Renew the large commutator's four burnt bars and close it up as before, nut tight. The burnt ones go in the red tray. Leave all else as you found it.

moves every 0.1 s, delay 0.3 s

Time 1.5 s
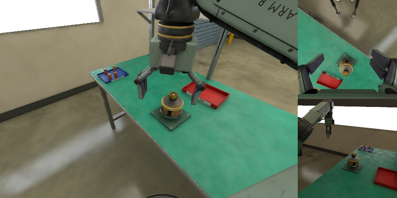C540 R514553318500600500403500526120e579530268

hold
B500501499
B501503498
B502507496
B504511494
B505514492
B506517490
B507521488
B508524486
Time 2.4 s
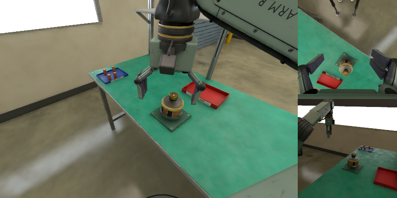C540 R514553318500600500403500526120e579530269

B509527485
B510529483
B511532481
B512534480
B513536479
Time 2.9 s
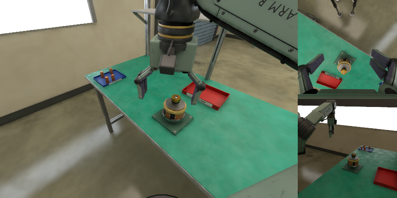C540 R514553318500600500403500526120e579530268

B513538478
B514539478
B514541477
B515542476
B515543474
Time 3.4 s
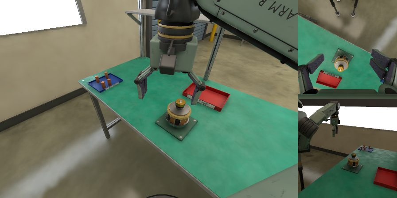C540 R514553318500600500403500526120e579530268

B516544474
B516544474
B516544474
B515544474
B515543475
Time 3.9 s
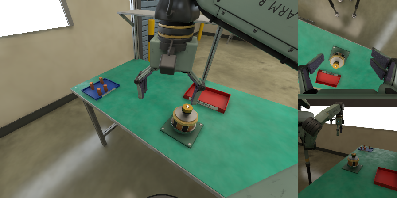C540 R514553318500600500403500526120e579530269

B515543476
B515542476
B514539477
B513539477
B513537478
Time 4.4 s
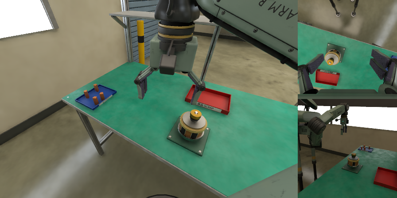C540 R514553318500600500403500526120e579530268

B512535480
B511532482
B510529483
B509526484
B508524486
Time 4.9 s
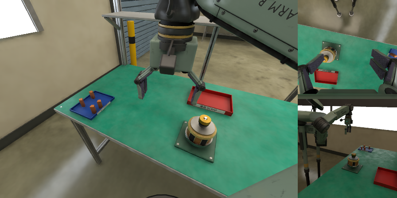C540 R514553318500600500403500526120e579530268

B507521488
B506518489
B505515491
B504511494
B503508496
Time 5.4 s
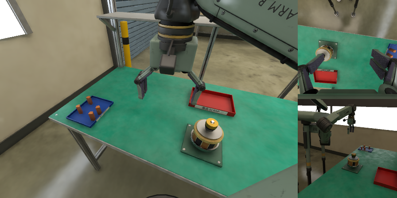C540 R514553318500600500403500526120e579530268

B501504498
hold
hold
hold
hold
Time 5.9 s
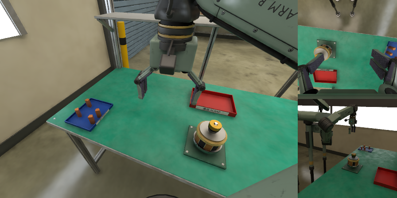C540 R514553318500600500403500526120e579530268

hold
R502501500500506500460
R505502501500514500460
R508504502500526500460e501498490
R512505503500537500460e504504494
R515507504500546500460e507509496
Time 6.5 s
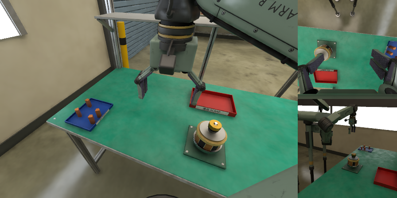C540 R514553318500600500404500530119e579529268

R517507505500551500460e507510496
R517507504500554500468e505505491
R517507504500553500500e505505490
R518508504500554500500e506508493
R517508505500553500500e505507493
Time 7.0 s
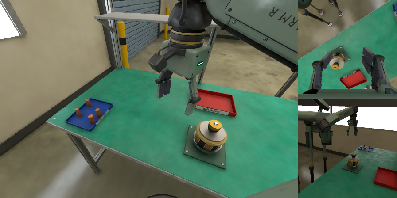C540 R521556320500600500448500585079e581532264

R517508505500554499500e504506493
R517507504500554499500e504506493
R517507504500553500500e503504491
R517507505500553500500e503503491
R517508505500554500500e503503492
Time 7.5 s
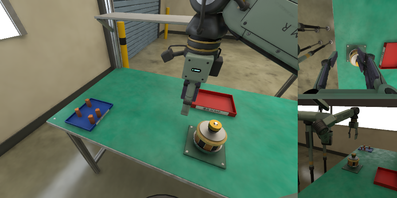C540 R530560322500600500546500589056e584535259

R517507505501553500500e503504492
R517507504500553499500e502503493
R517507504500553499500e502504495
R517508504500554500500e503505495
R517508505500554500500e503505495
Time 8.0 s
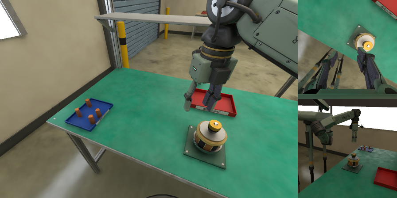C540 R540565325500600500600500507056e586537255

R517508505500554500500e501502494
R516508504500554499500e501502494
R516508504500554499500e501502494
R515509504500553500500e502504496
R515510504500554500500e502503495
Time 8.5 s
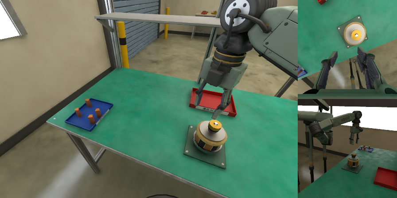C540 R549569327499600500559500419056e587539252

R515511504500553499500e502504496
R512510503500547499500e502504497
R509509502501539500500e500501496
R506507502501528500500e499498495
R503504501500516500500e501502500
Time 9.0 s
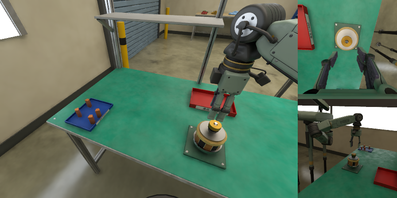C540 R558574330500600500461500408056e588541249

R501502500500509500500e502504502
R501501500500504500500
hold
R500500500
hold
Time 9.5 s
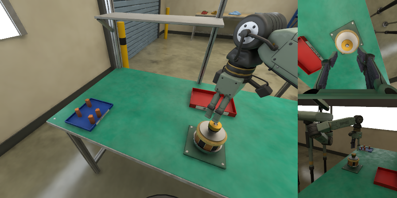C540 R561578330500600500425500434056e588542248

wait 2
R501505499
R503510497
R505517495
R505522494500500500495
R503523496
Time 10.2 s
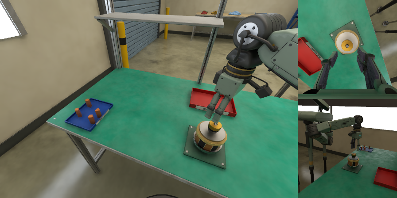C540 R561579330500600500423500436056e589543248

R501520499
R501513500
R501507500500500500474
R500503500
hold
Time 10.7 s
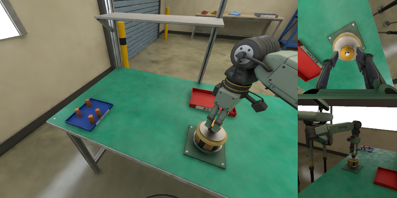C540 R563589328500600500423500436051e591547245

hold
hold
hold
hold
hold
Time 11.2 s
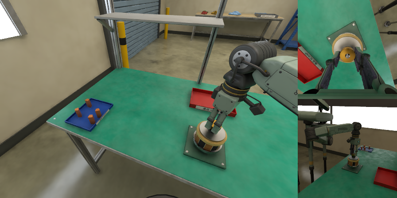C540 R563591328500600500423500436041e591548244

R500500500500486500500
R500500500500471500500e500501500
R500500500500457500500
R500500500500447500500e505512504
R500500500500443500500e503507502
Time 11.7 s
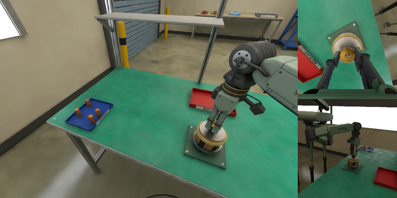C540 R563591328500600500429500430040e591549245

R500500500500443500500e500500500
R500500500500443500500e501503501
R500500500500443500500e500500500
R500500500500442500500e499497499
R500500500500442500500e500499499
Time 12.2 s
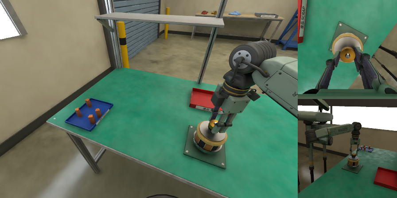C540 R563591328500600500517500401040e592552246

R501500500500441500500e499498499
R501500501500441500500e501503501
R501500501500442500500e500500500
R500500501500442500500e500500501
R500500501500443500500e500500501
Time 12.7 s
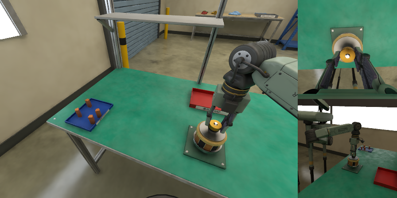C540 R563591328500600500595500469040e592551246

R500500501500442500500e499497499
R500500501500443500500e500500501
R500500501500442500500e500500500
R500500501500443500500e500500500
R500500501500442500500e501502501
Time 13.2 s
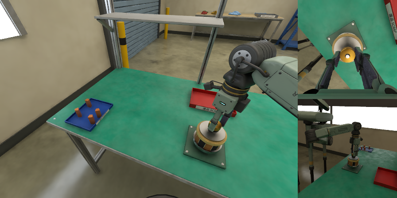C540 R563591328500600500571500570040e592551246

R500500501500443500500e500500500
R500500501500443500500e501503502
R499500501500444500500e500500501
R499500501500443500500e498495499
R499500501500442500500e500500501
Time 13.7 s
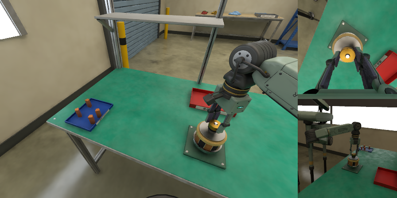C540 R563591328500600500470500595040e592552246

R499500501499444500500
R499500500499452500500e505514507
R499500500500466500500e499498500
R499500500500494500500e495485494
R499500500500521500510
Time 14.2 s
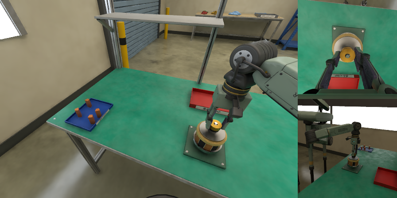C540 R563591328500600500402500519040e593554247

R499500500500541500509
R500500500500553500500e489474491
R500500500500558500500e492482494
R500500500500558500500e497494498
R500500500500557500500e500500499
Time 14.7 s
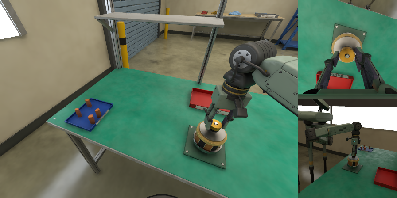C540 R563591328500600500403500523049e591549245

R501499500500558500500e502504500
R500499500500557500500e500500499
R500500500500558500500e499498500
R500500500500558500500e501502501
R500500500500558500500e501502501
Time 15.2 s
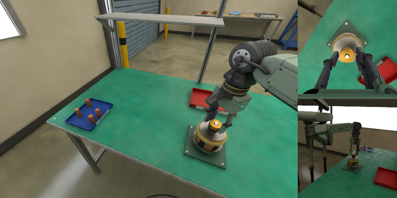C540 R563591328500600500475500597049e589544243

R500500500500558500500e500500500
R500500500500557500500e500500499
R500500500500557500500e500499499
R500500500500558500500e500501500
R500500500500557499500e500500499
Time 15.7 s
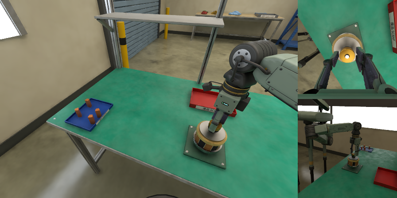C540 R563591328500600500575500566049e589544243

R500500500500557500500e499498499
R500500500500557500500e501501500
R500500500500558500500e502504501
R500500500500558500500e499498499
R500500500500558500500e500499499
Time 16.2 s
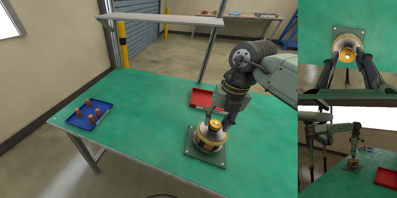C540 R563591328500600500593500464049e589544243

R500500500500557500500e501502500
R500501500500558500500e500500500
R500500500500558500500e501502501
R500500500500556500500e499498499
R500500500500548500500e500501500
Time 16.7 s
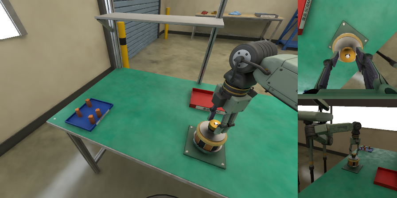C540 R563591328500600500511500401049e589544243

R500500500500535500500e500500500
R500500500500519500500
R500500500500506500500
hold
R500500500
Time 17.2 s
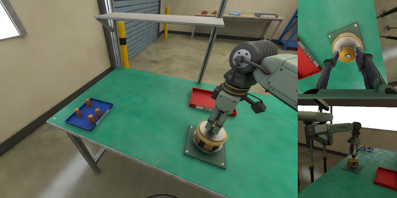C540 R563591328500600500427500432049e589544243

R500500500500498500483
R500500500500486500500
R500500500500472500500
R500500500500457500500e509522508
R500500500500448500500e509522507
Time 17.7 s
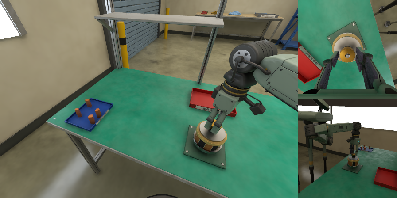C540 R563591328500600500424500435049e589543243

R500500500500444500500e504510504
R500500500500442500500e500500501
R500500500500442500500e501503502
R500500500500443500500e500500500
R500500500500442500500e499497499
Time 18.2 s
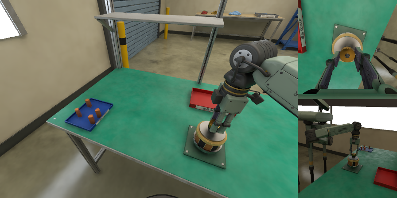C540 R563591328500600500494500400041e592552245

R500500500500442500500e500500500
R500500501500443500500e500499500
R500500501500443500500e501502501
R500499501501442500500e500500500
R500499501501442500500e500501500
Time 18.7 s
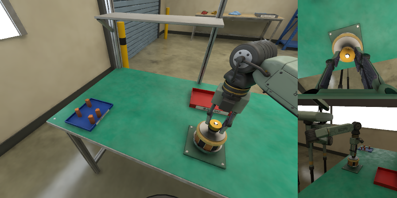C540 R563591328500600500586500449041e592552246

R500499501500442500500e500500500
R499499501500443500500e499497499
R499499501500442500500e501501499
R499499500500442501500e500500500
R499499500500442501500e500500500
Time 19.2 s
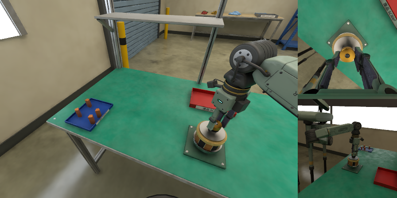C540 R563590328500600500585500553041e592552246

R499499500500443500500e501502501
R499499500500443500500e500500500
R499499500500443501500e499499500
R499499500500443501500e499498500
R499499500500443500500e500499500
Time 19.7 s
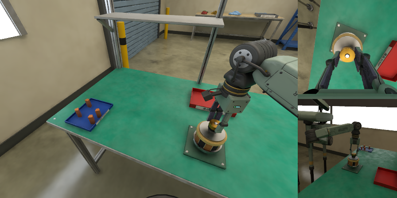C540 R563590328500600500503500600041e592552246

R499499500500443500500e501503502
R499499500500445500500e503509504
R499499500500452500500e501502501
R499499500500466500500
R500499500500494500500e498495499
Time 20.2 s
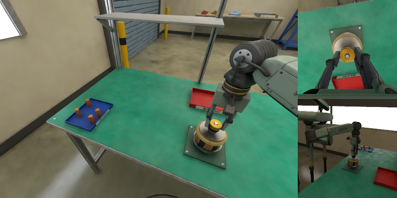C540 R563590328500600500408500540041e592552246

R500499500500521500510
R500499499500542500508
R500499499500554500500e489474491
R500500500500556500500e493483494
R500500500500557500500e497494498
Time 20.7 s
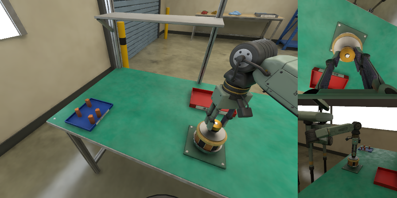C540 R563590328500600500400500506041e592551245

R500500500500556500500e500500499
R500500500500558500500e502504501
R500500500500559500500e500499499
R500500500500558500500e499498499
R500500500500557500500e501502500
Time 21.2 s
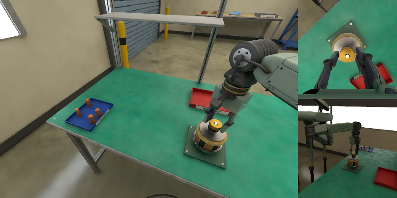C540 R563590328500600500456500590049e589544243

R500500500500557500500e501502500
R500500500500557500500e500500500
R500500500500559500500e500500500
R500500500501558500500e499499500
R500500500500557500500e500500499
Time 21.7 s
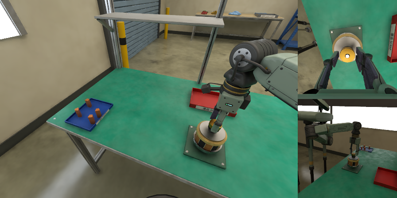C540 R563590328500600500559500581049e589544243

R500500500500557500500e502504501
R500500500500557500500e499498500
R500500500500557500500e499498500
R500500500500558500500e501502501
R500500500500557500500e500501500
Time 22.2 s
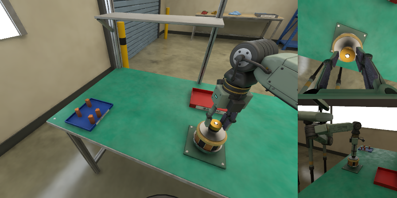C540 R563590328500600500599500484049e589545243

R500500500500557500500e500501501
R500500500500556500500e500500500
R500500500500557500500e499497500
R500500500500557500500e501502501
R500500500500556500500e502504501
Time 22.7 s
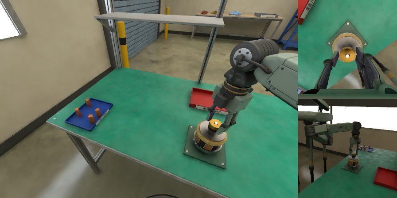C540 R563590328500600500531500405049e589544243

R500500500500548500500e501503501
R500500500500535500500
R500500500500519500500
hold
R500500500500501500500
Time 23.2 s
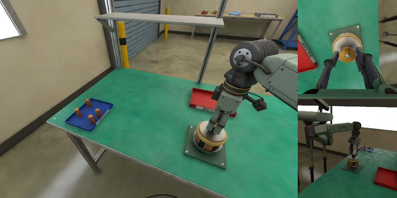C540 R563590328500600500435500424049e589545243

hold
R500500500500497500483
R500500500500486500500
R500500500500472500500
R500500500500458500500e510523509
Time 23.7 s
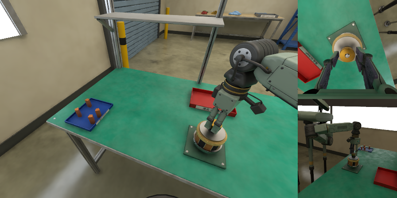C540 R563590328500600500423500436049e588543243

R500500500500448500500e509522509
R500500500500444500500e504510505
R500500500500442500500e500501502
R500500500500441500500e500500501
R500500500500442500500e499498500
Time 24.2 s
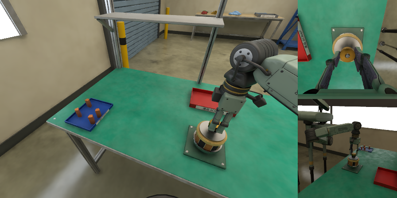C540 R563590328500600500473500404041e592551245

R500500500500443500500e499498500
R500500500500444500500e500501502
R500500500500443500500e500500501
R500500500500442500500e501503502
R500500500500443500500e500501501
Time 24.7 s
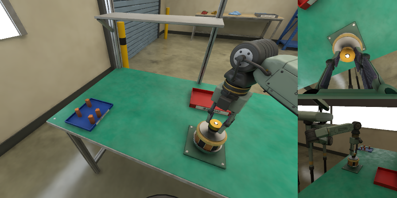C540 R563590328500600500573500432040e592551245

R500500501500442500500e499497500
R500500501500441500500e500500501
R500500501500442500500e500499500
R500500501500443500500e501502501
R500500501500442500500e501501499
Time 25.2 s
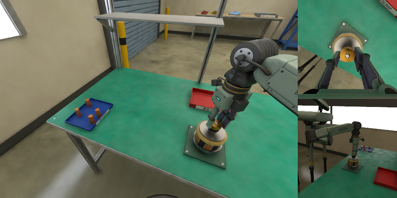C540 R563590328500600500598500522040e592551246

R500500501500442500500e499497499
R500500501500442500500e500500501
R500500501500442500500e500500500
R500500501500443500500e500500501
R500500501500443500500e501502501
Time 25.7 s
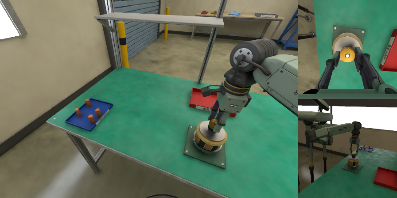C540 R563590328500600500515500599040e592551246

R500500501500443501500e499497499
R500500501500443501500e501503501
R499500501500444500500e502506503
R499500501501453500500e501503501
R499500501501466500500
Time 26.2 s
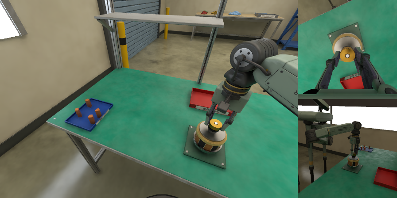C540 R563590328500600500419500559040e592551246

R500500500500493500500
R500500500500521500510e496489495
R499500500500542500509
R499500501500553500500
R500500500500557500500e493484494
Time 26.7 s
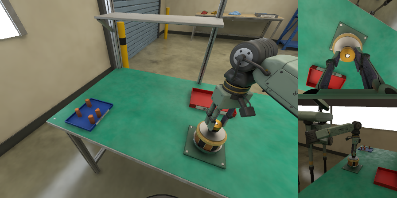C540 R563590328500600500400500493040e593553247

R501500500501557500500e495489494
R500500500500557500500e499497498
R500500500500558500500e501502501
R500500500500557500500e500501499
R500500500500557500500e501502500
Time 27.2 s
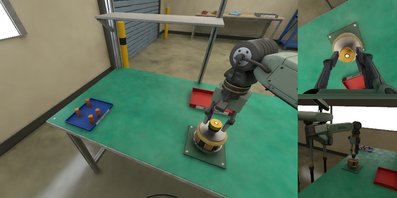C540 R563590328500600500438500578050e589544243

R500500500500557500500e500500500
R500500500500557500500e499497499
R500500500500558500500e500500500
R500500500500557500500e502504501
R500500500500557500500e499499499
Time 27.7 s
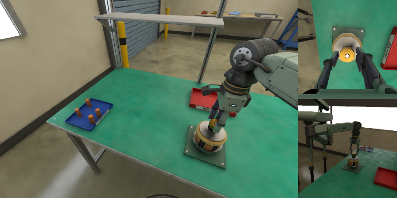C540 R563590328500600500530500595050e589544243

R500500500500557500500e499499499
R500500500500558500500e500501500
R500500500500557500500e500500500
R500500500500558500500e501502501
R500500500500558500500e500499500
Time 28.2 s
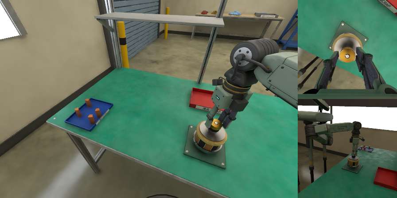C540 R563590328500600500600500506050e589544243

R500500500500557500500e499497500
R500500500499558500500e501501501
R500500500500557500500e501503501
R500500500500558500500e500501500
R500500500500557500500e501502501
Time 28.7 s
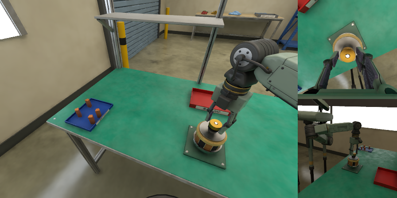C540 R563590328500600500551500414050e589544243

R500500500500556500500e499498500
R500500500500547500500e500500501
R500500499499535500500e500499500
R500500500500520500500
R500500500500507500500
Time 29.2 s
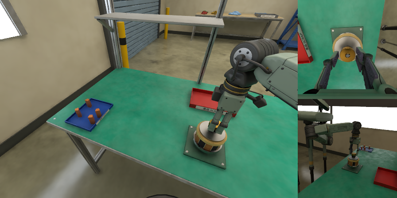C540 R563590328500600500449500414050e589544243

R500500500
hold
R500500500500497500483
R500500500500486500500
R500500500500472500500
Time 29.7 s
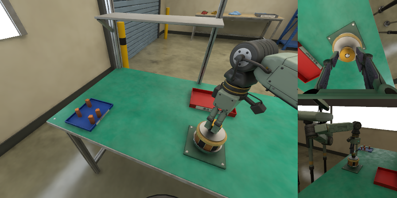C540 R563590328500600500423500436050e589543243

R500500500500458500500
R499500500500448500500
R500500500500444500500e505514505
R500500500500442500500e500501500
R500500500500442500500e500500499
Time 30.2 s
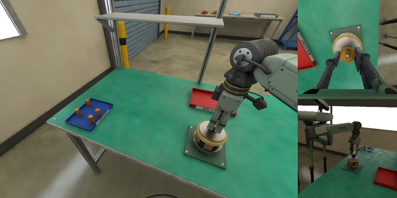C540 R563590328500600500454500411041e591548245

R500500500500443500500e500499499
R500500500500442500490e500499499
R500500500500442500500e501502500
R500500500500443500500e500500500
R500500500500443500500e499499500
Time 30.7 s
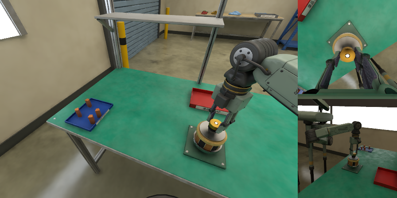C540 R563590328500600500556500417040e592551246

R500500500500443500500e499499501
R500500501500443500500e500499500
R500500501500443500500e501502501
R500500501500443500500e500500500
R500500501500442500500e499498499
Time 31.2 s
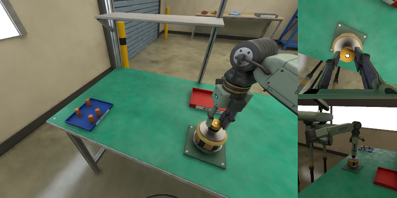C540 R563589328500600500599500512040e592551246

R500500501500443500500e500500501
R500500501500443500500e500499500
R500500501500442500500e501503502
R500500501500442500500e500501501
R500500501500442500500e499497500
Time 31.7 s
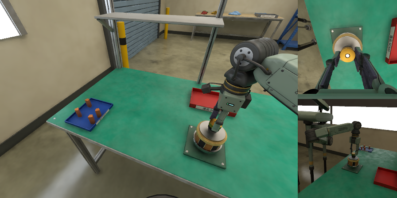C540 R563589328500600500535500594040e592551246

R500500501500443500500e500500502
R499500501500443500500e500499501
R499500501500442500500e502505503
R499500501500444500500e501502502
R499500501500452500500e500501502
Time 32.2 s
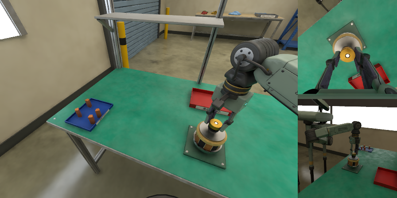C540 R563589328500600500433500575040e592551246

R499501501500466500500
R499501501500492500500
R499501500500520500510
R499501500500539500509
R499500501500550500500e490475491
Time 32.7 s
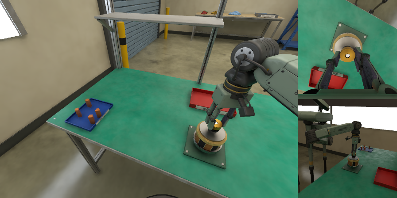C540 R563589328500600500400500492040e593553247

R500499500500554500500
R501500500500554500500e495489496
R500500500500554500500e501502500
R500500500500554500500e500500499
R500500500500554500500e501501500
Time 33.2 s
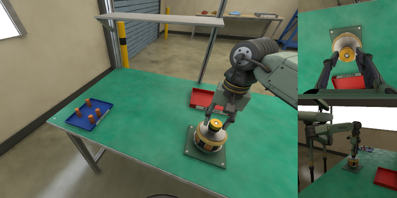C540 R563589328500600500419500558049e589544243

R500500500500553500500e500499499
R500500500500554500500e500499499
R500500500500553500500e500501500
R500500500500553500500e499499499
R500500500500553500500e500500500
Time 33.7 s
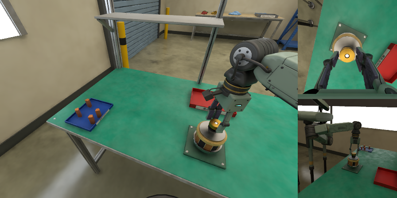C540 R563589328500600500497500600049e589544243

R500500500500554500500e503505501
R500500500500553500500e501502500
R500500500500554500500e501502500
R500500500500553500500e500500499
R500500500500553500500e500500500
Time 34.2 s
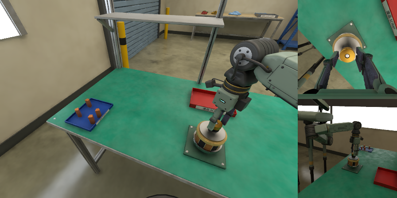C540 R563589328500600500588500547049e589544243

R500500500500553500500e500501500
R500500500500554500500e499498499
R500500500500552500500e500500501
R500500500500544500500e500499500
R500500500500534500500e500500500
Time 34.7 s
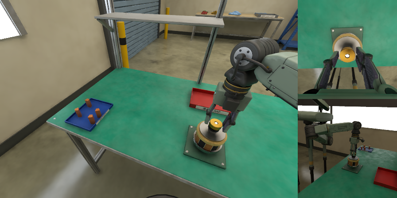C540 R563589328500600500586500450049e589544243

R500500500500519500500
hold
hold
R500500500500486500483
R500500500500470500500
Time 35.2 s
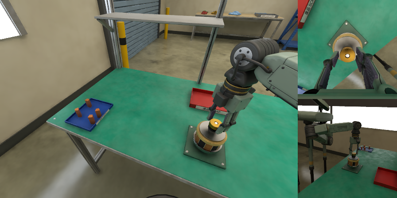C540 R563589328500600500533500406049e589544243

R500500500500456500500e509522509
R500499500500447499500e506515507
R500499500500442500500e503508504
R500499500500443500500e500500501
R500499500500443500500e499498500
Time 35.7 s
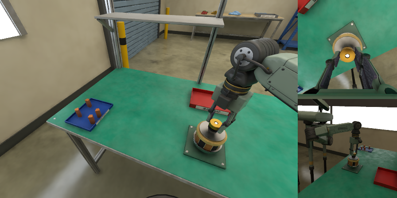C540 R563589328500600500566500425041e591549245

R500499500500442500500e500500501
R500498500500442500500e499497499
R500498500500441500500e500499500
R500498500500442500500e500500501
R500498500500442500500e499497499
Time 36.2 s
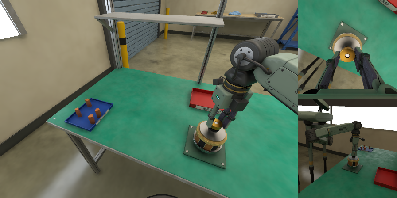C540 R563589328500600500597500525040e592551246

R500498500500442500500e500500501
R500498500500442500500e500500501
R500497500500441500500e500500501
R500497500500442500500e500501502
R500497500500442500500e499497500
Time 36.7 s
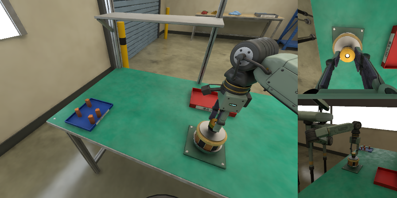C540 R563589328500600500522500598040e592551246

R500497500500442500500e500499500
R500497500500442500500e500500502
R500496500500443500500e502506504
R499498500500453500500e499498502
R500500500499463500500
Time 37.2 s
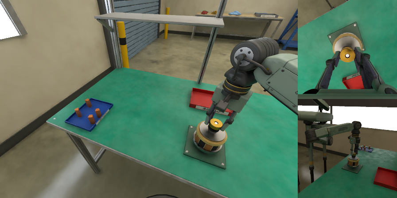C540 R563589328500600500422500563040e592552246

R500500500499480500500
R500500500500494500500
hold
hold
R500493500
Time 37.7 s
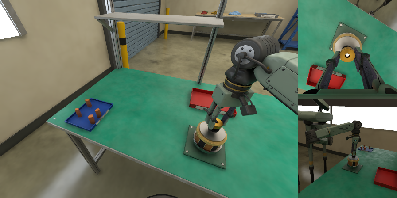C540 R563588328500600500400500491040e593553247

R500485500e497490500
R502479502e496487501
R506478506500502500500
R514486514500506500500
R522496523500510500500
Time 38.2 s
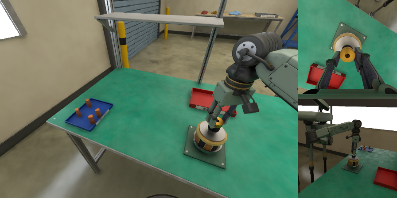C540 R563585328500600500400500491040e592551247

R532504532500513500500
R538509538501516500500
R538519538501519499500
R533529533501520499500
R525541525501520499500
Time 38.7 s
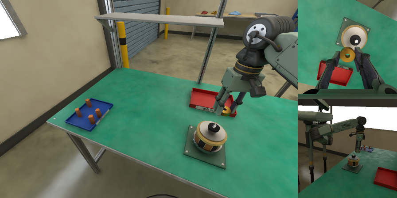C540 R572580338499600499400499504040e591548255

R516551516501519499500e505518506
R509555509501518499500
R504553505500516500500
R502543502500511500500
R501531501501507500500
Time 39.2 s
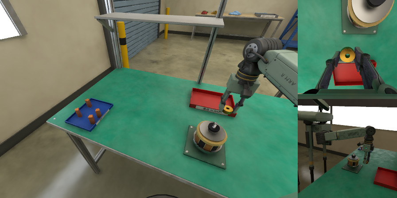C540 R588598354500600500408500540040e592555265

R500522500501504500500
R500518500
R500512500
R500506500500500500516
hold
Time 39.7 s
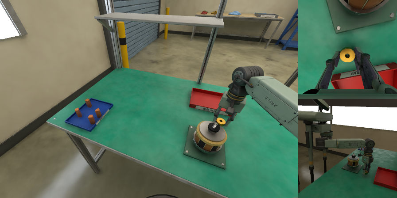C540 R590620355500600500418500557040e594564265

R500500500
hold
hold
hold
hold
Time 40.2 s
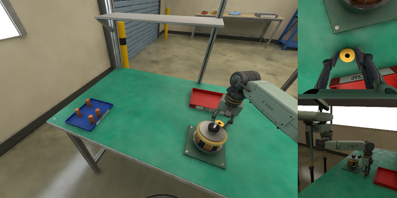C540 R590623355500600500418500557055e595566265

hold
R500493500
R500485500
R499472499500502500500
R497461498500506500497
R495451495500512500500
R493446492499518500500
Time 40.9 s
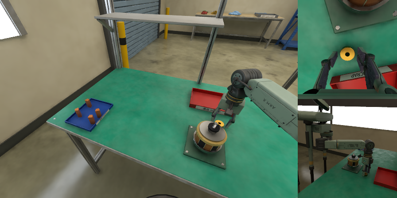C540 R590620355500600501418499557057e594564265

R489447488499521500500
R483451484500522500500
R475460475500523500500
R468472468500523501500
R465485464499522501500e497492472
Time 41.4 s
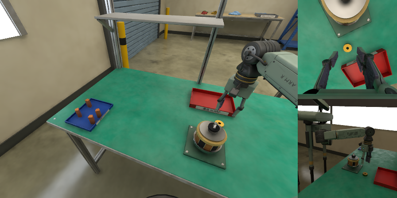C540 R586594352500600500435500576054e591550263

R464494463499520501500e503506476
R469502469499516501500e506514482
R478508478499511501500e504510486
R487512488499506501500
R494512495
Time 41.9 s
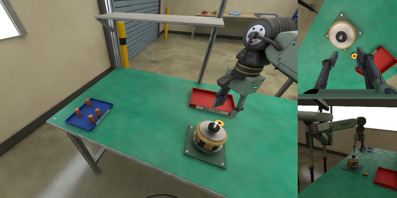C540 R569580335501600501472499596054e588542249

R499509498500501501500
R500505500
R500502500500500500500
hold
hold
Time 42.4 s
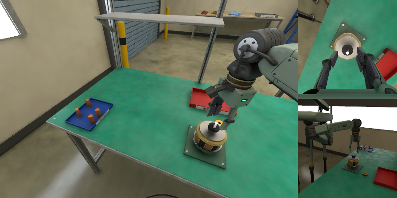C540 R563585328500600500483500599054e590546244

hold
hold
R500505501500500500496
R500510500
R500515500
R500517500
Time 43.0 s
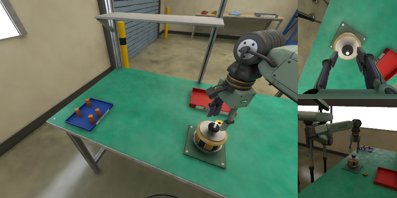C540 R563585328500600500483500599054e590546244

R500513500
R500508500500500500485
hold
hold
R500500500
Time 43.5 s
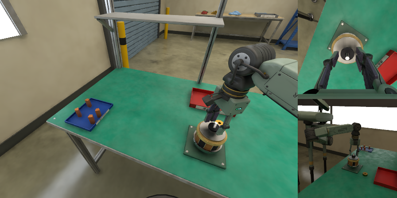C540 R563593328500600500483500599049e591549244

hold
R500500500500500500495
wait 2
R500493500
R500486500
R500479500
R501474500
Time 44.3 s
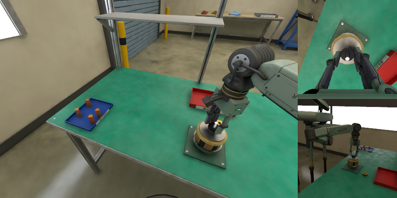C540 R563593328500600500483500599038e591549244

R505475501500502500500
R511480502500504500500
R524491503499508500500
R536500505500512500500
R548506506500516500500
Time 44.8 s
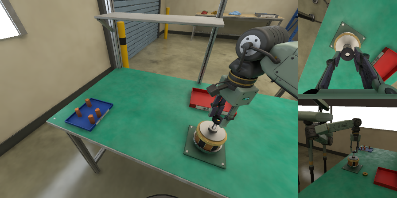C540 R564582328500600501484499599038e589545245

R553511507500518499500e501502499
R551521507500520499500
R545531506500522499500
R532543505500522499500
R519551503501521499500
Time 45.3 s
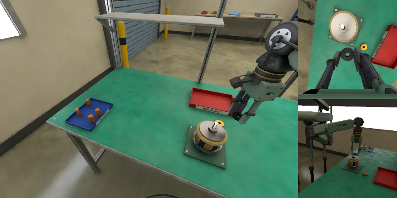C540 R584582331499600500508500600038e590545245

R510554501501520499500
R505550501501516499500
R502541501500512500500
R501529500500507500500
R501521500500504500500
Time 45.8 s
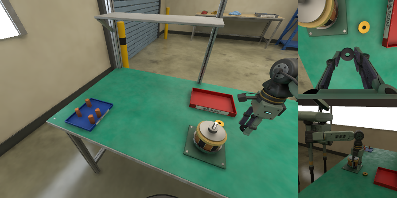C540 R600605333500600500547500588038e593554244

R500517500
R499512500
R499507500500500500516
hold
hold
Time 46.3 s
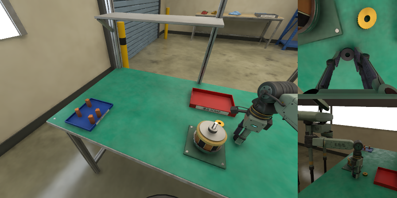C540 R601622333500600500558500581038e595561244

hold
hold
hold
hold
hold
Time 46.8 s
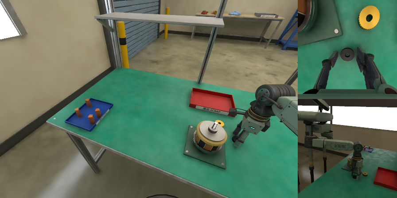C540 R601624333500600500558501581055e595562243

R501493500
R500484500
R498470500
R496457499500502500494
R493448499500504500500
R489443498500506500500
R481444497500507500500
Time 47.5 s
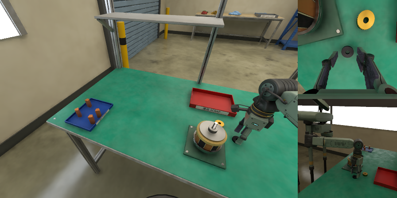C540 R601616333500600500558500581055e594558244

R473450497500507500500e492480502
R461462495500507500500e496490501
R450476493499507500500e498495501
R446487492499507501500e499497502
R449496493499506501500e500500503
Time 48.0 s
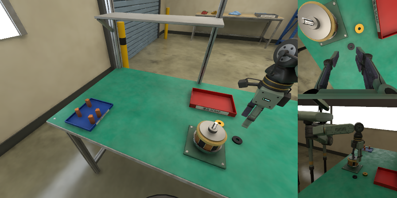C540 R592587332500600501567499575049e589545244

R460507495500504501500e501502502
R472516497500503501500e502504501
R486518498
R495515499
R499510500
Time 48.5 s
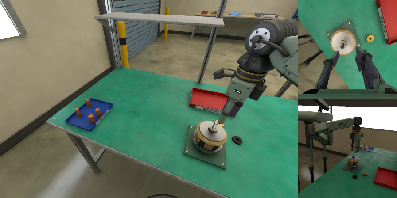C540 R567581329501600500575499567049e589543244

R500505500
R500502500
hold
hold
hold
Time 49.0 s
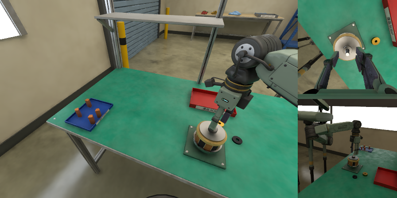C540 R563588328500600500576500565049e590545244

hold
R500506500500500500493
R500512500
R500517500
R500519500
R500514500
R500508500500500500481
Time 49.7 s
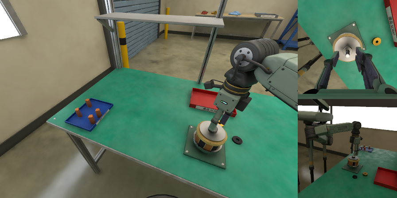C540 R563590328500600500576500565045e590547244

hold
R500501500
hold
hold
hold
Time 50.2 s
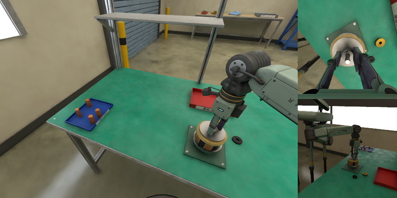C540 R563597328500600500576500565031e591549243

hold
hold
R500493500
R500486500
R500477500
R500471500
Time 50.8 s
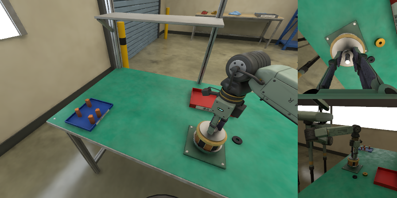C540 R563597328500600500576500565031e591550243

R500469500
R500471501
R499476506500501499500
R499481513500502500500e498495518
R498490525500503500500e502503530
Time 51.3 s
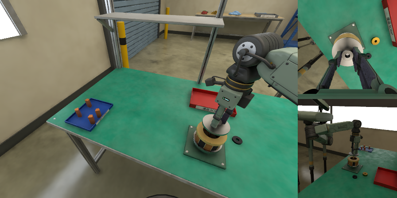C540 R563585328500600500576500565031e589545244

R497499538500504500500e501505540
R496506548500505500500
R495510552501505500500
R495519549501506499500
R496530543501507499500
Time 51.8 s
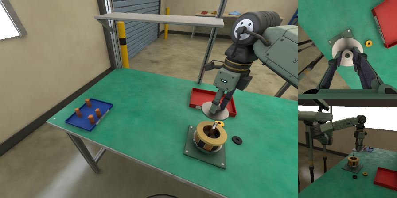C540 R562578339500600499578501562031e588543257

R498542532501507500500
R499550520501506500500
R499551510501506500500
R499549505501505500500
R500539502500504500500
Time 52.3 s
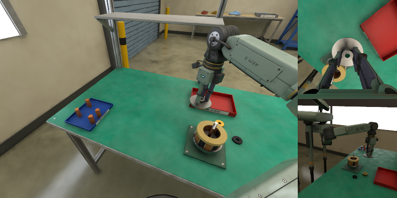C540 R560592363500600499585501552031e586547278

R500529501
R499520500500501500500
R500516500
R500509500
R500505499500500500517
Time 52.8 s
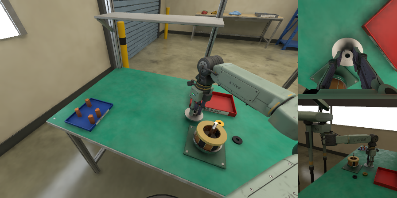C540 R559616366500600499589501545031e588557281

hold
R500500500
hold
hold
hold
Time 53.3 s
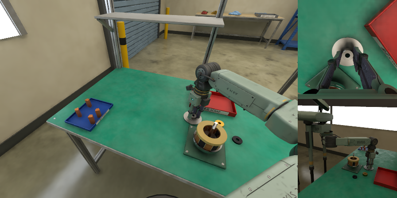C540 R559621366500600499589500545037e589560281

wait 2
R500493500
R500484499
R500470498
R500458496500502500540
R501449493500503500540
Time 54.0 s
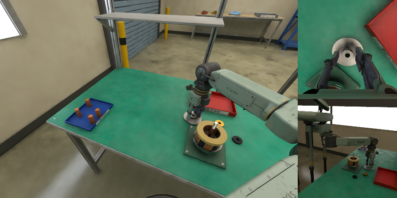C540 R559620366500600499589500545048e589559281

R502445488500504500540
R502448479500505500540
R502454470500505500540
R504466458500505500540
R505479449499505500540
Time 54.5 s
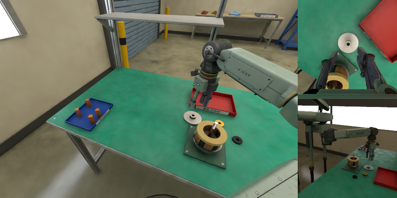C540 R560597363500600500591500541060e586548278

R505489446499504500534
R504497450499504500500
R503509461
R502520476499502501500
R502531488
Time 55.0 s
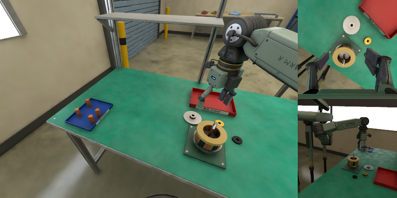C540 R562580340501600501594499533104e587540256

R501536496
R500529500
R500518500
R500510500
R500505500
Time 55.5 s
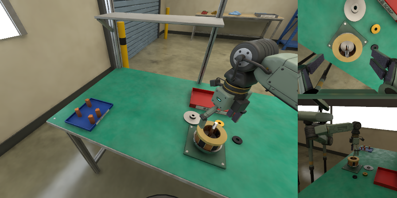C540 R563592328500600500596500529120e590546243

hold
hold
hold
hold
hold
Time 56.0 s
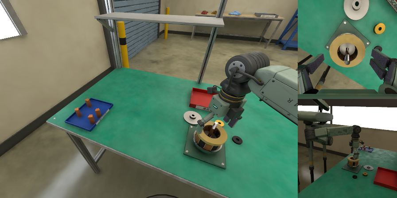C540 R563597328500600500596500530120e591549243

R500505500
R500510500
R500515500
R500517500
R500513500
R500508499500500500484
hold
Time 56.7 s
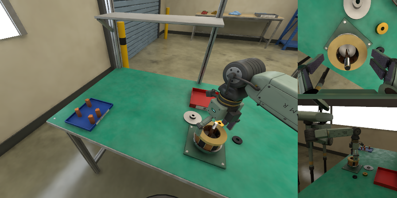C540 R563602328500600500596500530120e592550243

R500501500
hold
hold
hold
R500500500500500500494
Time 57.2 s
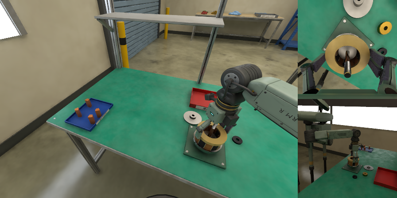C540 R563605328500600500596500529109e592552243

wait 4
R500493500
R500485500
R500477500
R500472500
R498471501
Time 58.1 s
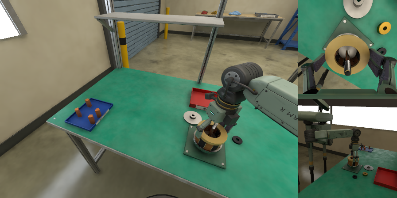C540 R563603328500600500596500530109e592552243

R494472503
R485480506500501500500
R474488511500502500500
R461497517500503500500e497493531
R451505521500503500500e500502543
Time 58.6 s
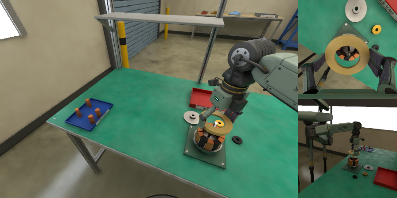C540 R561589329500600500596500529109e590545244

R448513522500503500500e497502546
R450520521500504501500e497511548
R459531517501505501500e498518542
R469543513501505501500e499517531
R482550508501504500500e501517519
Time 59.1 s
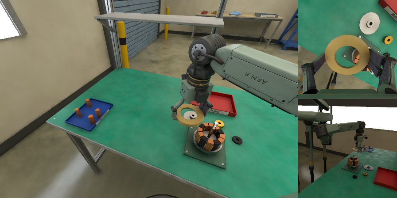C540 R537591339501600499597499524109e587542263

R491552504501503500500
R497544501500503501500
R499533500
R500525500501501500500
R500519500
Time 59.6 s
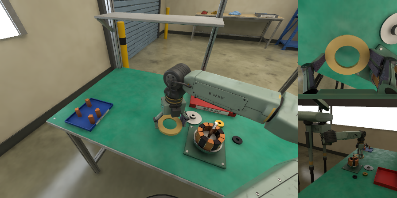C540 R525615344500600500599500516109e587551279

R500511500
R500505500500500500511
R500502500
hold
hold
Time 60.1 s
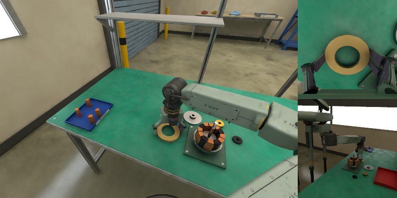C540 R524626344500600500599500514109e588557281

hold
hold
R501493500
R501484500500499500500
R501473499500493500500
R502465499500485500460
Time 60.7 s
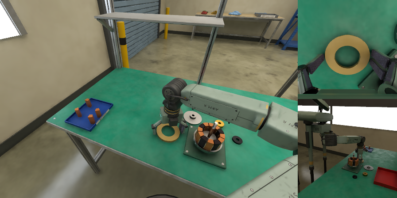C540 R524627344500600500599500514120e588557281

R504457499500472500460
R506452498499459500460
R508450497499450500460
R510449496500447500460
R516456495500448500460
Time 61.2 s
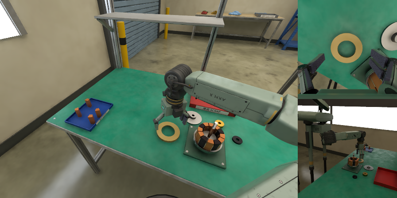C540 R525611344500600501593500538115e588552278

R523464494499448499460e502498492
R534473493499447499460e505504488
R541482491500448500460e509516485
R542491492500453500463e508506476
R539497493500460499500e503487467
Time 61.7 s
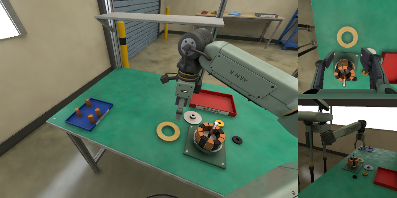C540 R533586341500600500521500598071e589553275

R530505493499471499500e501486470
R519515495500482499500e500492478
R510527498500491499500e501497483
R503534499500497500500e503506489
R501529499
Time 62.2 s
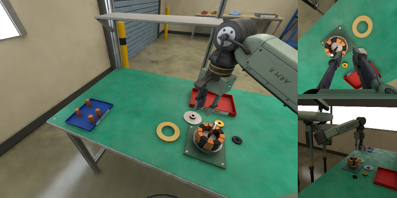C540 R553581337500600500445500583026e592553262

R501521500500500500500
R500511500
R500505500
hold
hold
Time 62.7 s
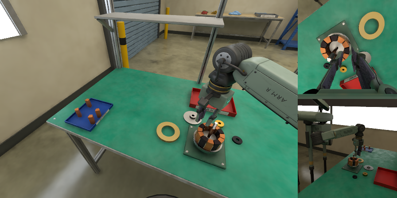C540 R556596336500600500438500578025e593556257

hold
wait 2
R500504500
R500509500
R500512500
R500513499
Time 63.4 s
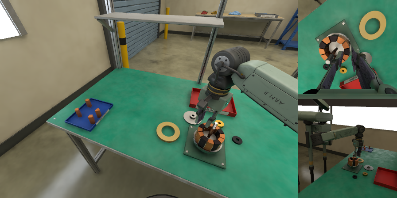C540 R556597336500600500438500578025e593556257

R500511499
R500506500500501500488
hold
R500501500
hold
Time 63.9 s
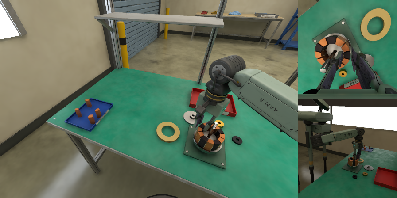C540 R556603336500600500438500578025e594559256

hold
hold
R500500500500500500494
hold
hold
hold
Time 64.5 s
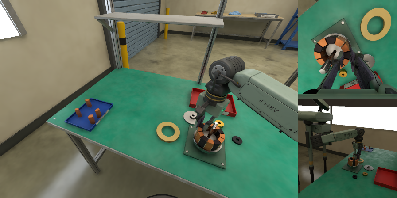C540 R556603336500600500438500579018e594560256

hold
R500494500
R500486500
R499481502
R496480505
R490485513500502500500
R485490521500506500500
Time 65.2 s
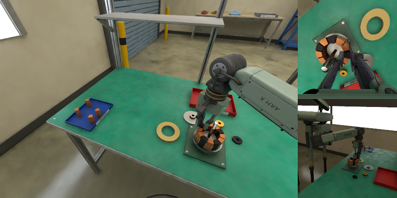C540 R556601336500600500438500579017e594558256

R487497525500513500500
R494501528501521500500
R507506535501529500500
R518509544501536500500
R523511549500540500500
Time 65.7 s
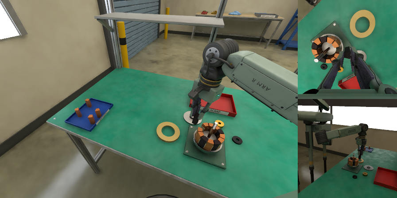C540 R551594344500600499447500585017e591552266

R526512553501543499500
R527511553501543499500
R527510553501543499500
R526508552501542499500
R525505550501540499500
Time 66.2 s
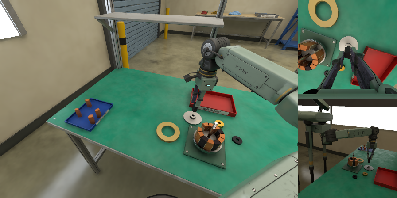C540 R560599369500600499512501599017e585550283

R521503543501534499500
R516501533501526499500
R512500522501519499500
R508500513501511499500
R505500507501506499500
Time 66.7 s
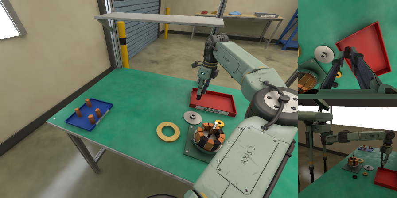C540 R573603395499600499577501564017e572553306

hold
R500499501
R500499500
hold
hold
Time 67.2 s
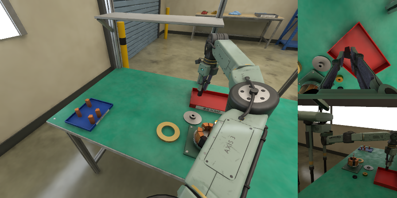C540 R577603403500600500588500547017e565555314

R500504500
R500509500
R500515500
R500517500
R500516500
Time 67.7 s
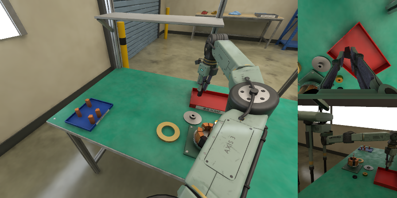C540 R577604403500600500588500547017e565556314

R500511500
R500506500
R500504500500500500513
hold
hold
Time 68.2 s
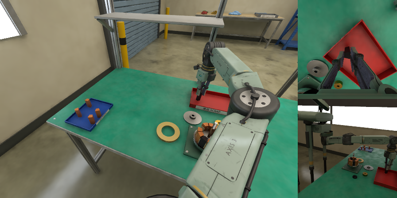C540 R577612403500600500588500547017e568559313

hold
hold
hold
hold
hold
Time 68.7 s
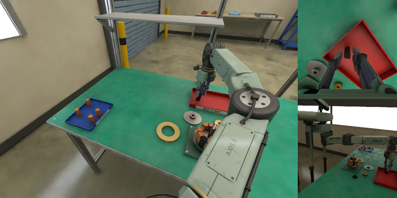C540 R577613403500600500588500547031e568559313

R500493500
R499486500
R496479499500502500500
R490478497500504500500
R478484493500507500500
R466494489499511500500
R455498486499516500500
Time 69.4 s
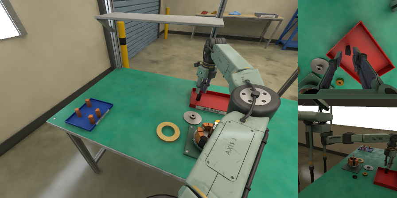C540 R576606402500600500589500545031e567557313

R447500485500518501500
R442499483500519501500
R443500482500520501500
R444500482500520501500e499497500
R443499483499520501500e496500504
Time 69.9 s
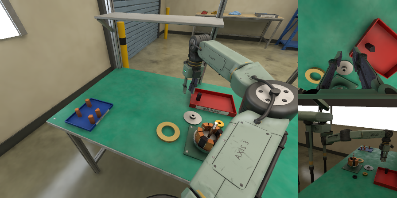C540 R553603396500600500598500521031e569550308

R442500483499519501500e494504509
R442499483499520500500e490501511
R444499483500520500500e488500512
R443499483500520501500e487504515
R441500483500520501500e483502517
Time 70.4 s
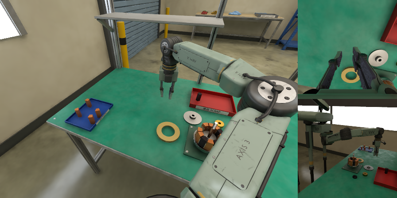C540 R521603386500600500599500484031e568548308

R442500483499519501500e478497517
R444499483499519501500e477503520
R444499483500520500500e475503520
R444500484500520500500e470496518
R443499483500519500500e468503520
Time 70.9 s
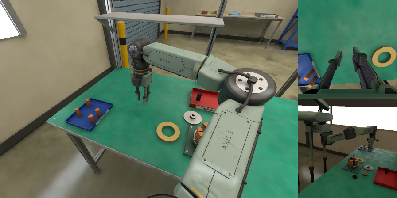C540 R490602376500600500586500449031e559547316

R443499483500519501500e466505520
R443500483500520501500e462499517
R444499483500520500500
R444499483500519500500
R452504485500517501500
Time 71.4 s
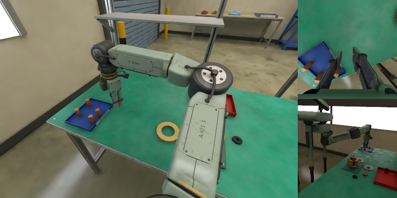C540 R459602367500600500562500421031e542549327

R463508489500514501500
R476508493500510501500
R485507496500506501500
R493504498500503500500
R497502499
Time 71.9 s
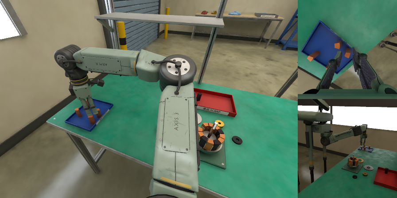C540 R433604359500600500534500406031e521546332

hold
hold
hold
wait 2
R501503500500505500497
R501507499500510500500
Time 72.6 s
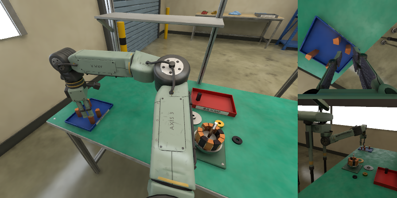C540 R430606358500600500530500405031e517546333

R501512499500511500500
R501515500500509500500
R500513500
R500508500500502500485
hold
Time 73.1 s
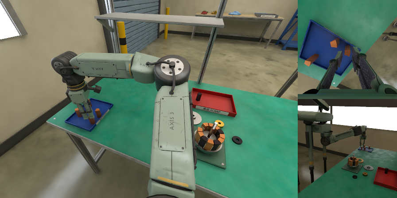C540 R431609358500600500518500402028e517546333

hold
hold
hold
R500500500500500500494
hold
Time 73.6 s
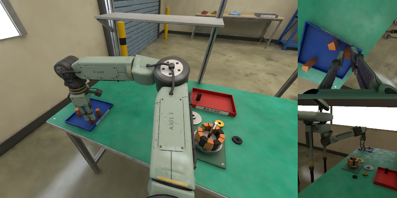C540 R431612358500600500514500401018e518547333

hold
R500493500
R500485500
R500473499
R501465499501499500500e500489495
R505467499500495500500e504498498
R511475500500490500500e509505501
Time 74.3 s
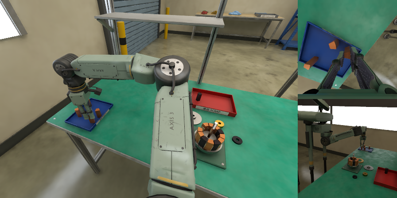C540 R431610358500600500514500401017e518546333

R521485499500481500500e520508500
R532493496500472500500
R543498496500463500500
R551500495500455500500
R554501494499452499500e547512486
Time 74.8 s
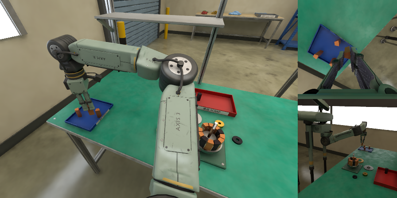C540 R436595357500600500531501405017e522545332

R556501494500450499500
R557501494500449499500
R557501494500449499500e546507473
R558501494499448499500e544497466
R556499494500449499500e541497463
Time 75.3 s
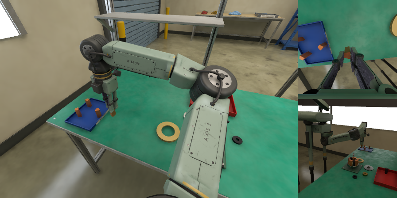C540 R463594354499600501591501458017e547552325

R555500494500450499500e537510467
R555501494500451499500e534513467
R554501495499451499500e531512466
R553500494499452499500e527518469
R553500495500451500500e524526472
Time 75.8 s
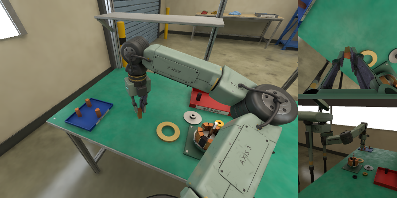C540 R494595351499600501586500551017e571556308

R552500495500452500500e521512467
R552500495500453499500e519492458
R550500495500455499500e514477454
R547500495500457499500e509471454
R542501494500463500500e505478462
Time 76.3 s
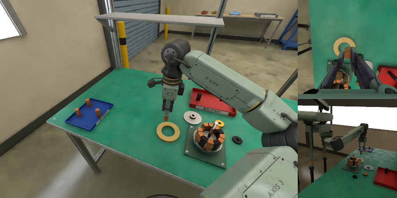C540 R524595348499600500512500599017e586565290

R535501491500472500500e504486467
R527504487500483500500e504494471
R518505486501492499500e504501478
R511504488e503503484
R507502492500499500500
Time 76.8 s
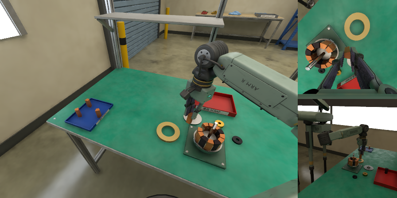C540 R548596345499600500444500583017e591554268

R503501496
R501500498
hold
hold
hold
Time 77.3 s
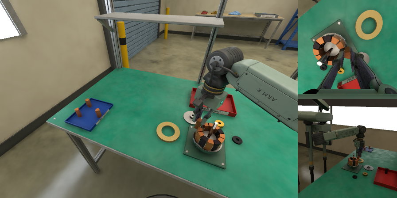C540 R554598339500600500438499579017e593555259

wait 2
R501500499
R502500498
R503501496
R503501496
R502501496499500500500
R502502496
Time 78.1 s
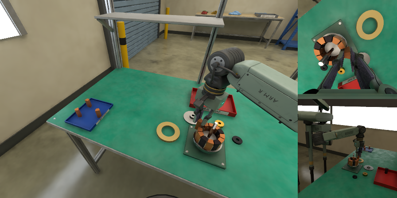C540 R555598338500600500438499579017e593556259

R502503497
R502504498
R501504499
R500504499
R500505500
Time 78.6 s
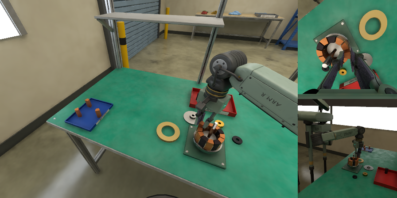C540 R556600337500600500438500579017e593557257

R500505500
R500505500
R500505500
R500503500
R500500500
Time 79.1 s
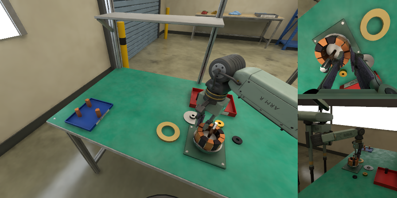C540 R556602336500600499438500579017e594558256

hold
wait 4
R500500500500500500510
R500500500501500499507
hold
hold
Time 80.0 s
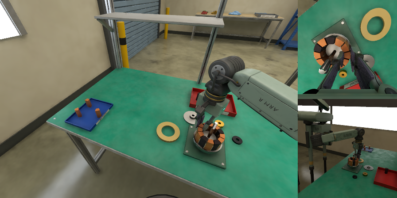C540 R556603336500600499438500579018e594558256

hold
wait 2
R500493500
R500485500499501501500
R501482502499506501500
R504483504500513500500
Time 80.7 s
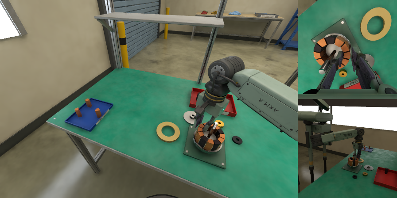C540 R556603336501600500438500579025e594558256

R508490505500526500500
R514496506500539500500
R518500505500547500500
R520500502500552500500
R520500497500555500500
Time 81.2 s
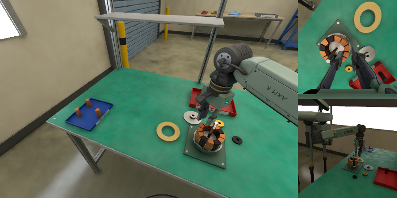C540 R559596338500600500464500593025e592553256

R519500493500555499500e498494486
R517499490500554499500e499497484
R515500487500553500500e501503483
R510502485500548500500e500502483
R506503486500540500500e497496483
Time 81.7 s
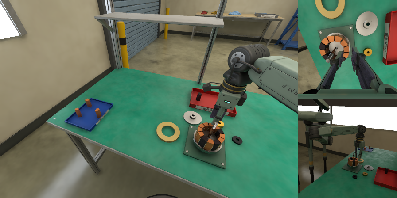C540 R569596337500600500559500581025e590546251

R503503489500529500500e496494487
R500503493500518500500e501503493
R500502497500509500500e504510499
R500501499e504510501
R500500499500501500500e502505502
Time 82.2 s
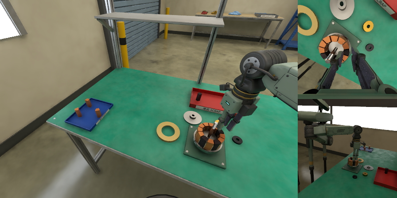C540 R573597330500600500598500520025e589545242

Re501502501
hold
hold
hold
R499504500500500499500
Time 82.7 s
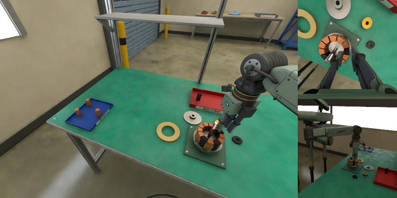C540 R573597329500600500599500514025e591549241

R499509500
R499513500
R500513500499500500500
R500509500
R500506500500500500488
hold
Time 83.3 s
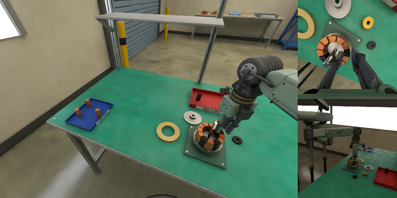C540 R573601329500600500599500514025e591550241

hold
hold
hold
hold
R499500501500500500494
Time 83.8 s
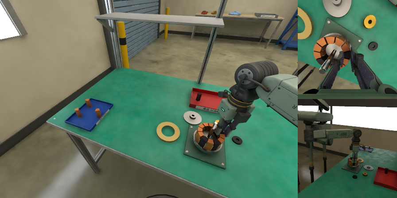C540 R573604329501600499599500514018e592551242

hold
R500500500
hold
hold
hold
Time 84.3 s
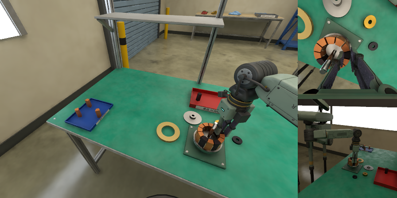C540 R573604330501600499599499514017e592551242

hold
R500493500
R500487500
R501482500
R504480501
R514483502
R523491504500502500500
R526496507500505500500
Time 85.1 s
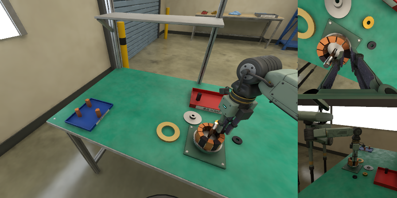C540 R573599330501600500599500514017e591549242

R521500511500507500500
R513503524500510499500
R506507537500513499500
R502509548501515499500
R501510555501517499500
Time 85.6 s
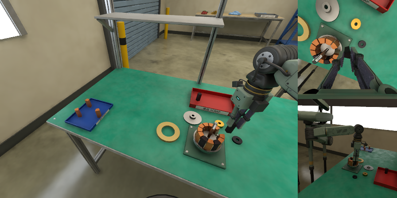C540 R584594333500600499600500508017e591548244

R500511558501518499500
R500511557501518499500
R500509556501518499500
R499508556501518499500
R499506549501515499500
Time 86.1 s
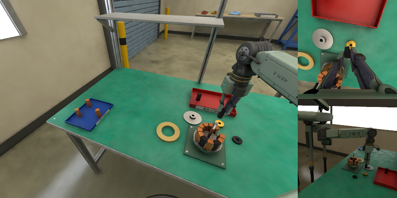C540 R585599359500600499598500478017e589548270

R500503539501512499500
R500500527501508499500
R500500516501505500500
R500500508501503500500
R500499504
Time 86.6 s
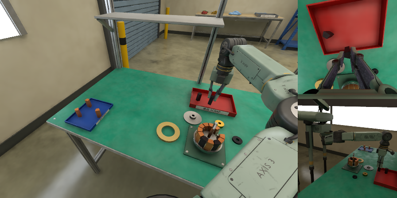C540 R585603386500600499587499451017e578552297

hold
hold
hold
R500507500
R500514500
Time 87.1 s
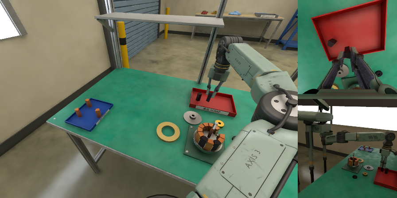C540 R586603391500600500584499447017e576553302

R500519500
R500518500
R500513500
R500507500500500500513
R500503500
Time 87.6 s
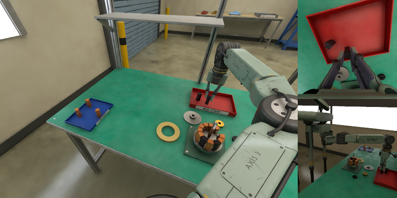C540 R585610391500600500585499447017e577556301

hold
hold
hold
hold
R500493500
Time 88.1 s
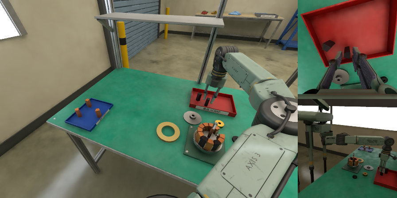C540 R586613391500600500584499447031e578558301

R499485500
R495479499500501500500
R490479498
R478485497500503500500
R465493495500505500500
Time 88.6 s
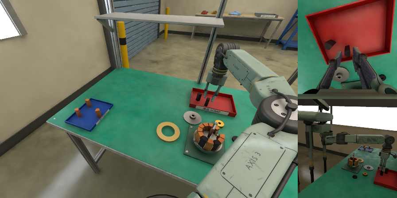C540 R585608391500600500584500446031e577556301

R454499493500506500500
R447500493500507500500
R442500492500508501500
R441499492500508501500e495495503
R443499492500508501500e496504508
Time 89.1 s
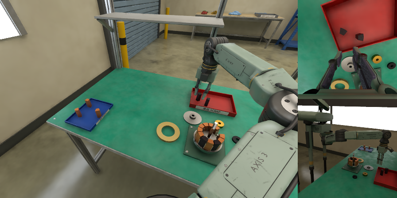C540 R567603388501600500580499440031e576550299

R442500492500508501500e494504511
R442500492500508501500e489497513
R441499492499508500500e486496515
R443499492499508500500e487506519
R441500492500508501500e484505521
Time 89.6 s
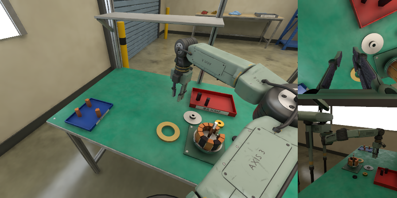C540 R535603383500600501569500428031e574548301

R441500492500508501500e480499520
R441499491500508501500
R442499492500508500500e474499522
R443500492500507500500e473509526
R443500492500507501500e470505524
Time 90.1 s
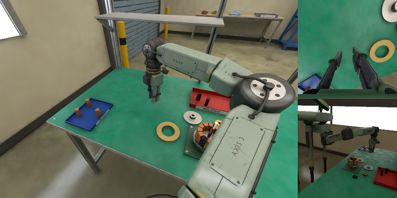C540 R503602379500600500558500418031e565548311

R444500492500508501500e466498521
R442499492500508500500e462496520
R442500492500508500500
R443500492500508501500
R444500492500507501500
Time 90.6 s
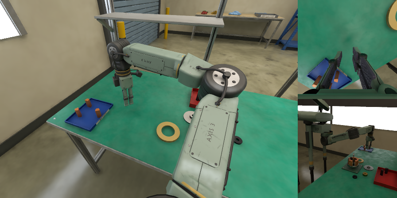C540 R471602374500600500545500411031e548548324

R451504493500507500500
R461508494501506500500
R474508496501504501500
R485506498500502501500
R493504500
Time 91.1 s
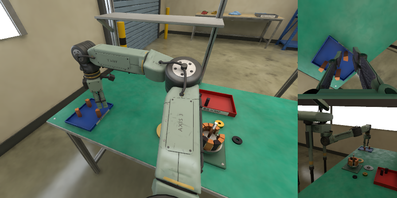C540 R442604370501600500532499405031e525547332

R497503500
hold
hold
hold
hold
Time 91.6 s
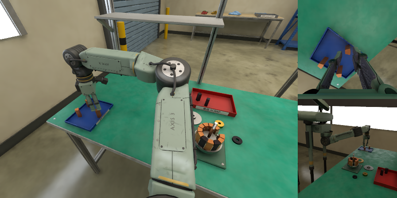C540 R435606369500600500529500404031e518548334

hold
R500504500500500500497
R500508499500499500500
R500512499
R500513500500499500500
R500510501
R500506500500500500485
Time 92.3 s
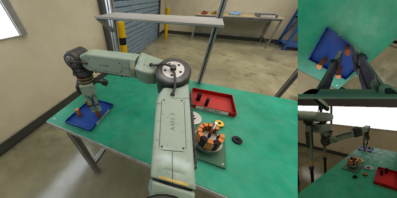C540 R435609368500600500530500405028e519549334

hold
hold
hold
hold
R500500500500500500494
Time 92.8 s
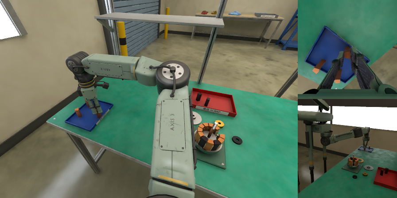C540 R435612369500600500530500405018e519551334

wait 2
R500493500
R500484500
R500471500
R502462500
R508465499500498500500
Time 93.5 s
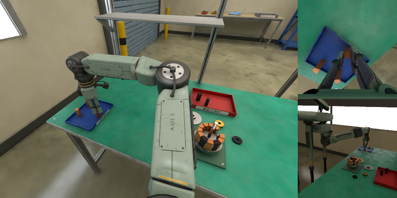C540 R435612368500600500530500405017e519550334

R518475498500495500500
R532487495500492500500e530499493
R545496493500489500500e542502490
R554499492499486500500
R558500491499485500500
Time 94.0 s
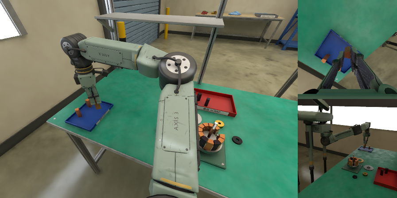C540 R439595368500600500534500406017e521543331

R559500491500485500500
R560500491500485499500
R559500491499485499500e545511474
R559500491499485500500e543515473
R560500491499485500500
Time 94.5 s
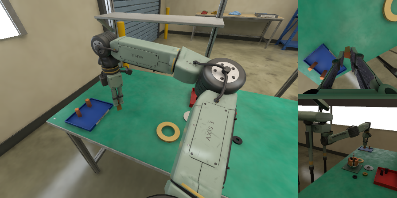C540 R468594364499600501556501417017e548545322

R561500491499485499500
R559500491500485499500
R559500492500485499500e531507461
R561500491499485500500e527502458
R560499491499485500500e523501459
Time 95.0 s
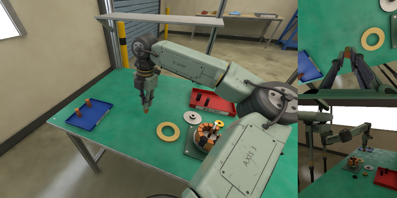C540 R501594359499600500577501437017e572552305

R559499491500485499500e518496458
R560500491500484499500e516499460
R558500491500485500500e513503465
R558500491500485500500e509497466
R560499490500484499500e508500468
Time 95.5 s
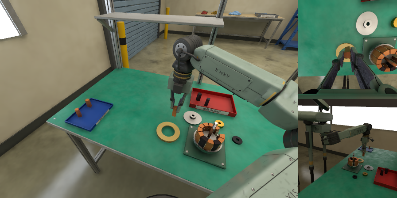C540 R534594354500600500592500461017e586553283

R559499488500485499500e505498471
R553500482500485499500e503495467
R546500474500486499500e504500465
R535501467500487500500e505508463
R522503465500488500500e501501461
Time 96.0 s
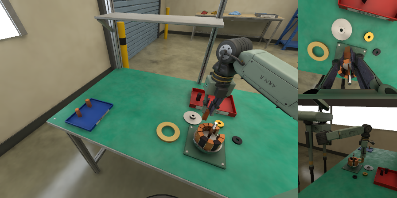C540 R567594349499600500599501489017e592554264

R504504472500492499500e496490468
R490505481500495500500e496492480
R485506490
R487504496
R491502499
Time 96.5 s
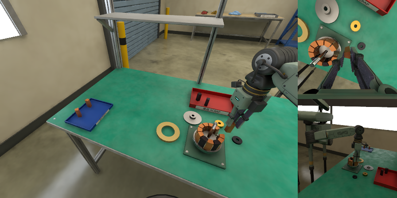C540 R583596333500600501599500512017e592553244

R495501500
hold
hold
hold
hold
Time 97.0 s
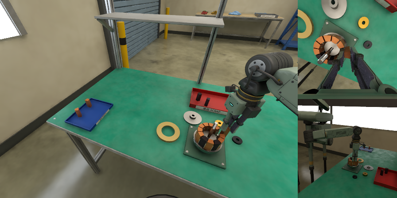C540 R577598330500600500599500514017e592553242

hold
R499499500
R497500500499500499500
R495501500
R495501500
R495502500
R496502500500499500500
R496503499
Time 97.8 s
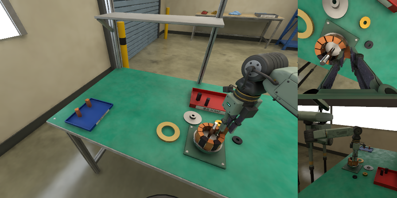C540 R575598330501600499599500514017e592552243

R497504499
R498505500
R499505500
R500505500
R500505500
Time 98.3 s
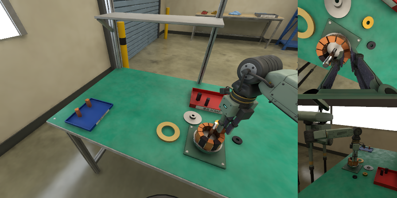C540 R573600330501600499599499515017e592552243

R500505500
R500505500
R500503500
R500500500
hold
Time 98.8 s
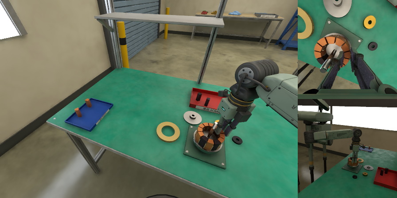C540 R573603330500600499599500515017e593554243

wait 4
R500500500501500500510
R500500500501500501507
hold
hold
hold
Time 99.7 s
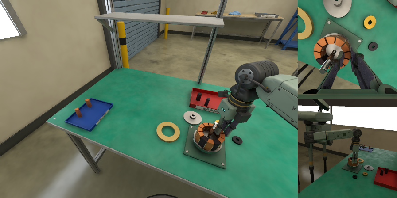C540 R573603330500600500599500515021e593554242

hold
R501493500
R501486500500501499500
R501483498500505499500
R501484495500512500500
R501489490500524500500
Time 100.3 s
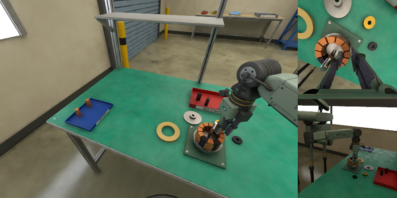C540 R573601330500600500599500514025e593554242

R500495486500536500500
R496499484500545500500e491485482
R492500483500550501500e495495484
R489500485500551501500e498502487
R486501487500552500500e497499489
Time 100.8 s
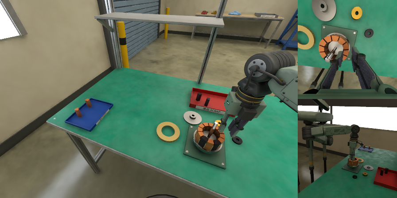C540 R573595325501600500595499470025e590547237

R485502491500546500500e499501494
R487503495500537500500e501502499
R491503498500527501500e500500500
R495502500500516501500
R497502500500508500500
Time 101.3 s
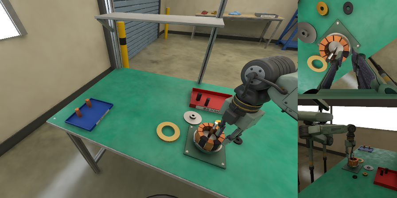C540 R567596318501600501536500407025e588546231

R498501500499503500500
hold
hold
hold
hold
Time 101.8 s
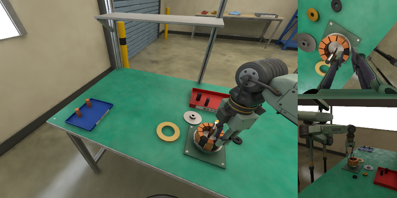C540 R564597318500600500514500401025e587544231

hold
R500504500501500500500
R500509501
R500512501
R500513501
R500510500
R500506500500500500488
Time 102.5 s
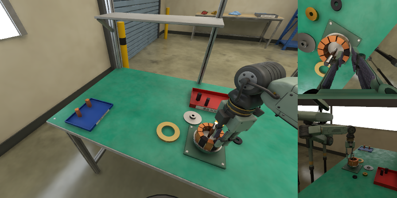C540 R564600318500600500514500401025e588545231

R500503500
hold
hold
hold
R500500500500500500494
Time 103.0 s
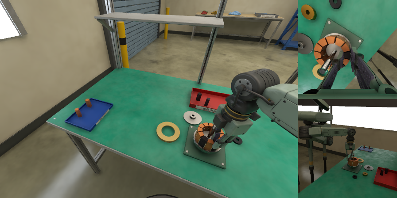C540 R564603318500600500514500401018e588547231

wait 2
R500493500
R500486500
R500482498
R501480494
R503484484
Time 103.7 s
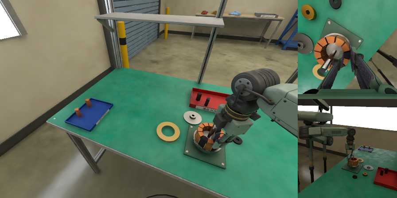C540 R564602318500600500514500401017e588546231

R504491476
R507496476500501500500
R512499484500502500500
R523500498499503500500
R532501512499503500500
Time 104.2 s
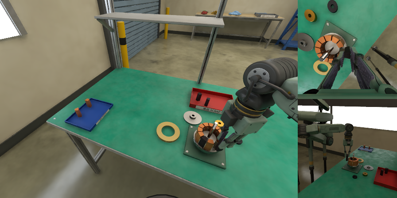C540 R565594312500600501514501401017e585545224

R534502527500503500500
R530502539500503500500
R524503549500503499500e512501547
R517506555501504499500
R513508559501504499500
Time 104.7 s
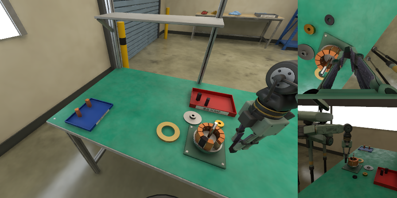C540 R578594314499600500509500400017e586546224

R511508559501504499500
R510508559501504499500
R511508560501504499500
R511508560501504499500
R510508559501504499500
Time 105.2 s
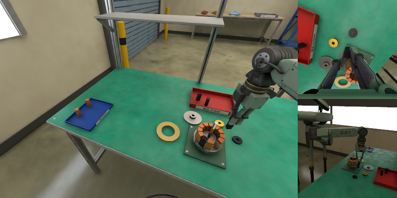C540 R588598342499600500502500400017e591547253

R508506551501503499500
R507503543501503499500
R505501531
R503500520501501499500
R501500511
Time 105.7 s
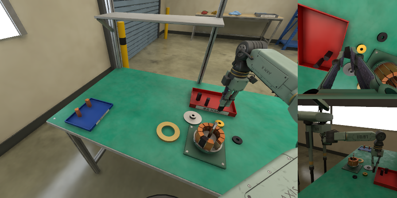C540 R594602373499600499495499400017e585552284

R500499505
hold
R500499501
hold
hold
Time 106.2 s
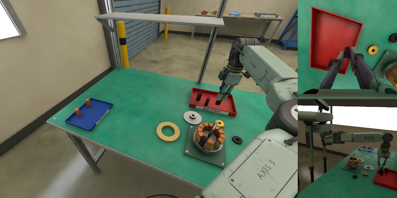C540 R596603383500600500493500400017e580554295

hold
R500504500
R500509500
R500514500
R500516500
R500516499
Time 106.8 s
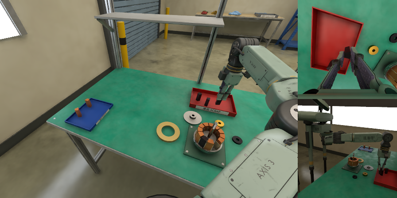C540 R596603383500600500493500400017e580554295

R500512499
R500507500
R500504500500500500513
hold
hold
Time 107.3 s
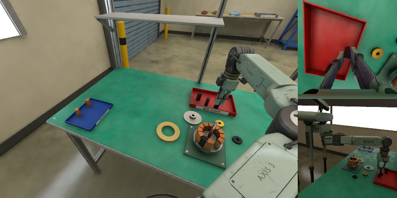C540 R596611383500600500493500400017e582558294

hold
hold
hold
hold
hold
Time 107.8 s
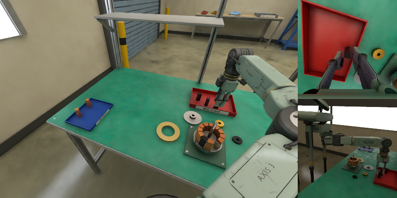C540 R596612383500600500493500400031e582558294

R500493500
R499486500
R495479500
R489478500
R476485501500501500500
R463493502500502500500
R452499502500502500500
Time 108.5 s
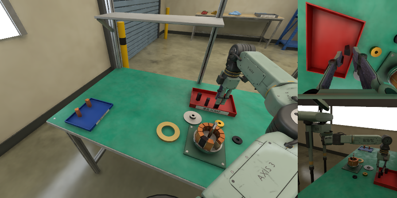C540 R595607383500600500493500400031e581555294

R444500502500502500500
R441500502500502500500e495496506
R440500502500502500500
R441500502500502501500
R440499502500502501500
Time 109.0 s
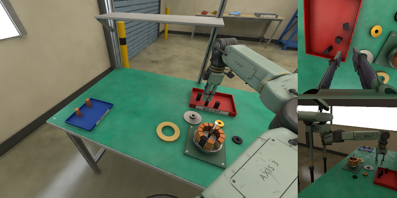C540 R574603384500600501490501400031e580551294

R440499502
R440500502499502500500
R442500502
R441500502500502501500e483509524
R440499502500502501500e482512525
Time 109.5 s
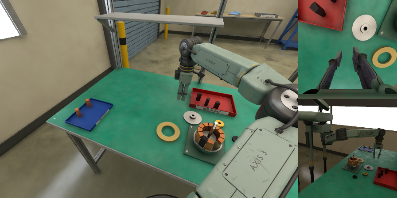C540 R540603385501600501487501401031e574547301

R440500502500502501500e476505525
R442499502500502500500e472498523
R440500502500502500500
R441500502500502500500
R441500502500502501500
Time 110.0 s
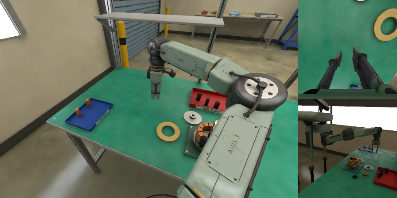C540 R508603386500600500483500402031e562549314

R441499502501502501500
R440499502501502501500
R440500502500502500500
R441500502500502500500
R442500502
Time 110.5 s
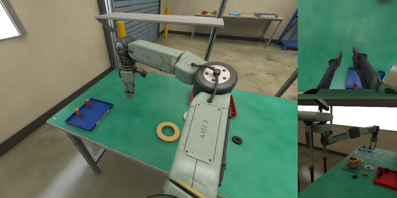C540 R475602387500600500479500402031e542548326

R442500502501502501500
R440500502
R442500502501502500500
R450504502501502500500
R458508501
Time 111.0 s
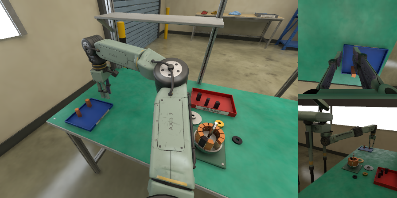C540 R442602388500600500475500403031e514549334

R472509501500501500500
R485507501
R493505501
R497502501501500501500
hold
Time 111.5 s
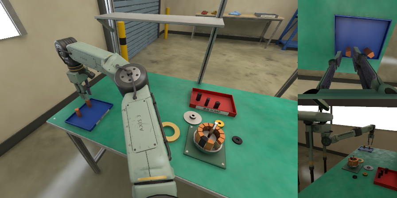C540 R417605388501600500472500404031e489554334

R500500501
hold
hold
hold
R500504499500500500497
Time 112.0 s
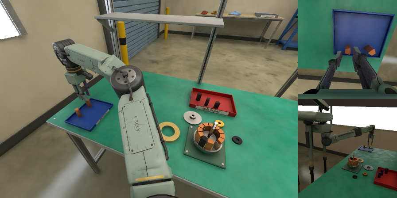C540 R415606388500600500472500404031e487554334

R501508499
R501512500
R500513500
R500510499
R500505500499500500485
R500502500
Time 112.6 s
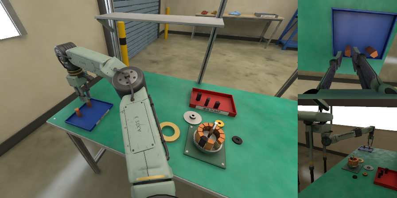C540 R415610388500600500472500404028e488556335

R500501500500500500500
R500500500
hold
R500500500500500500494
hold
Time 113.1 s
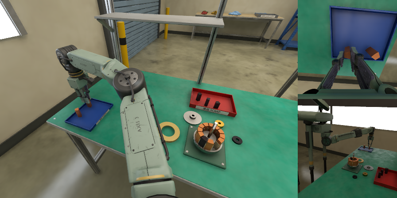C540 R415612388500600500472500404018e488557335

hold
R500493500
R500484500
R500471500
R501463499
R506466495
R514475491500499500500
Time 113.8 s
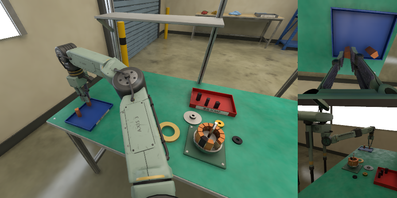C540 R415609388500600500472500404017e488556335

R528486485500497500500
R539494478500497500500
R547499473499497500500
R551500470499496500500
R552500469499495500500
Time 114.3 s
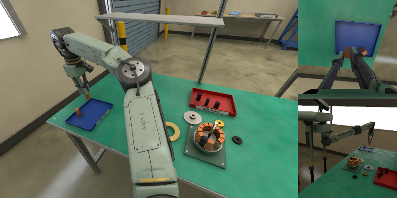C540 R422594384500600501474501403017e496547333

R553500468498495500500
R553500469498496500500e557506485
R554499469499496499500e556510483
R553499470499496499500e553506477
R551499470499496499500
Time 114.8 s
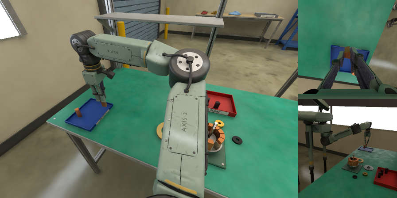C540 R449594369499600501481501402017e530540328

R551500470499495500500
R553500469499495500500
R553500469499496500500e545511461
R552500469499496500500e542508455
R552500470499496500500e537506451
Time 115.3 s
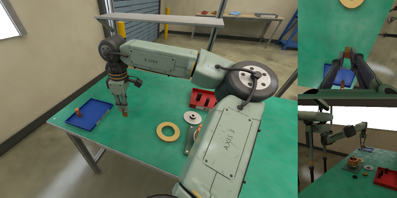C540 R477594352500600501489501401017e559543313

R553500469499496499500e535511449
R552500469499495499500e533518448
R553500469499495500500e528515442
R552499470499496500500e520502432
R552499469499496500500e514502430
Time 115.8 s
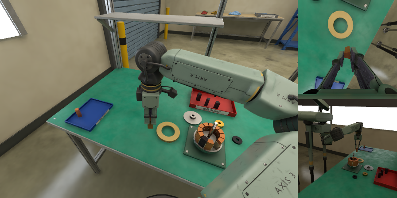C540 R506594335500600501497501400017e582548288

R553499469499496499500e509503428
R553500470500495499500e502504431
R553500470500495500500e495503431
R552500472499496500500e489499438
R548501480499497499500e489499452
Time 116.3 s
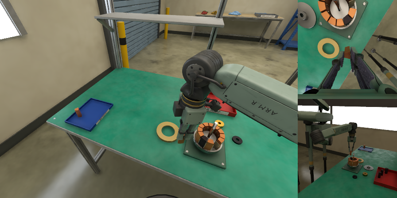C540 R534594319500600500505500400017e592552252

R542502489500497499500e493505471
R529504503e500506494
R516506514500499500500
R506506517
R500504515
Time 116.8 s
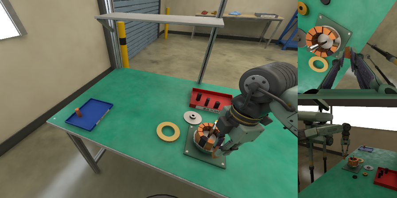C540 R561595306500600500513500401017e589554223

R499502510
R499501505
hold
hold
hold
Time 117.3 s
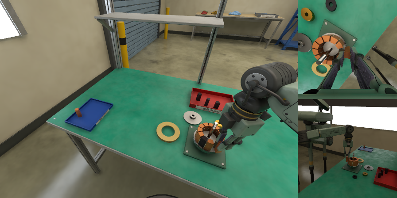C540 R565598313500600500514500401017e591555229

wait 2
R500500501500499500500
R500500503
R499501505
R499501505
R500502505
R500502505
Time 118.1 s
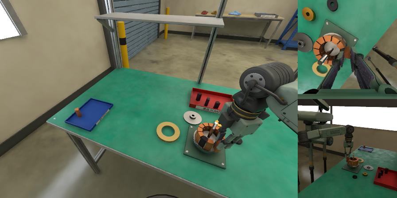C540 R565598314500600500515500401017e591555230

R499503504
R499504503
R500504502
R500505502
R500505501
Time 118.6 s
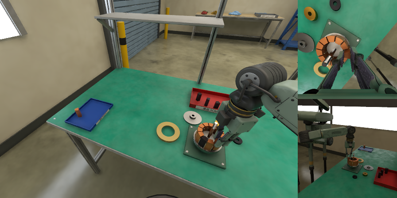C540 R564599317500600500514500401017e592555232

R500505500
R500505500
R500505500
R500503500
R500499500
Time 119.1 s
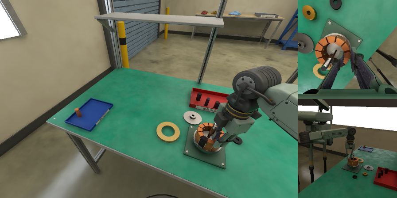C540 R564602318500600500514500401017e592556233

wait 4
R500500500
R500500499500500500510
R500500499500500499507
hold
hold
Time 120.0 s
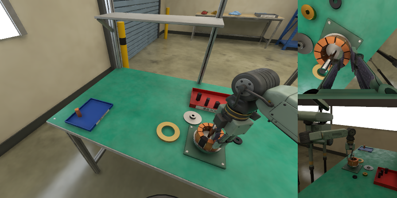C540 R564603318500600500514500401017e592557233

hold
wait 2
R500494500
R500487500500500501500
R498483499500504501500
R496483499500510500500
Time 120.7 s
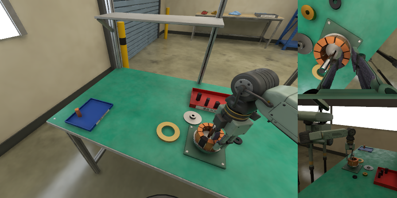C540 R564603318501600500514500401025e592556233

R492489499500521500500
R488496500500531500500
R485499503500540500500e492479503
R484500506500545500500e497489509
R487502508500541501500e500495511
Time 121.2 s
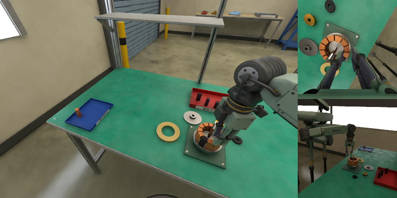C540 R562596317500600500491500400025e590550233

R491503509500534501500e503502512
R495503506500523500500e503503509
R497503504500514500500e501500505
R499501502500507500500e500498502
R499500501500503500500
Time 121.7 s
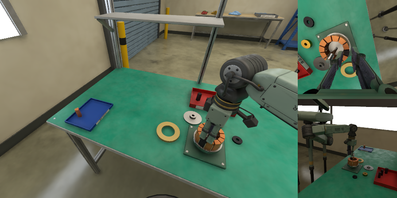C540 R555596321500600500428500430025e588544237

hold
hold
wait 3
R501505500
R501509501501501500500
R501512501
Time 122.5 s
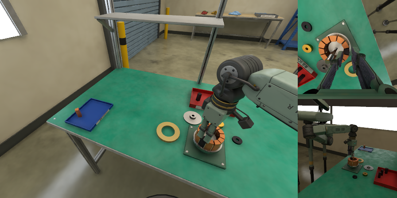C540 R554597322500600500422500438025e589544238

R501513500500500500500
R501511500
R500506500500500500488
hold
hold
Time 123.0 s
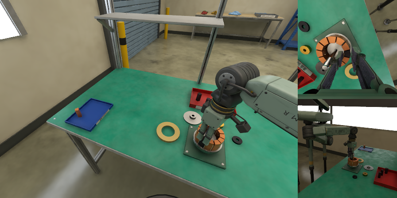C540 R555602322500600500421500438025e589546238

R500500500
hold
hold
R500500500500500500494
hold
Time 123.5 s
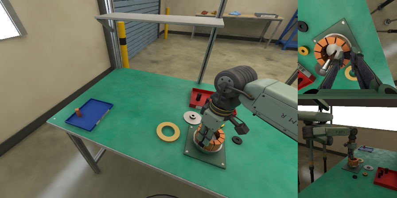C540 R555604322500600500421500438018e590547238

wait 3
R500494500
R500487500
R498481499
R495480497
R488485490500498500500
R481491485500496500500
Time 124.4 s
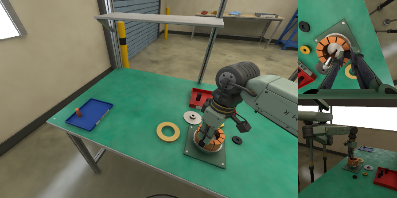C540 R555600322500600500421500438017e589545238

R478495488500493500500e500501499
R480498497499490500500
R483501514499485500500
R485501531500481500500
R494501543500479501500
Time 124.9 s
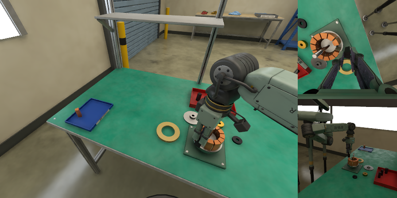C540 R546594317500600501427501432017e587543236

R504502548500478501500
R515505550501476500500e503516543
R523507552502474499500e503521540
R528508552501474500500
R529508553501474500500
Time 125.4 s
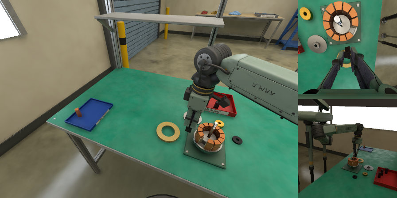C540 R543595336499600499457499410017e589544257

R530509552501474499500
R530509551502473499500
R530509550502474499500
R529508549501475499500
R526506544501477499500
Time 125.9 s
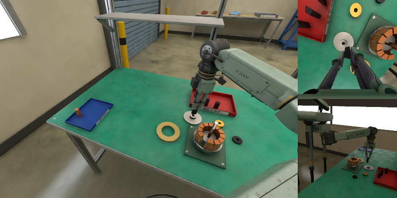C540 R558599365499600499506499400017e588554279

R521504536501481499500
R515501524501488499500
R510500515501493499500
R506500507501496500500
R503500503501498500500
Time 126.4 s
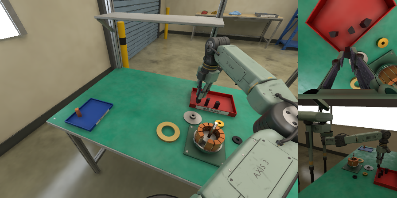C540 R571603388499600499546500411017e579559299

hold
hold
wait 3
R500506500
R500513500499500500500
R500519500
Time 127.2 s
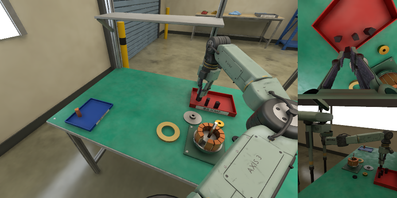C540 R573603391500600500550500414017e577559302

R500520500
R500514499
R500507500500500500512
R500502500
hold
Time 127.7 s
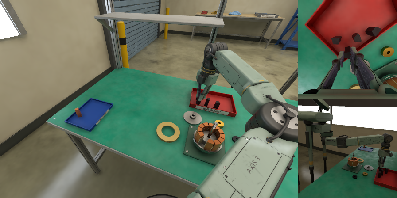C540 R573610391500600499550500414017e578563302

hold
hold
hold
R500493500
R499486500
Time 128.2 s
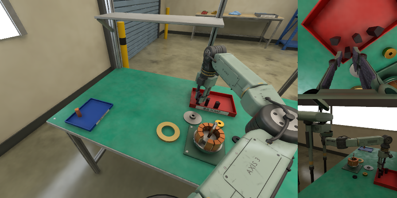C540 R573612391500600499550500414030e579564302

R496480500500499500500
R490478499500498500503
R478484497500495500500
R464494495500491500500
R452499494500488500500
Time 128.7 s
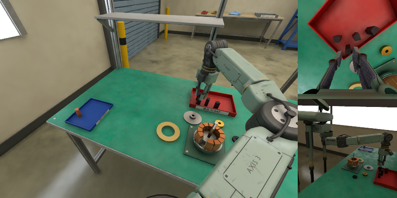C540 R572606391500600500551500414030e578561302

R446499493500486500500
R441499493500485500500e494503509
R440500493500485500500e491503513
R442500493499486501500
R441500492499486501500
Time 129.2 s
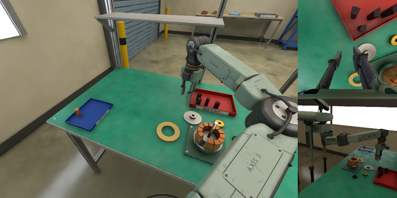C540 R548603388501600500568500426033e576558303

R442500493500486501500
R441499493500485501500
R442499493500485500500
R441499492500485500500
R441500492500486501500
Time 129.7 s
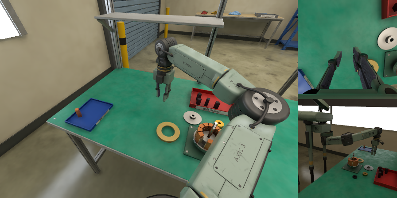C540 R516603384500600500585500447033e569558311

R442500493500486501500
R443500493500486500500
R442500493500486500500
R441500493500485501500e461503521
R441499493500485501500e459504519
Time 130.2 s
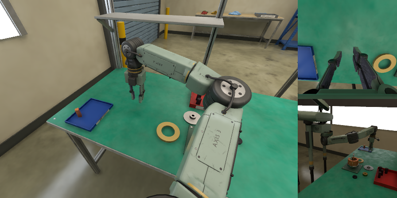C540 R483602379501600500596500473033e555557323

R443500493500486500500
R441500492500486500500
R441500492500485501500
R443499493500485501500
R443499493500486501500
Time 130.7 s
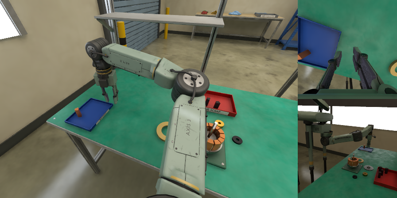C540 R451602375501600500600499501033e532557333

R443500493501486501500
R451505494501488500500
R461508495501490500500
R474509497500493501500
R485507498500496501500
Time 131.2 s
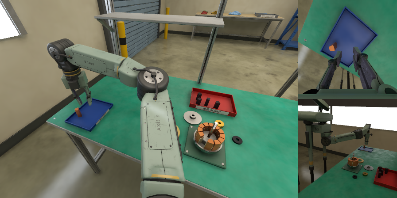C540 R419602371501600499596500528033e504557337

R493504500501498501500
R497502500
R499501500500499500500
hold
hold
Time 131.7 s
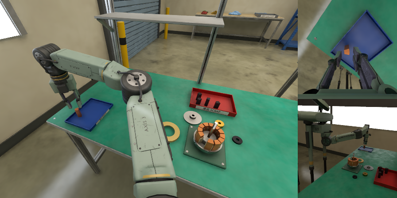C540 R409606370500600500593500537033e492559337

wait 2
R500504500500500500494
R500508499500499501500
R501512499
R501514499500499500500
R500511500
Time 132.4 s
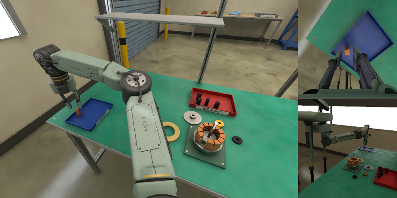C540 R409607369500600500592500538029e491559337

R500506500500500500486
R500502500
hold
hold
hold
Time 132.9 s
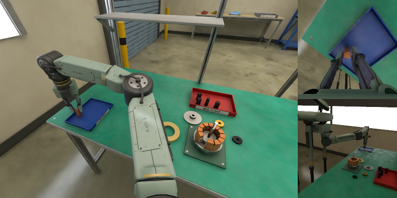C540 R409612369500600500592500539020e493562337

R500500500500500500494
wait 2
R500493500
R500484500
R500471499
R501462499
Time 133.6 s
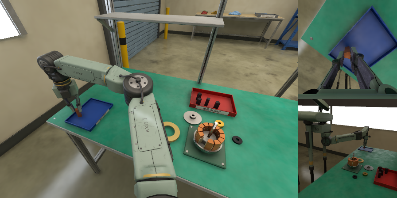C540 R409612369500600500592500539017e493562337

R507465497500504500500
R515476494500509500500
R528488490500517500500
R538495484500523500500e544496502
R549498480500529500500
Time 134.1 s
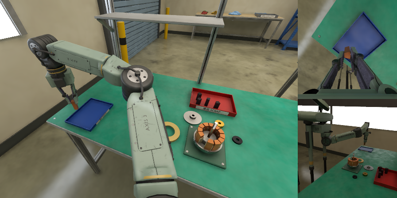C540 R411596368500600500594500535017e492555336

R555500478499533500500
R557501476498535500500
R556500476498535499500
R555500477499534499500
R556500477499534499500
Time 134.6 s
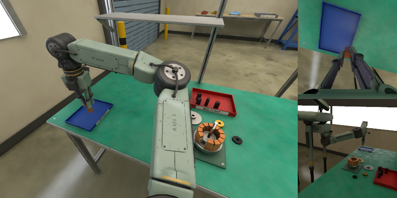C540 R435594358499600501599501485017e518551335

R558500477499535500500e555493469
R556500477499534500500e553495465
R557501476499535500500e551493459
R557500476499535500500e548492453
R557500477499535500500e544494449
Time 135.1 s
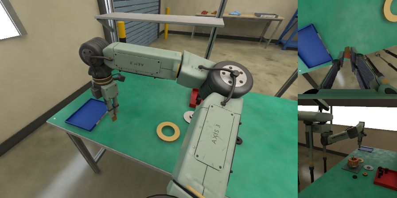C540 R466595346499600501570501429017e549546322

R557500477499535499500e541497445
R556500477499534499500
R556500477499534500500
R557500477499535500500
R557500476499535500500e522504433
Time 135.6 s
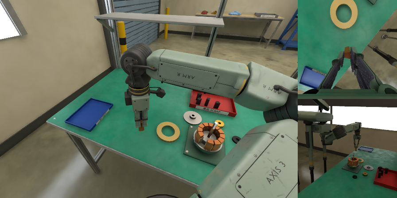C540 R496595333500600501512501401017e575543295

R556500477499534500500e516507434
R556500478500534500500e509507434
R552500479500531499500e499497437
R538500485499523499500e492487451
R517500494499511500500e493490478
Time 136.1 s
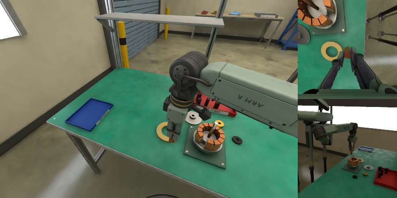C540 R527595321499600500449500414017e589545259

hold
hold
R500499500
R501499500
R507501501500499499500
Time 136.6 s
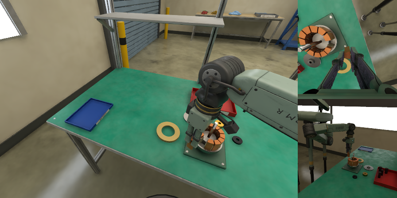C540 R540595316499600500428499431017e588542239

R514502502
R520503504500502500500
R523503506501504500500
R519503506501505500500
R511502506500506499500
R505501504500505499500
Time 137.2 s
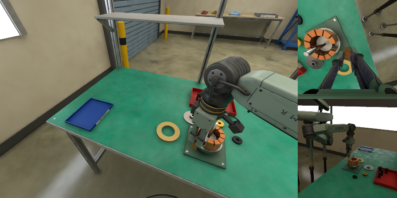C540 R546596317500600500427500431017e588544238

R502500502
R501499500500501500500
hold
hold
hold
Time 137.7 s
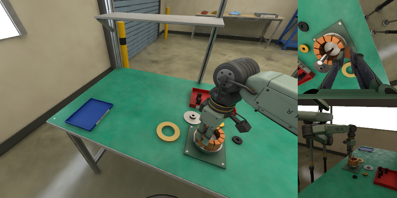C540 R552598319501600500422501437017e588544237

hold
R501500501
R502501502500500501500
R503502503
R504502503
R504502503
R503503503
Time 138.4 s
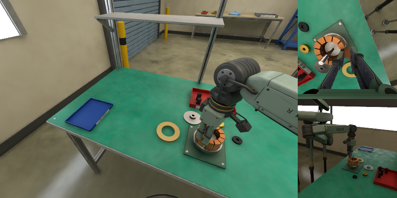C540 R552598320500600500422500438017e588544237

R503503502
R503503502
R502504501
R500505500
R500505500
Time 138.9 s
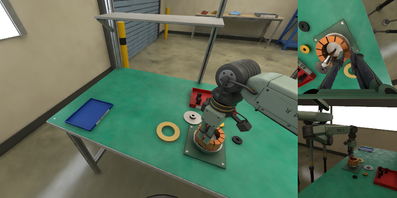C540 R554599321500600500422500438017e589545238

R500505500
R500505500
R500505500
R500503500
R500500500
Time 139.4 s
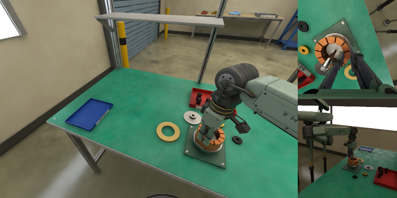C540 R555602321500600500422500438017e589546238

hold
hold
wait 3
R500500500500501500510
R500500500500501500507
hold
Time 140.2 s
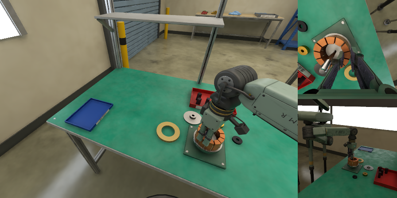C540 R555603322500600500422500438017e589546238

hold
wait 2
R500493500
R500484500500500499500
R500472500e496491501
R499462500e498494504
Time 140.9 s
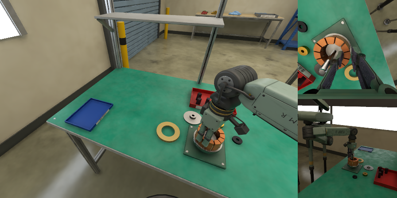C540 R555603322500600500421500439025e589546238

R498460501500498500500e500497508
R496465503500496500540e500498512
R490478508499491500540
R482490514499484500540
R472499521500475500540
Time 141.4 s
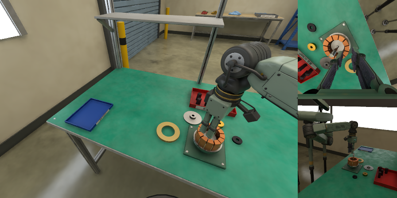C540 R554588322501600500422501438025e588543239

R464506527500467500540
R459514530500460500540e501513557
R459521531500454500540
R466533526500451501540
R474543519500451501540
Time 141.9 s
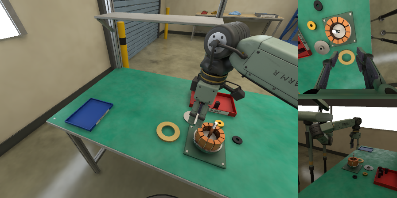C540 R542582330501600500450500413056e588542256

R483550512500454501537e502528522
R491551507501459500500e503523510
R496543503501468500500e504522505
R498533501501476501500
R499522501501484501500
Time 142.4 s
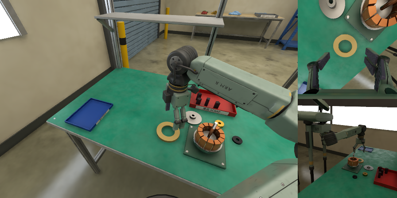C540 R526602343500600499536499407101e588556280

R500513500500490500500
R500507500500495500500
hold
R500501500500500500500
R500500500
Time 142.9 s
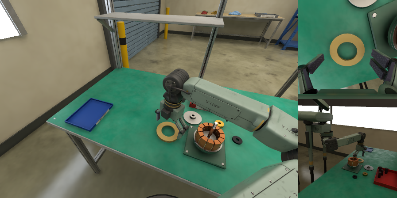C540 R524618344500600500572500431120e590566282

hold
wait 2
R500505500
R500510500
R500515501
R501517501
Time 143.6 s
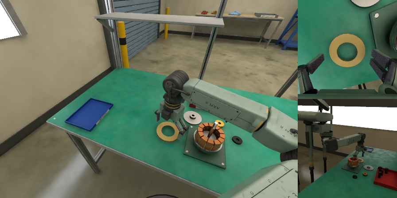C540 R524619344500600500573500431120e590566282

R500513500
R500507500500500500484
hold
hold
R500500500
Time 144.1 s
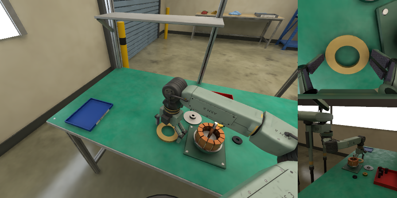C540 R524626344500600500573500431120e590570283

hold
hold
R500500500500500500494
hold
hold
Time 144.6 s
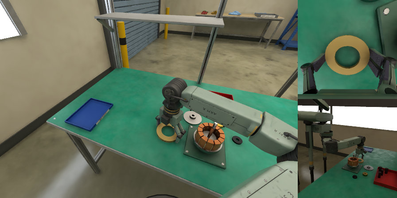C540 R524627344500600500573500431109e590570283

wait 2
R500493500
R500483500
R501469500
R502456499
R504445498e497477496
R506442497e496474494
R513444495e495462482
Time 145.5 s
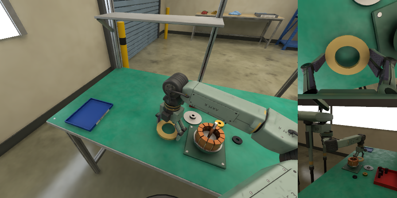C540 R524620344500600500573500432109e590566282

R522449491e497465474
R535462485500500500500
R546476481
R552488478e507496452
R553495478e505497452
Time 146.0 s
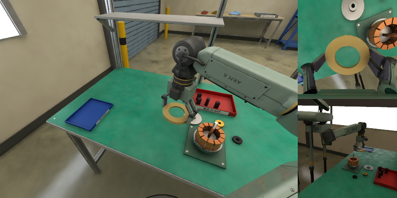C540 R531590342500600500573500432109e588549275

R545500481e503501462
R535505485e499496468
R521515491e499499479
R511525496e502508488
R503531500
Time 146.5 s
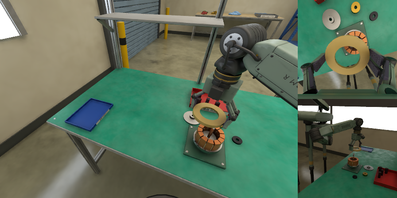C540 R557583331499600500573501432109e591549251

R500532500
R500525500
R500518500
R500509500
R500504500
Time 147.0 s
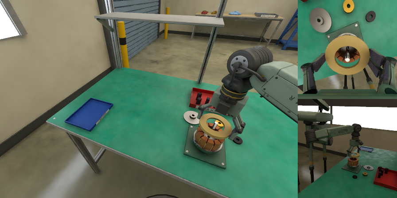C540 R563594328500600500573500432109e592553245

hold
hold
hold
hold
hold
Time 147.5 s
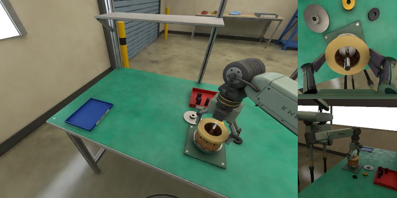C540 R563601328500600500573500432109e593555244

R500501500
R500503500
R500504500
R500504500
R500505500
R500505500
R500504500
R501504499
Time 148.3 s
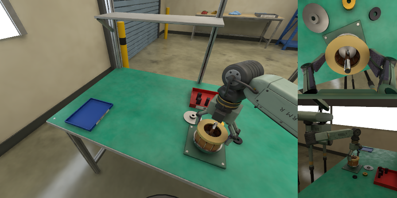C540 R563603328500600500573500432109e593556244

R501503500
R500501500
R500500500
hold
hold
hold
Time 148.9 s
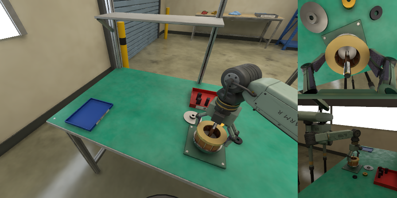C540 R563605328500600500573500432109e594557244

hold
hold
R500500500500500500511
hold
hold
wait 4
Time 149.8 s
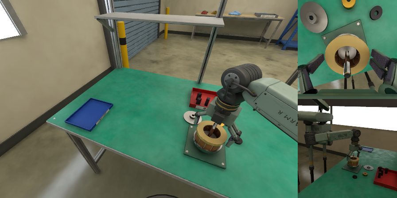C540 R563605328500600500573500432120e594557244

R500493500
R500483500
R500469500
R500460500
R500458501500499501500
R500462504500497501460
R499476511500489500460
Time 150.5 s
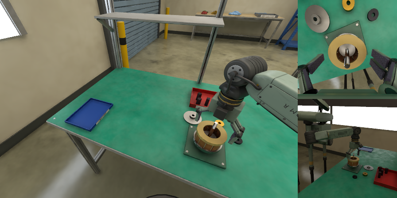C540 R563598328500600500573500432120e593553244

R498488521500481500460
R497498533500470500460
R496505543500461500460e499505544
R495511548500453499460e495503546
R496515548501449499460e495511545
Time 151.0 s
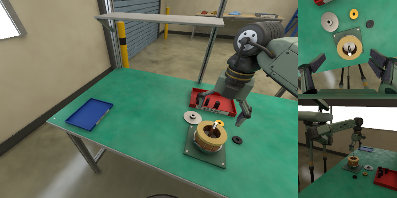C540 R563581333499600500583501444111e591547251

R496523544501446500463e494510537
R497531536501446500500e496513529
R498538526501448499500e500521521
R499543518501451500500e502518510
R499541511501458500500e503514502
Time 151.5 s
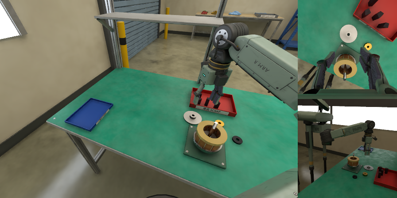C540 R560588357499600499596501528066e588551275

R499532505501469500500
R500523502501479500500
R500514501501487500500
R500507500501494500500
R500503500500497500500
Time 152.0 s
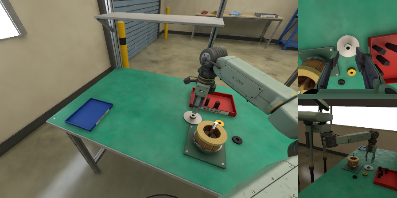C540 R559608366500600499544501590048e589560282

hold
hold
R500500500
hold
hold
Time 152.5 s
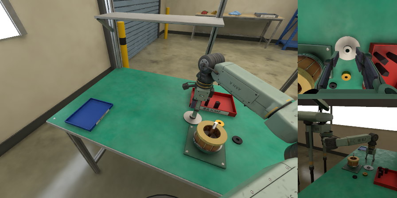C540 R559612366500600500532500595048e589563282

R500506500500500500493
R500512500500500499500
R500518500
R500519500
R500515500
R500509500500500500476
hold
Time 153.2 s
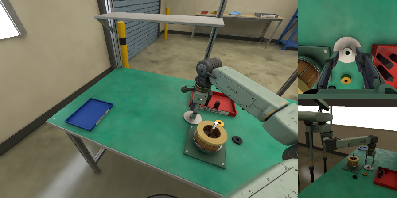C540 R559618366500600500532500595047e590565282

R500501500
hold
hold
hold
hold
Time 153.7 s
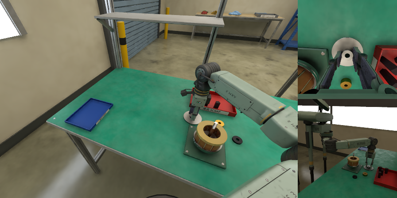C540 R559621366500600500532500595031e590567282

hold
R500493500
R500484500
R500468499
R500453498
R500443496
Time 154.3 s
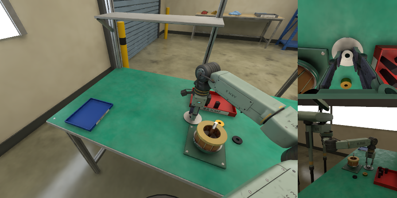C540 R559621366500600500532500595031e590567282

R500441493
R501443486
R502449477
R503461465
R504474453
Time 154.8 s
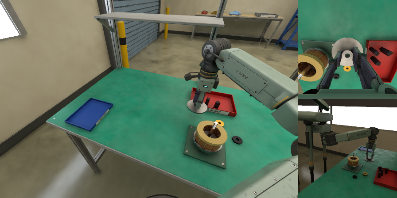C540 R559596365500600500532500595031e587555281

R505485446
R505493446
R504500454e502495453
R503505465e499493459
R501510480e500499476
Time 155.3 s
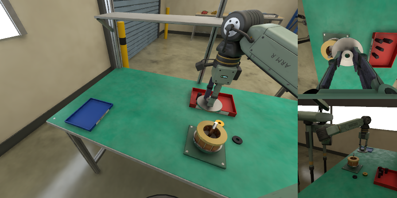C540 R561577344501600501532499595031e589547263

R500512492e502505490
R501509498
hold
R500500500
hold
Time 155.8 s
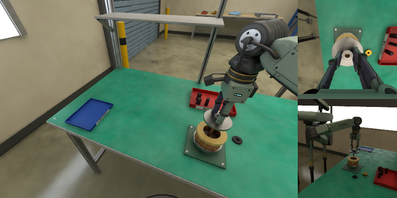C540 R562581328501600500532500595031e590547247

hold
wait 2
R500499500
R500501500
R500503500501500501500
R500503500
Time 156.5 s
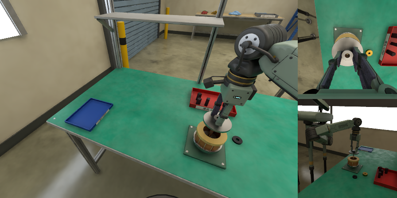C540 R563582328500600500532500595031e591548246

R500503500
R500503500
hold
hold
hold
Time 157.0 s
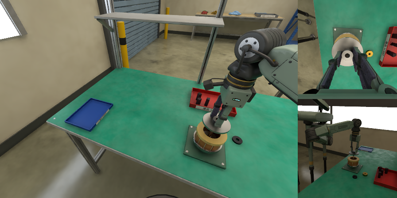C540 R563584328500600501532500595031e591549246

R500504500
R500510500
R500515500
R499517499
R500516499
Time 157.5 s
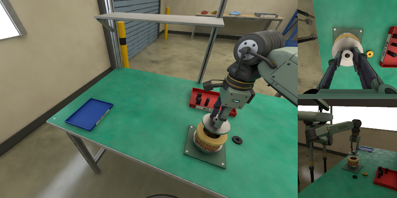C540 R563586328500600501532499595031e592550246

R500513500
R500507500
R500504500500500500517
hold
hold
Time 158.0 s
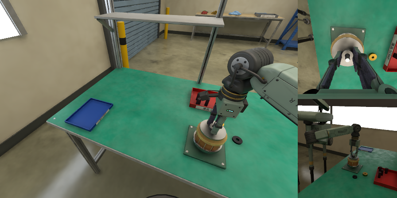C540 R563595328500600501532500595031e593554245

hold
hold
hold
hold
hold
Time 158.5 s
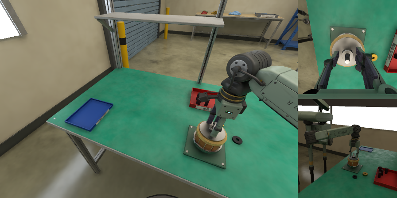C540 R563596328500600501532499595048e593555245

R500493500499500500500
R500485500
R500474500
R501467500500499499500
R507472501500495499500
R515483502500489500506e498495502
R528494504499481500500e498495497
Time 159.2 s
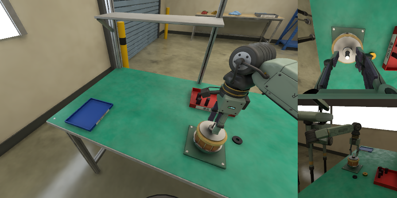C540 R563590328500600500532500595048e592552246

R539502505499473500500e500500496
R548508506500466500500e501504496
R553514507500460500500e503509498
R551526506500454500500e504512499
R543537505501451500500e504513497
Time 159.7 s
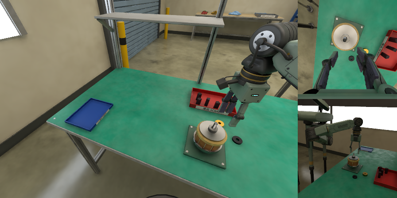C540 R575582330500600499503501600054e591548246

R530546504501453499500e505517495
R518550502501458499500e507525496
R509546501500466499500e507527498
R505537500500474499500e505523498
R502525500501483499500e503515499
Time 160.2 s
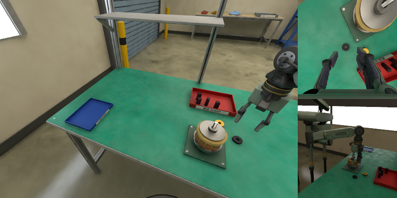C540 R598597333499600499429500570054e593555245

R501515500501490500500e501508498
R501507500500494500500e500503499
R501503500
hold
hold
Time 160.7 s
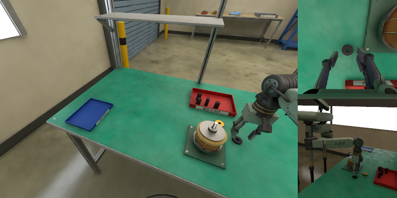C540 R601615333500600500406500534054e595565244

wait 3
R499505500501500500495
R499510501
R500515501
R500516501
R499513501
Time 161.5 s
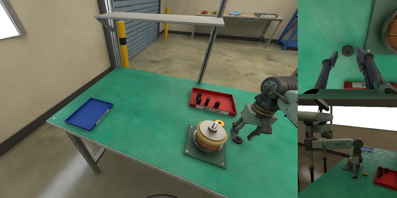C540 R601617333500600500405500531052e596566243

R500507501500500501485
hold
R500500500500500500500
hold
hold
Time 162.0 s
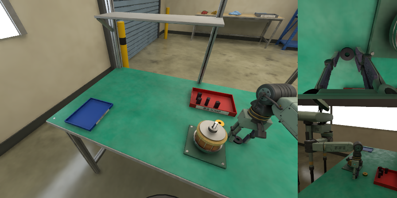C540 R601623334499600500405499531042e596569244

R500500500500500500494
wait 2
R500493500
R500483500
R499469500
R498457499
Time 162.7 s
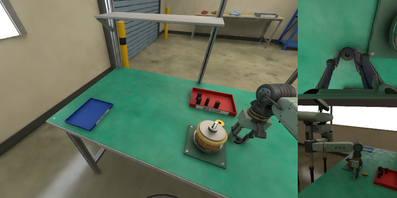C540 R601623334500600500405500531039e596569244

R497448499
R494442499
R486445498
R477449497
R465462495
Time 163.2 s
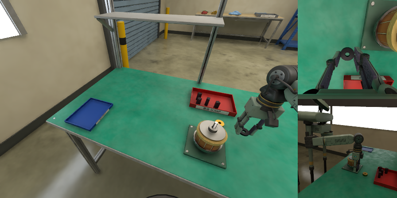C540 R600604333500600500405500531039e594560245

R454475493
R447487493
R445494492e496488498
R454501493e497491498
R466506495
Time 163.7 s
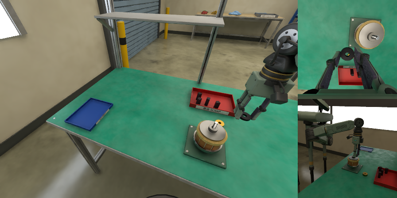C540 R588581332500600500405500531039e591547245

R481512498
R492513500
R498510500
R499505499
hold
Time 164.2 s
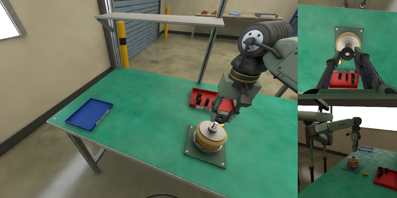C540 R563582328500600500405500531039e589544245

hold
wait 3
R501501501
R501503501
R501504501
R500505500
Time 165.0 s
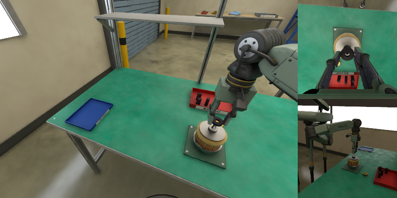C540 R563584328500600500405500531039e590546245

R500505500
R500505500
R500504500
hold
hold
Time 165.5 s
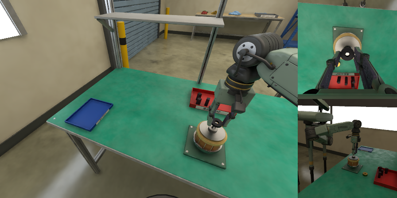C540 R563587328500600500405500531039e590547245

hold
R500504500
R500509500
R500512500
R500511500
R500507500
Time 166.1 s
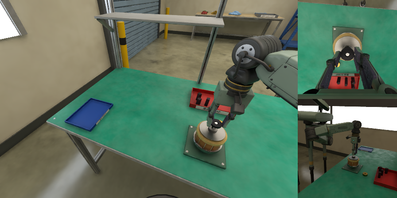C540 R563588328500600500405500531039e591548245

R500504500500500499515
hold
R500500500500500500500
R500500500
hold
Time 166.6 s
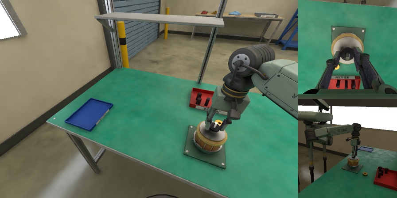C540 R563593328500600500405500531039e591550244

hold
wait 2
R500493500
R500485500e496490500
R501476501
R503471503500500500503
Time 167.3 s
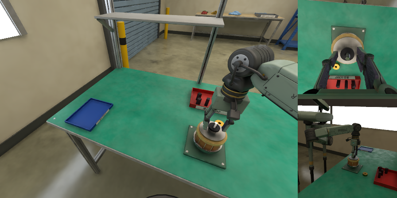C540 R563593328500600500405500531054e591550244

R510479511500499500500
R519490519500498500500
R529501529500498500500
R536508536500497500500
R537517538500496500500
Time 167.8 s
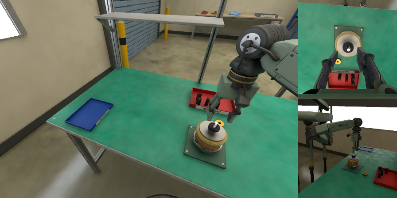C540 R565582331500600500405500531057e590545247

R535526536500497499500e502513528
R529539528501497499500e504518520
R521548520501496499500e506524512
R513550512501496499500
R505543507
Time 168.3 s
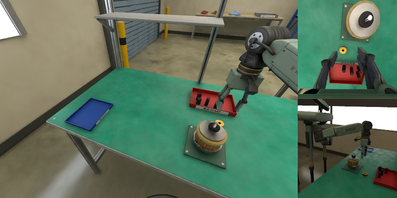C540 R583588349499600499403499526057e591550262

R501530503501498499500
R501519501
R501510500
R500504500
R500502500
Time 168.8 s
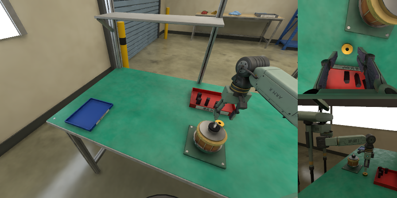C540 R589611355500600500402500520057e593561266

hold
R500500500
hold
hold
R500506500500500500494
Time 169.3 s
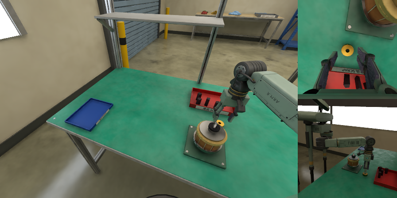C540 R590614355500600500402500520057e594563266

R500512500
R500518500
R499520500
R499516500
R500509500500500501482
hold
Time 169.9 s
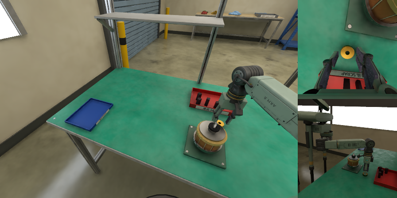C540 R590620355500600500402500520051e594565265

hold
hold
hold
hold
R500500500500500500490
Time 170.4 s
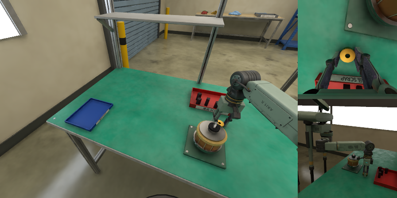C540 R590623355499600500402499520041e595568265

hold
hold
hold
hold
R500493500
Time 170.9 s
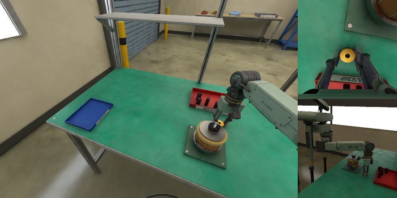C540 R590623355499600500402499520040e595568265

R499484500
R499469499500498500500
R498456498500496500500
R498447497500495500500
R496443496500493500500
R491445491499492500500
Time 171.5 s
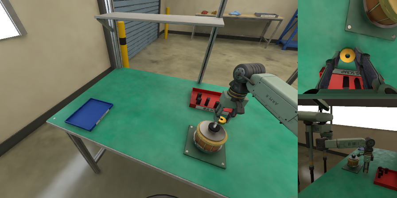C540 R589613355499600500402499518040e594564265

R484450485499491499500
R475461475500491500500
R467473466500491500500
R463485462500492500500
R463494462499493501500e500496472
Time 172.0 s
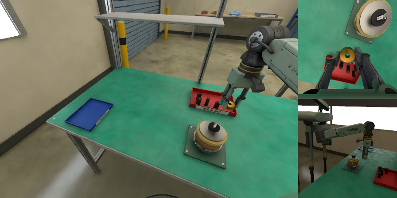C540 R584585349500600500400500503040e591550264

R468502467499494501500e500499476
R476506476499495501500e501503483
R486510486e502506491
R494513494e502506495
R499510498
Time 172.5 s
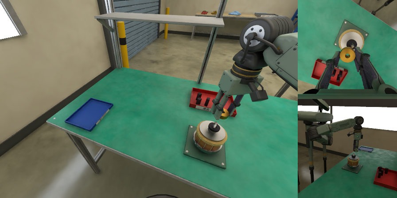C540 R565580331501600501401501489040e590547249

R500504500
R500501500
hold
hold
hold
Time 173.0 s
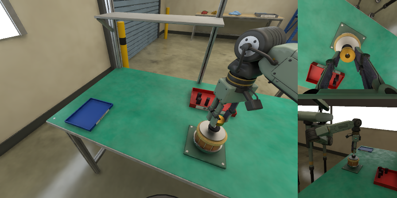C540 R563584328500600500401500488040e591549246

hold
R500500501
R500502501
R500504500
R500505500
R500505500
R500505500
R500504500
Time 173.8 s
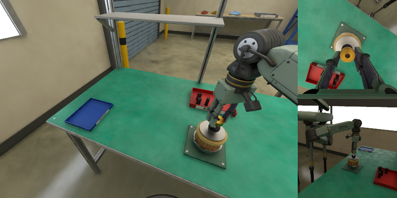C540 R563585328500600500401500488040e591549247

R500504500
R500504500
R500505500
R500504500
R500504500
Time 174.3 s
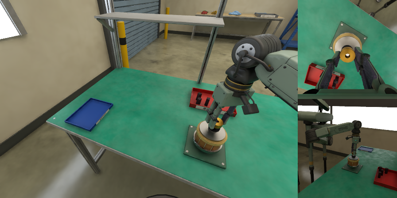C540 R563588328500600500401500488040e592551246

R500499500
hold
hold
hold
hold
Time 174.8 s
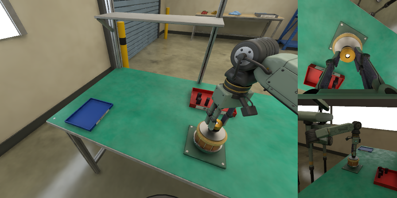C540 R563589328500600500401500488040e592552246

hold
R500500500500513500500
R500500500500529500500
R500501500500543500500
R500501500500553500500
R500501501500556500500e494487495
R500501501500556500500e500500500
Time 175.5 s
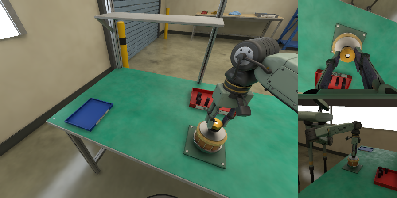C540 R563589328500600500402500518040e591549245

R500501501500557500500e500499499
R500501501500558500500e500499499
R500501501500559500500e501503501
R500501501500558500500e501503501
R500501501500556500500e500500501
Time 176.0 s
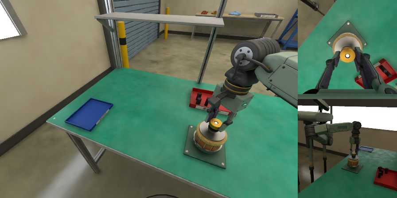C540 R563589328500600500467500594040e589544243

R500501501500557500500e500500501
R500501501500557500500e500499500
R500501501500557500500e501501501
R501501501500558500500e502505502
R501501501500558500500e499499500
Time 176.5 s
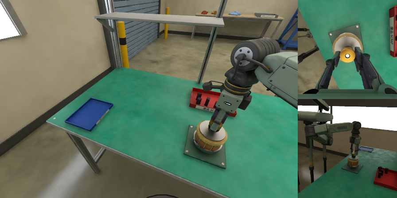C540 R563589328500600500569500572040e589544243

R501501501500557500500e499498500
R501501501500557500500e502503501
R501501501500557500500e501502501
R501501501500557500500e501502501
R501501501500557500500e500500500
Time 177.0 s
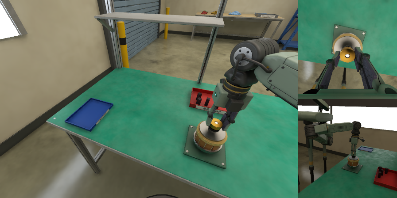C540 R563589328500600500596500472040e589544243

R501501501500559500500e499498499
R501501500500558500500e501502500
R501501500500557500500e503506500
R501501500500558500500e500500499
R501501500500556500500e500500499
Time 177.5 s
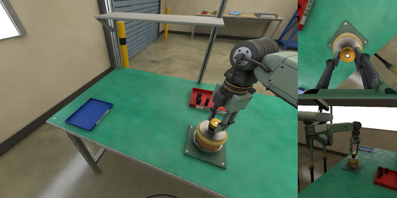C540 R563589328500600500520500402040e589543243

R501501500500547500500e499498499
R500501500501533500500e500501499
R500501500501506500500
R500501500500479500510
R500501500500458500509e510523508
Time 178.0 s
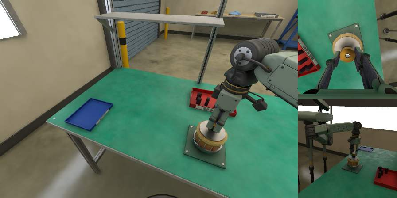C540 R563589328500600500430500428040e589543243

R500501500500446500500e508518506
R500501500500443500500e504510503
R500500500500442500500e500501500
R500500500501442500500e501504501
R500499500501442500500e500501500
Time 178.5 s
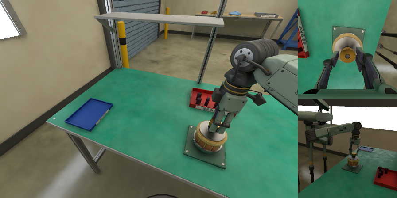C540 R563590328500600500482500402049e592551245

R500500500500442500500e498495499
R500500500500441499500e500499501
R500500500500442499500e500499500
R500500500500444500500e500500500
R500500500500442500500e501503500
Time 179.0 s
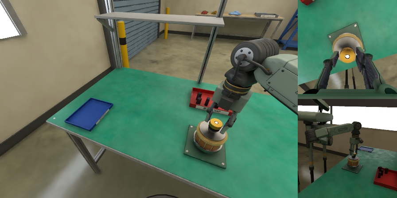C540 R563590328500600500580500439049e592551246

R500500500500443500500e499497499
R500500500500443500500e500500500
R500500500500443500500e500500500
R500500500500442500500e500500500
R500500500500442500500e500500500
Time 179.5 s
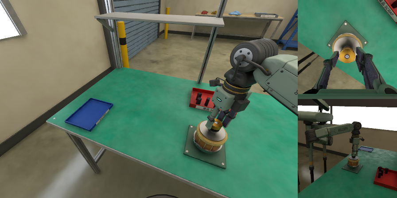C540 R563590328500600500591500542049e592551246

R500500500500442500500e499498499
R500500500500442500500e500500500
R500500500500441500500e501502500
R500500500500442500500e500500500
R500500500500443500500e501503501
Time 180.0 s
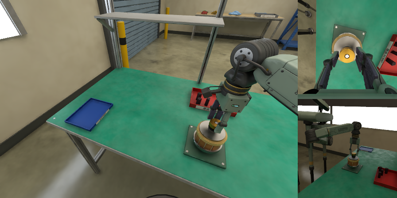C540 R563590328500600500505500600049e592551246

R500500500500443500500e500500500
R500500500500443500500e501502501
R500500500500444499500e500499500
R500500501500452500500e501502501
R500500500500463500500
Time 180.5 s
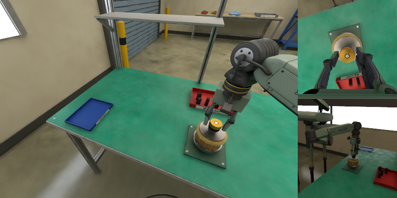C540 R563590328500600500413500550049e592552246

R500500500500481500500
R500500500500494500500
hold
hold
R500500500500514500483
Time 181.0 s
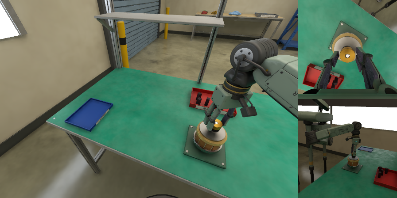C540 R563590328500600500401500487049e593554247

R500500499500530500500
R501500499500544500500
R500500500500552500500e490474490
R500500500500557500500e491478492
R500500500500557500500e495489495
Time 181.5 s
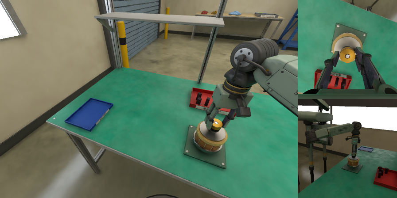C540 R563590328500600500401500516042e592552246

R500500500500558500500e498497499
R500500500500557500500e500500499
R500500500500559500500e500500500
R500500500500558500500e502504501
R500500501500557500500e499498501
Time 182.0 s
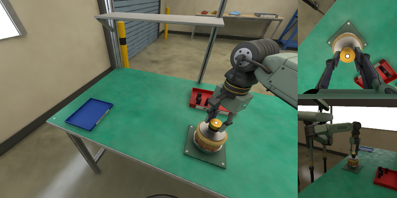C540 R563590328500600500466500594040e589544243

R500500501500558500500e499497500
R501500501500557500500e501502501
R501500501500558500500e501502501
R501500501500558500500e500500500
R501500501500559500500e500500500
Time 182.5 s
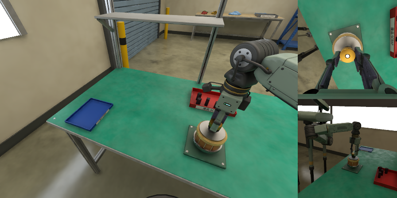C540 R563590328500600500568500573040e589544243

R501500501500557500500e499498499
R501500501500558500500e500500500
R501500500500559500500e502504501
R501500500500558500500e500499499
R501500500500557500500e500499499
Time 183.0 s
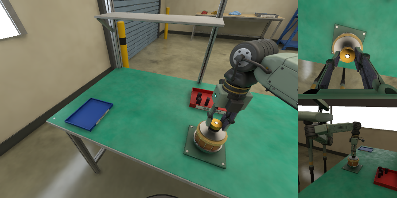C540 R563590328500600500596500474040e589544243

R501500500500558500500e501502500
R501500500500558500500e499498498
R501500500500558500500e499498498
R501500500500558500500e500501499
R501500500500556500500e500500499
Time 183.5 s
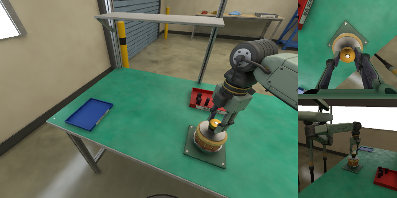C540 R563590328500600500521500402040e589544243

R501500499500548500500e500500499
R501500499500534500500
R501500499500506500500e501502500
R501500499500479499510
R501500500500459499509
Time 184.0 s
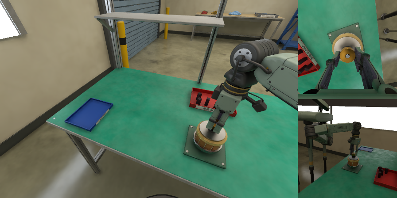C540 R563590328500600500431500428040e589544243

R501500500500447500500
R500500500500442500500e505514505
R499500500500442500500e502506502
R499500500500442500500e501502501
R500500500500442500500e500500500
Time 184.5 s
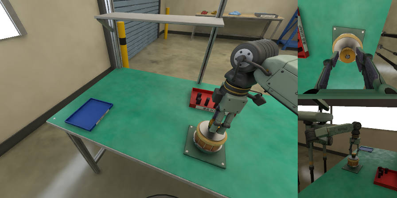C540 R563590328500600500482500402049e592550245

R500500500500441499500e500500500
R500500500500441500500e499497499
R500500500500442500500e500499499
R500500500500444500500e501503500
R500500500500442500500e500500500
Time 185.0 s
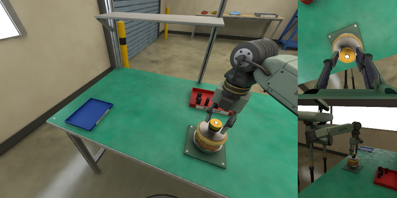C540 R563590328500600500580500440049e592552246

R500500500500442500500e500499499
R500500500500443500500e500499499
R500500500500443500500e500500499
R500500500500442500500e501503501
R500500500500443500500e500499499
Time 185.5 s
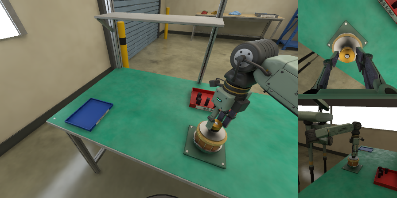C540 R563590328500600500590500543049e592551246

R500500500500443500500e500500500
R500500500500442500500e500501500
R500500500500443500500e499497499
R500500500500442499500e500500500
R500500500500442499500e500500500
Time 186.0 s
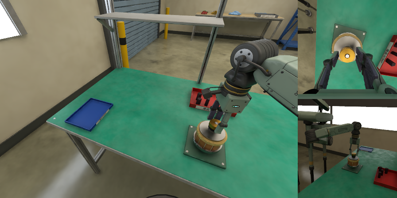C540 R563590328500600500504500600049e592552246

R500500500500442500500e501502500
R500500500500443500500e501502500
R500500500500444500500e503509504
R500500500500453500500
R500500500500464500500e502507504
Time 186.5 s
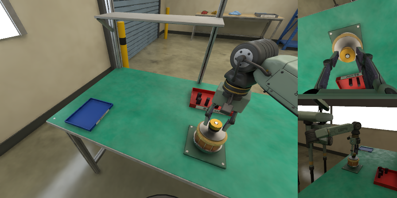C540 R563590328500600500413500549049e592552246

R500501500500480500500
R500500500
hold
hold
R500500500499514499483
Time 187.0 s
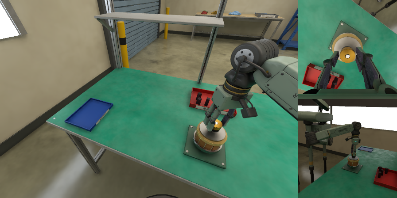C540 R563590328500600501401500486049e594556247

R500500500499530499500e494482495
R500500500500543500500
R500499500501552500500
R500499500500557500500
R500499500500558500500e494485495
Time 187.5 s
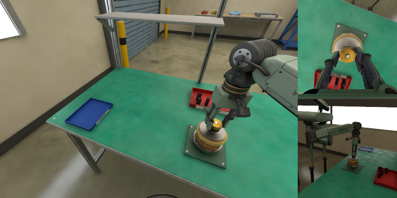C540 R563590328501600500401501516042e592552246

R500499500500558499500e500498500
R500499500501558499500e501502500
R500499500501558500500e500501499
R500499501500558500500e499498501
R500499501501558500500e499498500
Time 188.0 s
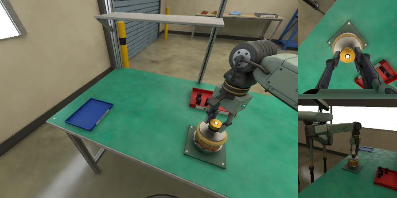C540 R563590328500600500466501594040e589544243

R500499501501558499500e500500500
R501499501501558499500e502504500
R501499501501559499500e499498499
R501499501501557499500e499498499
R501499501501557499500e501502500
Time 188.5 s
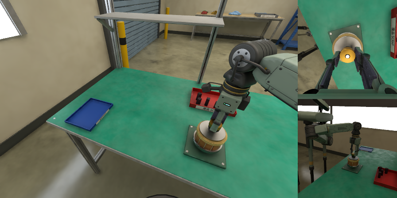C540 R563590328500600499568500573040e589544243

R501499500501558499500e499497498
R501499500501558499500e499498499
R501499500500558499500e500500500
R501499500500558499500e499499500
R501498500500557499500e500500501
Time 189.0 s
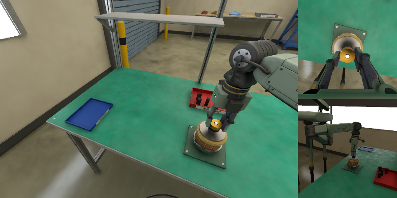C540 R563591328500600500597500474040e589544243

R501498500500557499500e499498500
R501498500500557499500e499497500
R501498500500558499500e501501501
R501498500500558499500e501501501
R501498500500556499500e499498500
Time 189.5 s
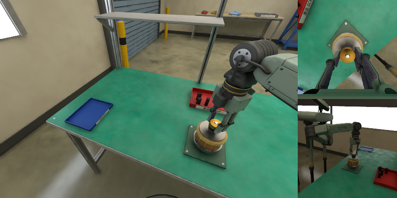C540 R563590328500600500522500402040e589544243

R501498500500548499500e497494499
R501498500500534500500e498496499
R501498500500507500500
R500498500500479500510
R500498500500458500509
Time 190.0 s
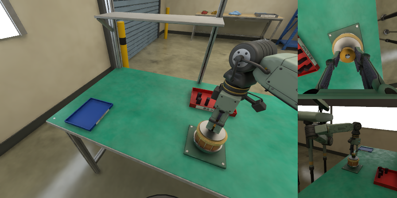C540 R563590328500600500431500427040e589544243

R500499500500447500500
R500501500500443500500e506515505
R500501500499443500500e501501501
R500500499499441500500e500500501
R500500500500442500500e499499500
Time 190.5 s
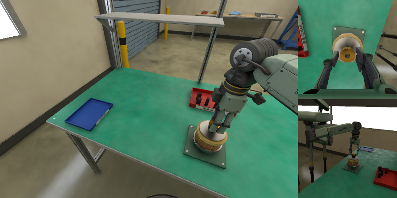C540 R563590328500600500474500404050e592550245

R500500500500442500500e501503501
R500500500500442500500e500500500
R500500500500442500500e498495498
R500500500500442500500e500500500
R500500500500443500500e500500500
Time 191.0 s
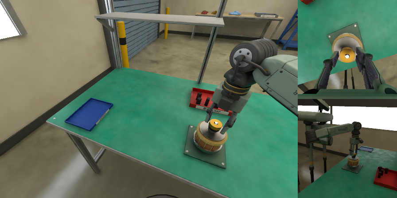C540 R563590328501600500580499440050e592552246

R500500500499442500500e501502501
R500500499499443500500e501502500
R500500500500442500500e499498500
R500500500500443500500e500500500
R500500500499443500500e500499500
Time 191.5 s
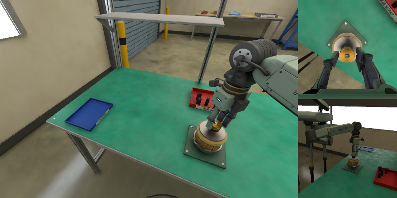C540 R563590328501600500590500544050e592551246

R500500500499442500500e500499499
R500500500500442500500e500501500
R500500500500442500500e500500499
R500500500499442500500e501503502
R500500500499442500500e500500501
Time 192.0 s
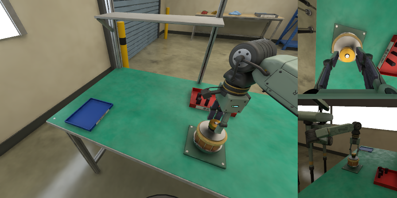C540 R563590328501600500504500600050e592551246

R500500500500441501500e499497497
R500499500500442500500e500500500
R500500500500445500500
R500500500499452500500e503508504
R500500500499465500500e499496499
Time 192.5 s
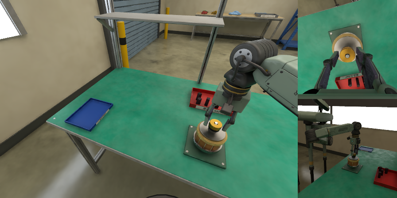C540 R563590328500600500413500549050e592551246

R500500500500480500500
hold
hold
hold
R500500499500514500483e497491496
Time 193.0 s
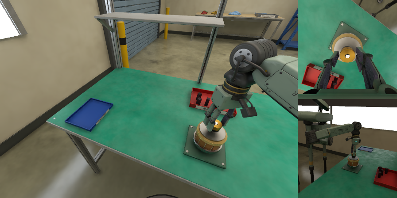C540 R563590328500600500401500485050e593554247

R500500500500530500500
R499499500500544500500
R500500500500552500500
R500500499501556500500e494487494
R500500500501557500500e496493496
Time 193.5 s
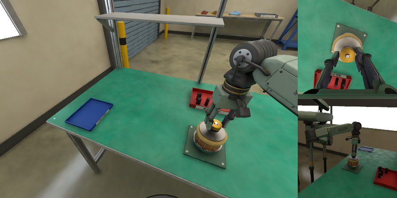C540 R563590328500600500401500515042e592551246

R500500500500557500500e498496499
R500500500500558500500e501502501
R500500500500558500500e500499499
R500500500500558500500e499498499
R500500500500557500500e501503501
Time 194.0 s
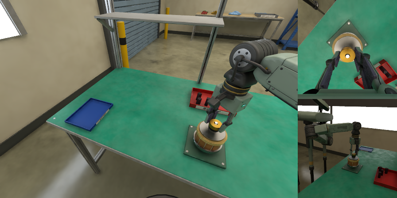C540 R563590328500600500466500594040e589544243

R500500500500558500490e501502500
R500500500501557500500e500500500
R500500500500557499500e500500500
R500500500500557499500e499498499
R500500500501557499500e500500499
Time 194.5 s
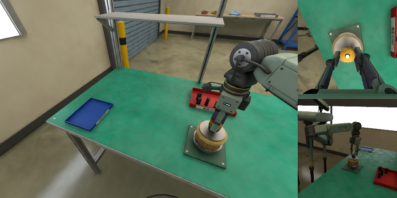C540 R563590328500600500568500573040e589544243

R501500500501558499500e502504500
R501500500500559499500e499497499
R501500500500557499500e499497500
R501500500500558499500e500501501
R501500500500557499500e499499500
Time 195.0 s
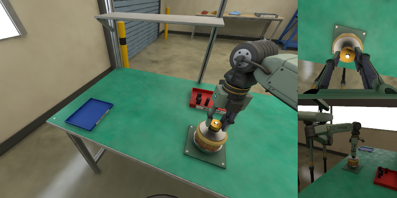C540 R563590328500600500597500475040e589545243

R501500500500559500500e500500500
R501500499500559500500e499498501
R501500499500558500500e499497499
R501500499500558500500e500501500
R500500499500555500500e501503501
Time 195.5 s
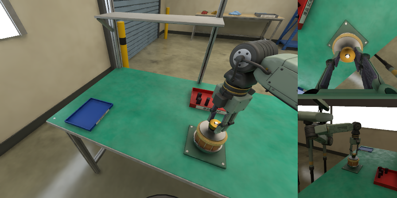C540 R563590328500600500522500402040e589544243

R500500499500547500500e501503501
R500500499500535500500
R500500499500507500500
R500500499500480500510e505511504
R500500499500460500509
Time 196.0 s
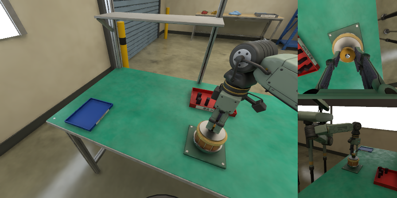C540 R563590328500600500431500427040e589545243

R500500500500448500500
R500500500500444499500e504511506
R500500500500445499500e501504503
R500500500499445500500e500500501
R500500500499444500500e499497500
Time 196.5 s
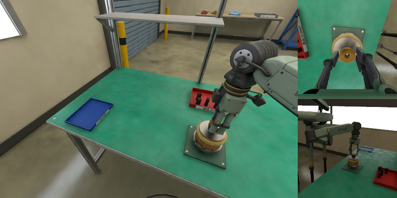C540 R563590328500600500481500402049e592551245

R500500500500445500500e500500500
R500500500500444500500e500499499
R500500500500444500500e500500500
R499500500500445500500e500500499
R499500500500445500500e499498499
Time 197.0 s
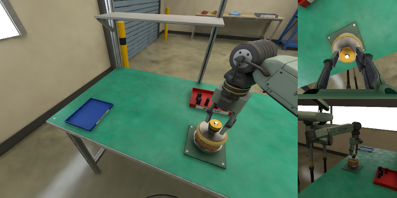C540 R563590328500600500575500434049e592552246

R500500500499445500500e500500501
R501500500499444500500e499497500
R500500500500444500500e500500500
R500500500500445500500e500500499
R500500500500444500500e501504501
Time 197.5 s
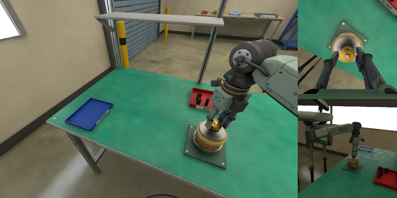C540 R563590328500600500595500532049e592551246

R500500500500444500500e501503501
R500500500500445500500e500499500
R500500500499445500500e501501500
R500500500499445500500e499498500
R500500500500444500500e500501500
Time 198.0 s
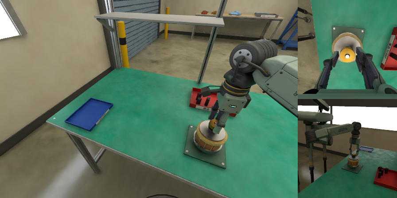C540 R563590328500600500519500598049e592552246

R500500500500444500500e500500499
R500500500500444500500e499497499
R500500500499447500500e500499500
R500500500499456500500
R500500500500466500500
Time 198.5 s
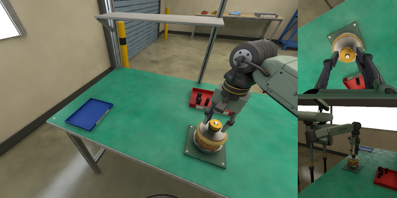C540 R563590328500600500424500565049e592552246

R500500500500481500500
hold
hold
R500501501501513500483
R500501501501527501476e496488493
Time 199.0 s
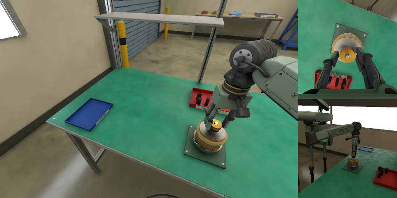C540 R563590328500600500400500508049e593556247

R500500500500540501500
R500499500500548500500
R500500500500552500500e489474491
R500500500500553500500e493484494
R500500500500553500500e496492498
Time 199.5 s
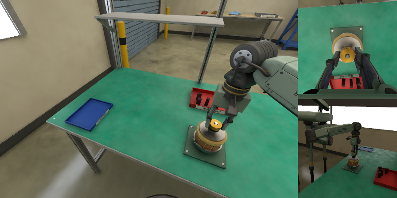C540 R563591328500600500414500552041e592551245

R500500500500554500500e500500500
R500500501500554500500e500500500
R500500501500553500500e500500500
R500500501500553500500e501501501
R500500501500554500500e500499500
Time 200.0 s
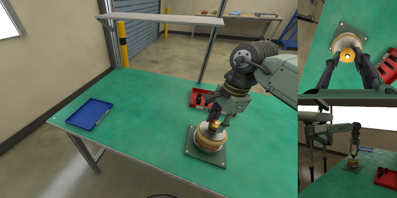C540 R563591328500600500498500600040e589544243

R500500501500553500500e500500502
R500501501500554500500e500500500
R500501501500552500500e500500501
R500501501500550500500e501502501
R501501501500547500500e501502500
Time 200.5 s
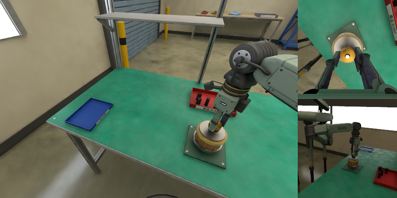C540 R563591328500600500583500555040e589544243

R501501501500544500500e501502501
R501501501501542500500e501502500
R501501501501539500500e499498499
R501501501500535500500e501503500
R501501501500532500500
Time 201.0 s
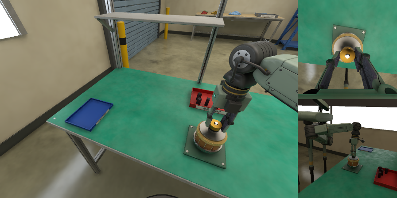C540 R563591328500600500595500470040e589544243

R501501501500529500500e500499499
R501501501500526500500e504507502
R501501501500523500500
R501500501500520500500e499498498
R501500500501517500500
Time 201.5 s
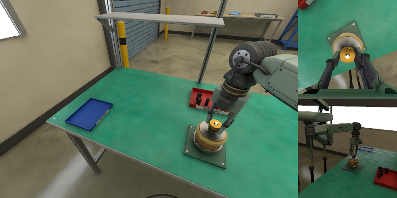C540 R563591328500600500560500420040e589544243

R500500500500514500500
R500501500500509500500
hold
hold
R499501500500501500516
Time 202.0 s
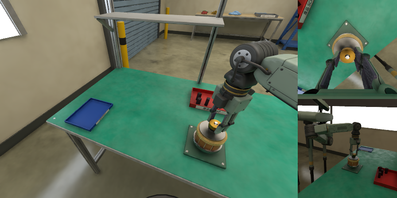C540 R563591328500600500533500405040e588543242

hold
hold
R500500500
hold
hold
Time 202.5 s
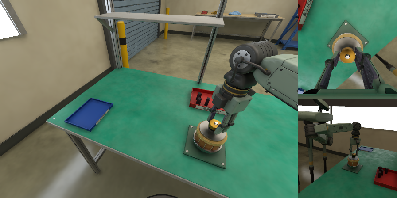C540 R563591328500600500531500405048e588542242

R500499500500500500514
R500494500e501502502
R500487500e503505504
R499476499e502503505
R498465496500500500540e499497505
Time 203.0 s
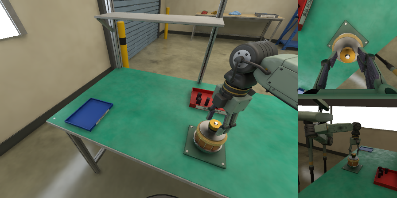C540 R563590328500600500530500405060e588542242

R494457492500500500540e498495505
R490455488500500500540e498495506
R490460487499500500540e499496506
R493468489e497494504
R495479493e498496504
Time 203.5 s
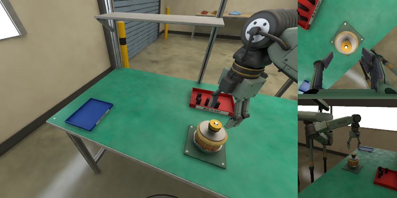C540 R561573326500600501530501405085e588543244

R496488496e500500505
R498494498e501501503
R499497499
hold
hold
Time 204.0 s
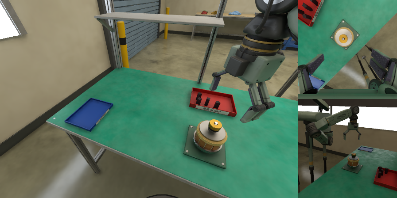C540 R558560321500600500530500405120e588541247

hold
hold
hold
hold
hold
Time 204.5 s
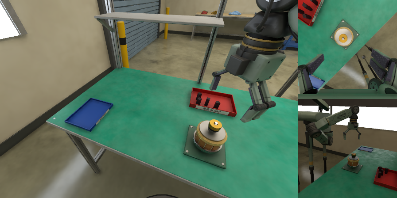C540 R558559321500600500530500405120e588540247

hold
hold
hold
hold
hold
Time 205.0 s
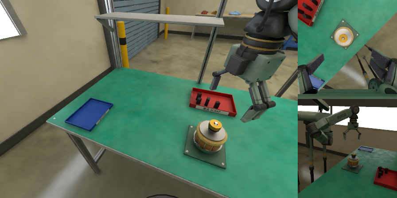C540 R558559321500600500530500405120e588540247

done
